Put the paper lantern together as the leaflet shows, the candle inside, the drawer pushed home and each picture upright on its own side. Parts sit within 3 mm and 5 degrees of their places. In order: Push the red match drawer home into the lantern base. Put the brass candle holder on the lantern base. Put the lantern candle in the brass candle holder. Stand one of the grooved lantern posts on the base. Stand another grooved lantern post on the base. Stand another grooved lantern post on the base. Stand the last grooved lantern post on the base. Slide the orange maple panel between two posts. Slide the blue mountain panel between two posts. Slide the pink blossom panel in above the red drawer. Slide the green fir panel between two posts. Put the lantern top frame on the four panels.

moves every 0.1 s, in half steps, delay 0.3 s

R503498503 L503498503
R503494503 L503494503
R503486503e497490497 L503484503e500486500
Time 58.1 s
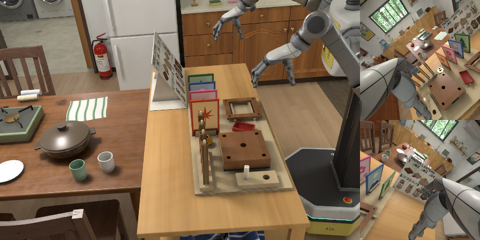C535 R545663652500600500401500513104t509490633i525612635m507613635r489613631e594619733 L569647512500600500599500487104t509510633i525388635m507387635r489387631e650659485

R503472500e497476497 L504470501e500472500
R504460501e497462497 L504458501e500460500
R504450501e500454497 L504450501e497452500
R503442503e500452497 L503442503e497444500
R503448503e499456496 L503446503e497448500
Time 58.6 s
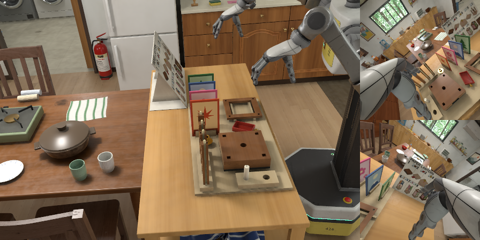C535 R545659652500600500401500513104t509490633i525612635m507613635r489613631e594617733 L569643512500600500599500487104t509510633i525388635m507387635r489387631e650656485

R503454503e497458497 L503452503e500452500
R501454501e497456497 L503452503e500454500
R501452501e497454497 L503452503e500452500
R504450501e499454496 L504450501e500450500
R504456501e499460499 L504456501e500456500
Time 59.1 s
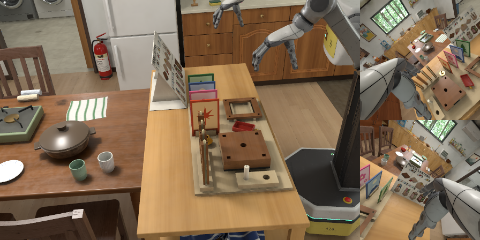C535 R545646652500600500401500513104t509490633i525612635m507613635r489613631e594605733 L569630512500600500599500487104t509510633i525388635m507387635r489387631e650644485

R503458503e497462497 L503456503e499458501
R503454503e497458497 L503454503e497454500
R503452503e497454497 L503450503e500452500
R503450503e499454496 L504450501e500452500
R503456503e497458497 L504454501e500456500
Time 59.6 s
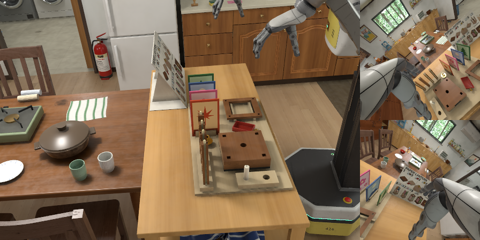C535 R545635652500600500401500513104t509490633i525612635m507613635r489613631e594593733 L569619512500600500599500487104t509510633i525388635m507387635r489387631e650633485

R504466501e496464499 L503466503e500464500
R504480501e496478499 L503480503e500478500
hold
hold
hold
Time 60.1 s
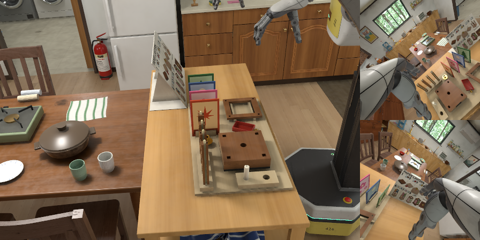C535 R545624652500600500401500513104t509490633i525612635m507613635r489613631e594581733 L569608512500600500599500487104t509510633i525388635m507387635r489387631e650621485

hold
hold
B500501500
L503496503 B501506501
R501498501 B501514503
B502522505
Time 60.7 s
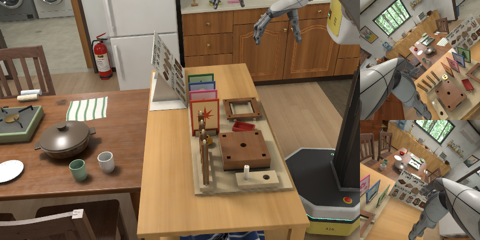C535 R545624652500600500401500513104t509490633i525612635m507613635r489613631e594580733 L569608512500600500599500487104t509510633i525388635m507387635r489387631e650621485

B502530507
B503537508
B504543509
B505549511
B505554512
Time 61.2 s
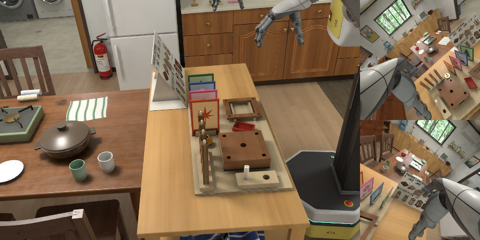C535 R543624642500600500401500511104t509490633i525612635m507613635r489613631e591580723 L569608503500600500599500489104t509510633i525388635m507387635r489387631e650621476

B504558513
B505561513
B505563514
B505564514
B505565514
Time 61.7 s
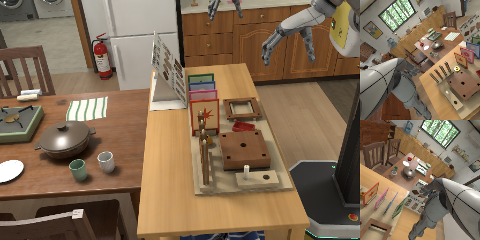C535 R538624611500600500400500508104t509490633i525612635m507613635r489613631e582580694 L569608473500600500600500493104t509510633i525388635m507387635r489387631e651621450

B505564514
B505561514
B505557513
B505554512
B504549511
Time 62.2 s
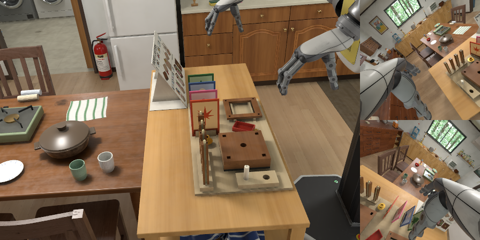C535 R533624571500600500400500503104t509490633i525612635m507613635r489613631e573580656 L571608434500600500600500498104t509510633i525388635m507387635r489387631e654621415

B504543509
B503536508
B502530506
B502522505
B502514503
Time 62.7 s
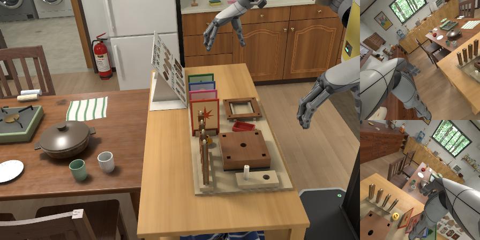C535 R531624537500600500400500498104t509490633i525612635m507613635r489613631e567580626 L574608403500600500600500502104t509510633i525388635m507387635r489387631e658620388

hold
hold
hold
hold
hold
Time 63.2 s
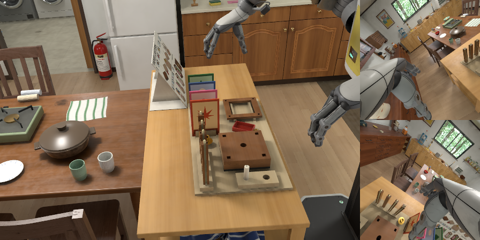C535 R530624525500600501400500497104t509490633i525612635m507613635r489613631e565580614 L575608391500600501600500503104t509510633i525388635m507387635r489387631e660620377

hold
hold
hold
hold
hold
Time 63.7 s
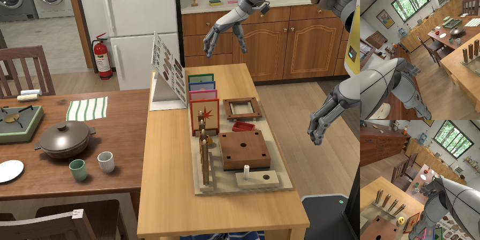C535 R530624526500600500400500497104t509490633i525612635m507613635r489613631e565580613 L575608391500600500600500503104t509510633i525388635m507387635r489387631e660621377

Lr500502500
Lr499521500
Li501500500r499555485
Lr500564458
R503498503 L503498503r501546444
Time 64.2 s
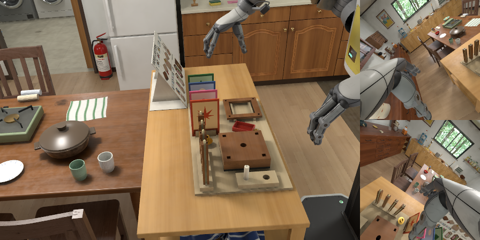C535 R530624526500600500400500497104t509490633i525612635m507613635r489613631e565580614 L575608392500600500600500503104t509510633i525388635m507387635r489387631e660620377

Lr502517456
hold
Lr501500493
hold
Rr500499500
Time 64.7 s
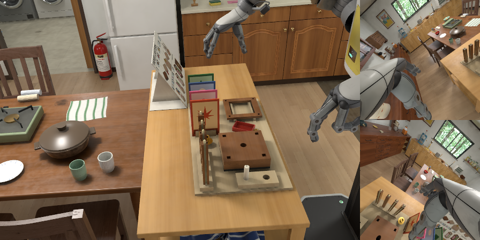C535 R530624526500600500400500497104t509490633i525612635m507613635r489613631e565580613 L575608392500600500600500503104t509510633i526388635m507387635r489457578e660621377

Rr499479500
Ri501500500r499445485
Rr500436458
Rr501454444
Rr502483456
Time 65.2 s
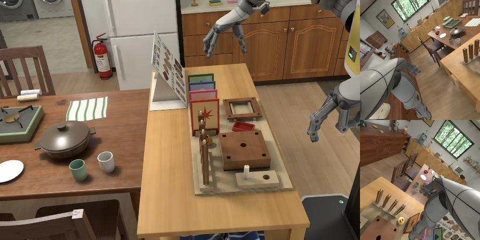C535 R530624526500600500400500497104t509490633i525612635m507613635r488601632e565580613 L575608391500600500600500503104t509510633i526388635m507387635r490457571e660621377

hold
Rr501500493
hold
L501496504
L499496507499498499500
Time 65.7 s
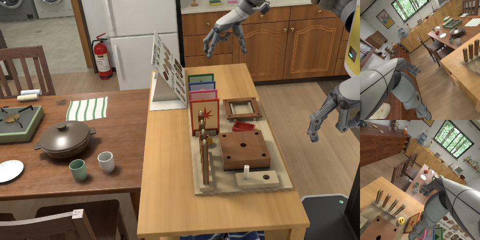C535 R530624526500600500400500497104t509490633i526612635m507613635r489543573e565580613 L575608392500600500600500503104t509510633i526388635m507387635r490457571e660621377

L493494510496494499500
L489492514496490499500
L483492517493486499500
L477492520490484499500
L475492523490482499500
L473494524487478499500
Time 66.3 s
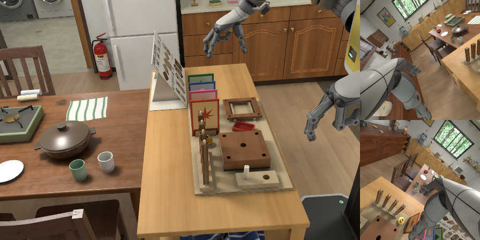C535 R530624526500600500400500497104t509490633i526612635m507613635r490543571e565580613 L573608393501600498600499507104t509510633i526388635m507387635r490457571e659617377

L473496524486476500500
L472498523483474503500
L472500520480472506500e494418517
L470504516477474508500
L466506508473482513500
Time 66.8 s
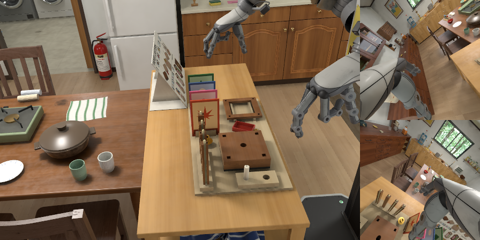C535 R530624526500600500400500497104t509490633i526612635m507613635r490543571e565580613 L566607397505599489597498525104t509510633i526388635m507387635r490457571e659601378

L460512503463500514500
L449520503450536510500e501444521
L439524510441572503500e501482507
L439522521435592497500
L443518531431594496500
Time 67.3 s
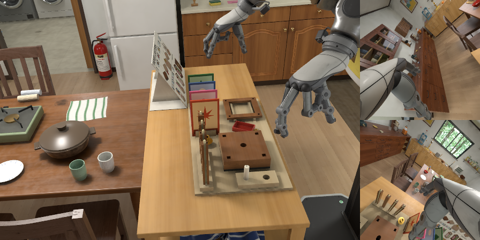C535 R530624526500600500400500497104t509490633i526612635m507613635r490543571e565580613 L557608399501594467591512540104t509510633i526388635m507387635r490457571e658579385

L448512538428592499500
L453506547422590501500e494556480
L458504554417586507500e493566479
L463504559411584513500e490570482
L467516564404582517500e490576482
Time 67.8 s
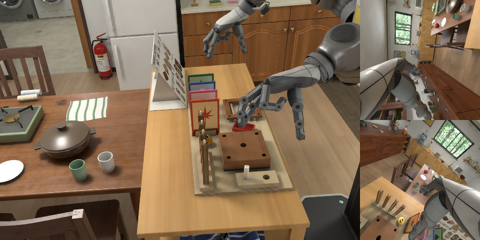C535 R530624525500600500400500497104t509490633i526612635m507613635r490543571e565580613 L539612402464563432592511462104t509510633i526388635m506387635r490457571e658581384

L473538569394580521500e483578486
L480564579394576521500e476568490
L491572596397574521500e472550494
L510558629397580527500e467532499
L534530664394590538500e465516501
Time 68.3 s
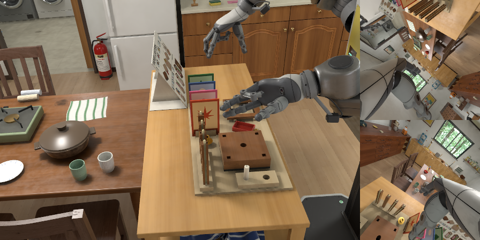C535 R530624526500600500400500497104t509490633i526612635m507613635r490543571e565580613 L527614418414503449546462420104t509510633i526388635m506387635r490457571e656597379

L564504685392598548500e465498504
L590496687391602555500
L610504667392602559500
L617524634392598559500
L614546595394592558500
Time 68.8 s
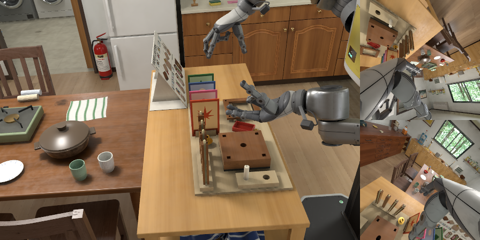C535 R530624526500600500400500497104t509490633i526612635m507613635r490543571e565580613 L532624456413465535521410462104t509510633i526388635m506387635r490457571e649603379

L600564555395586556500e475478508
L585574520400580552500e479480507
L564574490404572548500e482476507
L544570465408564544500e483482506
L525560446412556540500e484480507
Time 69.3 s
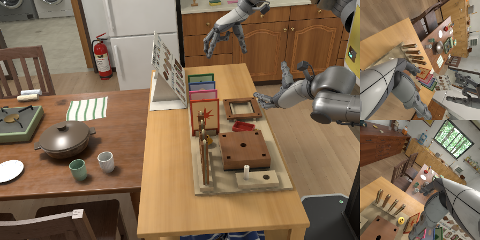C535 R530624526500600500400500497104t509490633i526612635m507613635r490543571e565580613 L562634488484508598560422516104t509510633i526388635m506387635r490457571e644596381

L509548435417546535500e486480506
L497534429422540532500e487482507
L489520429429534528500e489486506
L484510434438528523500e489488506
L482502439446522520500e492488506
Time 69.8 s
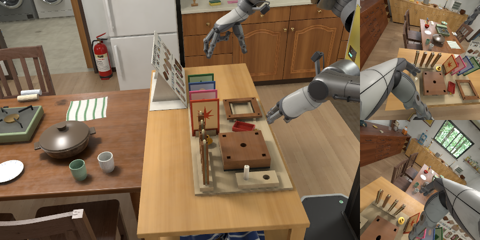C535 R530624526500600500400500497104t509490633i526612635m507613635r490543571e565580613 L573654476513577563592468520104t509510633i526388635m506387635r490457571e642589382

L482496448453516516500
L486492458462512513500
L490490470472510511500
L493492482482506507500
L497494492489502503500
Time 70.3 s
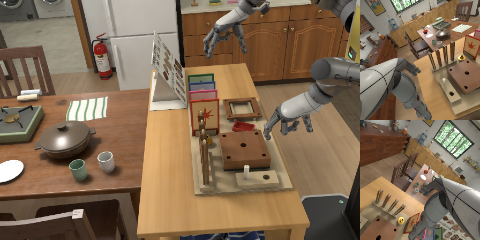C535 R530624526500600500400500497104t509490633i526612635m507613635r490543571e565580613 L569658457505599515599494508104t509510633i526388635m506387635r490457571e642585383

hold
hold
hold
hold
hold
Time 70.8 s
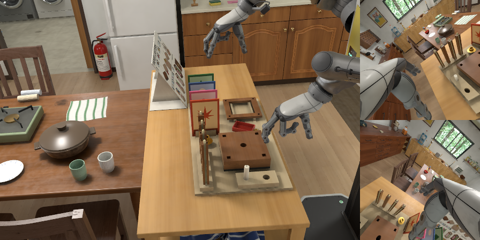C535 R530624526500600500400500497104t509490633i526612635m507613635r490543571e565580613 L567657451500600500600500504104t509510633i526388635m506387635r490457571e641585383

L504496504
L506496506
hold
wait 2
R506506506500506500500t501505501i500497501m500497500 L500514503500506500500t501495501i500503501m500503500
R508518511500512500500t501508501i500493501m500494500 L499534504500512500500t501492501i500507501m500506500
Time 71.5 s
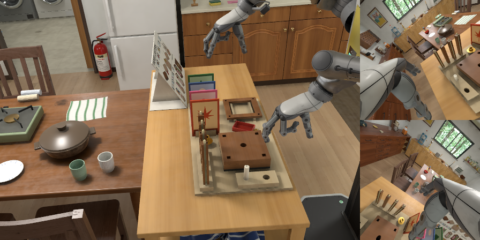C535 R530624526500600500400500497104t509490633i526612635m507613635r490543571e565580613 L567657452500600500600500504104t509510633i526388635m506387635r490457571e641585383

R514534517500522500500t502510500i500490500m500491500 L494564506500522500500t502489500i500510500m500509500
R517548523500530500500t502510500i500490500m500489500 L490590507501530501500t502490500i500510500m500511500e472528500
R520556525500536500500t502509500i500491499m500489500 L489608508501534501500t502490500i500509499m500511500
R521562527500538500500t501504500i500496500m500495500 L489614508501536501500t502490500i500509500m500511500
R523562528500540500500t501504500i500496500m500495500e494506483 L490616510500538500500t502490500i500511500m500511500
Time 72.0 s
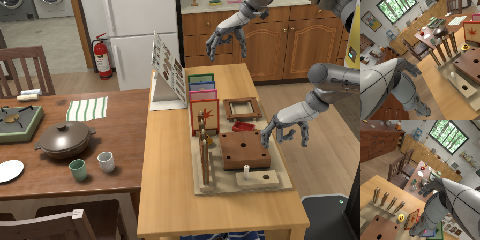C535 R532629528500600500400500508088t510499634i526603636m506605635r490543571e565581613 L566667452501600500600499493088t510500634i526397636m506395635r490457571e640587383

R524562530501540499500t500505500e499486479 L489616508500538503500t502489500i500511500m500511500
R524560527503540500500t501516499i499493500m500492499r500501498e500478475 L489616508500538503500t502490500i500511500m500511500
R524560527500540500500t500500501i500499500m500499500r499500500e500484472 L489616508501538501500t500497500i500501500m500502500
R523560528500540500500t499496500e497494472 L489612508501536501500t501483497i499508499m500508498r500499498
R521560530501540499500r500500501e494500472 L489602508500532503500t500501500i500502500m500502500r500499500e429538531
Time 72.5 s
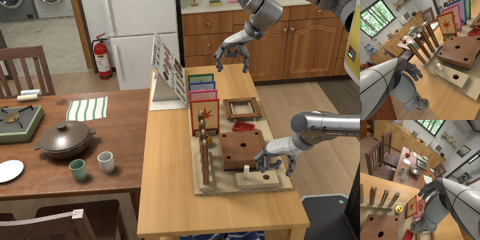C535 R537645534500600500409500542071t512508634i526595636m506595635r490543571e563583610 L562696454500600500592499461056t513485634i526413635m506412635r490457571e629599383

R521562530501540499500e490518473 L492578508499526501500t500499500i500504500m500504500e431516535
R521562530500540500500e492518475 L494550506499518501500t500491499i500506499m500506499r499500500e441502531
R523562528500538500500e493516473 L500522503t500501500i500501500m500501500r500500501
R524560527500538500500 Lt500493499i500504499m500504499r500500499
R525560525501540499500e489538483 L504498501t499507501i500497501m500497501r500500501
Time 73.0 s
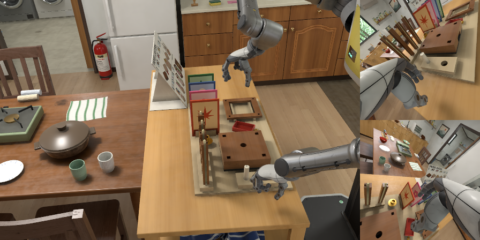C535 R542662541500600500430500571071t511507634i526595636m506595635r489544571e563582604 L559722455500600500578499437044t514479634i526419635m506419635r490456571e614610389

R524562527501540499500e490532482
R520562528500540500500e492532486
R520562528500540500500e492542494
R521562527499540499500
R524562527499538499500
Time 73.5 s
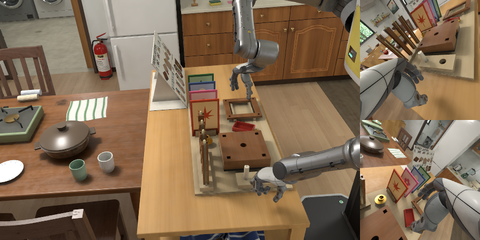C535 R547678547500600500459500591071t511507634i526595636m506595635r489544571e561588599 L559723455500600500577500436041t514478634i525420636m506420635r489456571e611610391

R523562528500538500500
R521562527500540500500
R521562527500540500500
R521562527500540500500
R521562527500538500500
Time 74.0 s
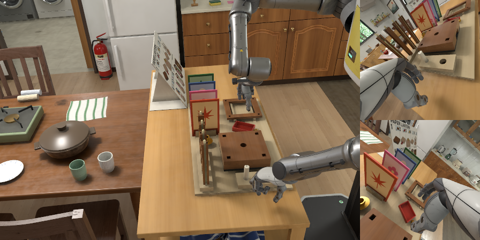C535 R552694554500600500493500600071t511507634i526595636m506595635r489544571e559601600 L559723456500600500577500436043t514479634i525420636m506420635r489456572e611610391

R521562527500538500500 L503498503
R520560525500538500500
R517556523500534500500
R513544516500524500500
R508530508499512501500
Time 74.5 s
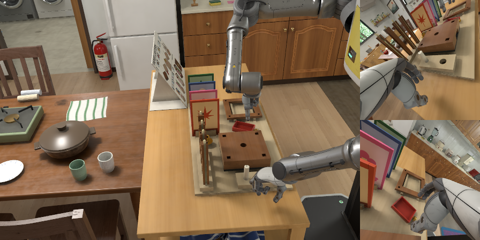C535 R557711560500600500528500596071t511507634i526595636m506595635r489544571e559616604 L559723455500600500577500436043t514479634i525420636m506420635r489456572e611610391

R504516504497504500500
hold
R501500501
hold
hold
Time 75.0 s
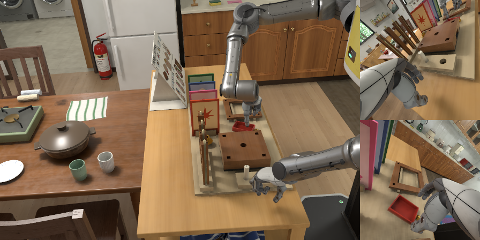C535 R559720563500600500543500590071t511507634i526595636m506595635r489544571e560624607 L559723455500600500577500436043t514479634i525420636m506420635r489456572e611610391

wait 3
R503496503
R504496504
hold
hold
R501500501
R501502501
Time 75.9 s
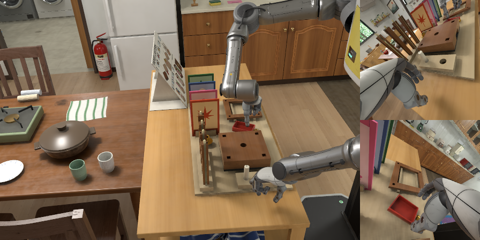C535 R559720563500600500542500591071t511507634i526595636m506595635r489544571e560624607 L559723455500600500577500436043t514479634i525420636m506420635r489456572e611610391

R501510501
R503522503500502500500
R504540501
R506554503
R504546501500502503500
R503532503
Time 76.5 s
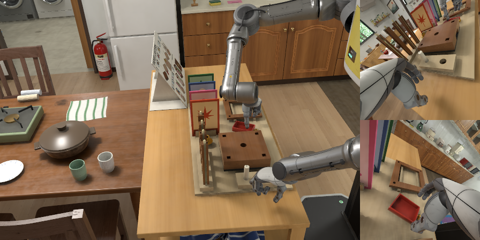C535 R559723563500600500543500590071t511507634i526595636m506595635r489544571e560626607 L559723455500600500577500436043t514479634i525420636m506420635r489456572e611610391

R503514503
R504506501
hold
R501500501
hold
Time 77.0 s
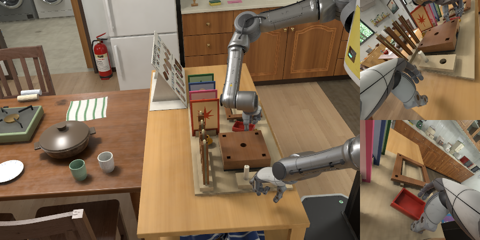C535 R560732563499600500544500590071t511507634i526595636m506595635r489544571e561633605 L559723455500600500577500436043t514479634i525420636m506420635r489456572e611610391

hold
Rt500502500i500499500m500498500
Rt501505500i500496500m500495500
Rt501509500i500492500m500491500
Rt502511500i500490500m500490500
Rt501504500i500490500m500495500
Rt501503500i500496500m500495500
Rt500504499m500497499
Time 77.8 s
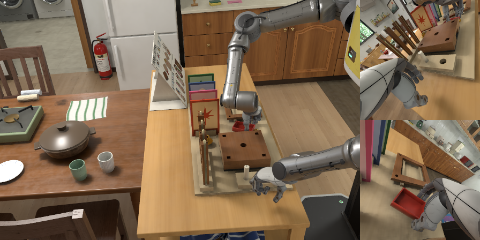C535 R560732563499600500544500590059t512513634i526589636m506588635r489544571e561633605 L559723455500600500577500436043t514479634i525420636m506420635r489456572e611610391

Rt501519497i499493499m500492498r500500498
Rt502531493i499487497m500487496r500500497
Rt503533492i498484497m500485496r500500497
Rt503534492i498482497m500482496r500500497
Rt503533492m499482495r500500497
R501496501t503533492r500500497
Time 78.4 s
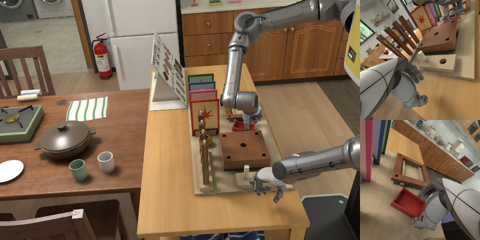C535 R560732563499600500544500590050t513517633i526584635m507584635r489544569e561633605 L559723455500600500577500436043t514479634i525420636m506420635r489456572e611610391

R503484503t503531493i499485497m499485496r500500497
R504468501500498500500t502528495i499487498m500487497r500501497
R514448500501494501500t502525495i499488498m500488497r500501497
R528434497501490504500t501522496i499490498m500489497r500501497
R554442494501488504500t501520497i499491499m500490498
R576464489501486504500t501519497m500491498r500501498
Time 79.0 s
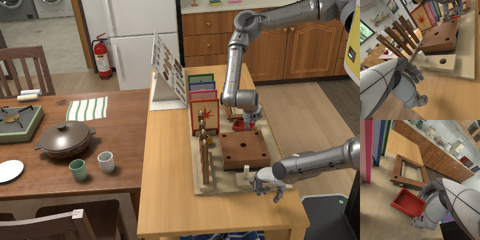C535 R560730563499600500544500590050t513517634i526583636m506583635r489544564e561631605 L559723455500600500577500436043t514479634i525420636m506420635r489456572e611610391

R596492483503486503500t501523496i499490498m500489497
R605510477504484504500t502525495i499489498r499502499
R602524463504484504500t502526495i499488498m499488497
R588528446501484504500t502527495i499487498m499487497
R568530427501486504500t502528494
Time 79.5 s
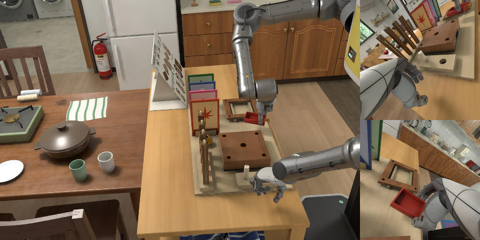C535 R574719560495600501533501594051t513516634i526583636m507584635r489546560e560625604 L559723455500600500577500436043t514479634i525420636m506420635r489456572e611610391

R547530411500484506500t502528494
R523528401500484506500t502528494
R507524400500484506500t502528494
R496518411499486504500t502527495
R490514431499488504500t502527495
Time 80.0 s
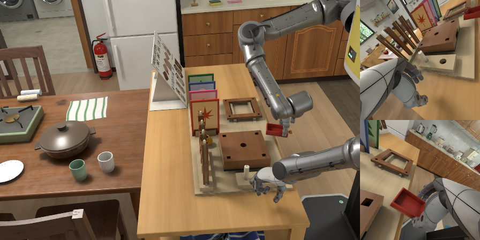C535 R594726544490599502520500598050t513517634i526583635m507583635r488547560e562637580 L559723455500600500577500436043t514479634i525420636m506420635r489456572e611610391

R482508459t502526495
R477504480497496503500t502526495i499488498
R483500494t502525495m500488497
Rt502525495
Rt502524495
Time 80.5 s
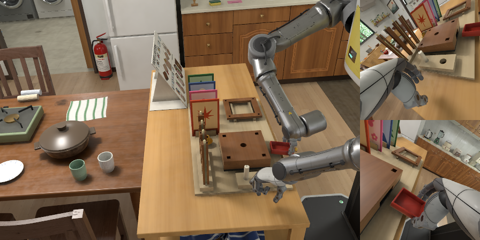C535 R592731524486599502509499600050t513517634i526583635m507583635r488547560e568641561 L559723455500600500577500436043t514479634i525420636m506420635r489456572e610610391

Rt502524495
Rt504524496r500497501
hold
Rr500497501
Rr501497502
Ri499489498r501497502
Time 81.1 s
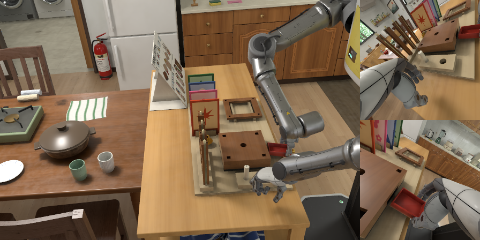C535 R590731523486599500508501600050t513517634i526583635m507583635r488545560e568640561 L559723455500600500577500436043t514479634i525420636m506420635r489456572e611610391

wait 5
R500498503
R497498503501500499500
R493498504501502499500
R492500503
R493500501
R496498501
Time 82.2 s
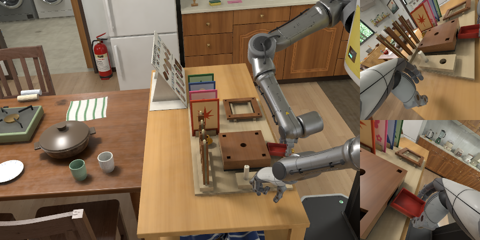C535 R589731523487599501508500600050t513517634i526583635m507583635r489541563e568640561 L559723455500600500577500436043t514479634i525420636m506420635r489456572e611610391

hold
R501500501
R501502501
R500502500499500499500
R500500497499500496500
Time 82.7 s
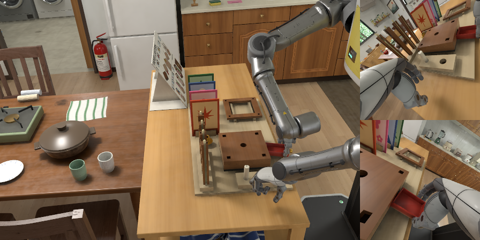C535 R588731523487599501509500600050t513517634i526583635m507583635r489541563e567640561 L559723455500600500577500436043t514479634i525420636m506420635r489456572e611610391

R500498497500500494500
R499494499500500494500
R499492501499498493500
R494492506499492490500
R490490510500488489500
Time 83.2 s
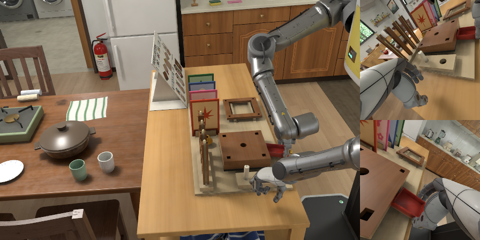C535 R588732522490599501509500600050t513517634i526583635m507584635r489541563e567640561 L559723455500600500577500436043t514479634i525420636m506420635r489456572e611610391

R489490511500486489500
R490492510500488492500
R494494508500492494500
R499496504
hold
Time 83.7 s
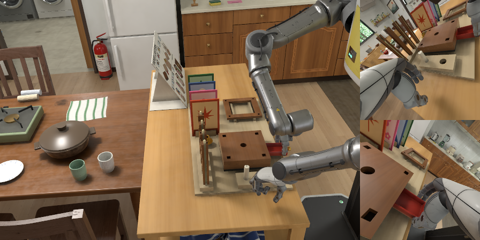C535 R586730524499600500501500600050t513517634i526583635m507584635r489541563e566638564 L559723455500600500577500436043t514479634i525420636m506420635r489456572e610610391

R501498501
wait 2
R497498503
R489498503
R479498501
R472498500
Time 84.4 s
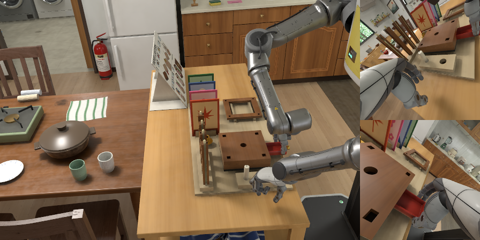C535 R585729524500600500499500600050t513517634i526583635m507584635r489541563e565637565 L559723455500600500577500436043t514479634i525420636m506420635r489456572e611610391

R470498501
R473498501
R480498503
R489498503
R496498501
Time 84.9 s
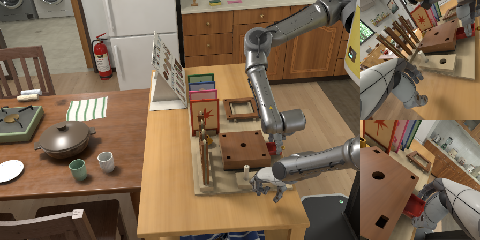C535 R579729524500600500499500600050t513517634i526583635m507584635r489541563e565636566 L559723455500600500577500436043t514479634i525420636m506420635r489456572e611610391

hold
hold
hold
Rt502512499i499494499m500494499
Rt500499500i500499500m500499500
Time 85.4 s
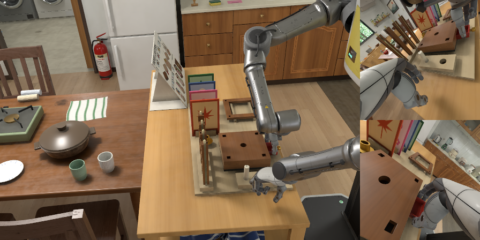C535 R576729524500600500499500600050t513517634i526583635m507584635r489541563e564635567 L559723455500600500577500436043t514479634i525420636m506420635r489456572e611610391

Ri500501500m500501500
hold
Rt500501500i500501500m500501500
Rt500499500i500502500m500501500
Rt499496500i500505500m500505500
Rt499494500i500507500m500507500r500501504
Rt499496500r500501505
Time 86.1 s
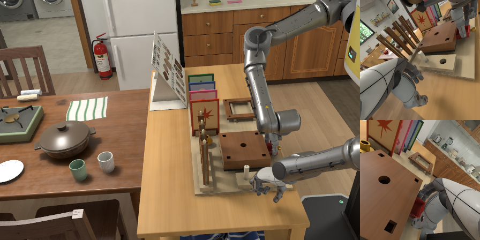C535 R576729524500600500499500600055t513514634i526585635m507585636r489541563e564635567 L559723455500600500577500436043t514479634i525420636m506420635r489456572e611610391

Rm500502500r500501505
Ri499500500r500501505
Rt500501500
R508500503
R520500503r500501501
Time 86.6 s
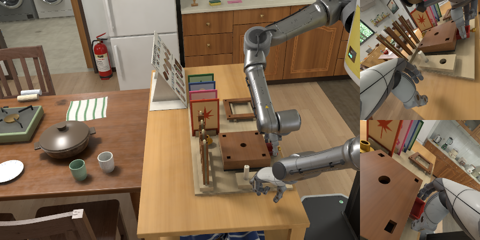C535 R576729524500600500499500600066t512509634i526592635m507592636r489542568e564635567 L559723455500600500577500436043t514479634i525420636m506420635r489456572e611610391

R538498504
R557498503
R565500497
R564500484
R548502469500498500500
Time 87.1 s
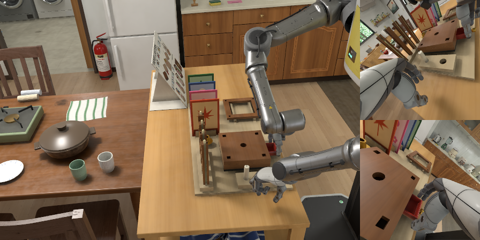C535 R581729524500600500499500600065t512510634i525591635m507592636r489543571e565636566 L559723455500600500577500436043t514479634i525420636m506420635r489456572e611610391

R524504453
R497504455500498500500e520528475
R472502472e510522496
R459500490e501508504
R452500500e494486503
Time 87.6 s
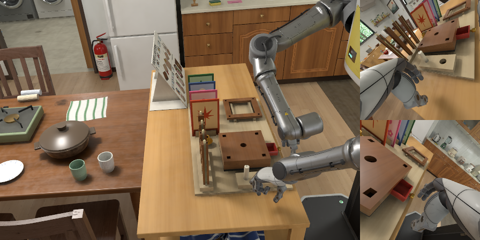C535 R592730517500600500498500600065t512510634i525591635m507592636r489543571e568639558 L559723455500600500577500436043t514479634i525420636m506420635r489456572e611610391

R456498501e494482497
R466498500e496484499
R477498500
R487498501
R493498501
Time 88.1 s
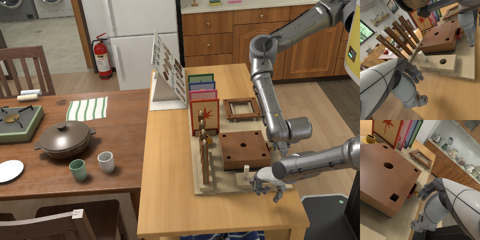C535 R581731514500600500497500600065t512510634i525591635m507592636r489543571e569640558 L559723456500600500577500436043t514479634i525420636m506420635r489456572e610610391

R497498503
hold
R500498503
Ri501501500
hold
hold
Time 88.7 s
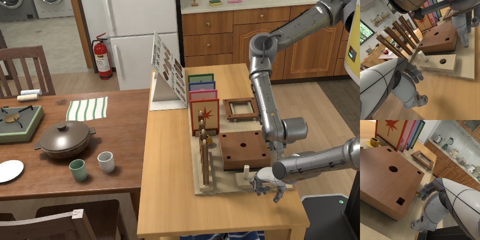C535 R578730514500600500497500600065t512510634i525591635m507592636r489543571e568639558 L559723455500600500577500436043t514479634i525420636m506420635r489456572e611610391

R510490504500496500500
R517482508500494500500
R520474523500484500500
R516470535500476500500
R507466550500468500500
R500466562500464500500 L504496504
R494466568500460500500 L504490513
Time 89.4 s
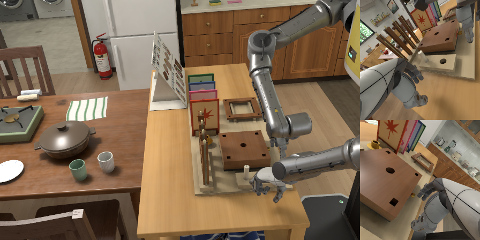C535 R581727517500600500490500599065t512510634i526592635m507592636r489543571e567636559 L559724455500600500577500436043t514479634i525420636m506420635r489456572e610610391

R491466568501460499500 L506482528e487496507
R490468566501460499500 L510476555
R489468568503462500500 L513472581
R487470569501462501500 L520478599500498500500
R487470566500462500500 L518478606
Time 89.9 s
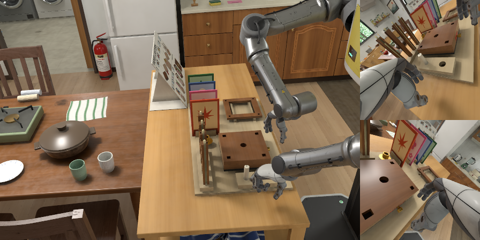C535 R579718532500600499457501590065t512510634i526592635m507592636r489543571e561624570 L559721459500600500577500436043t514479634i525420636m506420635r489456572e610609391

R486470568500460500500 L517480610500498500500
R486470568503460500500 L514480610500498500500
R486472568503462500500 L510480612
R486472568501462501500 L503482610
R486472568500462500500 L490482609499498501500
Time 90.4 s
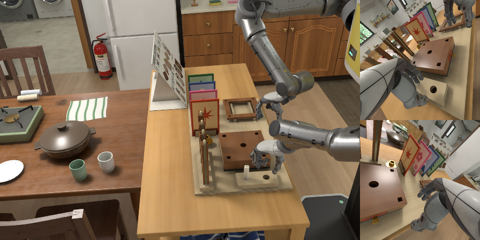C535 R576711549500600499428501570065t512510634i526592635m507592636r489543571e558609583 L563716484501600500578500437043t514479634i525420636m506420635r489456572e605620395

R484472569500460500500 L477480605
R483472568500460500500 L459478600501498501500
R483470568501462501500 L445478592501498501500
R486472568501462501500 L432480582
R486472568500462500500e547444612 L422480569500498500500
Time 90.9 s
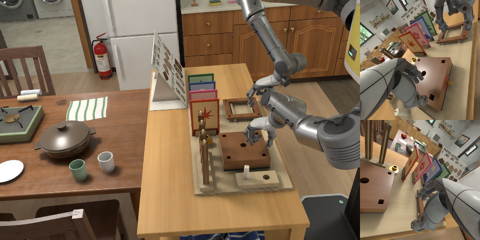C535 R571704566500600500408500540065t512510634i526592635m507592636r489543571e559593599 L560711511500600500579499438043t514479634i525420636m506420635r489456572e588631411

R486472565500462500500e562458639 L414482561
R484472566500462500500e579466650 L407482554501498501500e462482566
R483470568500460500500e592468646 L404486548e463474568
R483472568499460501500e605470636 L402494544500498503500
R484472566499460501500e612474620 L405504541
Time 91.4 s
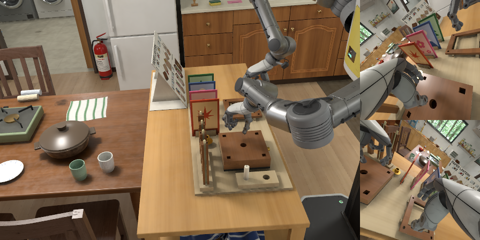C535 R567697583500600500400500506065t512510634i526592635m507592636r489543571e569579625 L540707530501600500580499439043t514479634i525420636m506420635r489456572e574632431

R484472566500462500500e612478600 L411518538501496501500
R483472562500464500500e600480575 L429538528
R483476557500466500500e579480548 L453552518
R487480541500474500500e548480523 L476550507
R491486525500482500500e521482504 L493536499
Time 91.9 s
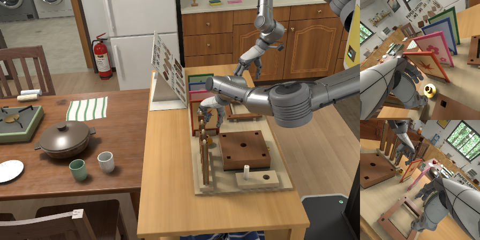C535 R562691601500600500404500471065t512510634i526592635m507592636r489543571e596572658 L516708542502600499581498441043t514479634i525420636m506420635r489456572e567629449

R497492511 L500520494
hold
hold
L504500499
hold
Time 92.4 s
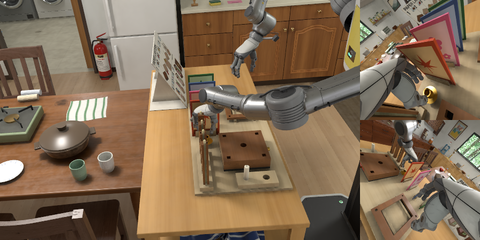C535 R559687609500600500411500455065t512510634i526592635m507592636r489543571e609567665 L510718544501600500581499441043t514479634i525420636m506419635r489456572e567636456

hold
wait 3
R504498496 L501498496
R503498494 L503498494
R503498494 L503498494
hold
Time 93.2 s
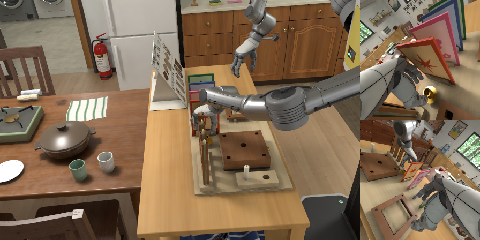C535 R559687609500600500411500455065t512510634i526592635m507592636r489543571e609567665 L511718544501600500581499441043t514479634i525420636m506419635r489456572e567636456

hold
hold
L503506497
L503518497
L503534497
L503544497
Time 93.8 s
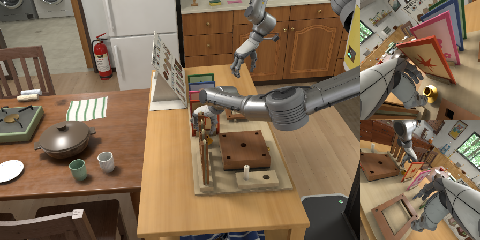C535 R560688608500600500411500455065t512510634i526592635m507592636r489543571e609567665 L510718544501600500581499441043t514479634i525420636m506419635r489456572e567636455

L503538497
L504526496
L503510497
L503504497
hold
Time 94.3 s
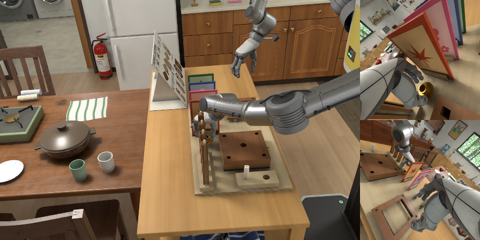C535 R560688608500600500411500455065t512510634i526592635m507592636r489543571e609567665 L511727543501600500581499441043t514479634i525420636m506419635r489456572e568641457

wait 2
Lt501496500i500504500m500503500
Lt501493500i500508500m500506500
Lt502490500i500511499m500509500
Lt502490500i500511499m500511500
Lt501491500i500505500m500510500
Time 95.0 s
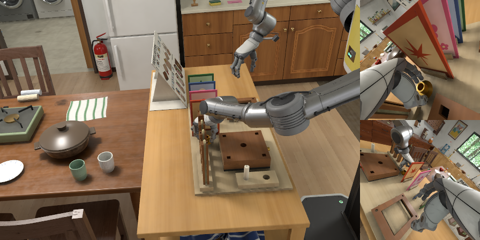C535 R560688608500600500411500455065t512510634i526592635m507592636r489543571e609567665 L510729543501600500581499441042t514478634i525420636m506420635r489456572e568643458

Lt499503500i500501500m500504500
Lt500501500m501500500
Lt501492498i499505499m500503499r500500498
Lt502482495i499508498m500507497r500500497
Lt502477493i499511497m499510496r500500497
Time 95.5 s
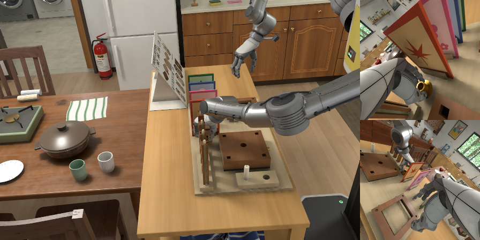C535 R560688608500600500411500455065t512510634i526592635m507592636r489543571e609567665 L510728543501600500581499441023t515470634i526431635m506432635r489456572e568642458

L504490499t502479493r500500497
L504476499t502479493i498513496m500509496r500500497
L508450497t501479493r500500497
L520424497t501480494r500500497
L541418496t501479494r500499497
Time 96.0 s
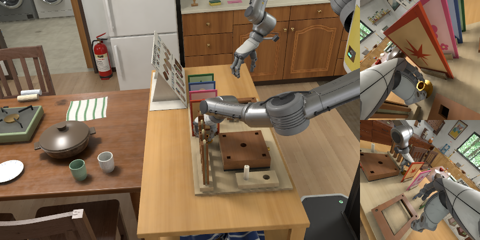C535 R560688608500600500411500455065t512510634i526592635m507592636r489543571e609567665 L511728543501600500581499441018t516467634i526431635m506435634r489456568e568642458

L566432496500500500500t501479493r500499497
L589456487t501479493r500499497
L605474475t501479493r500499497
L606486453t501479493
L596490432t501479493r500499499
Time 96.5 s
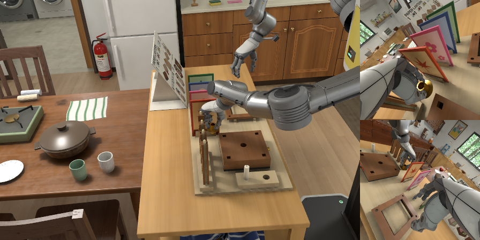C535 R560688608500600500411500455065t512510634i526592635m507592636r489543571e609567665 L520712542500600500581501441017t516467634i526432635m507435634r489455563e567632450

L579496424t501479493
L564502428t501479493
L542510446t501479493
L523518469t501479493m499508497
L510518487t501479493
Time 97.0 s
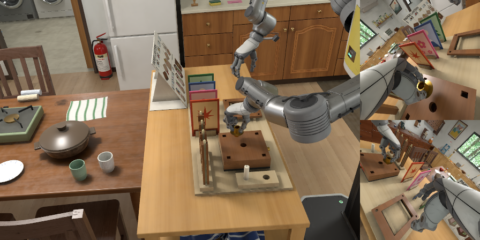C535 R560687608500600500411500455065t512510634i526592635m507592636r489543571e609567665 L543709529499600501581501442017t516467634i526432635m507435634r489454561e573629433

L507512496t501479493
Lt501479493
Lt501479493i497514496
Lt501479493
Lt501479493i498514495
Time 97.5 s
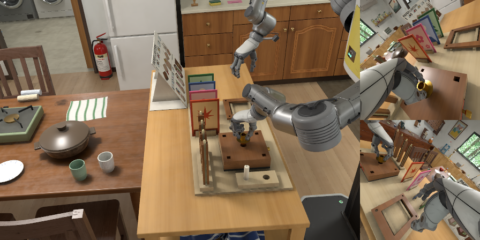C535 R559688609500600500411500455065t512510634i526592635m507592636r489543571e609567665 L547713523500600500581500441017t516467634i526432635m506435635r489454561e577631426

L501498499t501479493i498514495
Lt501479493
Lt501479493
Lt500479493
Lt500479493
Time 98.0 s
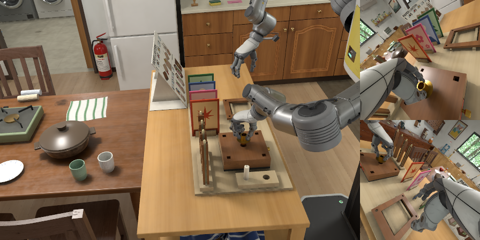C535 R560688608500600500411500455065t512510634i526592635m507592636r489543571e609567665 L547713523500600500581500441017t516467634i526432636m506435635r489454561e577631426

L503504497t500479493
L503510497t500479493m501507497
L503514497t500479493
L501512499t500479493
L500512497504498499500t500479493
L501514496506498497500t500479493
L501512496506500497500t500479493
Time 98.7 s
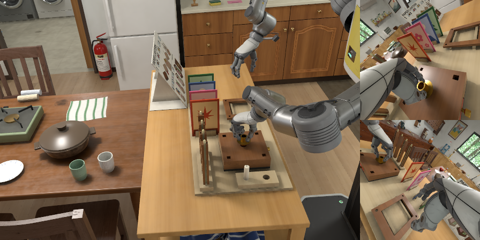C535 R560688608500600500411500455065t512510634i526592635m507592636r489543571e609567665 L547715523500600500581500441017t516467634i526432636m507435635r489454561e577632426

L501510496506500497500t500479493
L501506496506500497500t500479493
Lt500479493
L501502499t500479493
L501502499t500479493
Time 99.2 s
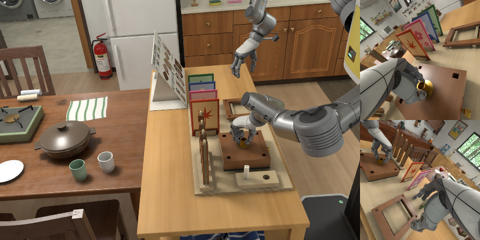C535 R560688608500600500411500455065t512510634i526592635m507592636r489543571e609567665 L547718522503600504581500442018t516467634i526432636m507435635r489454561e578635425

Lt500479492m499507497
Lt500479493
Lt500484495i498510497m500505498
L501502499t500494499i499503499m500501500
Lt500501500i500499500m501500500
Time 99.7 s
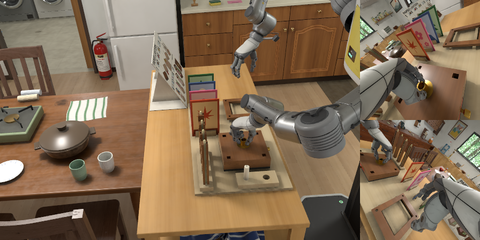C535 R560688608500600500411500455065t512510634i526592635m507592636r489543571e609567664 L547719522503600505581500442018t516467634i526432635m507435634r489454561e579635425

Lm500499500
Li500499500m500499500
Lt500501500i500499500m500498500
Lt500502500i500497500m500496500
Lt499506500i500494500m500492500r500501503
Lt499509500i500492500m500489501r500501506
Lt499506500r500501506
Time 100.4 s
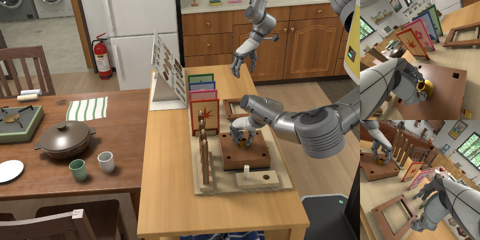C535 R559688608500600500411500455065t512510634i526592635m507592636r489543571e609567664 L547719522503600505581500442022t515470634i526430636m507433635r489454561e579635425

Lr500501506
Lr500501505
L503496497r500501504
L503484497
L503472494
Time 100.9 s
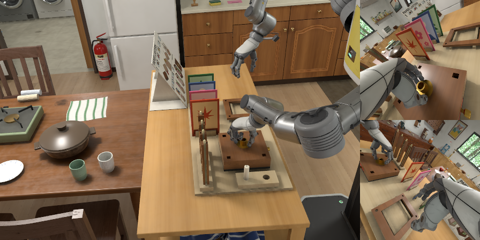C535 R560688608500600500411500455065t512510634i526592635m507592636r489543571e609567665 L547719522503600505581500442040t514477634i526422636m507422635r489455567e579635425

L501462476499498501500
L500462449499494501500
L499466417497492503500
L496472394496490501500
L496478383496488501500
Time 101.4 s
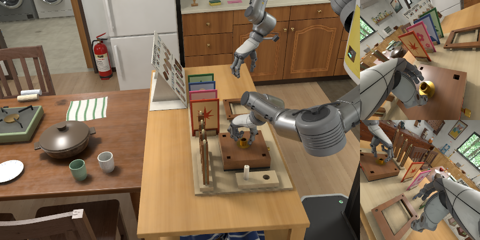C535 R560688608500600500411500455065t512510634i526592635m507592636r489543571e609567665 L547715520503600505582501442040t514478634i526421636m507422636r489456571e579632423

L497484387496488501500
L497494404496490501500
L499502428497494500500
L500512458497496500500
L500518480
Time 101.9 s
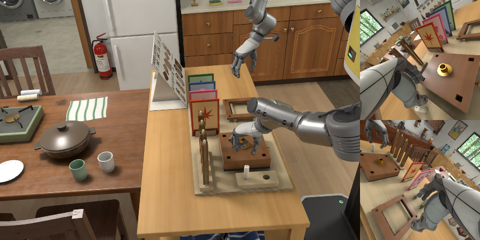C535 R560687608500600500411500455065t512510634i526592635m507592636r489543571e609567665 L545708495500600502587501450040t514478634i526421636m507422636r489456571e591621405

L503514494
L501506499
L503500500
hold
hold
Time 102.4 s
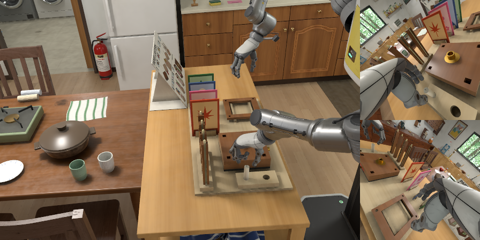C535 R560688608500600500411500455065t512510634i526592635m507592636r489543571e609567664 L545711484500600500588500453040t514478634i526421636m507422636r489456571e597620400

hold
hold
hold
L501500501
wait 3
L503508500
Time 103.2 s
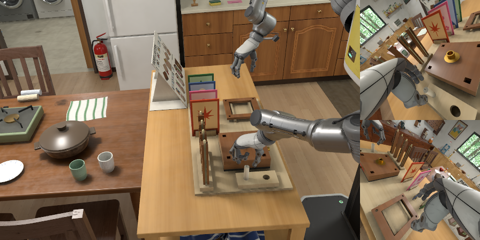C535 R560687608500600500411500455065t512510634i526592635m507592636r489543571e609567664 L545711484500600500588500453040t514478634i526421636m507422636r489456571e597620400

L501522501
L501538501
L501548501
L501542499
L503528500
L503514500
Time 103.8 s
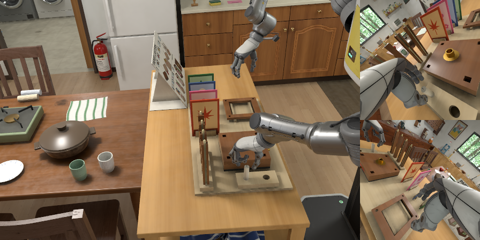C535 R560687608500600500411500455065t512510634i526592635m507592636r489543571e609567664 L544715485500600500588500453040t514478634i526421636m507422636r489456571e596623401

hold
hold
hold
Lt501496500i500504500m500504500
Lt501495500i500506500m500505500
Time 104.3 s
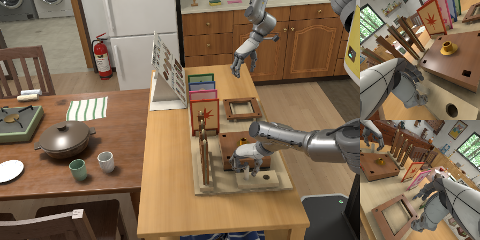C535 R560687608500600500411500455065t512510634i526592635m507592636r489543571e609567664 L544722485500600500588500453040t514478634i526421636m507422636r489456571e596628403

Lt501495500m500506500
Lt501496500i500506500m500506500
Lt501496500i500506500m500506500
Li500506500m500506500
Lt501496500i499506500m500506500
Lt501496500i499506500m500506500
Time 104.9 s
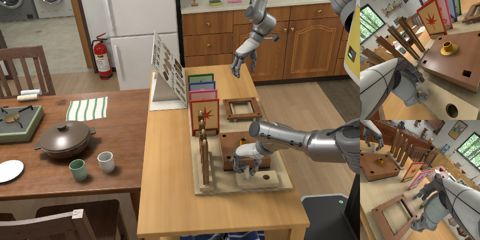C535 R560687608500600500411500455065t512510634i526592635m507592636r489543571e609567664 L544722485500600500588500453027t515472634i526429636m507429636r489456571e596628403

Lt501496500i500506500m500506500
Lt501496500
Lt500499500i500502499m500501499
Lt501488497i499506498m499506497r500500499
Lt502476491i497511495m499511494r500500497
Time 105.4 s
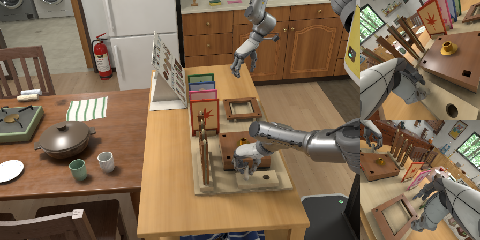C535 R560687608500600500411500455065t512510634i526592635m507592636r489543571e609567664 L544722485500600500588500453013t516467634i526438636m507438636r489456571e596628403

Lt504468486i497515493m499515492
L503492500t503473489i497514494m499512493r500500497
L503478500t502480493i498512496m499511495r500500497
L501460501t501480493r500500497
L503444506t501480493r500500497
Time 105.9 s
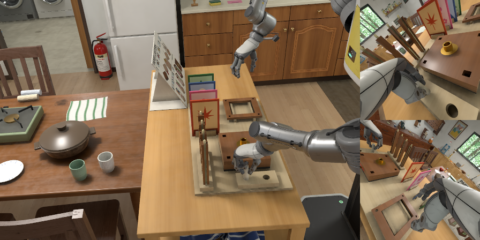C535 R560687608500600500411500455065t512510634i526592635m507592636r489543571e609567664 L544722485500600500588500453008t516463633i526439635m507439635r489456568e596628403

L506436525t501480493r500499497
L506432554t501480493r500499497
L507438578t501478492i497513495m500511495r500499497
L508448596t502475490i496514494m500512494
L510458603t502472488i496515493m500514493r500499498
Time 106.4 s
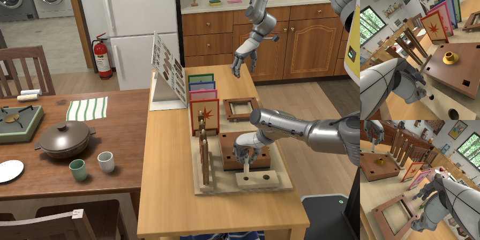C535 R560687608500600500411500455065t512510634i526592635m507592636r489543571e609567664 L545710488500600500588500453008t516464634i526439635m506440635r489456564e596622402

L510464606t502470487i496516493
L508472596t502471487r500498499
L507482578t502471488
L507496552t502471488m498515492
L504506527t502471488
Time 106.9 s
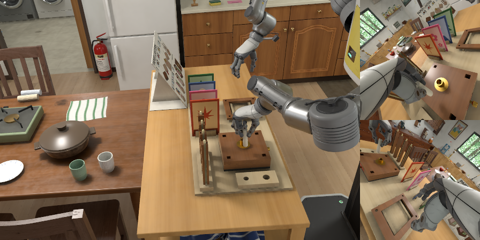C535 R559688608500600500411500455065t512510634i526592635m507592636r489543571e608567664 L546699513500600500588500453008t516463633i526439635m507439635r489454560e582622416

L503512508t502472488
L503508500t501479492i497513495m501510495
Lt500480493i498512495
Lt500480493
Lt500480493m500510495
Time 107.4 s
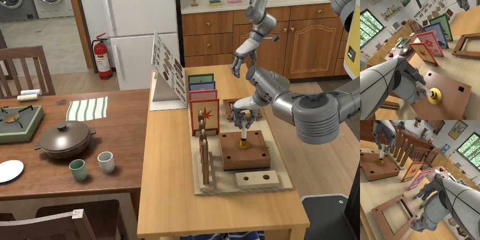C535 R560688608500600500411500455065t512510634i526592635m507592636r489543571e609567664 L547699523500600500588500453007t516463633i526439635m505441635r489453560e576625426

Lt500480493
Lt500480493
Lt500479492
Lt500479492
Lt500479492
Lt500479492
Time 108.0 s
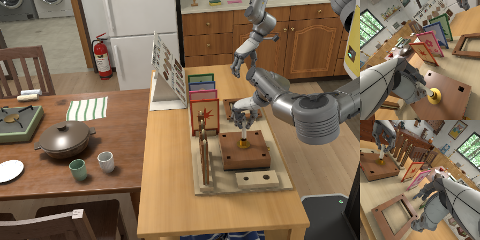C535 R560688608500600500411500455065t512510634i526592635m507592636r489543571e609567665 L547700523500600500588500453008t516464634i527440635m507440635r489453560e576625426

Lt500479492
L503498497t500479492
Lt500479492
Lt500479492
Lt500479492
L501500499t500479492
L501504499t500479492
L500510497t500479492
L500512497t500479492
L501512499t500479492
L504512499t500479492
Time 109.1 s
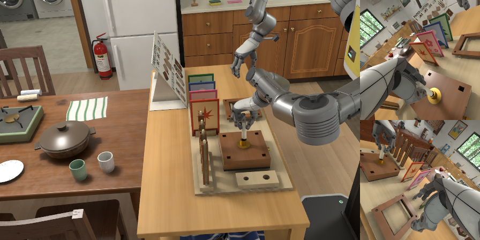C535 R560688608500600500411500455065t512510634i526592635m507592636r489543571e609567665 L547700523500600500588500453008t516464633i527440635m507440635r489453560e576626426

L507514499500500503500t500479492
L507518499500500506500t500479492i496512495
L507520499501500507500t500479492
L506516497501500507500t500479492
L506512497t500479492
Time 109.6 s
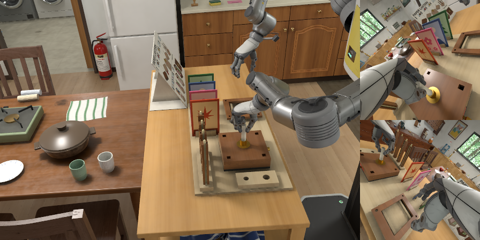C535 R560688608500600500411500455065t512510634i526592635m507592636r489543571e609567665 L547704523499600500588501453008t516464633i527440635m507440635r489453560e576628426

L504506499t500479492
L504504499t500479492
Lt500479493
Lt500479493
Lt500479493
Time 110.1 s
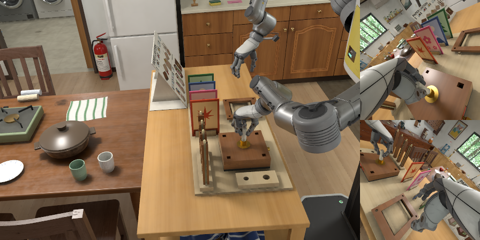C535 R560687608500600500411500455065t512510634i526592635m507592636r489543571e609567665 L547708523495600501588505453008t516464633i526440635m507440635r489453560e577632426

Lt500479492
Lt500484495i498509497m500507497
Lt500494499i499503499m500502499
Lt500501500i500499500m500499500
hold
L501500499t500501500m500499500
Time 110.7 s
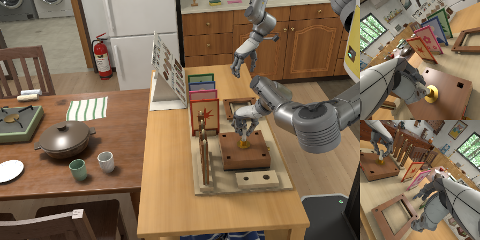C535 R560688608500600500411500455065t512510634i526592635m507592636r489543571e609567665 L547708523495600501588505453008t516464634i526440635m507440635r489453560e577632426

Lt500501500i500499500
Lt500503500i500497500m500497500
Lt499507500i500491500m500491500r500502503
Lt498509500i499487499m500486499r500503507
Lt499507500i500490500m500489500r500503507
Lt500502500i500495500m500495500r500502507
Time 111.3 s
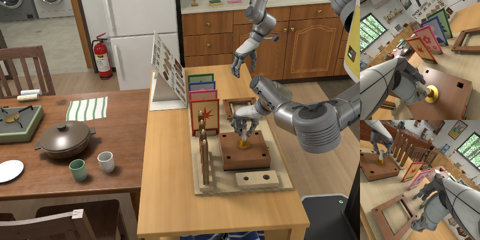C535 R560688608500600500411500455065t512510634i526592635m507592636r489543571e609567664 L547708523495600501588504453015t516468634i526436636m507436635r489453560e577632426

Lr500501505
L503496497
L503486497
L501470499
L494446500500494500500
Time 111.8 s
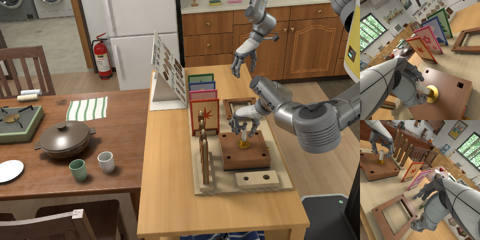C535 R560688608500600500411500455065t512510634i526592635m507592636r489543571e609567664 L547708523495600501588504453034t514474634i526425635m507425635r489457570e577632426

L486428500500486500500
L463420500499478499500
L441420503500474497500
L422424504500472497500
L415432503500470497500
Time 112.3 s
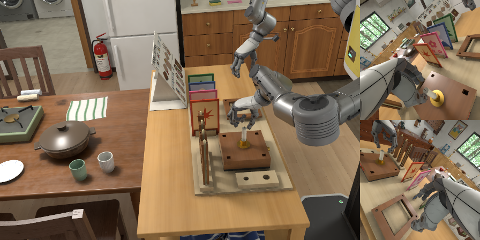C535 R560687608500600500411500455065t512510634i526592635m507592636r489543571e609567665 L545696523495600501591504459033t515474634i526425635m507425635r489457571e576626426

L412438503500470497500
L411444501501472499500
L412450503501472499500
L417462501500474500500
L434482501500478500500
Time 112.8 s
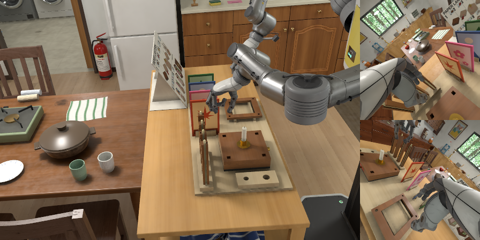C535 R559688608500600500411500455065t512510634i526592635m507592636r489543571e609567664 L524679524499600500599501483033t515474634i526425635m507425635r489457571e571616434

L452502500500484500500
L475516500
L493522499500496503500
L501516496
L503506497
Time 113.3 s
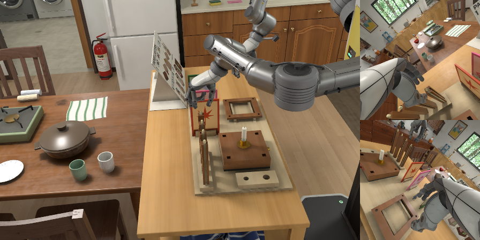C535 R560688609500600500411500455065t512510634i526592635m507592636r489543571e609567665 L506674525501600500600499502033t515474634i526425635m507425635r489457571e566612444

hold
hold
hold
L503510497
L503522497
L503540497500498500500
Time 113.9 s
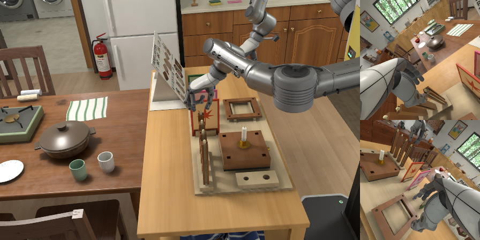C535 R560688608500600500411500455065t512510634i526592635m507592636r489543571e609567665 L506677525500600500600500503033t515474634i526425635m507425635r489457571e566614445

L504550499
L504544499
L503528497
L503512497
L503504497
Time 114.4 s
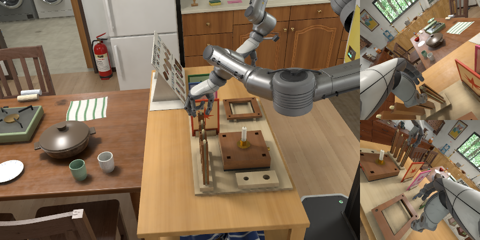C535 R560688608500600500411500455065t512510634i526592635m507592636r489543571e609567665 L506684525500600500600500504033t515474634i526425635m507425635r489457571e566618446

hold
hold
hold
Lt500497500i500503500m500503500
Lt501494500i500507500m500507500
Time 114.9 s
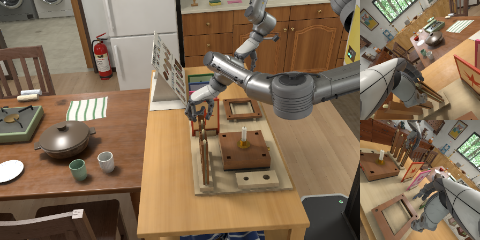C535 R560688608500600500411500455065t512510634i526592635m507592636r489543571e609567665 L506689525500600500600500504033t515474634i526425635m507425635r489457571e566620446

Lt502491500i500510500m500510500
Lt501492500m500507500
Lt500493498i499503499m500503499r500500499
Lt502481494i498507497m499507496r500499497
Lt503471488i498513495m499513493r500500497
Lt503471488i498514495m499514493r500500497
L503490500t503471488i498515494m500515493r500500497
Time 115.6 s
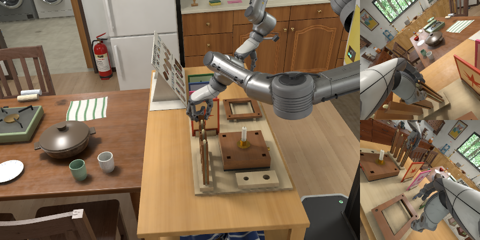C535 R560688608500600500411500455065t512510634i526592635m507592636r489543571e609567665 L506688525500600500600500504019t516468634i526433636m507433636r489457571e566620446

L504476499t502472489r500500497
L503462497500496500500t502475490i498514495m499513494r500500497
L506454497500488500500t501481493i498510497m499510496r500499497
L510450496500478500500t501481493r500499497
L518450493500472500500t501479493m499511496r500499497
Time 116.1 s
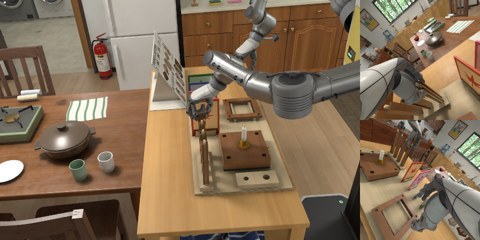C535 R560688608500600500411500455065t512510634i526592635m507592636r489543571e609567665 L506687525500600500600500504015t516465633i526434635m508433635r489456566e566619446

L527456490500468500500t502476491i498512496m499513495r500499498
L538460487500464500500t502473489i498514495m499514494
L547468484499462499500t502471488i498515495m499515493r500498499e496488513
L555474482499462499500t502472488e496494510
L558480482499460499500t502472488
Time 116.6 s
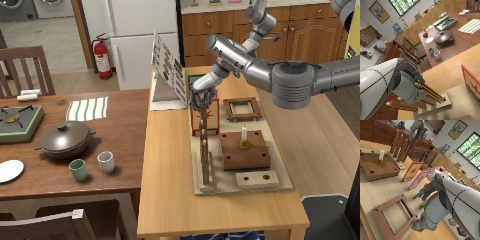C535 R560688609500600500411500455065t512510634i526592635m507592636r489543571e609567665 L509675524500600500597500523016t516465633i525433635m507433635r489455561e565612448

L559484480499460499500t502472488e496482516
L559490480499460499500t501472488e496466518
L562494480499460499500t501472489e497454520
L562494480500460497500t501472489e499450518
L562496480500460497500t501472488e500454517
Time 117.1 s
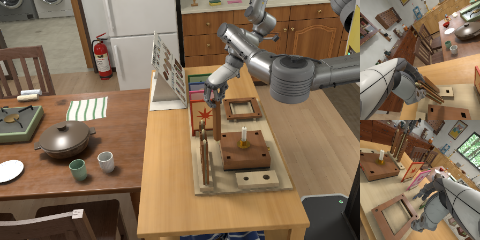C535 R560688608500600500411500455065t512510634i526592635m507592636r489543571e609567665 L522669520499600500584500554015t516464633i525433635m506433635r489453560e565609449

L561498479499460499500t501472488e500454523
L561500479499460499500t501472488e501456521
L561500479500460497500t501472488e503456520
L562500480500458497500t500472488e503460520
L562502480500458497500t500472489e504460521
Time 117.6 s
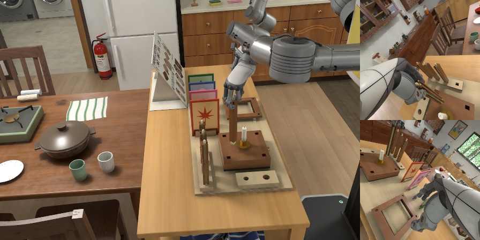C535 R560688608500600500411500455065t512510634i526592635m507592636r489543571e609567665 L537669515499600501560500580015t516465633i525433635m506433635r489453560e565597453

L562504480500460497500t500472489e506460520
L561504479500460497500t500472489e506466517
L559504480500460497500t500472488e506470514
L554506483500464497500t500472488e504476513
L544508484500472497500t500472488e503486508
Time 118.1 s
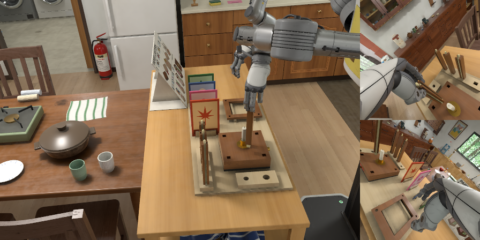C535 R560688608500600500411500455065t512510634i526592635m507592636r489543571e609567665 L552669510499600501528499596015t516465633i525433635m506433635r489453560e566586458

L531510489500480497500t500472488
L518516493500486497500t499472488
L511516494499492499500t499476490i499513495m500513494
L506510497500496500500t497482494i499510497m500510496
Lt497481494
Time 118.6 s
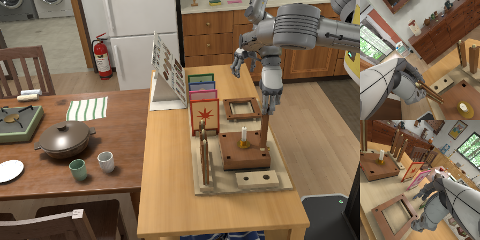C535 R560688608500600500411500455065t512510634i526592635m507592636r489543571e608567665 L563671507499600501501499600015t516465633i525433635m506433635r489453560e567580460

Lt497481494
Lt497480493
Lr500503501
hold
Lr500503501
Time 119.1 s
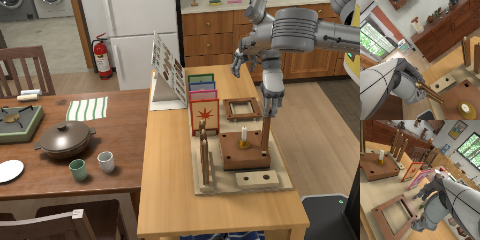C535 R560688608500600500411500455065t512510634i526592635m507592636r489543571e608567665 L565674507500600501497499600016t516466634i526434635m506433635r489453560e566582460

L503498497r500503502
Lr500503502
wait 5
L503504492
L503508489
L504512490
L503512494
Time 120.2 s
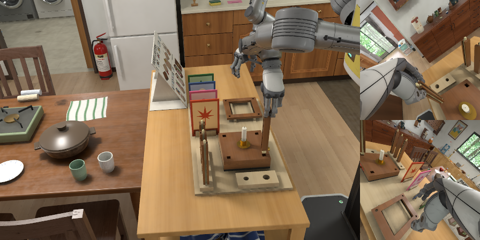C535 R560688608500600500411500455065t512510634i526592635m507592636r489543571e608567665 L565674507500600501497499600016t516466634i526434635m506433635r489459563e566582460

L503512500
L501510501
L503512503497498500500
L504514501
L504512501
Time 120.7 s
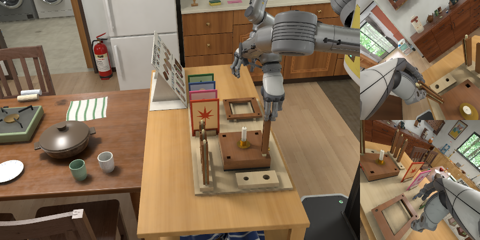C535 R560688608500600500411500455065t512510634i526592635m507592636r489543571e608567665 L565677505500600501497499600016t516466634i526434635m506433635r489459563e566584460

L503506500
L501504499
L501502499499500501500
hold
hold
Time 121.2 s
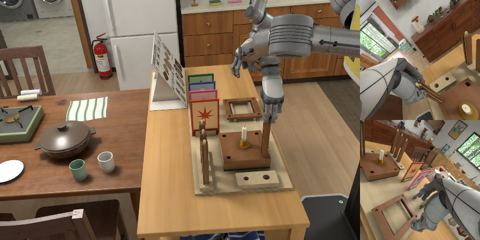C535 R560688609500600500411500455065t512510634i526592635m507592636r489543571e608567665 L565680506500600499496501600016t516466634i526434635m506433635r489459563e565587462

L503500497
hold
Lt503486496i499507498m500508497
Lt501495499i500502499m500503499
Lt500501500i500499500m500499500
hold
Li500499500m500499500
Lt500501500i500499500m500499500
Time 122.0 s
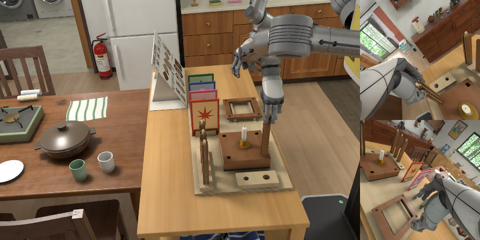C535 R560688608500600500411500455065t512510634i526592635m507592636r489543571e608567665 L565680506500600498496502600017t516466634i526433635m507433635r489459563e565587462

Lt500502500i500497500m500497500
Lt499507500i500493500m500493500r500499502
Lt499506500i500494500m500494500r500499505
Lt499504500r500498506
L503496500
L503484500r500499503
L503470497
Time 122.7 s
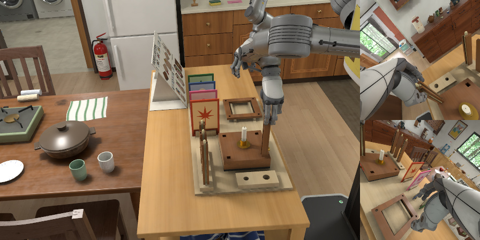C535 R560688608500600500411500455065t512510634i526592635m507592636r489543571e608567665 L565680506500600498496502600031t515473634i526426635m507426635r489459565e565587462

L501460496500502500500
L499460496500506500500r500499501
L487468496500514500500
L477480494500520500500
L466490491500528500500
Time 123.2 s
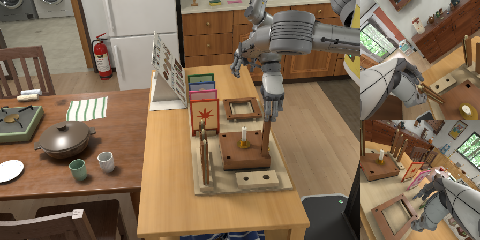C535 R560688608500600500411500455065t512510634i526592635m507592636r489543571e608567665 L565675506500600498497502600033t515474634i526425635m507425635r489457571e566584461

L456492490500536500500
L452494489500540500500
L452496489501540501500
L452498489501538501500
L452498489501538501500
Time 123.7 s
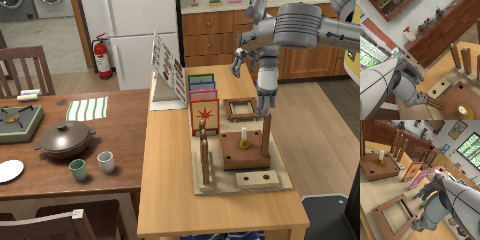C535 R560688609500600500411500455065t512510634i526592635m507592636r489543571e608567665 L557671505500600498517501598033t515474634i526425635m507425635r489456571e568579459

L451498487501538501500
L451500487501540501500
L452500489501540501500e510492476
L452500489500540503500
L452500489500538503500
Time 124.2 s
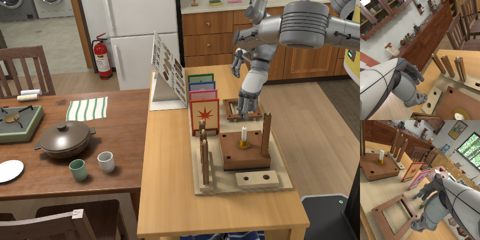C535 R560688608500600500411500455065t512510634i526592635m507592636r489543571e608567665 L544670503500600499550501587033t515474634i526425635m507425635r489456571e570577453

L452502489501538501500
L452502489501540501500
L451502487501540501500
L451502487501540501500
L452504489503538500500
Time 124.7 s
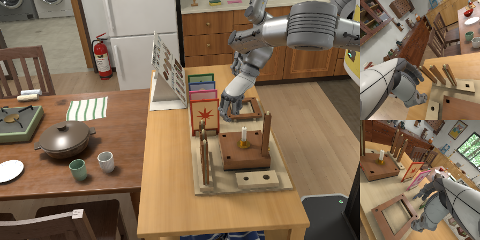C535 R560688609500600500411500455065t512510634i526592635m507592636r489543571e609567665 L531671501500600499576501564033t515474634i526425635m507425635r489456571e572575446

L452504489503538500500
L452506489501538501500
L455506489501538501500
L459506490501536501500
L467508493503528500500
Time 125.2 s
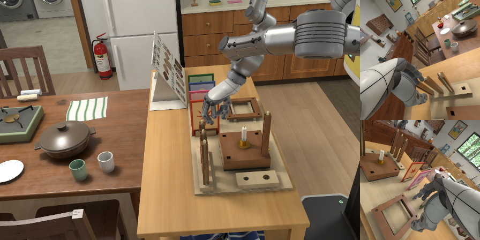C535 R560688608500600500411500455065t512510634i526592635m507592636r489543571e609567665 L518672498501600499594500534033t515474634i526425635m507425635r489456571e575578438

L476510493503520503500
L487514496503514503500
L496518496501508501500
L501512499
hold
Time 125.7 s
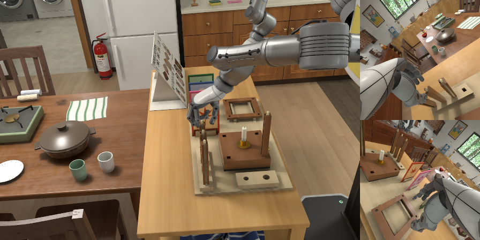C535 R560688608500600500411500455065t512510634i526592635m507592636r489543571e609567665 L508674496500600499600500507033t515474634i526425635m507425635r489456571e575582433

L503500500
hold
hold
hold
L503508497
L503522497
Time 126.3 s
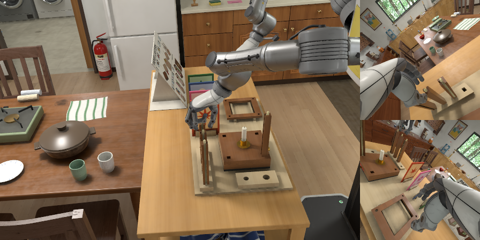C535 R560688608500600500411500455065t512510634i526592635m507592636r489543571e609567665 L507677496500600500600500504033t515474634i526425635m507425635r489456571e575584433

L501540499
L501548499e486528514
L501542499500498500500
L504528499
L504514499
hold
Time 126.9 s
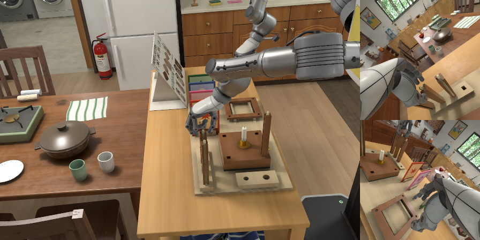C535 R560688608500600500411500455065t512510634i526592635m507592636r489543571e609567665 L507684496500600500600500504033t515474634i526425635m507425635r489456571e573588434

hold
hold
Lt500499500i500501500m500502500
Lt501496500i500505500m500505500
Lt501492500i500508500m500508500
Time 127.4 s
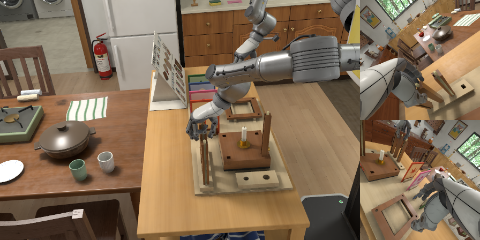C535 R560687608500600500411500455065t512510634i526592635m507592636r489543571e609567665 L507688496500600500600500505033t515474634i526425635m507425635r489456571e572590435

Lt502490500i500511500m500510500
Lt501491500i500505500m500505500
Lt500501500i500501500m500501500
Lt501489496i499505498m500505497r500500498
Lt502477491i498511495m499511494r500500497
L503498497t503468487i497515494m499515493r500500497
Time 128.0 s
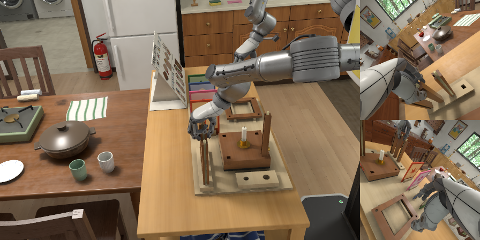C535 R560688608500600500411500455065t512510634i526592635m507592636r489543571e609567665 L507688496500600500600500505019t515468635i526433636m507433636r489456571e572590435

L503484497t503470488r500500497
L504466499t503470488i497516495r500500497
L508442500t503471488r500500497
L517424500t503471488m500515493r500500497
L542414503t503471488i498516494r500499497
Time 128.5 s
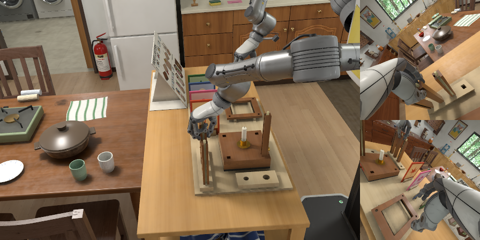C535 R559688608500600500411500455065t512510634i526592635m507592636r489543571e609567665 L507687496500600500600500505016t516466633i525433635m506434635r489456567e573590435

L568416506t503471488r500499497
L593432509t502471488r500499497
L607450511t502471488e531452483
L613464517t502471488r500499498e524456493
L612468527t502471488e516462504
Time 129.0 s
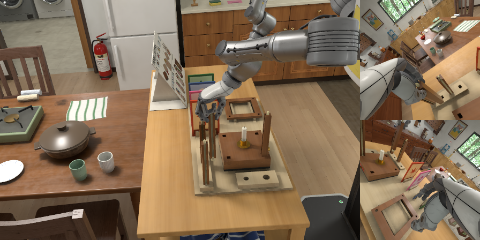C535 R560688608500600500411500455065t512510634i526592635m507592636r489543571e609567665 L516668497499600500600501505016t516466633i526434635m508434635r489455563e579578430

L607472542t502471488r500499499e503468523
L599472559499502499500t502471488e490468547
L585472576t502471488
L572472592t502471488
L558478603t502471488
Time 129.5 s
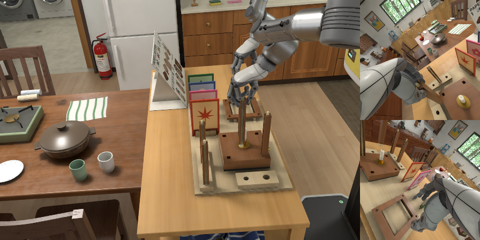C535 R560687608500600500411500455065t512510634i526592635m507592636r489543571e609567665 L544659504499600500600501505016t516466633i526434635m508434635r489454560e584567429

L549488606t502471488
L541512598t502471488e467502615
L535540583t502471488
L524568558t502471488
L517584534t502471488
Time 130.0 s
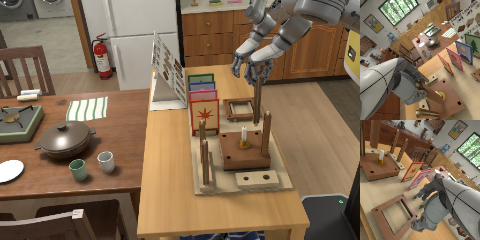C535 R560688609500600500411500455065t512510634i526592635m507592636r489543571e608567664 L559654529499600499600501504016t516466633i526434635m508434635r489454560e578561452

L507574513t502471488
L504550501t502471488
L503524497t502471488
Lt502471488
Lt502471488
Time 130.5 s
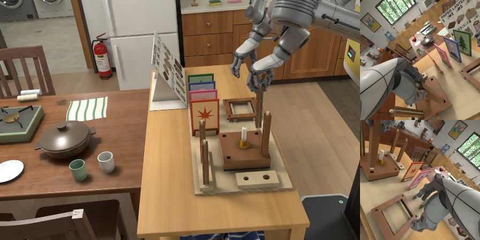C535 R559688608500600500411500455065t512510634i526592635m507592636r489543571e608567664 L563671541500600499600500504016t516466633i526434635m508434635r489454560e569571473

Lt502471488
Lr500503502
hold
L503498497r500503502
Lr500503502
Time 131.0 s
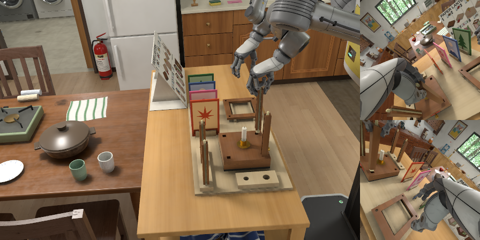C535 R560687609500600500411500455065t512510634i526592635m507592636r489543571e608567665 L564673541500600500600500504016t516466633i526434635m508434635r489454560e568573474

hold
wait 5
L500504500
L499510504
L500512503
L500510500
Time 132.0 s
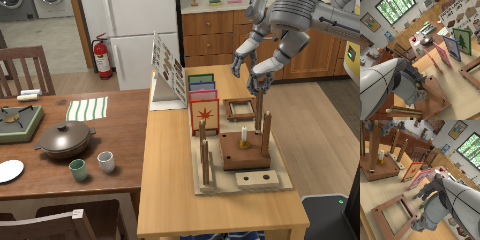C535 R560688608500600500411500455065t512510634i526592635m507592636r489543571e608567664 L564673541500600500600500504016t516466633i526434635m508434635r489459564e568573474

L501510496501500501500
L503510494
L506512494501500501500
L506514494503500503500
L504512496
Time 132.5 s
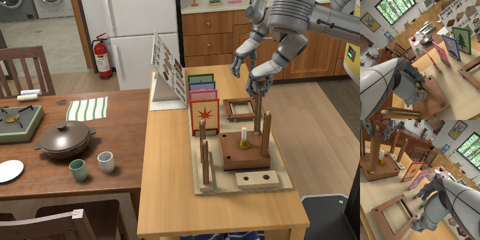C535 R560688609500600500411500455065t512510634i526592635m507592636r489543571e608567664 L563677541499600500600501504016t516466633i526434635m508434635r489459564e567575476

L504508496
L504504496
L504502496
hold
hold
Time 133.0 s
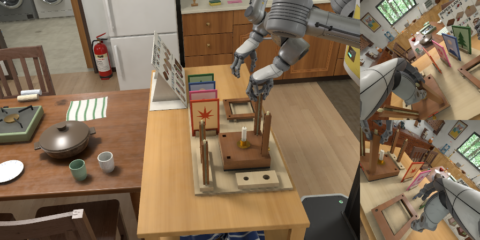C535 R560688608500600500411500455065t512510634i526592635m507592636r489543571e608567664 L563680541498600501600502504016t516466633i526434635m508434635r489459564e567578476

Lt504478492i498512496m499511495
Lt501492498i499504499m500504499
Lt500501500i500499500m500499500
hold
Li500499500m500499500
Lt500500499i500499500m500499500
Lt500502500i500497500m500497500
Lt499507500i500492500m500493500r500499502
Li500494500m499494500r500499505
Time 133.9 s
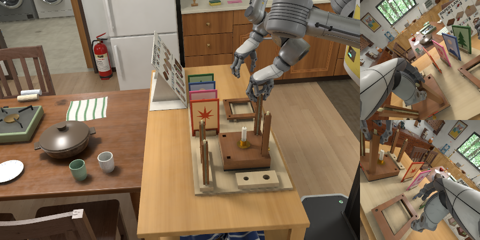C535 R560688608500600500411500455065t512510634i526592635m507592636r489543571e608567664 L564680540498600501600502504020t516468634i526432636m508431635r489459564e566578476

Lt499504501
L501496499r500499505
L501484499r500498503
L503468497
L499454490r500499501
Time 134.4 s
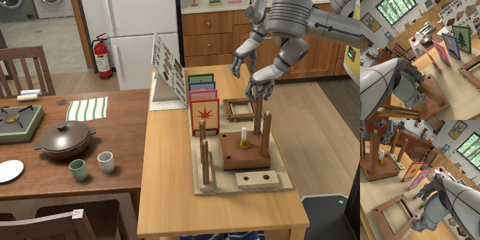C535 R560688608500600500411500455065t512510634i526592635m507592636r489543571e608567664 L564680540498600501600502504034t514475634i526425636m507425635r489458568e566578476

L492452477r500500501
L476464450
L459478422e520478410
R501498496500500500500 L448492402e523488393
L442498397e527496391
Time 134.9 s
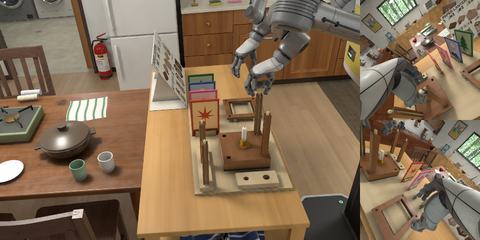C535 R560688609500600500411500455065t512510634i526592635m507592636r489543571e608567664 L562671538498600501600502504033t514474634i526425636m507425635r489457571e569572471

L438502398499500499500
R503498500 L435502404
L429502409
L422502414
L414502419500500500500
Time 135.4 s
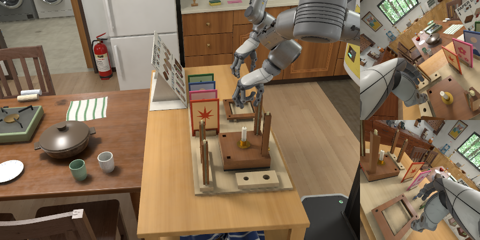C535 R560688608500600500411500455065t512510634i526592635m507592636r489543571e608567665 L547670514499600501600501504033t514474634i526425636m507425635r489457571e575569446

L410504424e517514460
L407504429
L407504435
L417508445
L432514455
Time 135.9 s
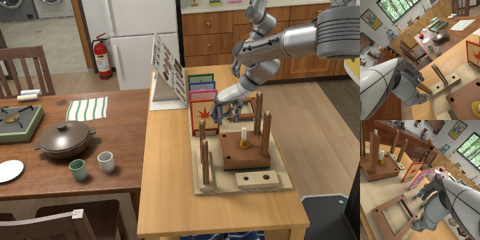C535 R560687608500600500411500455065t512510634i526592635m507592636r489543571e609567665 L525672493500600500600500503033t514474634i526425636m507425635r489457571e582572428

L459520473500500500500
L482522487
L497516497
L501506499500500503500
hold
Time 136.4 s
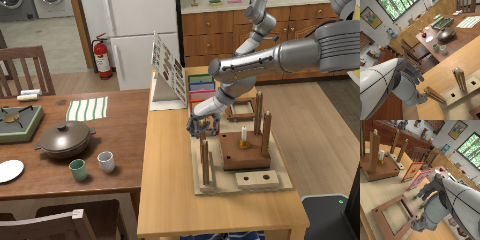C535 R559687608500600500411500455065t512510634i526592635m507592636r489543571e609567665 L508675482501600500600499503033t514474634i526425636m507425635r489457571e582578425

hold
hold
L503510500
L503522500
L503538500
L501548499500498500500
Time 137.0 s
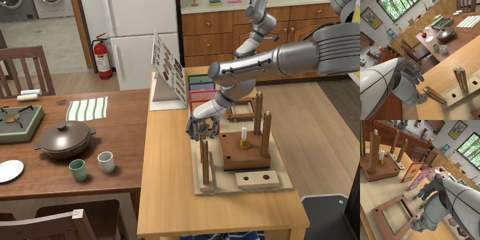C535 R560687608500600500411500455065t512510634i526592635m507592636r489543571e609567665 L507677481500600500600500503033t514474634i526425636m507425635r489457571e581580425

L501544499
L503530500
L504512499
L504504499
hold
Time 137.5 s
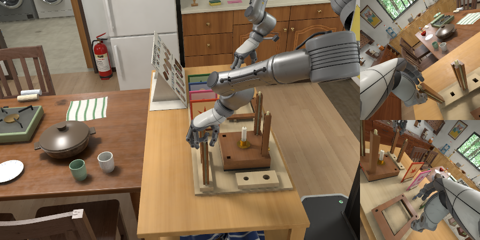C535 R560688608500600500411500455065t512510634i526592635m507592636r489543571e609567665 L507686481500600500600500504033t514474634i526425636m507425635r489457571e578586426

hold
hold
Lt501495500i500504500m500504500
Lt501492500i500508500m500507500
Lt502489500i500511500m500510500
Lt501495500i500506500m500505500
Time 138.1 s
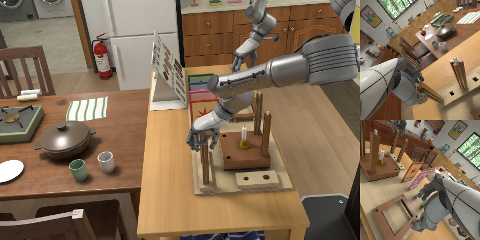C535 R560687608500600500411500455065t512510634i526592635m507592636r489543571e609567665 L507688482500600500600500504033t514474634i526425636m507425635r489457571e578587427

Lt500500499i500502500m500505500
Lt501488496i499506498m500505498r500500499
Lt503475491i498512496m499510495r500500497
Lt504465486i497516494m499513493
L504490499t504467487m499514493r500500497e497496506
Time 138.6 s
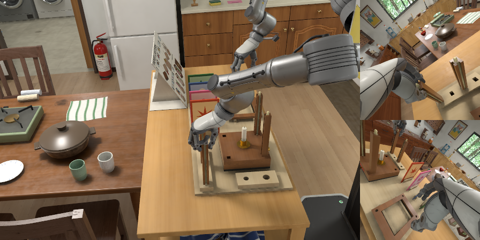C535 R560687608500600500411500455065t512510634i526592635m507592636r489543571e609567665 L507688482500600500600500504019t515468635i526433636m507432636r489457571e578587427

L504478499t503468487i497517493r500500497e501486504
L503466500500496500500t503469487r500500497
L503462500500490500500t503469487r500500497
L504466501500484500500t503469487r500499497
L506472503500478500500t503469487r500499497
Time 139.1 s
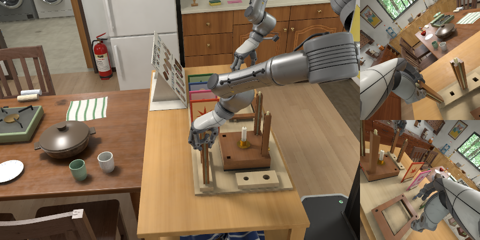C535 R559687608500600500411500455065t512510634i526592635m507592636r489543571e609567665 L507687481500600500600500504015t516465634i526434636m507434635r489457567e578585427

L508476506500476500500t503469487r500499497
L510478507500474500500t503469487
L513480510500472500500t503469487r500499498
L516480513500470500500t503469487
L520482517500468500500t503469487r500498499
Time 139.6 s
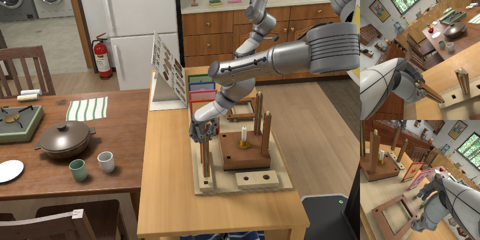C535 R560687608500600500411500455065t512510634i526592635m507592636r489543571e609567665 L508679482500600501598500519015t516465634i526434635m507434635r489456563e578581429

L521482518497464500500t503469487
L523484520497464500500t503469487
L524486521500462500500t503469487
L524488521500462500500t503469487
L524488521500462500500t503469487
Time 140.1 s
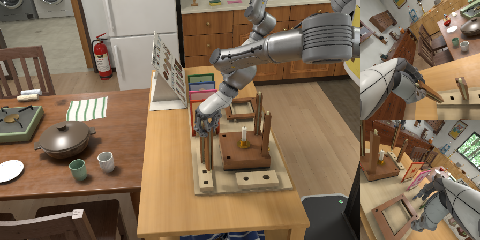C535 R560687608500600500411500455065t512510634i526592635m507592636r489543571e609567665 L512675486499600501589500545015t516465634i526434635m507434635r489454560e576577435

L524490521499462499500t503469487e483498548
L525492523499464499500t502469487
L525494523499464499500t502469487
L524494521500462500500t502469487
L525494520500462500500t502469487
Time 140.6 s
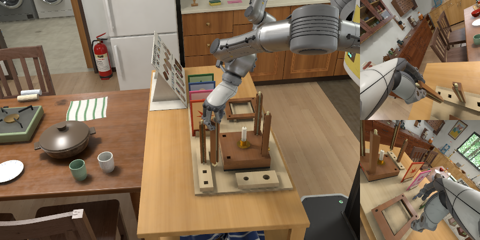C535 R560687608500600500411500455065t512510634i526592635m507592636r489543571e609567665 L517672492499600500569501572015t516465634i526434635m507434635r489453560e572576445

L525494520500462500500t502469487
L527496521500462500500t502469487
L525496523500462500500t502469487
L525498523500464500500t502469487
L523498520500466500500t502469487
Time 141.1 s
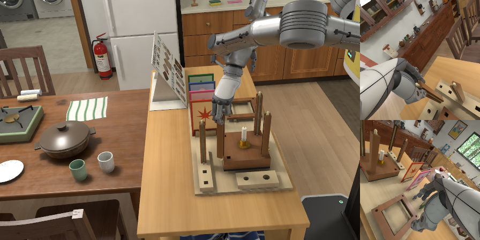C535 R560688608500600500411500455065t512510634i526592635m507592636r489543571e609567665 L523671497499600500541501591015t516465634i526434635m507434635r489453560e569577455

L521500516500470497500t502469487
L518502513500474497500t502469487
L514504508500480500500t502469487
L510504504500486500500t502469487
L507506504500490500500t502469487
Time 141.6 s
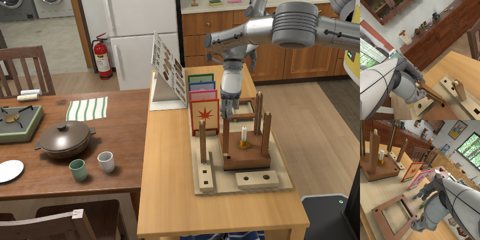C535 R560688609500600500411500455065t512510634i526592635m507592636r489543571e609567665 L529670503499600499511501599015t516465634i526434635m507434635r489453560e567580462

L506512503500492500500t502469487
L504512499t502469487
L503506497t502469487
Lt501469487
L503498497501498501500t501469487
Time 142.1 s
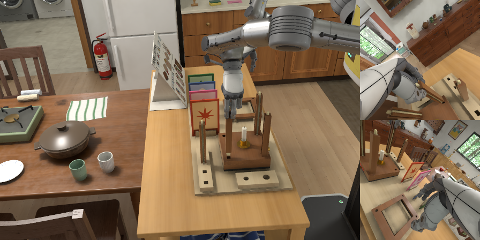C535 R560687608500600500411500455065t512510634i526592635m507592636r489543571e609567665 L531672505499600499498501600015t516465634i526434635m507434635r489453560e566583465

Lt501469487
Lt501469487
Lr500503501
hold
Lr500503501
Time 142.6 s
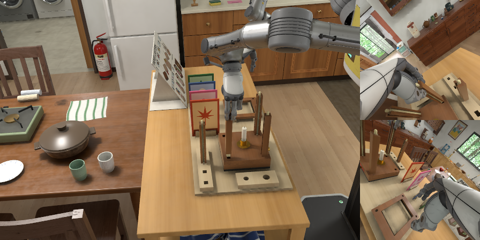C535 R560687608500600500411500455065t512510634i526592635m507592636r489543571e609567665 L530673505499600499496501600015t516465634i526434635m507434635r489453560e565584465

Lr500503502
Lr500503502
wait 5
L506504500
L507510499
L507512499
L504512499
L503510497
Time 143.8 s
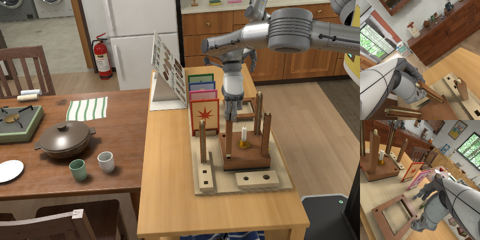C535 R560687608500600500411500455065t512510634i526592635m507592636r489543571e609567665 L531674506499600499496501600015t516465634i526434635m507434635r489459564e565584465

L501510496
L501512496501500499500
L501514496
L501512496
L501508496
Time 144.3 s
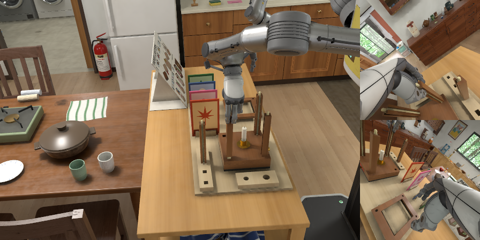C535 R560688608500600500411500455065t512510634i526592635m507592636r489543571e609567665 L531678505499600499496501600015t516465634i526434635m507434635r489459564e565586465

L503504497
L503502497
hold
hold
hold
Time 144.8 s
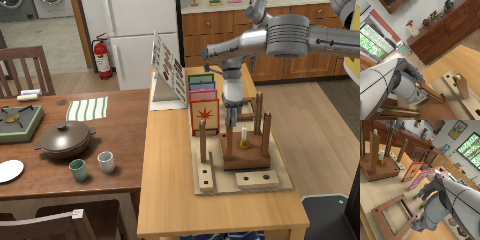C535 R560687608500600500411500455065t512510634i526592635m507592636r489543571e609567665 L531680505500600500496500600015t516465634i526434635m507434635r489459564e564588465

Lt503484495i499509497m500507497
Lt500500501i500501500m500501500
Lt500501500i500499500m500499500
hold
Lt500499499i500499500m500499500
Lt500500499i500499500m500499500
Lt499504500i500495500m500495500
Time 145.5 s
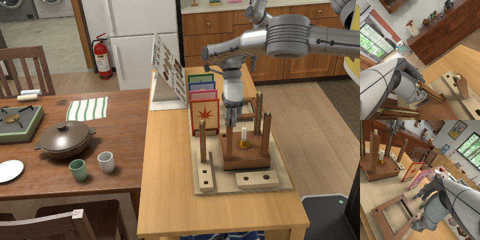C535 R560688608500600500411500455065t512510634i526592635m507592636r489543571e609567665 L531680505500600500496500600019t515468635i526433636m507433635r489459564e564588465

Lt499507500i499491500m500491500r500499504
Li500493500m500493500r500499505
Lt499503500i500497500m500497500r500499505
Lr500498504
hold
L501490499r500499502
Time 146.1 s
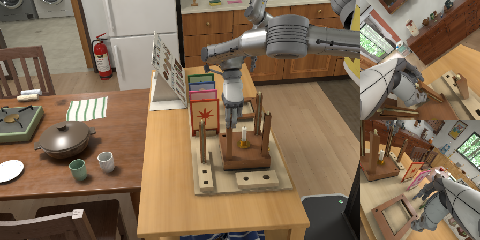C535 R560688608500600500411500455065t512510634i526592635m507592636r489543571e609567665 L531681505500600500496500600033t515473634i526425636m507424635r489459567e564589465

L501476499
L503464497500502500500
L503460497500504500500
L501466499500508500500
L500478500500512500500
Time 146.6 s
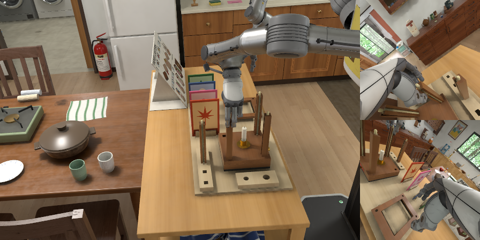C535 R559688608500600500411500455065t512510634i526592635m507592636r489543571e609567665 L531679505500600500496500600033t514474634i526425636m507424635r489457571e565587465

L499488499500514500500
L496492499500516500500
L493492499501520499500e503488503
L490492501501524501500
L487492501501528501500
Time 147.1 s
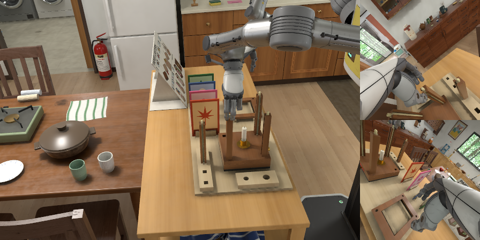C535 R560687608500600500411500455065t512510634i526592635m507592636r489543571e609567665 L530672505500600499504501600033t514474634i526425636m507424635r489457571e566582464

L486496503500530500500
L482496501500534500500
L480498503500538500500
L480498503501540501500
L480498503501540501500
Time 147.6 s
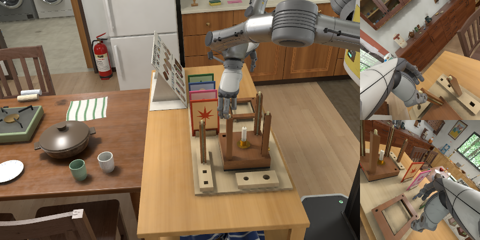C535 R560687608500600500411500455065t512510634i526592635m507592636r489543571e609567665 L527670506500600500526500596033t514474634i526425636m507424635r489457571e567579463

L480498503501538501500
L479498501501538501500
L480500503501540501500
L480502503500540500500
L480502503500540500500
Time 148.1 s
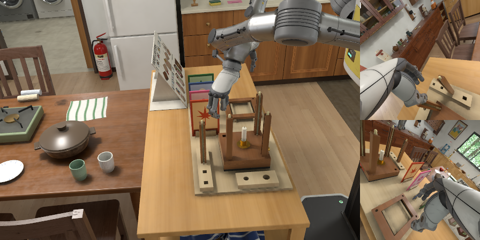C535 R560688608500600500411500455065t512510634i526592635m507592636r489543571e609567665 L521670507500600500558500582033t514474634i526425636m507424635r489457571e568577460

L477500503501538501500
L479502501501538501500
L480502503501538501500
L480504503501540501500
L482504501501538501500
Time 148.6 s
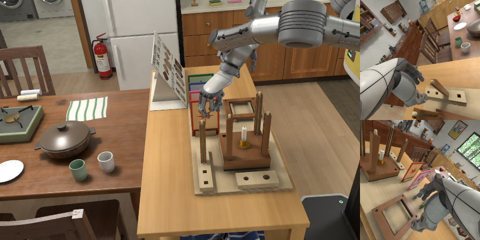C535 R560688608500600500411500455065t512510634i526592635m507592636r489543571e609567665 L515671509501600500582500557033t514474634i526425636m507424635r489457571e569577455

L483506500501534501500
L486506500501530501500
L489506500501524501500
L493504499501520501500
L496504499501518501500
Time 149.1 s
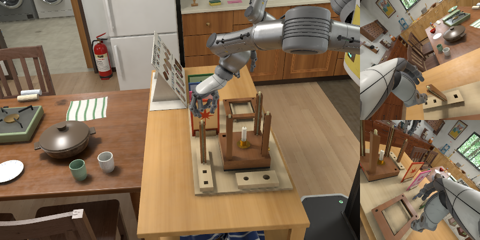C535 R560687608500600500411500455065t512510634i526592635m507592636r489543571e609567665 L509672510500600500597500526033t514474634i526425636m507424635r489457571e570579449

L497504500501516501500
L499508499500512500500
L501514499500508500500e496512501
L503514497e496510504
L503508497e497508503
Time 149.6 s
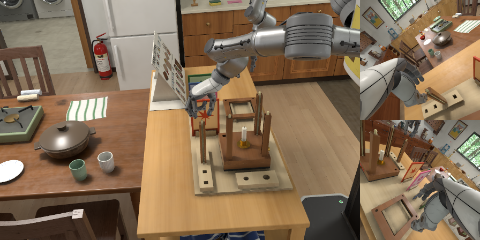C535 R560688608500600500411500455065t512510634i526592635m507592636r489543571e609567665 L507674510500600500600500508033t514474634i526425636m507424635r489457571e571581445

Le497506503
hold
L504500499500502500500
hold
hold
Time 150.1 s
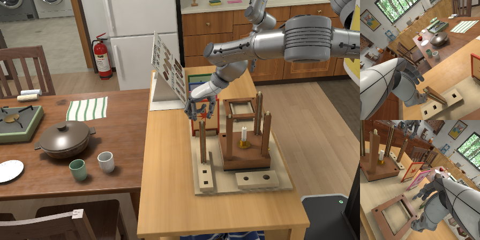C535 R560688608500600500411500455065t512510634i526592635m507592636r489543571e609567665 L506677510500600500600500504033t514474634i526425636m507424635r489457571e570582445

hold
L503508497
L503520497
L501538499
L503548500
L504544499
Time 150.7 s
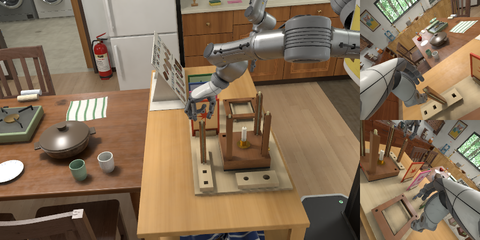C535 R560688608500600500411500455065t512510634i526592635m507592636r489543571e609567665 L506678510500600500600500503033t514474634i526425636m507424635r489457571e570583445

L503528497501498501500
L503514497
hold
hold
hold
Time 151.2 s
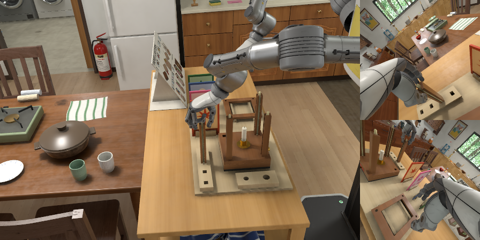C535 R559688608500600500411500455065t512510634i526592635m507592636r489543571e609567665 L506688511500600500600500504033t514474634i526425636m507424635r489457571e568589447

Lt500498500i500503500m500502500
Lt501495500i500506500m500505500
Lt501491500i500509500m500508500
Lt502489500i500506500m500510500
Lt501496500i500506500m500505500
Lt500500499i499502499m500501499
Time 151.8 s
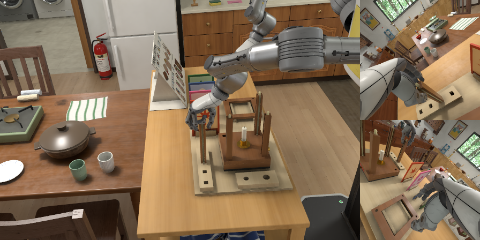C535 R560688608500600500411500455065t512510634i526592635m507592636r489543571e609567665 L506688511500600500600500504029t515472634i526427636m507426635r489457571e568589447

Lt501488496i498508497m500505497r500499499
Lt503475491i498512496m499510495r500500497
Lt504467486i498516494m499514493
L504486499t503468487m499514494r500500497
L504472499t503470488i497517494r500500497
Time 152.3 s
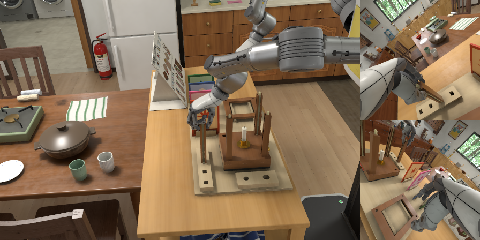C535 R560688608500600500411500455065t512510634i526592635m507592636r489543571e609567665 L506688511500600500600500504018t516468634i525434635m507433635r489457571e568589447

L506452503t503470488r500500497
L511442508t503470487i497516494r500500497
L525442525t503469487r500499497
L541450544t503469487r500499497
L557460565t503470488r500499497e499468541
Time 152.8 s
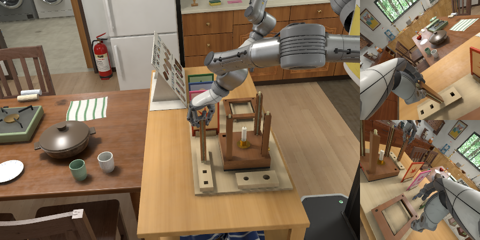C535 R560688608500600500411500455065t512510634i526592635m507592636r489543571e609567665 L507684511499600500600501504015t516465634i526434635m506434635r489457566e569586446

L564468575500502500500t503470487r500499498e494474554
L568478579t503470487r500499498e493478561
L566486578t503470487r500498499
L558496564t503470488
L544502547t503470488
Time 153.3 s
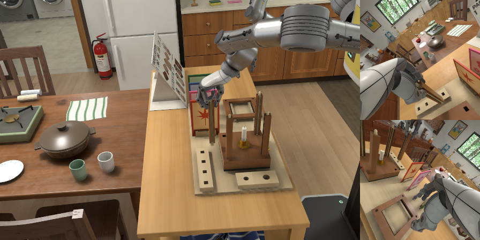C535 R560688608500600500411500455065t512510634i526592635m507592636r489543571e609567665 L517672524499600500600501503015t516465634i526434635m507434635r489455562e570577453

L525512525t503470488
L514516511t503470488
L506512500t502470488
Lt502470488
Lt502470488
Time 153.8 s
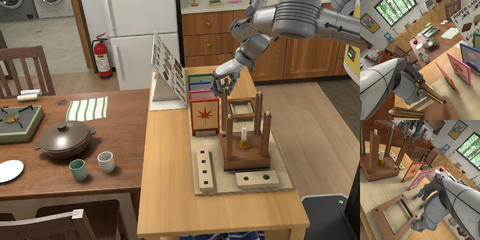C535 R560688609500600500411500455065t512510634i526592635m507592636r489543571e608567665 L529671539499600500600501503015t516465634i526434636m507434635r489453560e568575466

Lt502470488
Lr500503501
hold
Lr500503501
Lr500503502
Lr500503502
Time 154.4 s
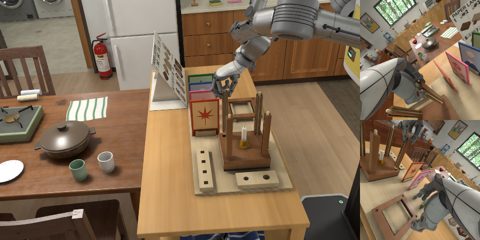C535 R560687608500600500411500455065t512510634i526592635m507592636r489543571e609567665 L530673539499600500600501503015t516465634i526434635m507434635r489455561e568576466

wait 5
L500504500
L497510500
L499514499
L501512499
L504510499501500501500
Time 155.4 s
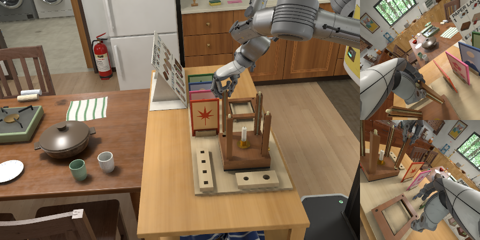C535 R560687608500600500411500455065t512510634i526592635m507592636r489543571e609567665 L530674539499600500600501503015t516465634i526434635m507434635r489459563e567577467

L504510499
L504512496
L504512496501498501500
L504510499
L504508499
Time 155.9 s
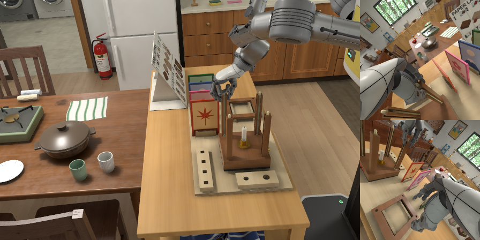C535 R560688608500600500411500455065t512510634i526592635m507592636r489543571e609567665 L529677540499600501600501503015t516465634i526434636m507434635r489459563e567579467

L503504497
L503502497
L503502497
hold
hold
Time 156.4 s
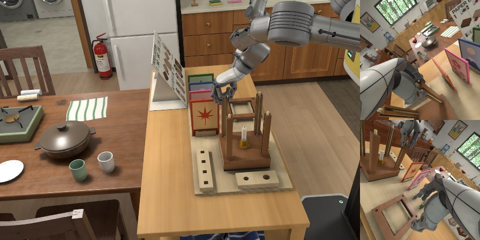C535 R560688608500600500411500455065t512510634i526592635m507592636r489543571e609567665 L529680539499600501600501504015t516465634i526434635m507434635r489459563e566581468

Rt500503500i500496500m500496500 Lt503485495i499508497m500507497
Rt501506500i500493500m500493500 Lt500501500i500501500m500501500
Rt502509500i500490500m500490500 Li500499500m500499500
Rt502511500i500489500m500489500
Rt502510500i500489500m500489500 Lt500499500i500499500m500499500
Rt502510500i500489500m500489500 Lt500500499i500499500m500499500
Rt502510500i500495500m500494500 Lt499504500i500495500m500495500
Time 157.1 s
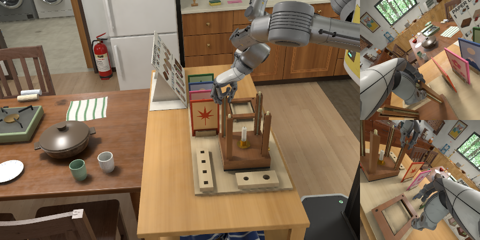C535 R560688608500600500411500455054t513515634i526585635m507585636r489543571e608567665 L529680539498600501600502504018t516468634i526433636m507433635r489459563e566581468

Rt501508500i500495500m500494500 Lt499507500i499491500m500491500r500499504
Rt501503500i500496500 Li499493500m500493500r500499505
Rt500502499i499498499m499497499 Lt499503500m500497500r500499505
Rt501514496i499492498m499492497r500500498 Lr500498504
Rt500499500i499500500m500499500r499500500 Li500501500m500501500
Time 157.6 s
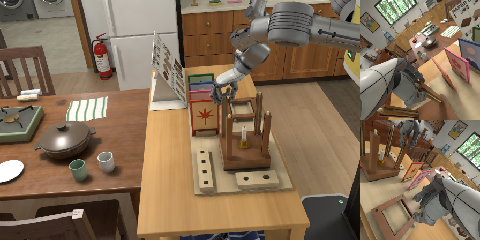C535 R560688608500600500411500455025t515530634i526572635m507571636r489543571e608567665 L529681539499600501600501504027t515471634i526428636m507427635r489459564e566581468

R500498494500502500500t500508498i500496499m500496498r500500499 Lr500499502
R496496490500508500500t499494502i501503501m500504501r500500501
R489494483500516500500m500503501e489520503
R480494475500526500500i500502501e483532506
R473494470500534500500e472540500
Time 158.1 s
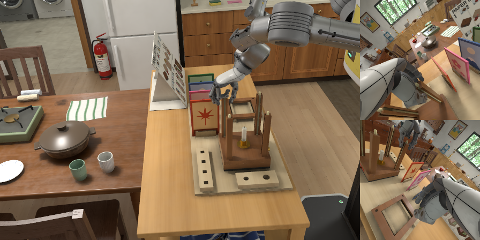C535 R559687608500600500410500456014t516536633i525567635m507566635r489543571e608567665 L530680539499600501600501504033t515474634i525425636m507425635r489457571e566581468

R470494465499538501500e460542491
R469492463500540503500e452536483 L503490497
R469492463501540501500e443526469 L503478497
R470492462500540500500e436514453 L504456496
R470494462500540500500 L506434489
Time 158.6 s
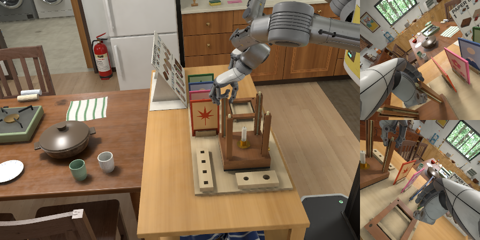C535 R553686602500600500402500478019t516533634i525568635m507568635r489543571e603575665 L530680539498600501600501504033t515474634i525425636m507425635r489457571e566581468

R469492463501540501500 L513428473500502500500
R469492463501540501500 L524442448500504500500
R469492463501540501500 L533460425500506500500
R469494463501538501500 L541478405499506499500e534472412
R469494463500538500500 L545494395499506499500e537482407
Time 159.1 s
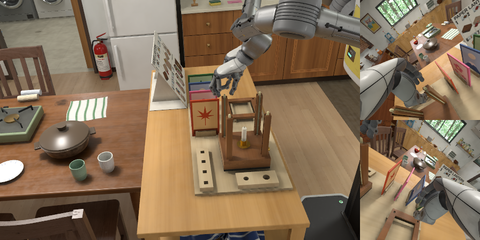C535 R545685594500600500401501515019t516533634i525568635m507569635r489543571e588578654 L530669537498600501600502503033t515474634i525425636m507425635r489457571e569573463

R469494463500540500500 L545506393499506499500e541492402
R469494463500540500500 L547514394499506499500e544502402
R469494463501540501500 L547518394500506497500e548506404
R467492465501540501500 L545520395500506497500e554510404
R469494463500540500500 L544524397499506499500
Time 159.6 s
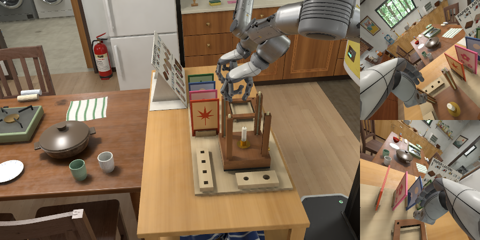C535 R536684585500600499412501548019t516533634i525568635m507569635r489543571e576581639 L540664514498600501600502498033t515474634i525425636m507425635r489457571e578567441

R470494465500538500500 L545526398
R469494466500538500500 L547526400499504499500
R467494467500540500500 L544528400499506499500
R469496466500540500500 L544532400499506499500e585520424
R469496466501540501500e477516432 L542530404499506499500e588518432
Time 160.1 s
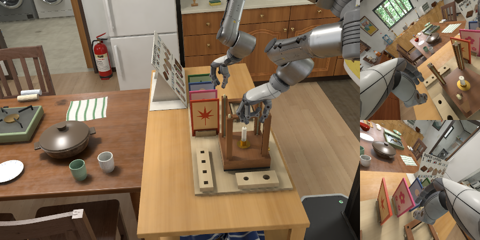C535 R527683575500600500435500576019t516533634i525568635m507569635r489543571e567585624 L551670487499600501600501493033t515474634i525425636m507425635r489457571e593569415

R469498469501538501500e482514431 L542528410499506499500e588518441
R467496467499538501500 L535524425
R469498469499538501500 L524518448499502499500
R472500475500534500500 L513508473
R477502480500528500500 L506502492
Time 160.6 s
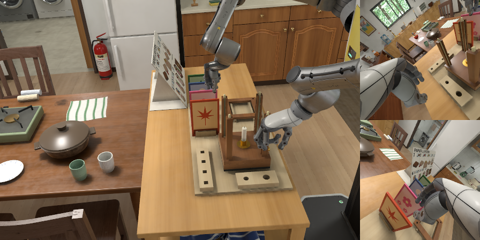C535 R519682566500600500466500594019t516533634i525568635m507569635r489543571e562589608 L561678462499600501599501487033t515474634i525425636m507425635r489457571e617575395

R484506487499520501500
R493512493500512503500
R499512499500506503500
R501506499
R501502501
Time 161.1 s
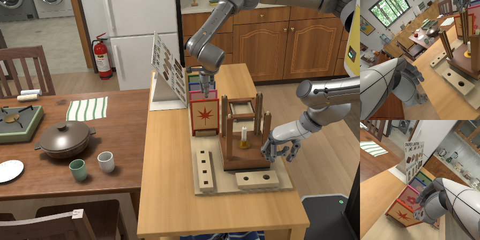C535 R512682559501600500493500600019t516533634i525568635m507569635r489543571e559596597 L564681454500600500599500486033t515474634i525425636m507425635r489457571e625576391

R501500501500500500500
hold
R503498503
hold
hold
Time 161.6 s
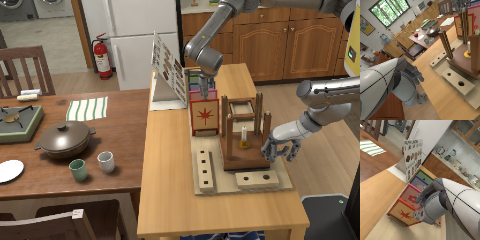C535 R511684558500600500496500600019t516533634i525568635m507569635r489543571e559598595 L565680454500600500599500486033t515474634i525425636m507425635r489457571e625576391

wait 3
R503498506 L503498506
L501498507
R503500506
hold
hold
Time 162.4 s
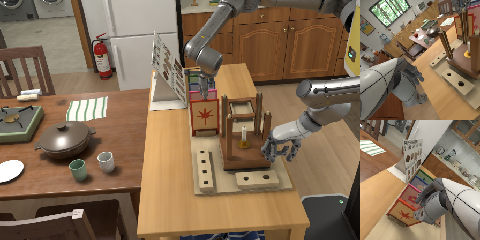C535 R511684559500600500496500600019t516533634i525568635m507569635r489543571e559598595 L565680454500600500599500486033t515474634i525425636m507425635r489457571e625576391

R503506503
R503514503
R501530504
R501538504 L503498503
R501534504
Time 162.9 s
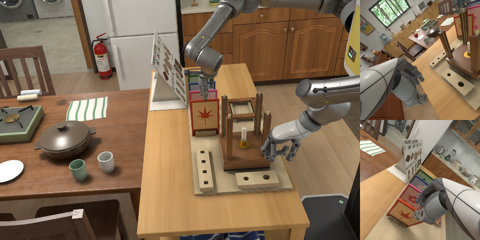C535 R511685559500600500496500600019t516533634i525568635m507569635r489543571e559598596 L565680455500600500599500486033t515474634i525425636m507425635r489457571e624576391

R501520501
R504510501
R504504501
hold
hold
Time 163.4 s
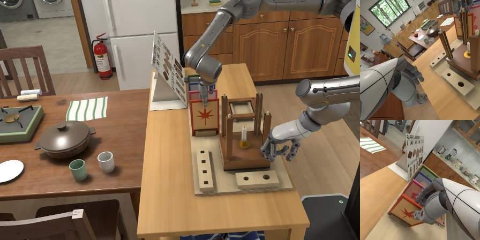C535 R511693559500600500496500600019t516533634i525568635m507569635r489543571e558603594 L564680455500600500599500486033t515474634i525425636m507425635r489457571e624576391

Rt500502500i500499500m500498500
Rt501505500i500496500m500495500
Rm500495500
Rt501504500i500495500m500495500
Rt501504500i500495500m500495500
Rt501504500i500495500m500495500
Rt501504500i500495500m500494500
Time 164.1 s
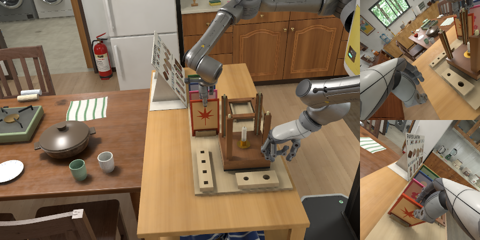C535 R511693559500600500496500600012t516537634i525565635m507565636r489543571e558603594 L565680455500600500599500486033t515474634i525425636m507425635r489457571e624576391

Rt500500501i500495500m500499499
Rt500499500m500500499
Rt501506498i500499499m500497498
Rt502513496i499498498m500494498r500500497
Rt502516495i499496498m499493498
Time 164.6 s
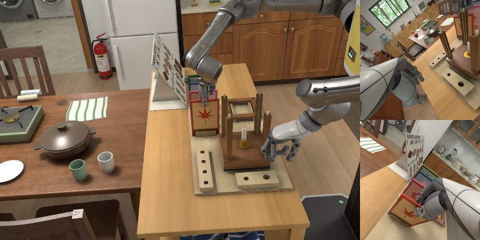C535 R511693559500600500496500600003t517539635i526559636m507559636r489543571e558603594 L565680455500600500599500486033t515474634i525425636m507425635r489457571e624576391

R503496503t501514495r500500497
R503486503t501513496i499494498m499493497r500500497
R503470503t501513496r500500497
R503454503t501513496r500500497
R503438500t501513496r500501497
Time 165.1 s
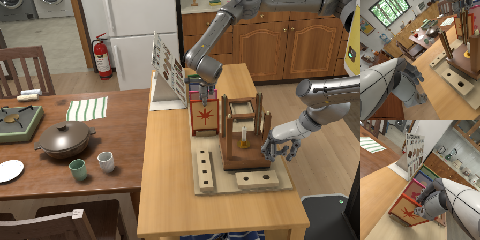C535 R511693559500600500496500600001t517541634i526559635m506558636r489543568e558603594 L565680455500600500599500486033t515474634i525425636m507425635r489457571e624576391

R503420500t501513495r500501497
R504404501t501513495r500501497
R506392500t501513495r500501497
R507388496t501513496
R508388492t501513496r500501499e517430486
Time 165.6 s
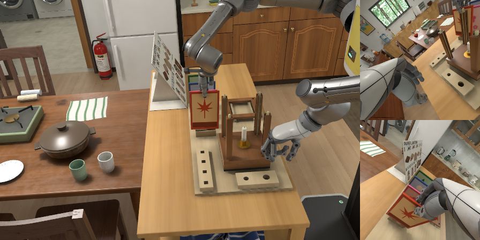C535 R511681559499600500496500600001t517541635i526559635m506558635r489544564e559595596 L565680455500600500599500486033t515474634i525425636m507425635r489457571e624576391

R511388489501500499500t501513496r500501499e523422475
R516388484503500500500t501513496e528416466
R520392480t501513496e533418462
R525394472t501513496e534422458
R530398465t501513496e537430452
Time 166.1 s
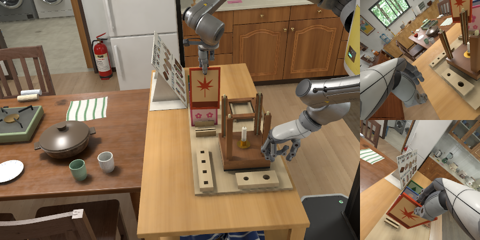C535 R512653557500600500496500600001t517541634i526559635m506558635r489546561e564577596 L565680455500600500599500486033t515474634i525425636m507425635r489457571e624576391

R538410453t501513496e534442449
R547424442t501513495e531454443
R555448428503500500500t501513495e530464434
R561470419t501513495e523480432
R565492415t501513496e516496434
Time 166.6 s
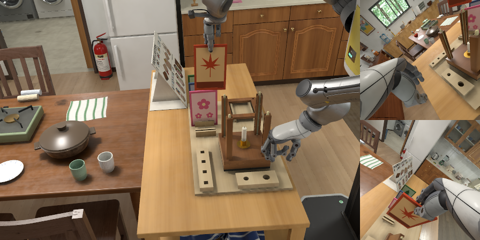C535 R519627549499600501496499600001t517541635i526559635m506558635r489546560e573556587 L565680455500600500599500486033t515474634i525425636m507425635r489457571e624577391

R565506415t501513496e518498428
R567514414t501513496m500493496e524498419
R565516415t501513496e521506422
R562518421t501513496
R554520432500500500500t501513496
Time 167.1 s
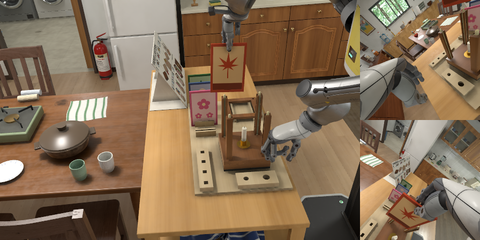C535 R534620527499600503496497600001t517541634i526559635m506558635r489546560e580550570 L565680455500600500599500486033t515474634i525425636m507425635r489457571e624576391

R537522458t501513496
R520524480t501513495
R508516497t501513495
Rt501513496
Rt501513496
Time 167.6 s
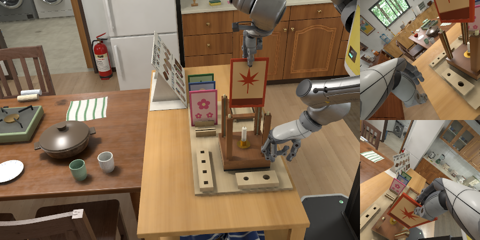C535 R547625508498600504496496600001t517541634i526559635m507558635r489546560e585552555 L565680454500600500599500486033t515474634i525425636m507425635r489457571e624576391

R504496501t501513496
Rt501513496
Rt501513496
Rr500499501
hold
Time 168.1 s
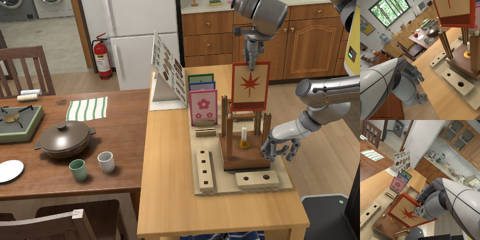C535 R548628508499600503496497600001t517541634i526559635m507558635r489546560e584553554 L565680455500600500599500486033t515474634i525425636m507425635r489457571e624576391

hold
Rr500498501
hold
hold
hold
hold
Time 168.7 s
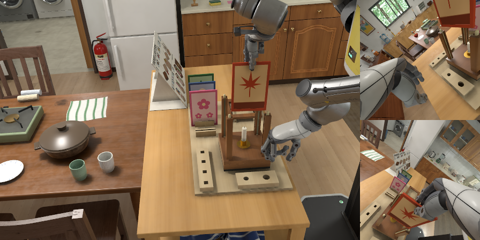C535 R548627507499600503496497600001t517541634i526559635m507558635r489544562e584553554 L565680455500600500599500486033t515474634i525425636m507425635r489457571e624576391

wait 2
R503500503500498500500
R501500501
R503502500500496500500
R501502499500496500500
R503502500500496500500
R503500500500496500500
R503500500500496500500
R503500500
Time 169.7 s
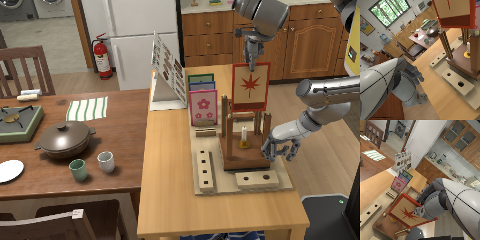C535 R548628507499600503494497600001t517541634i526559635m507558635r489543562e584553554 L565680455500600500599500486033t515474634i525425636m507425635r489457571e624576391

R503500500500498500500
hold
hold
hold
hold
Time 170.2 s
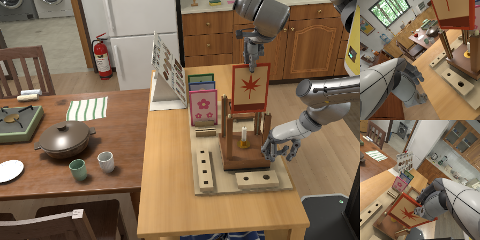C535 R548629506499600503491497600001t517541634i526559635m507558635r489543562e584553553 L565680455500600500599500486033t515474634i525425636m507425635r489457571e624576391

R503504503
R504508501
R504512501
R504512501
R503514503
R503512503
R503514506
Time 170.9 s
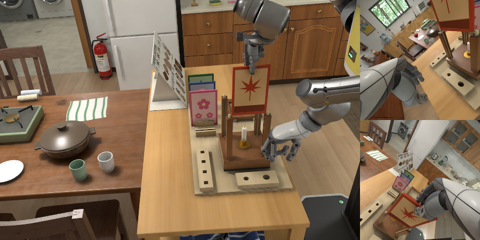C535 R548630506499600503491497600001t517541634i526559635m507558635r489543562e584554552 L565680455500600500599500486033t515474634i525425636m507425635r489457571e624576391

R504514504
R503512503
R503508503
R503504503
hold
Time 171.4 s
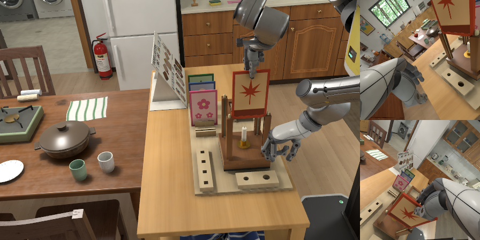C535 R548634506499600503491497600001t517541634i526559635m507558635r489543562e583556552 L565680455500600500599500486033t515474634i525425636m507425635r489457571e624576391

hold
hold
R503506503
R501514504
R501526504499500499500
R501538504
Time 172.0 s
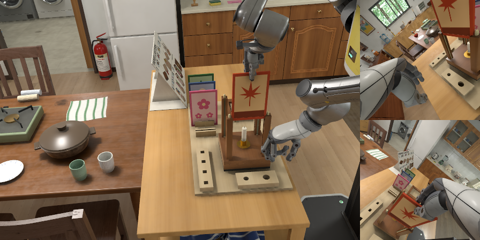C535 R548636506499600503491497600001t517541634i526559635m507558635r489543562e583557552 L565680455500600500599500486033t515474634i525425636m507425635r489457571e624576391

R501552504e489528489
R503564506
R503576503
R503584503
R503588503
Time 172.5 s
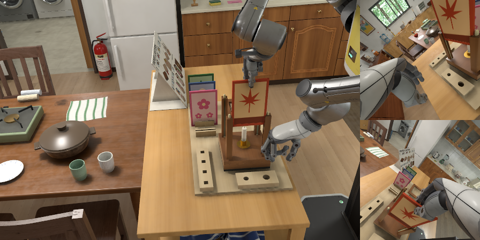C535 R548644506500600503491497600001t517541634i526559635m507558635r489543562e580561551 L565680455500600500599500486033t515474634i525425636m507425635r489457571e624576391

R503586503
R503576503
R503564503
R504552501e494538486
R503540503e497528489
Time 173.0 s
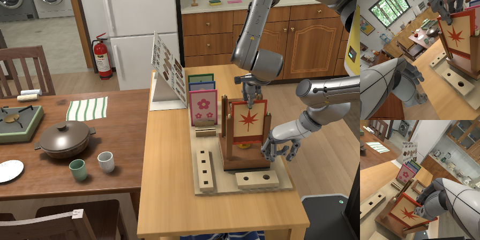C535 R548666506500600503491497600001t517541635i526559635m507558635r489543562e576573548 L565680455500600500599500486033t515474634i525425636m507425635r489457571e624576391

R503524503499500501500
R503512503
R503506503
R503504503
hold
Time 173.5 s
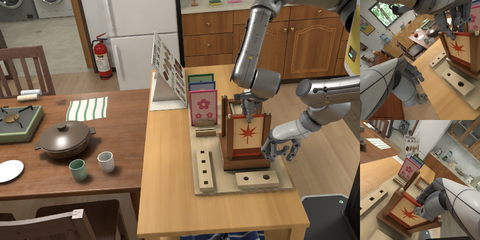C535 R548679506500600503491497600001t517541635i526559635m507558635r489543562e574581545 L565680455500600500599500486033t515474634i525425636m507425635r489457571e624576391

hold
Rt501506498i499497499m500497498r500499500
Rt500499500i500499500m500499500r501500500
Ri500501500m500501500r500501500
Ri500501500r500501500
Rt500500499i500502500m500501500
Rt500499500m500502500
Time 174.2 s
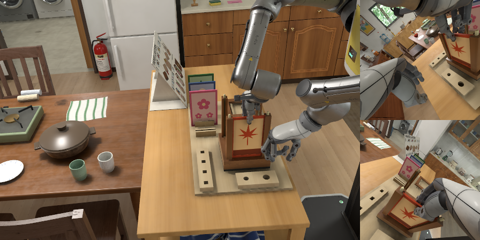C535 R548680506500600503491497600003t517539635i526559636m507558635r490543562e574582545 L565680455500600500599500486033t515474634i525425636m507425635r489457571e624576391

Rt499495500i500505500m500506500
Rt499493500i500508500m500509500r500499505
Rt499495500r500499506
Rr500499506
Rr500500505
hold
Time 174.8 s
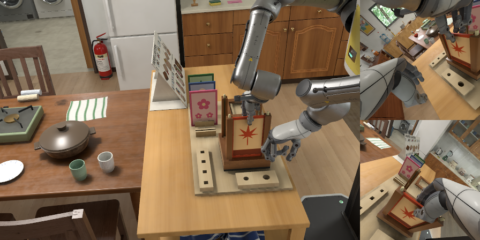C535 R548680506500600503491497600013t516535635i526564635m507564635r489544563e574582545 L565680455500600500599500486033t515474634i525425636m507425635r489457571e624576391

R503490503m499500500r500501503
R503478503
R501468510
R499462524
R493466547
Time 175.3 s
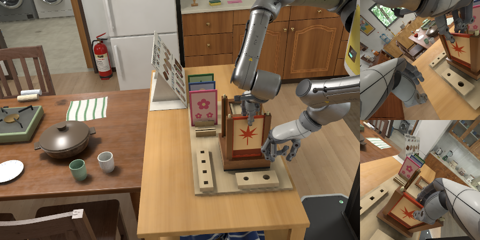C535 R548680506500600503491497600020t516532635i526569635m507568635r489543571e574582545 L565680455500600500599500486033t515474634i525425636m507425635r489457571e624576391

R486480576499502499500
R483496599e473484578
R482504609500502500500e469496590
R482506609500502500500
R480506607
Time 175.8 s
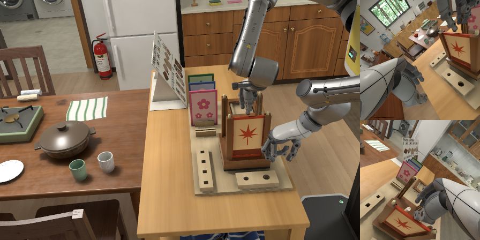C535 R546673515500600502491498600020t516532635i526569635m506569635r489544571e572574554 L565680454500600500599500486033t515474634i525425636m507425635r489457571e624576391

R479506606500502500500
R476506606
R470506606500502500500
R462508603500502500500e496500566
R453508600
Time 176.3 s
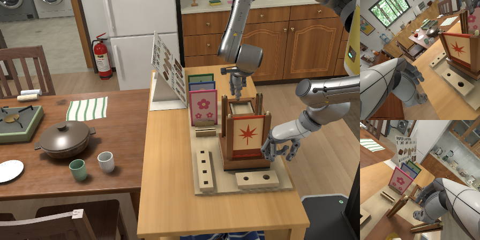C535 R540674542500600501493499600020t516532635i526569635m506569635r489544571e567571577 L565680455500600500599500486033t515474634i525425636m507425635r489457571e624576391

R448506595500502500500
R445506592e493532572
R442508592501504501500e494536571
R441508593
R441508590
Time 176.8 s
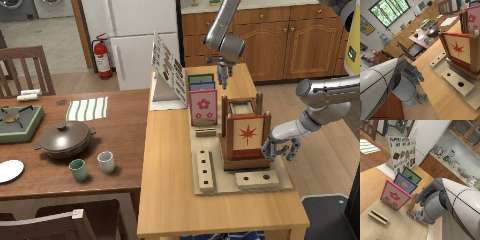C535 R530677567500600500494500600020t516532635i526569635m506569635r489544571e566570596 L565680455500600500599500486033t515474634i525425636m507425635r489457571e624576391

R448512581499500501500
R458516568e497540545
R472520548e493542530
R487524527500502503500
R496520510
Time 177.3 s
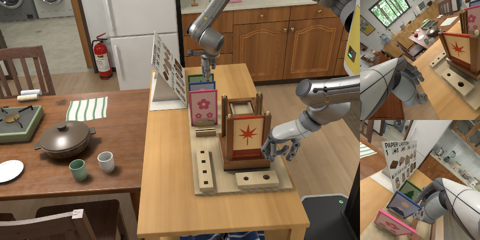C535 R514679590501600500496500600020t516532635i526569635m506569635r489544571e566577611 L565680455500600500599500486033t515474634i525425636m507425635r489457571e625577391

hold
hold
R503500500500500500500
hold
R503500503
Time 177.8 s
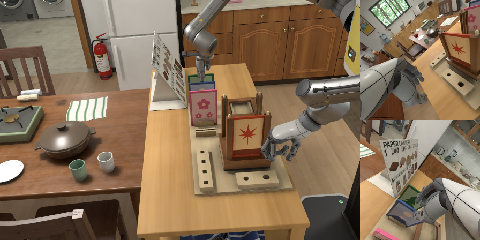C535 R510684597500600500497500600020t516532635i526569635m506569635r489544571e565583616 L565680455500600500599500486033t515474634i525425636m507425635r489457571e624576391

hold
hold
hold
R501506501
R501516501
R503530503
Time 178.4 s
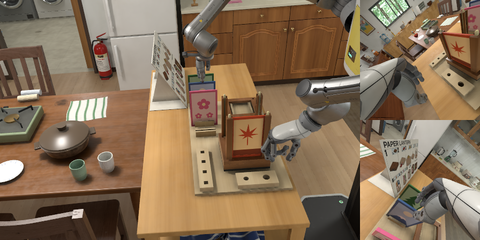C535 R510685597500600500497500600020t516532635i526569635m506569635r489544571e565583616 L565680455500600500599500486033t515474634i525425636m507425635r489457571e624576391

R503538503
R503534503
R503522503
R501508501
R501502501
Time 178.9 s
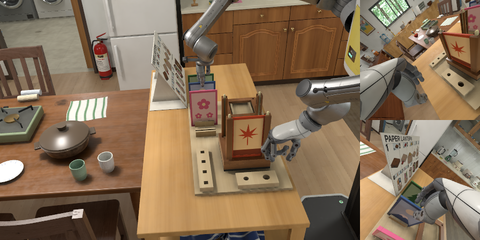C535 R510691597500600500497500600020t516532635i526569635m506569635r489544571e564587615 L565680455500600500599500486033t515474634i525425636m507425635r489457571e624576391

R503500503
R503500503
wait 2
Rt501504500i500496500m500497500
Rt501506500i500495500m500496500
Ri500494500m500496500
Rt501505500i500494500m500495500
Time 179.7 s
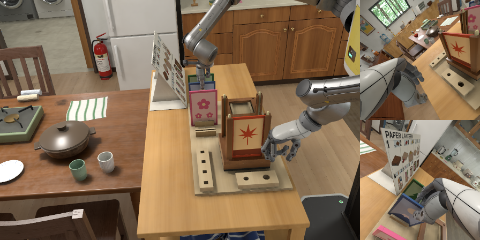C535 R510693597500600500497500600020t516532635i526569635m506569635r489544571e563590614 L565680455500600500599500486033t515474634i525425636m507425635r489457571e624576391

Rt501505500i500494500m500495500
Rt501505500i500494500m500495500
Rt501505500i499494500m500495500
Rt500500499i499499499m500495500
Rt501505498i499496498m500499499
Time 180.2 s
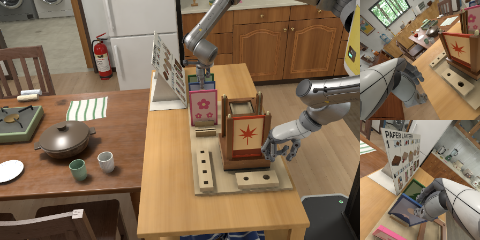C535 R510693597500600500497500600005t517540635i526561636m506562635r489544571e563590614 L565680455500600500599500486033t515474634i525425636m507425635r489457571e624576391

Rt501511496i499495497m500498498r500500498
Rt502517495i499493498m500497497r500500497
Rt502516495i498493498m500495498r500500497
R504490501t501514495m500495497r500500497
R503478503t501513495i498492497r500500497
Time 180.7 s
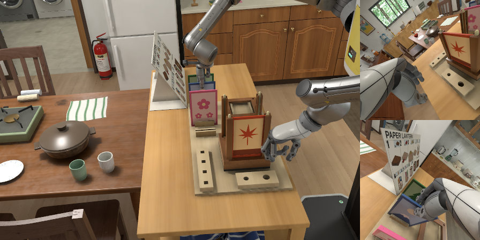C535 R510693597500600500497500600002t517540635i526558636m507559635r489544571e563590614 L565680455500600500599500486033t515474634i525425636m507425635r489457571e624576391

R501462501500498500500t501513495r500500497
R501450501500496500500t501514496m499495498r500500497
R504434501500488500500t501514495r500501497
R504420501500476500500t501514495r500501497
R503408503500468500500t501514495r500501497
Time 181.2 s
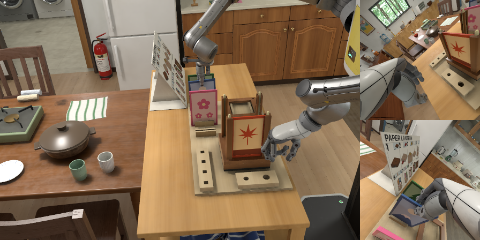C535 R510690597500600500496500600001t517541634i526558636m507559634r490544566e564587615 L565680455500600500599500486033t515474634i525425636m507425635r489457571e624576391

R501402501500464500500t501514495
R501398501501464499500t501514495r500501498
R503398503501464499500t501513495e540438523
R503400494500462500500t501513495r499502499
R503404483500462500500t501513495
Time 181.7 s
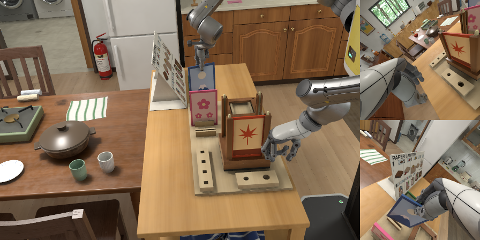C535 R510669597500600500475500597001t517541634i526558636m507560635r489545562e571572621 L565680455500600500599500486033t515474634i525425636m507425635r489457571e624576391

R503414463501464501500t501514496
R503426443501464501500t501514496
R503446424500462500500t501514496
R501462411500462500500t501514495m500494497
R503474404500462500500t501514495e490486456
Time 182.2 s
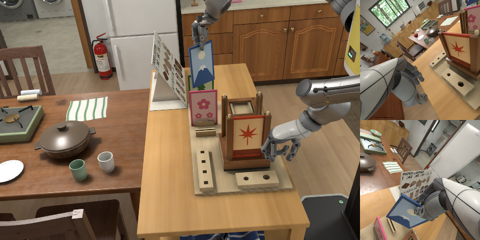C535 R510644593499600501445499583001t517541634i526558636m507560635r489547560e581558627 L565680455500600500599500486033t515474634i525425636m507425635r489457571e624576391

R504476402500462500500t501513495
R510476405500464500500t501513495
R517476407499464501500t501513495
R524476408499462501500t501513495
R533476411499462501500t501514495
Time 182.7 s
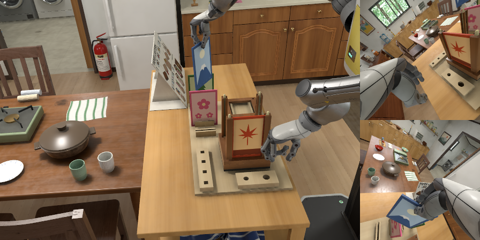C535 R510635570499600502420498560001t517541634i526558636m507560635r488547560e581552619 L564680455500600500599500486033t515474634i525425636m507425635r489457571e624576391

R540476415499462501500t501514496
R547476417499462501500t501514496e504486473
R550478417499462501500t501514496
R550480419499464501500t501514495
R545484426500468500500t501514495
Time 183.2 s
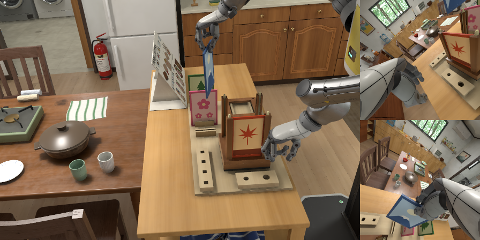C535 R516629546498600502405497531001t517541634i526558636m507559635r488547560e580550611 L565680455500600500599500486033t515474634i525425636m507425635r489457571e624576391

R538492439499472499500t501514495
R528502458497478500500t501513495
R517514477497486500500t501513495
R508516492t501513495
R506508500500498500500t501514495
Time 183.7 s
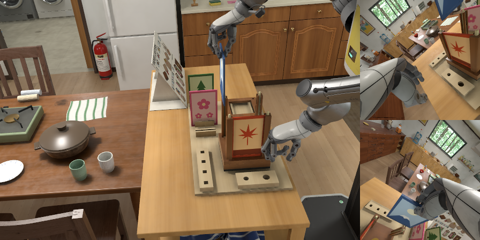C535 R527625526497600501400497501001t517541634i526558636m507560635r489547560e581547604 L565680455500600500599500486033t515474634i525425636m507425635r489457571e624576391

Rt501514496
R503498503t501513496
Rt501513496
Rr500498500
R503498503
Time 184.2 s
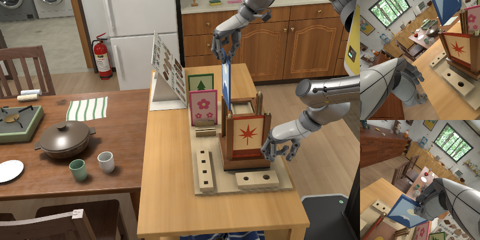C535 R529628522497600501400497494001t517541634i526558636m507559635r488547560e580548603 L564680455500600500599500486033t515474634i525425636m507425635r489457571e624576391

hold
Rr500499501
Rr500499501
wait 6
R504500504497502500500
R504500504497504500500
R507500504499506501500
R506500503499506501500
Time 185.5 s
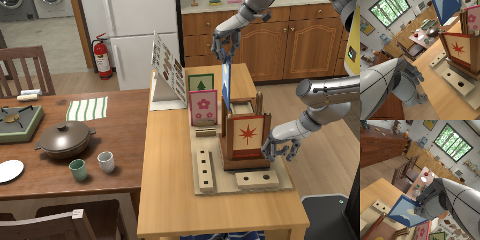C535 R529628522497600500400497494001t517541635i526558636m507559635r489544561e580548603 L565680455500600500599500486033t515474634i525425636m507425635r489457571e624576391

R506502503
R506502503497504500500
R507500504497504500500
R506500506500504500500
R504500504500504500500
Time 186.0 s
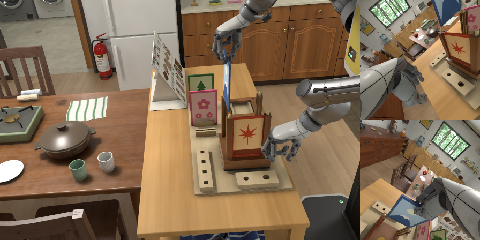C535 R530628522496600499400496499001t517541635i526558636m507559635r489544561e580548602 L565680455500600500599500486033t515474634i525425636m507425635r489457571e624576391

hold
hold
hold
hold
hold
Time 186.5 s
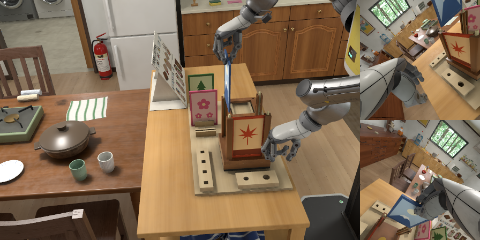C535 R530629522496600498400496502001t517541635i526558636m507559635r489544561e580547602 L565680455500600500599500486033t515474634i525425636m507425635r489457571e624576391

R503504503
R503508503
R503512503e497504492
R501512501
R503512503
R503512503
R503514503
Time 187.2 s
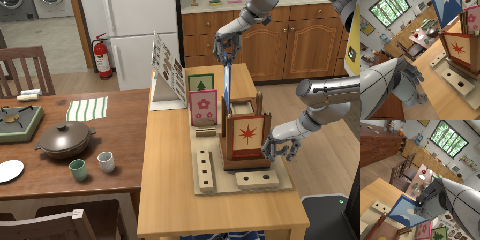C535 R530631522496600498400496502001t517541635i526558636m507559635r489544561e580548601 L565680455500600500599500486033t515474634i525425636m507425635r489457571e624576391

R503516503
R503514503
R503510503
hold
hold
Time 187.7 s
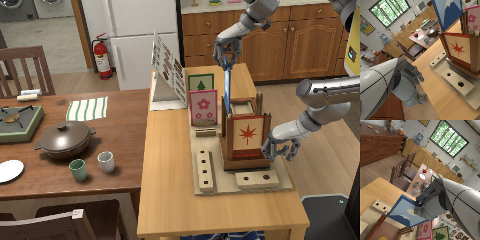C535 R530635522496600498400496502001t517541635i526558636m507559635r489544561e579549600 L565680455500600500599500486033t515474634i525425636m507425635r489457571e624577391

hold
R503504503
R503514503
R503528503
R503538503499500501500
R503552503
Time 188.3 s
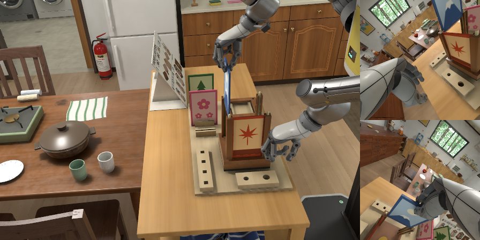C535 R530636522496600498400496502001t517541635i526558636m507559635r489544561e578550600 L565680455500600500599500486033t515474634i525425636m507425635r489457571e624577391

R503564503
R503576503
R503586503e472542472
R503590503e472546469
R503586503
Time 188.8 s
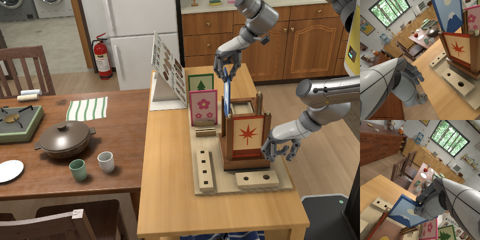C535 R530648522496600498400496502001t517541635i526558636m507559635r489544561e575555597 L565680455500600500599500486033t515474634i525425636m507425635r489457571e624577391

R503576503
R503566503
R503552503
R503540503
R503524503
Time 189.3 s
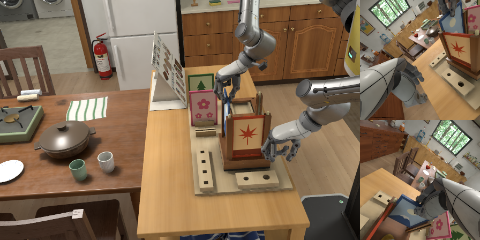C535 R530670522496600498400496502001t517541635i526558636m507559635r489544561e568566591 L565680455500600500599500486033t515474634i525425636m507425635r489457571e624577391

R504512501
R503506503
R503504503
hold
hold
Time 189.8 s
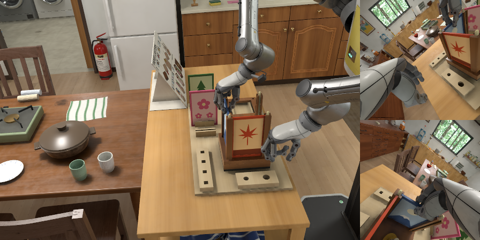C535 R530680522496600498400496502001t517541635i526558636m507559635r489544561e565573588 L565680455500600500599500486033t515474634i525425636m507425635r489457571e624576391

hold
Rt501506498i499496499m500497499r500499500
Rt500499500i500499500m500499500r500500499
Ri500501500m500501500r500501500
Rr500501500
Rt500500499i500502500m500502500
Rt500499500m500502500
Rt499495500i500505500m500505500r500499501
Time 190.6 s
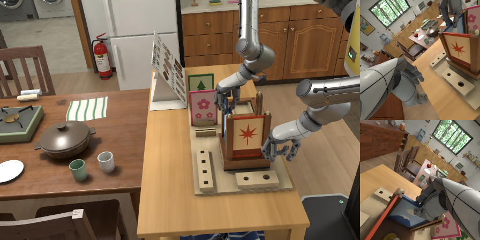C535 R530680522496600498400496502004t517539635i527559636m507560635r489544561e565573588 L565680455500600500599500486033t515474634i525425636m507425635r489457571e624577391

Rt499492500i499509499m500508500r500499505
Rt499494500m500506500r501499506
Ri499505500r501499506
Rr500500505
Rr500500504
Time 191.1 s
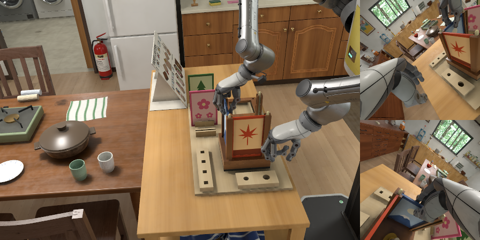C535 R530680522496600498400496502013t516535635i526564636m507565635r489544562e565573588 L565680455500600500599500486033t515474634i525425636m507425635r489457571e624577391

R503490503
R503476503
R501462504500504500500r500500501
R500456506500512500500
R496460510500520500500
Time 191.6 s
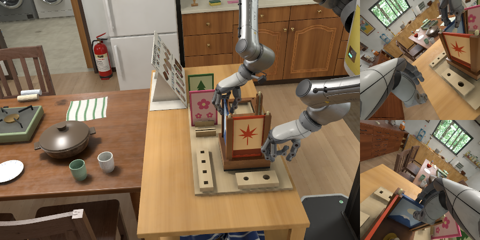C535 R530680522496600498400496502020t515532634i525569636m507569635r489543570e565573588 L565680455500600500599500486033t515474634i525425636m507425635r489457571e624577391

R490468518501524499500
R482478527501528499500
R473486538499532499500
R469494545499536499500e497506503
R465500549501538499500
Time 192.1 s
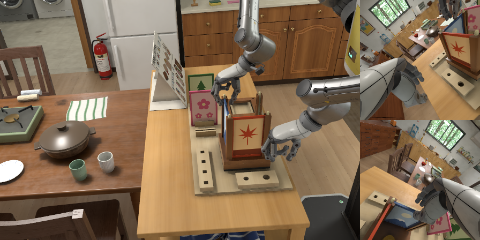C535 R529671524496600498401496514020t515532634i525569636m507569635r489543571e567568589 L565680455500600500599500486033t515474634i525425636m507425635r489457571e624577391

R466506548501540499500
R467510549501540499500
R469510551500538500500
R473512552500538500500
R477512557500540500500
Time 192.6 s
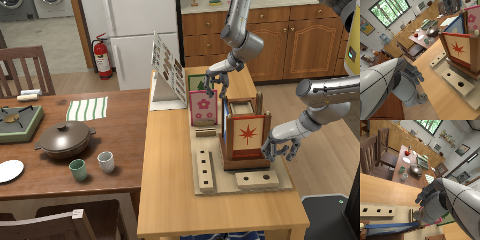C535 R520670535497600499410498544020t515532634i525569636m507569635r489543571e567569591 L565680455500600500599500486033t515474634i525425636m507425635r489457571e624576391

R482512558501540499500
R484512558501540499500
R487510558500538500500
R491512559500538500500
R494512562499540499500
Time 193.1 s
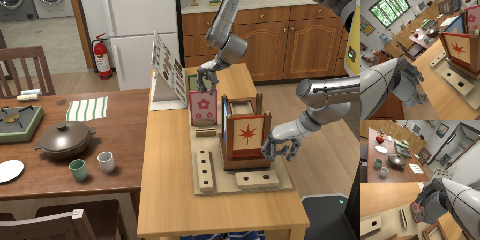C535 R513673548498600500431498573020t515532634i525569636m507569635r489543571e564574594 L565680455500600500599500486033t515474634i525425636m507425635r489457571e624576391

R499512564499540499500
R500512562500540500500
R501512561500538500500
R503514557500536497500
R503516548499534499500
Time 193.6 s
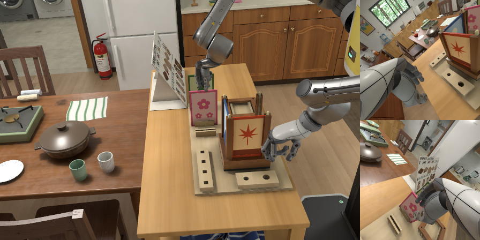C535 R511677563499600500461500592020t515532634i525569636m507569635r489543571e563579599 L565680455500600500599500486033t515474634i525425636m507425635r489457571e624576391

R501516538500528500500
R501518527500518500500
R503520514500510500500
R503518506500506500500
R503510503
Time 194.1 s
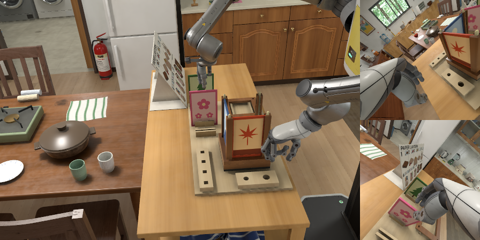C535 R510681576500600500491500600020t515532634i525569636m507569635r489543571e562585605 L565680455500600500599500486033t515474634i525425636m507425635r489457571e624577391

hold
R503500503
hold
hold
hold
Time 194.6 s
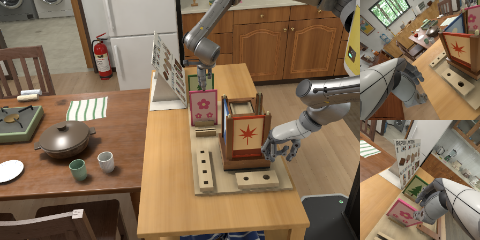C535 R510684578500600500496500600020t515532634i525569636m507569635r489543571e561588605 L565680455500600500599500486033t515474634i525425636m507425635r489457571e624577391

R501506501
R503516503
R503530503e493522487
R501538504e493524484
R503534503e493526487
R501522504
R503508503
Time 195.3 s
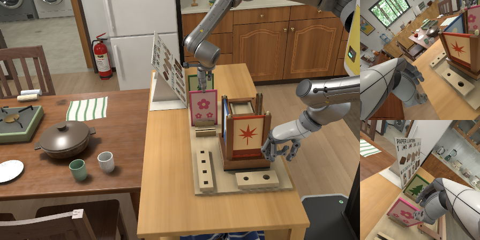C535 R510688578500600500497500600020t515532634i525569636m507569635r489543571e561590604 L565680455500600500599500486033t515474634i525425636m507425635r489457571e624576391

R503504503
hold
hold
hold
Rt501504500i500495500m499497501
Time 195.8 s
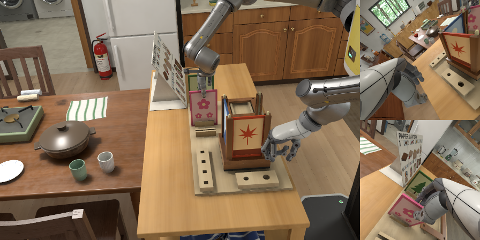C535 R510693578500600500496500600020t515532634i525569636m507569635r489543571e560593603 L565680455500600500599500486033t515474634i525425636m507425635r489457571e624576391

Rt501506500i500494500m499495500
Ri500494500
Rt501505500i500493500m500494500
Rt501505500i500494500m500495500
Rt501505500i500493499m500495500
Rt500501500i500497499m500494500
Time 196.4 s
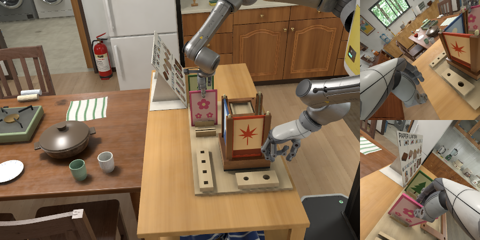C535 R510694578500600500496500600010t516537634i525563636m506564635r489543571e560593603 L565680455500600500599500486033t515474634i525425636m507425635r489457571e624576391

Rt500502499i500497499m500497500
Rt501507498i499496499m500499499r500500499
Rt502514496i499494498m500498497r500500497
Rt502516495i498493498m500496497
Rt502515495i498492497m500495497r500500497
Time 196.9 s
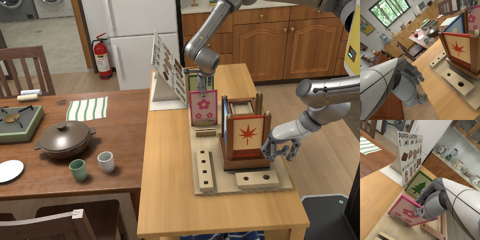C535 R510693578500600500496500600003t516538635i526558636m507558636r489543571e560593603 L565680455500600500599500486033t515474634i525425636m507425635r489457571e624576391

R503490503t501514495i498491497m499494497r500500497
R503478503t501514495r500500497
R504462501t501514495r500500497
R504448501500496500500
R513436499500488500500t501514496r500501497
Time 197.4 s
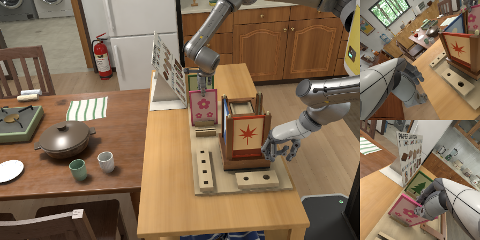C535 R510693578500600500496500600001t517541634i527558636m507559635r489543567e560593603 L565680455500600500599500486033t515474634i525425636m507425635r489457571e624576391

R530428496500476500500t502514496r500501497
R545424492500466500500t502514495i497492497
R558426487501462499500t502514495r500501498
R568432483501462499500
R572436482501462499500
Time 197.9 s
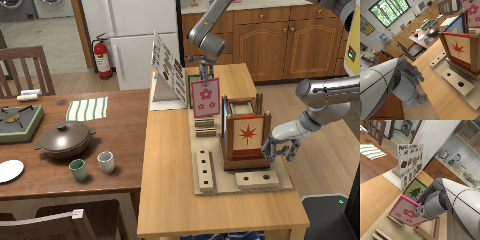C535 R514678577499600500485500599001t517541635i527558636m506559635r489544562e563582607 L564680455500600500599500486033t515474634i525425636m507425635r489457571e624576391

R574438480501462499500t502514495m500495498r500502499
R574440480501462499500t501514495e538440516
R574440477500462500500t501514495
R574440472500462500500t501514495
R568438466501462499500t501514495
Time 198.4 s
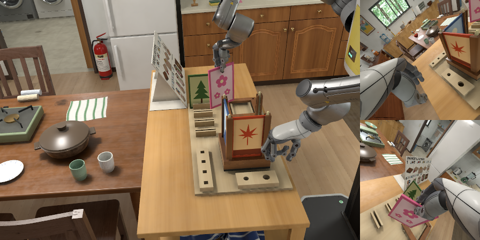C535 R531661572499600501452499588001t517541635i526558636m506559635r489546561e572564614 L565680455500600500599500486033t515474634i525425636m507425635r489457571e624576391

R561438459501462499500t501514495
R555438453501462499500t501514495
R551438446500462500500t501514495
R544438442500462500500t501514495e528462489
R537438438499462499500t501514495
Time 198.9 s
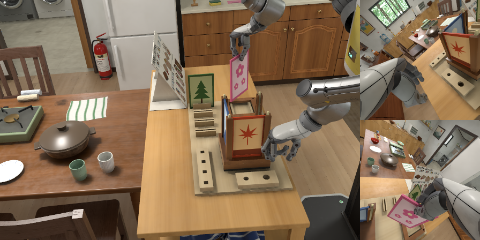C535 R548646563498600501425498567001t517541634i526558636m506559635r489547560e582550616 L565680455500600500599500486033t515474634i525425636m507425635r489457571e624577391

R533440434499462499500t501514495
R527440431500462500500t501514495
R523444429500462500500t501514495
R521448425499462501500t501514495e509484477
R520460426497464500500t501514495e504488473
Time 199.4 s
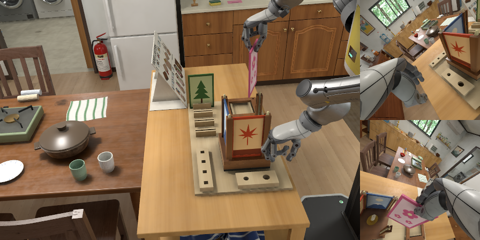C535 R557630547497600501407497538001t517541634i526558636m506559635r489547560e589541614 L565680455500600500599500486033t515474634i525425636m507425635r489457571e624576391

R518474434497470500500t501514495
R516496448499474501500t501514495
R511520460499476501500t501514495
R509534477499480499500t501514495
R504536490499486499500t501514495
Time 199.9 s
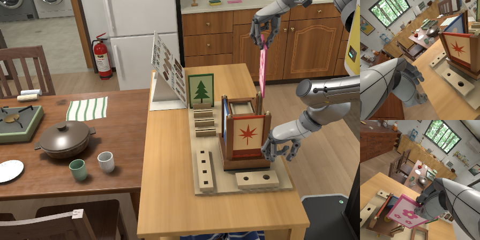C535 R562620528497600500400497508001t517541634i526558636m506559635r489547560e592536607 L565680455500600500599500486033t515474634i525425636m507425635r489457571e624576391

R503526500t501514495
R503512503499498501500t501514496
Rt501514496
Rt501514495
Rt501514495
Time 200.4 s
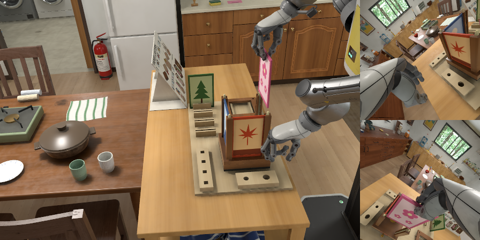C535 R563627523497600500400497495001t517541634i526558636m506559635r489547560e587540603 L564680455500600500599500486033t515474634i525425636m507425635r489457571e624576391

R503498503i498493497r499498500
hold
hold
Rr500499501
Rt502513496
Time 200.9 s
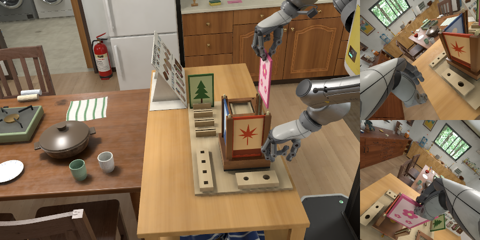C535 R563628523497600500400497495001t517541634i526558636m506559635r489546560e587540603 L565680455500600500599500486033t515474634i525425636m507425635r489457571e624576391

Rr501499501
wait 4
R503500503
R506500503
R508502503499502501500
R508502503
R507502504499502501500
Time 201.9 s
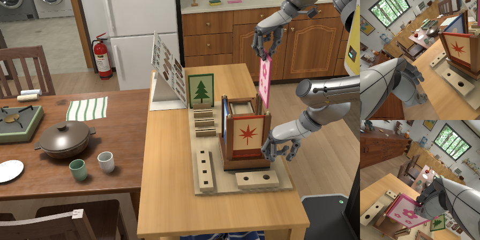C535 R563628523497600499400497495001t517541635i526559636m506559635r489544561e587540603 L565680455500600500599500486033t515474634i525425636m507425635r489457571e624576391

R506502503499502501500
hold
hold
hold
hold
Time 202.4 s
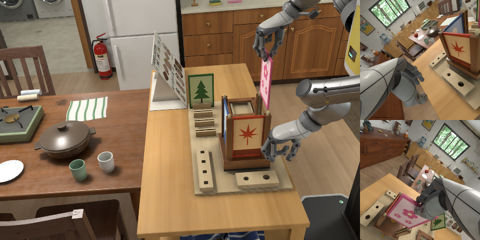C535 R564629523496600499400496497001t517541635i526559636m506559635r489544561e587540602 L565680455500600500599500486033t515474634i525425636m507425635r489457571e624576391

hold
R504504504
R503510506
R501512504
R503512503
R503512503
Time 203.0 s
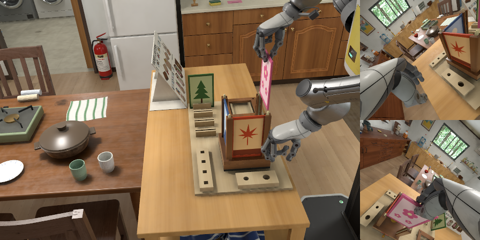C535 R564629523496600498400496497001t517541635i526559636m506559635r489544561e587540602 L565680455500600500599500486033t515474634i525425636m507425635r489457571e624576391

R503514503
R503514503
R503514503
R503512503e497504489
R503510503
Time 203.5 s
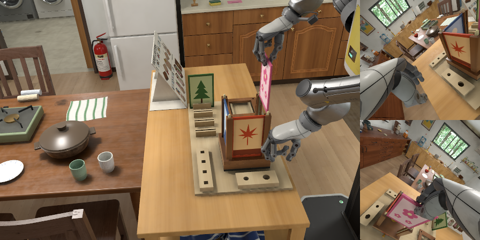C535 R564633524496600498400496497001t517541635i526559636m506559635r489544561e586541601 L565680455500600500599500486033t515474634i525425636m507425635r489457571e624576391

R503506503
hold
R503498503
hold
R503498503
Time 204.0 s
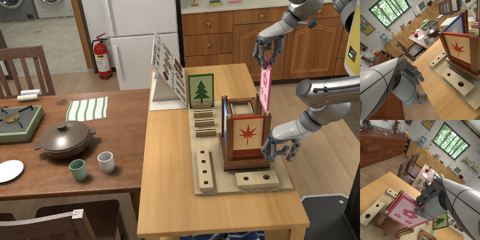C535 R564636523496600499400496497001t517541635i526559636m506559635r489544561e585542599 L565680455500600500599500486033t515474634i525425636m507425635r489457571e624576391

R503506503
R503514503500502500500
R501526501
R503538500
R501552501
R503564503
R503578503
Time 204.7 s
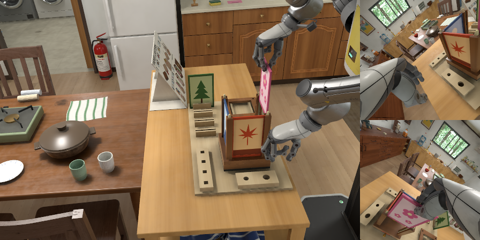C535 R564639524496600499400496498001t517541635i526559636m506559635r489544561e583543598 L565680455500600500599500486033t515474634i525425636m507425635r489457571e624576391

R503586503e465548453
R503588503
R504586501
R506578503
R503566503
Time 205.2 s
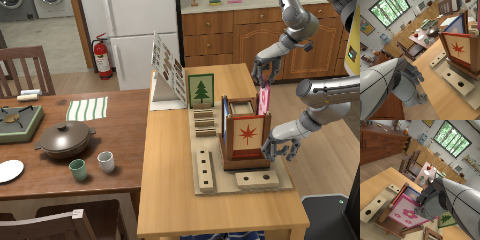C535 R564657523496600499400496498001t517541635i526559636m506559635r489544561e576553589 L565680455500600500599500486033t515474634i525425636m507425635r489457571e624576391

R501550504
R503538503
R503526503
R503514503
R501506501
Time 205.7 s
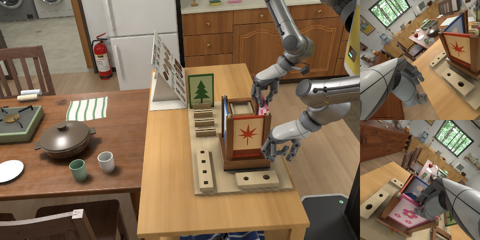C535 R564676523496600499400496498001t517541635i526559636m506559635r489544561e568566581 L565680455500600500599500486033t515474634i525425636m507425635r489457571e624576391

R503504503
hold
R503500503
hold
hold
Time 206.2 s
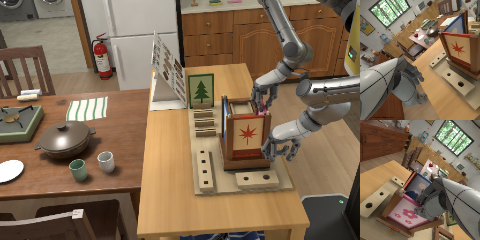C535 R564680523496600499400496498001t517541635i526559636m506559635r489544561e567570579 L565680455500600500599500486033t515474634i525425636m507425635r489457571e624576391

Rt501507498i499496499m500497499r500499500
Rt500499500i500499500m500499500r500500499
Ri500501500m500501500r500501500
Rr500501500
Rt500500499i500501500m500502500
Rt500499500i500502500
Rt499495500i500506500m500505500r500499501
Rt499492500i500509499m500508500r500499505
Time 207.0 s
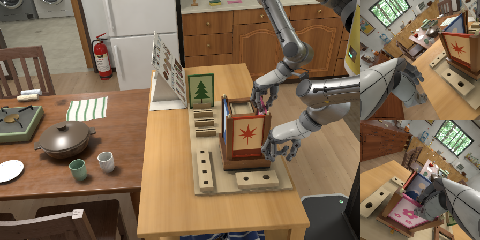C535 R564680523496600499400496498005t517539635i526560636m506561635r489544561e567570579 L565680455500600500599500486033t515474634i525425636m507425635r489457571e624576391

Rt499494500r500499506
Rm500504500r500500507
Ri500501500r500500505
Rr500500504
R503492503
R503478503
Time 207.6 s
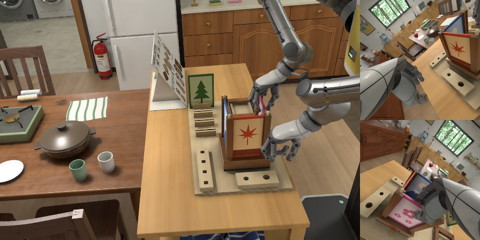C535 R564680523496600499400496498020t516532635i526569635m506569636r489543567e567570579 L565680455500600500599500486033t515474634i525425636m507425635r489457571e624576391

R500462506500504500500
R496448513500512500500
R486446531500522500500e518460530
R473452552500530500500
R460466568501536499500
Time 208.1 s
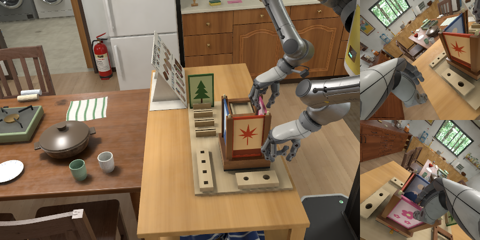C535 R564677524496600499400496499021t515532635i526569635m506569635r489543571e568567581 L565680455500600500599500486033t515474634i525425636m507425635r489457571e624576391

R455482579501538499500
R453494583501538499500
R452500585500538500500
R453504583500538500500
R453506583500538500500e503512551
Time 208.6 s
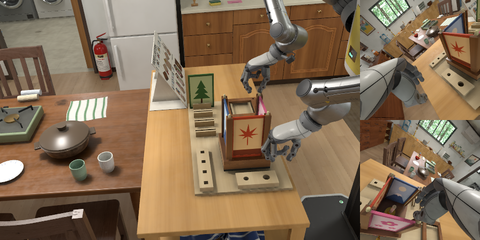C535 R556666537496600500403496525021t515532635i526569635m506569635r489543571e571560593 L565680455500600500599500486033t515474634i525425636m507425635r489457571e624576391

R453510583501538499500e501514547
R453512583501536499500e500518545
R453512583500536500500
R453514583500538500500
R455516582500538500500
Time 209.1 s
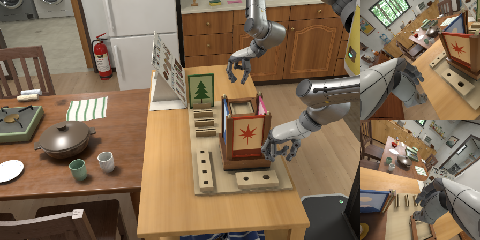C535 R543668558497600501417498556021t515532635i526569635m506569635r489543571e572562608 L565680455500600500599500486033t515474634i525425636m507425635r489457571e624577391

R455516582500538500500
R455516582500538500500
R455516582500538500500
R453516583500536500500
R453518583500538500500e496530521
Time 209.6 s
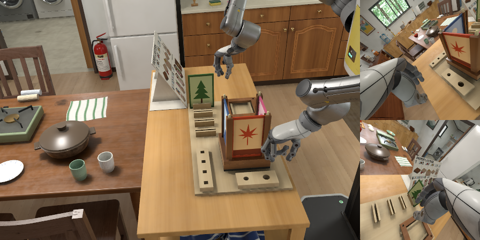C535 R531672579499600501440499580021t515532635i526569635m506569635r489543571e572568620 L565680455500600500599500486033t515474634i525425636m507425635r489457571e624576391

R453518583499538501500e494532517
R455520579499538501500e492536514
R459520578500536500500
R460522574500534500500
R470524555500526503500
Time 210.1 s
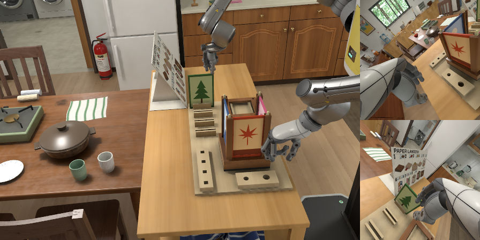C535 R518677600500600500471500596021t515532635i526569635m506569635r489543571e572575627 L565680455500600500599500486033t515474634i525425636m507425635r489457571e624577391

R484524533500514503500
R496518513
R500508503501502501500
hold
R503500500500500500500
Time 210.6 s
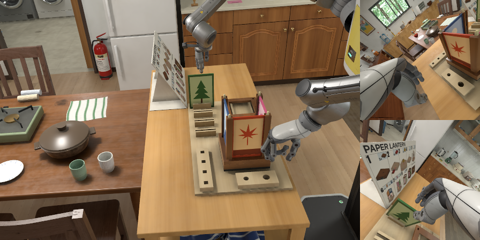C535 R509683615500600500496500600021t515532635i526569635m506569635r489543571e570584630 L564680455500600500599500486033t515474634i525425636m507425635r489457571e624576391

hold
hold
hold
R503506500
R503516500
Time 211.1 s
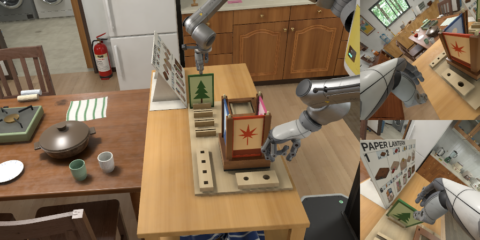C535 R509685615500600500496500600021t515532635i526569635m506569635r489543571e569585630 L565680455500600500599500486033t515474634i525425636m507425635r489457571e624576391

R503530500
R504538501
R503532503
R503522503
R503510500
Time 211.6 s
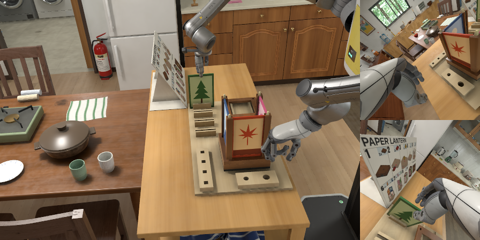C535 R509689615500600500496500600021t515532635i526569635m506569635r489543571e568588629 L565680455500600500599500486033t515474634i525425636m507425635r489457571e624576391

R503504500
hold
hold
hold
Rt501505500i500496500m500496500
Rt501506500i500495500m500495500
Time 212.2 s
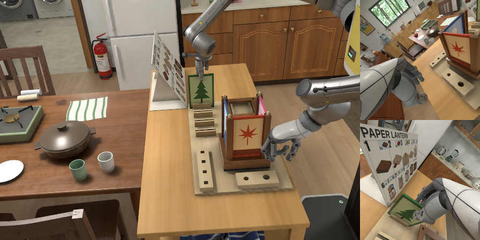C535 R509694615500600500496500600021t515532635i526569635m506569635r489543571e567591628 L565680455500600500599500486033t515474634i525425636m507425635r489457571e624576391

Rt501506500i500495500m500495500
Rt501505500i500494500m500495500
Rt501505500i500495500m500495500
Rt501505500i500494500m500495500
Rt501505500i500494500m500494500
Rt500503499i499498499m500498499
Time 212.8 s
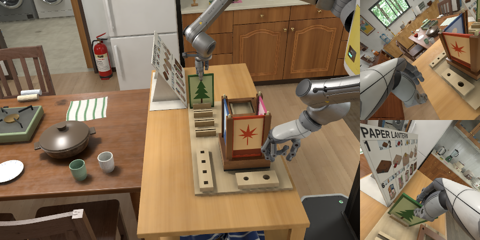C535 R509694615500600500496500600007t517539635i526562636m506562636r489543571e567591628 L565680455500600500599500486033t515474634i525425636m507425635r489457571e624576391

Rt501509497i499497498m500497498r500500499
Rt502514494i498495497m500496496r500500497
R503492500t502515495m500495497
R503478500t501514495i498492497m500493497r500500497
R504462499t501513495r500500497
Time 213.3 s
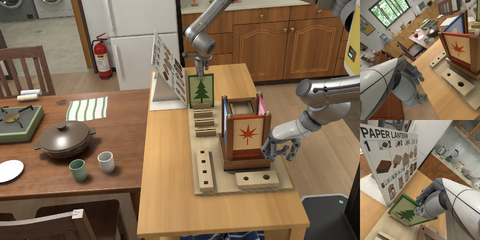C535 R509694615500600500496500600002t517541635i526560636m507560636r489543571e567591628 L565680455500600500599500486033t515474634i525425636m507425635r489457571e624576391

R506450497t501513495m499493497r500500497
R513440484t501513495r500500497
R523432460t501513495m499494497r500501497
R533430439t501513496r500501497e503456475
R540430426503500500500t501513496r500501497e501452465
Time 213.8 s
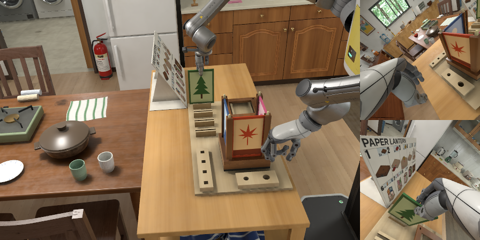C535 R510686615500600500496500600001t517542634i525559635m507559635r489543566e569587629 L565680455500600500599500486033t515474634i525425636m507425635r489457571e624576391

R542432421t501513496r500501498e501456462
R542432421t501513496r500501498e500460460
R542434421t501513496r500501499
R544434422501500499500t501513496r500502499
R544436422t501513496
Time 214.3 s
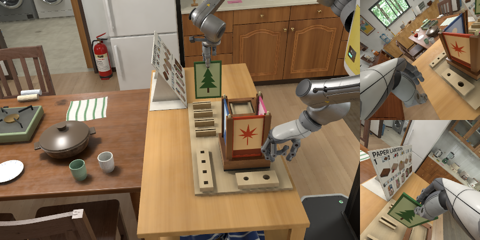C535 R518668598499600501496499600001t517542634i525559635m507559635r489545561e571574625 L565680455500600500599500486033t515474634i525425636m507425635r489457571e624576391

R542434421t501513495
R542436418501500499500t501513495
R544436419t501513495
R544436419t501513496
R545436421t501513496i499493498e510466439
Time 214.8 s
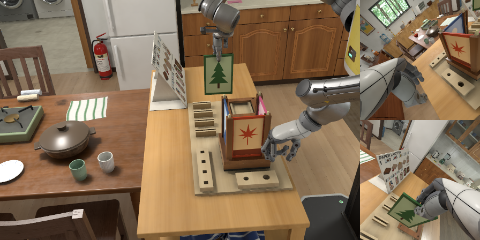C535 R528652577499600502496498600001t517542634i525559635m507559635r489547560e572564615 L565680455500600500599500486033t515474634i525425636m507425635r489457571e624576391

R544438419501500499500t501513496e513464434
R544438419t501513496e521456422
R542442424t501513495e524460425
R540448429t501513495e523466432
R533466445500500500500t501514495e518476442
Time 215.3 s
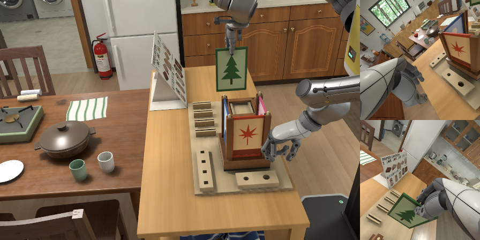C535 R539636556499600504496496600001t517542634i526559636m507559635r489547560e575555601 L565680455500600500599500486033t515474634i525425636m507425635r489457571e624576391

R520488466t501513495e513486456
R511504486t501513495e504498473
Rt501513495e499502487
Rt501513496
Rt501513496
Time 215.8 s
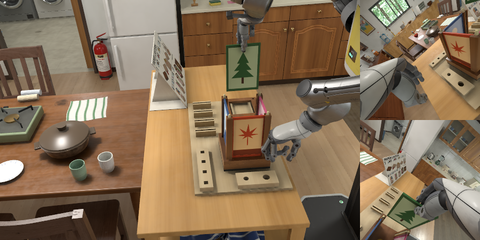C535 R546627541499600505496495600001t517542634i526559636m507559635r489547560e581546585 L565680454500600500599500486033t515474634i525425636m507425635r489457571e624576391

Rt501513496
Rr499498500
hold
hold
Rr500499501
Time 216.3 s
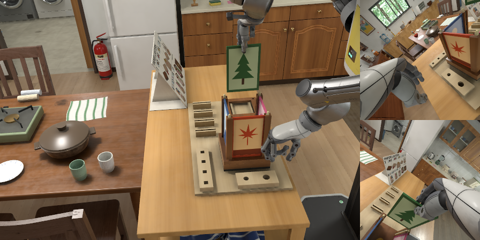C535 R547628541499600504496496600001t517542634i526559636m507559635r489547560e581545584 L565680455500600500599500486033t515474634i525425636m507425635r489457571e624576391

hold
Rr501499501
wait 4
R503500500
R504502496501498501500
R504504496
R504504496501496501500
hold
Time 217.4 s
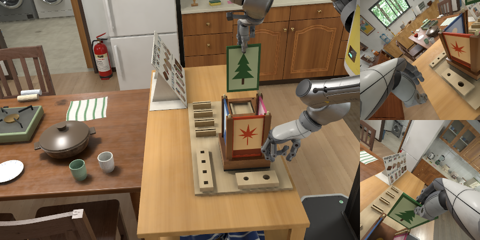C535 R547628541499600504496496600001t517542634i526559636m507559635r489544561e581545584 L565680455500600500599500486033t515474634i525425636m507425635r489457571e624576391

R503500500
hold
hold
hold
R503504503
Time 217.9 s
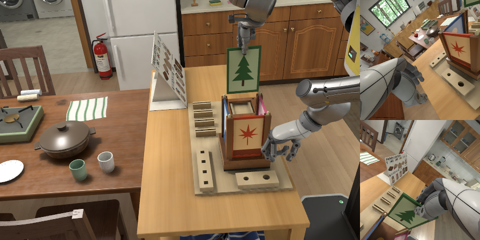C535 R547629540498600505494494600001t517542634i526559636m507559635r489544561e581546582 L565680455500600500599500486033t515474634i525425636m507425635r489457571e624576391

R500508503
R500512503500502500500
R501514504
R503514503
R503514503
R503514503
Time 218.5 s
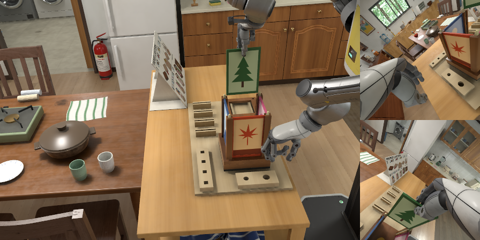C535 R546630540499600506494494600001t517542634i526559636m507559635r489544561e580547582 L565680455500600500599500486033t515474634i525425636m507425635r489457571e624576391

R503514503
R503512503
R503510503
hold
hold
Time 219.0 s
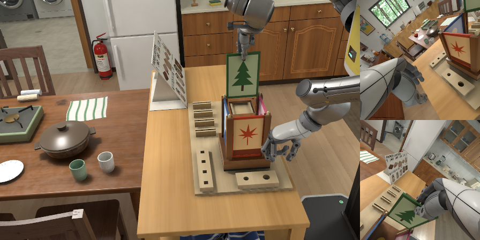C535 R546635540499600506495494600001t517542634i526559636m507559635r489544561e579549581 L565680455500600500599500486033t515474634i525425636m507425635r489457571e624576391

hold
R503490503
R503480503
R503472503
R503468503
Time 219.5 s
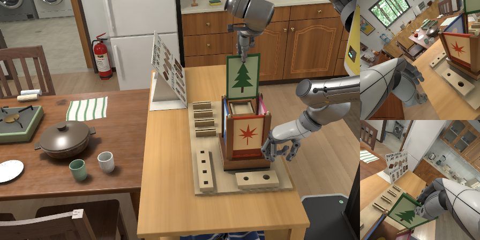C535 R546636540499600506495494600001t517542634i526559636m507559635r489544561e578549581 L565680455500600500599500486033t515474634i525425636m507425635r489457571e624576391

R503470503
R503478503
R503488503
R503494503
hold
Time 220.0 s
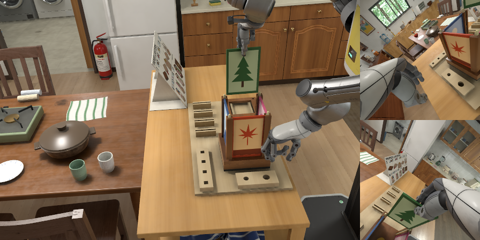C535 R546629540499600505495494600001t517542634i526559636m507559635r489544561e580547582 L565680455500600500599500486033t515474634i525425636m507425635r489457571e624576391

hold
R503498503
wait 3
R503500503500500503500
hold
R506500503
hold
hold
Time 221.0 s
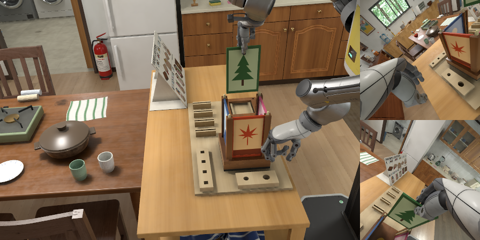C535 R546628540498600506495494600001t517542634i526559636m507559635r489544561e581546582 L565680455500600500599500486033t515474634i525425636m507425635r489457571e624576391

hold
R504504504e499502493
R506510503e499504493
R506514503
R504514501
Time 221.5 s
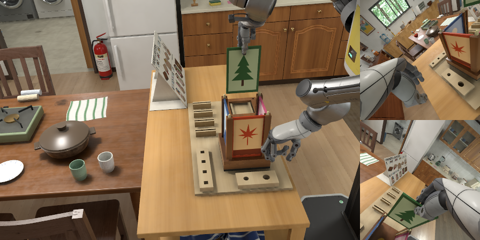C535 R547629540497600506495494600001t517542634i526559636m507559635r489544561e581546582 L565680455500600500599500486033t515474634i525425636m507425635r489457571e624576391

R503514503
R503514503
R503514503
R503514503
R503512503
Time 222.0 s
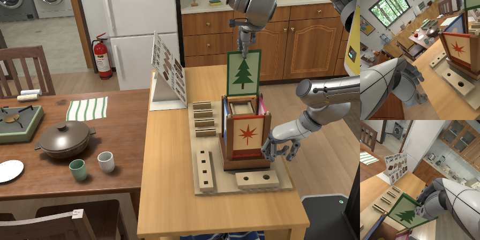C535 R547633540497600506495494600001t517542634i526559636m507559635r489544561e580547582 L565680455500600500599500486033t515474634i525425636m507425635r489457571e624576391

R503510503
hold
hold
hold
R503490503
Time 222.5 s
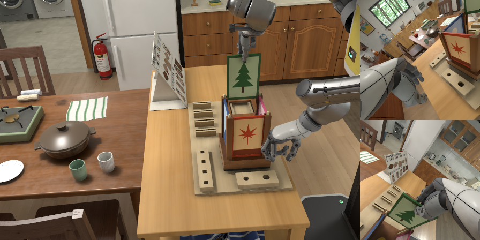C535 R547636540498600506495494600001t517542634i526559636m507559635r489544561e579549581 L565680455500600500599500486033t515474634i525425636m507425635r489457571e624576391

R503480503
R503470503
R503468503
R503470503
R503478503
R503486503
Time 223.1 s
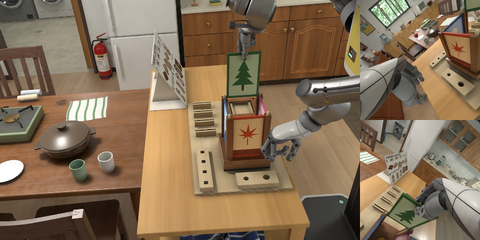C535 R547633540497600506495494600001t517542634i526559636m507559635r489544561e580548582 L565680455500600500599500486033t515474634i525425636m507425635r489457571e624576391

hold
R503496503
hold
hold
hold
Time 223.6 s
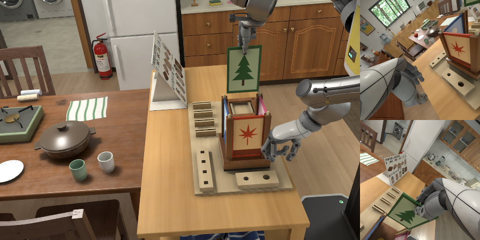C535 R547628540498600506495494600001t517542634i526559636m507559635r489544561e581546583 L565680455500600500599500486033t515474634i525425636m507425635r489457571e624576391

R503500503
R500500503
R500502503
hold
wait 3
R503504503
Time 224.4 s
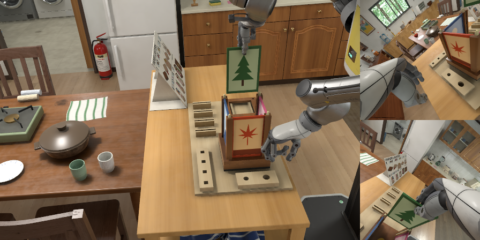C535 R547629540498600506495494600001t517542634i526559636m507559635r489544561e581546582 L565680455500600500599500486033t515474634i525425636m507425635r489457571e624576391

R503512503
R503516503
R503516503
R503514503e494506492
R503512503499498499500e496506490
R504512501
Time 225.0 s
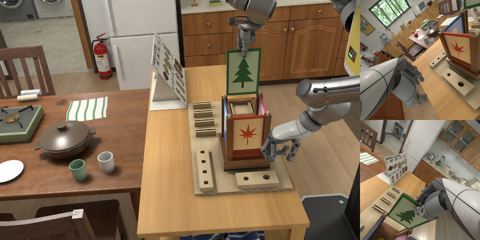C535 R547631540497600506495494600001t517542634i526559636m507559635r489544561e580547582 L565680455500600500599500486033t515474634i525425636m507425635r489457571e624576391

R503514503500500500500
R503514503
R503510503
R503504503
hold
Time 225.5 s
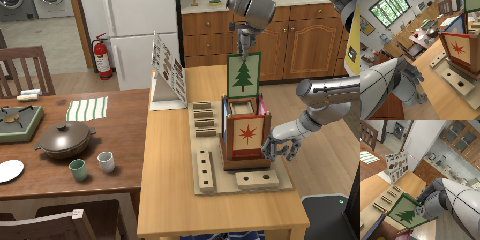C535 R547635540498600506494494600001t517542634i526559636m507559635r489544561e579548581 L565680455500600500599500486033t515474634i525425636m507425635r489457571e624576391

hold
R503506503
R503514503
R503528503
R501538504
R501552504
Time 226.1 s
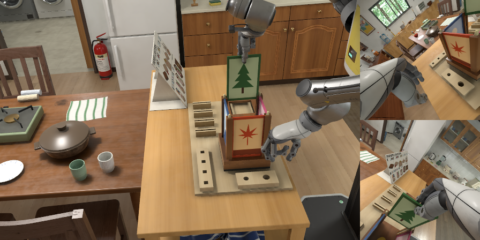C535 R547637540498600506495494600001t517542634i526559636m507559635r489544561e579549581 L565680455500600500599500486033t515474634i525425636m507425635r489457571e624576391

R503564503
R504576501
R503584503
R503588503e473554476
R503588503e476554476
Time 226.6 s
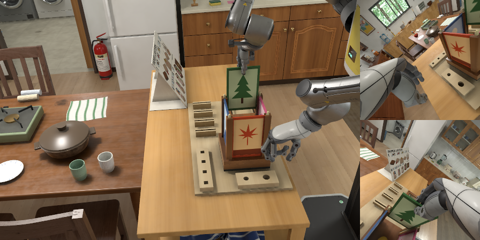C535 R547651540498600506495494600001t517542634i526559636m507559635r489544561e575555579 L565680455500600500599500486033t515474634i525425636m507425635r489457571e624576391

R504578501e479552479
R504566501e483548483
R503550503
R503538503
R503522503
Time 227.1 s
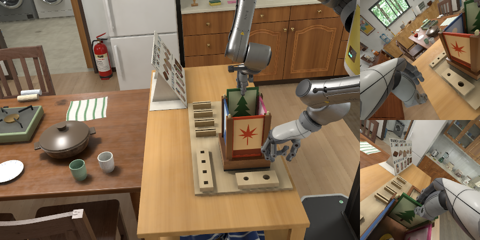C535 R547672540498600506495494600001t517542634i526559636m507559635r489544561e568568573 L565680455500600500599500486033t515474634i525425636m507425635r489457571e624576391

R503514503
R503506503
R501504501
hold
R503502503
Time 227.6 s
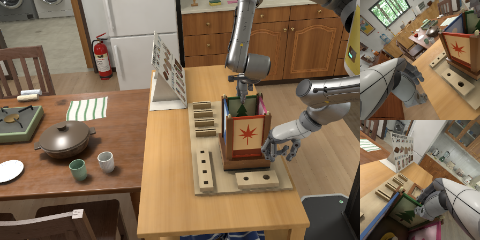C535 R547680540498600506495494600001t517542634i526559636m507559635r489544561e566575571 L565680455500600500599500486033t515474634i525425636m507425635r489457571e624576391

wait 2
Rt502510497i499495498m500496498r500499501
Rt501503499i500498499m500498499r500499500
Rt500499500i500501500m500501500r500501500
Rr500501499
Rt500499500i500501500m500501500
Ri500501500m500501500
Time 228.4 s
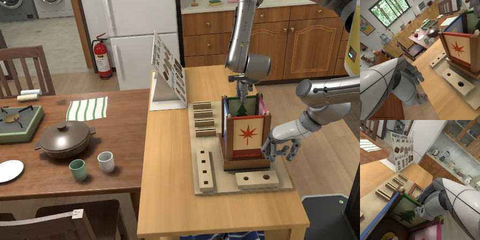C535 R547680540498600506495494600002t517541634i526560636m507559635r489543562e566575571 L565680455500600500599500486033t515474634i525425636m507425635r489457571e624576391

Rt500497500i500503500m500503500
Rt499494500i499507500m500506500r500499503
Rt499491500i499509500m500509500r500499506
Rt498489500i500511500m500511500r500499506
Rt498489499i500511499m500512500r500500506
Ri500509499m500509500r500500505
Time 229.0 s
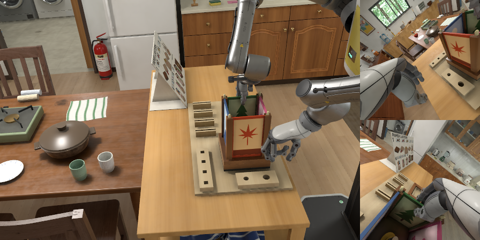C535 R547681540498600506495494600010t516537634i526564636m507563635r489544562e566575571 L565680455500600500599500486033t515474634i525425636m507425635r489457571e624576391

Rt499495500i500505500
hold
R503496503
R503486503
R501470504
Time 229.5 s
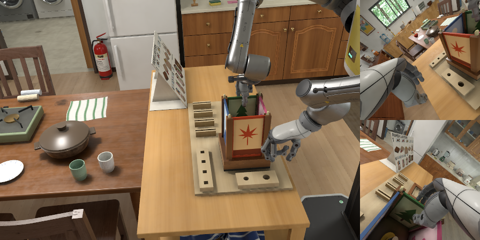C535 R547681540498600506494494600038t514524634i525578635m507578635r489543571e566575571 L565680455500600500599500486033t515474634i525425636m507425635r489457571e624576391

R501448507
R504434516499500499500
R507442538
R510466561499502499500
R511498585e503480562
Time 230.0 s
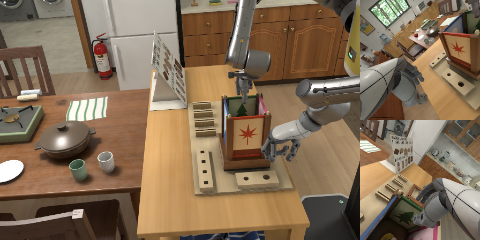C535 R547675540498600506494494600040t514522634i526579636m507579635r489543571e567571573 L565680455500600500599500486033t515474634i525425636m507425635r489457571e624576391

R511524596e499494564
R513542600499500499500e493510564
R513552598
R513556595
R513562592500502500500
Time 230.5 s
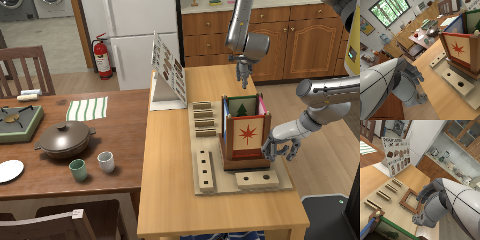C535 R549670556498600504495496600040t514522634i526579636m507579635r489543571e569564588 L565680455500600500599500486033t515474634i525425636m507425635r489457571e624576391

R513564589e487552575
R511566588497502500500e490560581
R511566588e494568588
R511566588e499566581
R514566588500500500500e506570585
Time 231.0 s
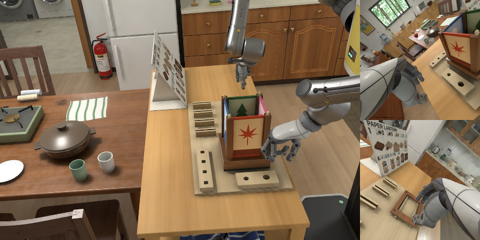C535 R552685580499600503495497600040t514522634i526579636m507579635r489543571e567571605 L565680455500600500599500486033t515474634i525425636m507425635r489457571e624576391

R513568586e510562572
R513568586e516564572
R513568583497502500500e521562572
R511568579e520554559
R508564568e514544540
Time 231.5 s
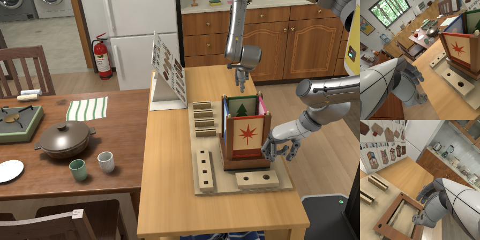C535 R554703602500600501496499600040t514522634i526579636m507579635r489543571e567588627 L565680455500600500599500486033t515474634i525425636m507425635r489457571e624576391

R507550544
R504532521
R503516506
hold
hold
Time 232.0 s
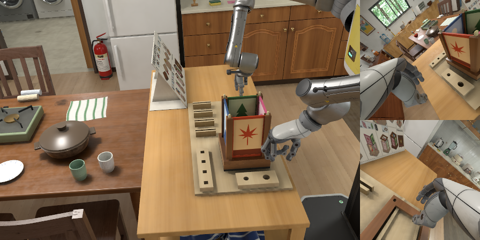C535 R556720620500600500497500600040t514523634i526579636m507579635r489543571e572600640 L565680455500600500599500486033t515474634i525425636m507425635r489457571e624576391

hold
hold
hold
R500500500
hold
R501500499
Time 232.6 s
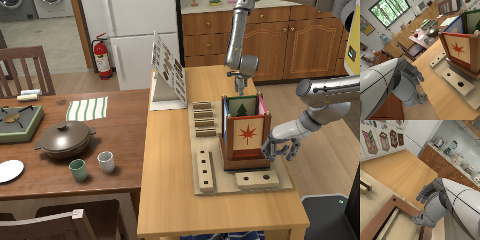C535 R556722620500600500497500600040t514523634i526579636m507579635r489543571e571602640 L565680455500600500599500486033t515474634i525425636m507425635r489457571e624576391

hold
hold
hold
R501508501
R503518500
R503534500
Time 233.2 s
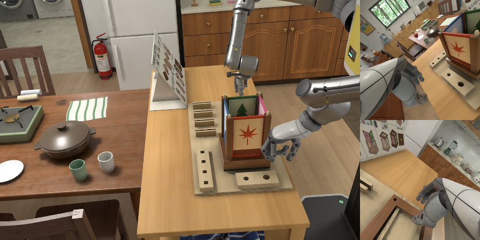C535 R556722620500600500497500600040t514523634i526579636m507579635r489543571e571602640 L565680455500600500599500486033t515474634i525425636m507425635r489457571e624576391

R503544500
R504540501
R504526501
R503512500
R503504500
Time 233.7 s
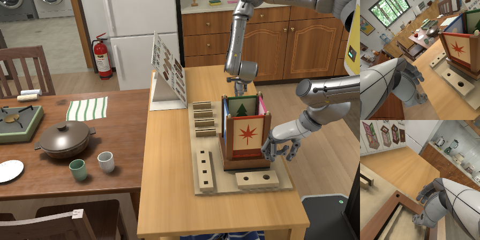C535 R556730620500600500497500600040t514523634i526579636m507579635r489543571e570608638 L565680455500600500599500486033t515474634i525425636m507425635r489457571e624576391

hold
R501500501
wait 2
Rt501504500i500498500m500499500
Rt501507500i500494500m500495500
Rt502510500i500491500m500492500
Rt502511500i500489500m500489500
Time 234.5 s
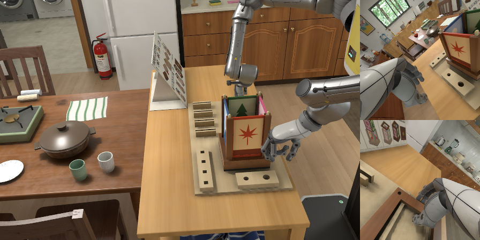C535 R556733620500600500497500600040t514523634i526579636m507579635r489543571e569611637 L565680455500600500599500486033t515474634i525425636m507425635r489457571e624576391

Rt501504500i500494500m500489500
Rt500500499i500498500m500499500
Rt501513496i499493498m499496498r500501499
Rt503526491i498489496m499492495r500500497
R503496500t504534486i497484494m499486493
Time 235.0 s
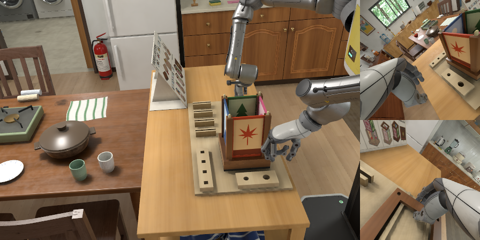C535 R556732620500600500497500600023t515530635i526570636m507569636r489543571e570611637 L565680455500600500599500486033t515474634i525425636m507425635r489457571e624576391

R501484501t504532487r500500497
R501466501t503532487i498483494m499486494r500500497
R503438500t503532487r500500497
R501412496t503532487r500500497
R500394492t503532487r500501497e518416516
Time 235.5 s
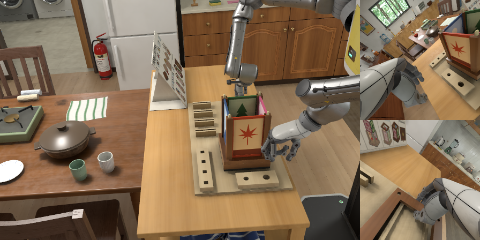C535 R556731620500600500497500600020t516533634i525569636m507569635r489543568e570610637 L565680455500600500599500486033t515474634i525425636m507425635r489457571e624576391

R501388487499500499500t503532487r500501497
R500388480t503532487r500501497
R499390473499500499500t503532487r500501498
R497394463t503532487r500501498
R496398453t503532487r500501499e513436484
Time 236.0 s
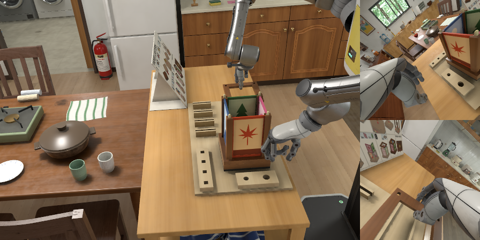C535 R556707618500600500497500600020t516533634i526569635m506569635r489544563e574593642 L565680455500600500599500486033t515474634i525425636m507425635r489457571e624576391

R494404443499500499500t503532487r500502499
R493410431t503532487
R493422419t503532487
R492434409497500500500t503532487
R490448402t503532487e473478428
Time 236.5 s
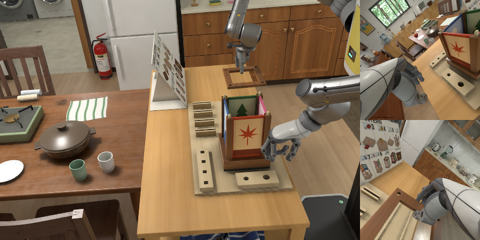C535 R555681606500600499497501600020t516533634i526569635m506569635r489546560e579575640 L565680455500600500599500486033t515474634i525425636m507425635r489457571e624576391

R487460397t503532487e469484418
R489472393t503532487e466494409
R490478391t503532487e468504411
R490484391497500500500t503532487e472506409
R489486393t503532487
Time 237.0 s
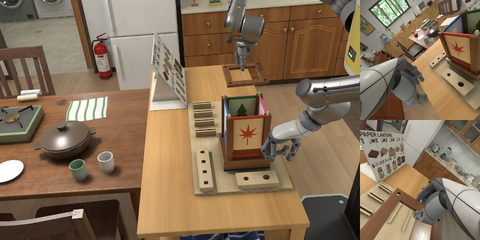C535 R551666582500600498497502600020t516533634i526569635m506569635r489547560e574568625 L565680455500600500599500486033t515474634i525425636m507425635r489457571e624576391

R489490393t503532487
R490496397t502532487
R493506411t502532487i497483494
R494516429496500501500t502532487
R496524459t502532487m500487495
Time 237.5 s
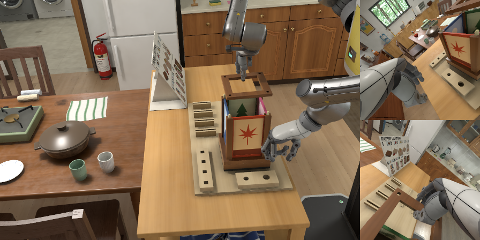C535 R548663553501600498497502600020t516532634i526569635m506569635r489547560e567569600 L565680455500600500599500486033t515474634i525425636m507425635r489457571e624576391

R499526484t502532487
R501518499t502532487
Rt502532487
Rt502532487
Rt502532487
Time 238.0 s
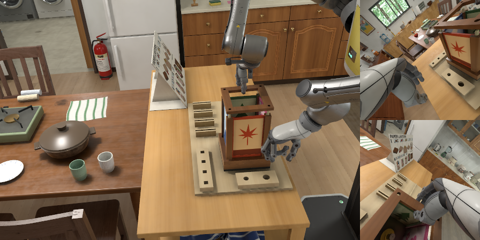C535 R547668539500600497497503600020t516533634i526569635m507569635r489547560e564575586 L565680455500600500599500486033t515474634i525425636m507425635r489457571e624576391

Rt502532487
Rt502532487
R503498506t502532487
Rt502532487
Rt502532487
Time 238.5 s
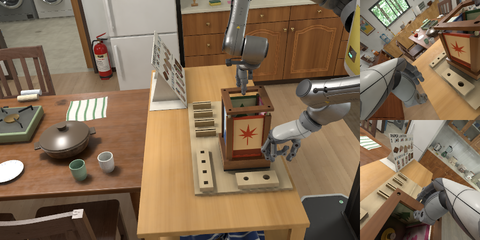C535 R547669539500600497497503600020t516533634i526569635m507569635r489547560e564575586 L565680455500600500599500486033t515474634i525425636m507425635r489457571e624576391

Rt502532487
Rt502532487
Rt502532487
Rr500497501
hold
Rr500497501
Rr500497502
Rr500497502
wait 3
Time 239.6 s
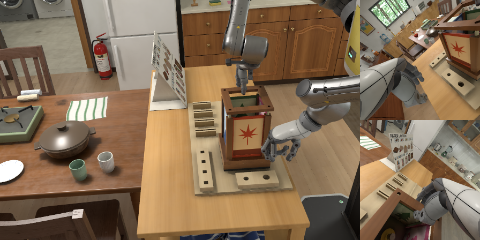C535 R547669540500600497497503600020t516533634i526569635m507569635r489542562e564575586 L565680455500600500599500486033t515474634i525425636m507425635r489457571e624576391

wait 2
R501500504
R503504506
R503506506
R503506506500502503500
R501508504
R503510503
R503512503
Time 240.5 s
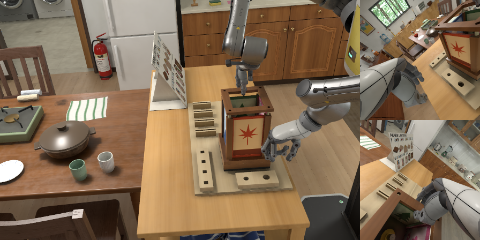C535 R547670540500600497497503600020t516533634i526569635m507569635r489541563e564576586 L565680455500600500599500486033t515474634i525425636m507425635r489457571e624576391

R503514503
R503512503
R501508501
R501504501
R503502503
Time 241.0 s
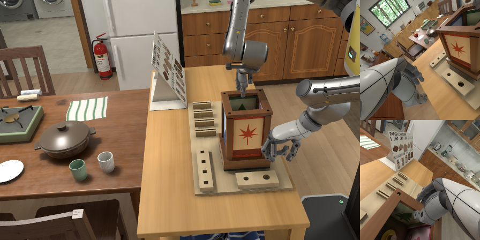C535 R547674540499600497498503600020t516533634i526569635m507569635r489541563e563578586 L565680455500600500599500486033t515474634i525425636m507425635r489457571e624576391

hold
R503500503
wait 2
Rt503516495i499491497m500493497
Rt500499500i500499500m500499500
Ri500501500m500501500
hold
Rt500501500i500501500m500501500
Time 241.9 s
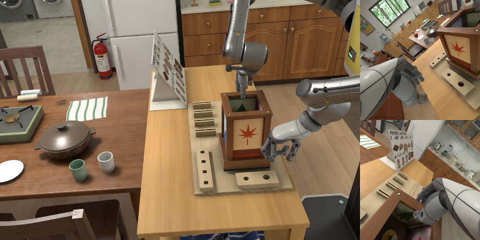C535 R547675540499600497498503600020t516532634i526569635m507569635r489541563e563579586 L565680455500600500599500486033t515474634i525425636m507425635r489457571e624576391

Rt500500499i500501500m500501500
Rt499496500i500505500m500505500
Rt499492500i499510500m500510500r500501504
Rt499492500i499508500m500508500r500501505
Rt499496500i500504500m500504500r500502506
Rr500501504
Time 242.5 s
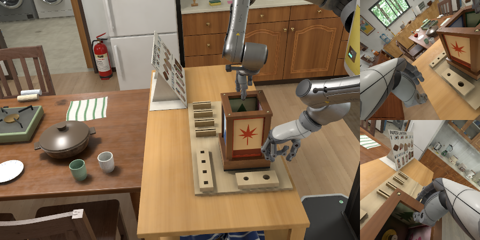C535 R547675540499600497498503600029t515528634i526573636m507573635r489541563e563579586 L565680455500600500599500486033t515474634i525425636m507425635r489457571e624576391

Rm500499500r500501503
R503490503
R503476503e506484497
R504466507500496500500
R507460518500488500500
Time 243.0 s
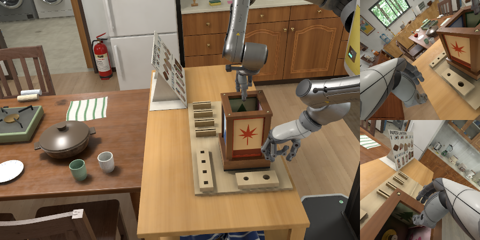C535 R547675540499600497498503600040t514522634i526579636m507579635r489543570e563579586 L565680455500600500599500486033t515474634i525425636m507425635r489457571e624576391

R511460537501476499500
R513460558501468499500
R517462574501464499500
R518464581503462500500
R521468581503460500500
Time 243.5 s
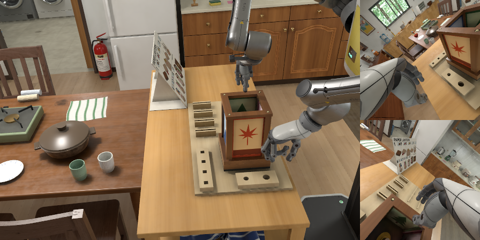C535 R548666545500600497486503599040t514522634i526579636m507579635r489543571e565572590 L565680454500600500599500486033t515474634i525425636m507425635r489457571e624576391

R520470579503460500500e537462582
R520474579503462500500e541466583
R520476579503464500500
R518482572503468500500
R514490557503476500500
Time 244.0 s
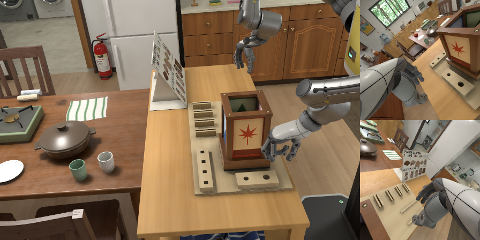C535 R552658565500600498453502588040t514522634i526579636m507579635r489543571e573561611 L565680455500600500599500486033t515474634i525425636m507425635r489457571e624576391

R510502535501484501500
R506514517500490500500
R504516507
R503510503
hold
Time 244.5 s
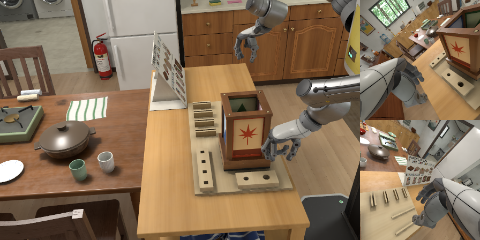C535 R555656579500600499434500575040t514522634i526579636m507579635r489543571e583557629 L565680455500600500599500486033t515474634i525425636m507425635r489457571e624576391

hold
R503498503
hold
hold
hold
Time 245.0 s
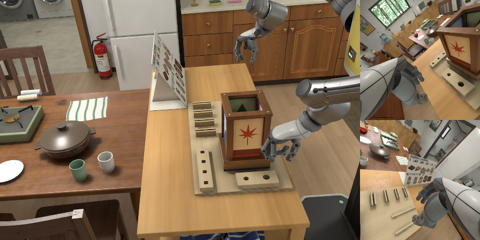C535 R555658579500600500433500574040t514522634i526579636m507579635r489543571e582558630 L565680455500600500599500486033t515474634i525425636m507425635r489457571e624576391

hold
hold
hold
hold
hold
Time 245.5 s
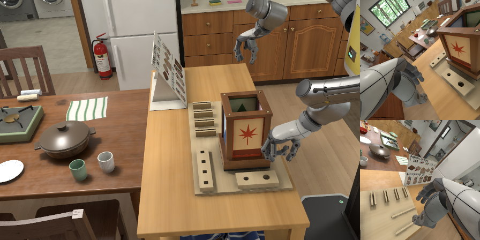C535 R555658579500600500433500574040t514522634i526579636m507579635r489543571e582558630 L565680455500600500599500486033t515474634i525425636m507425635r489457571e624576391

hold
hold
hold
hold
hold
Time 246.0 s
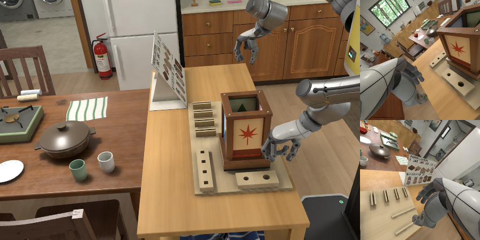C535 R555658579500600500433500574040t514522634i526579636m507579635r489543571e582558630 L565680455500600500599500486033t515474634i525425636m507425635r489457571e624576391

done
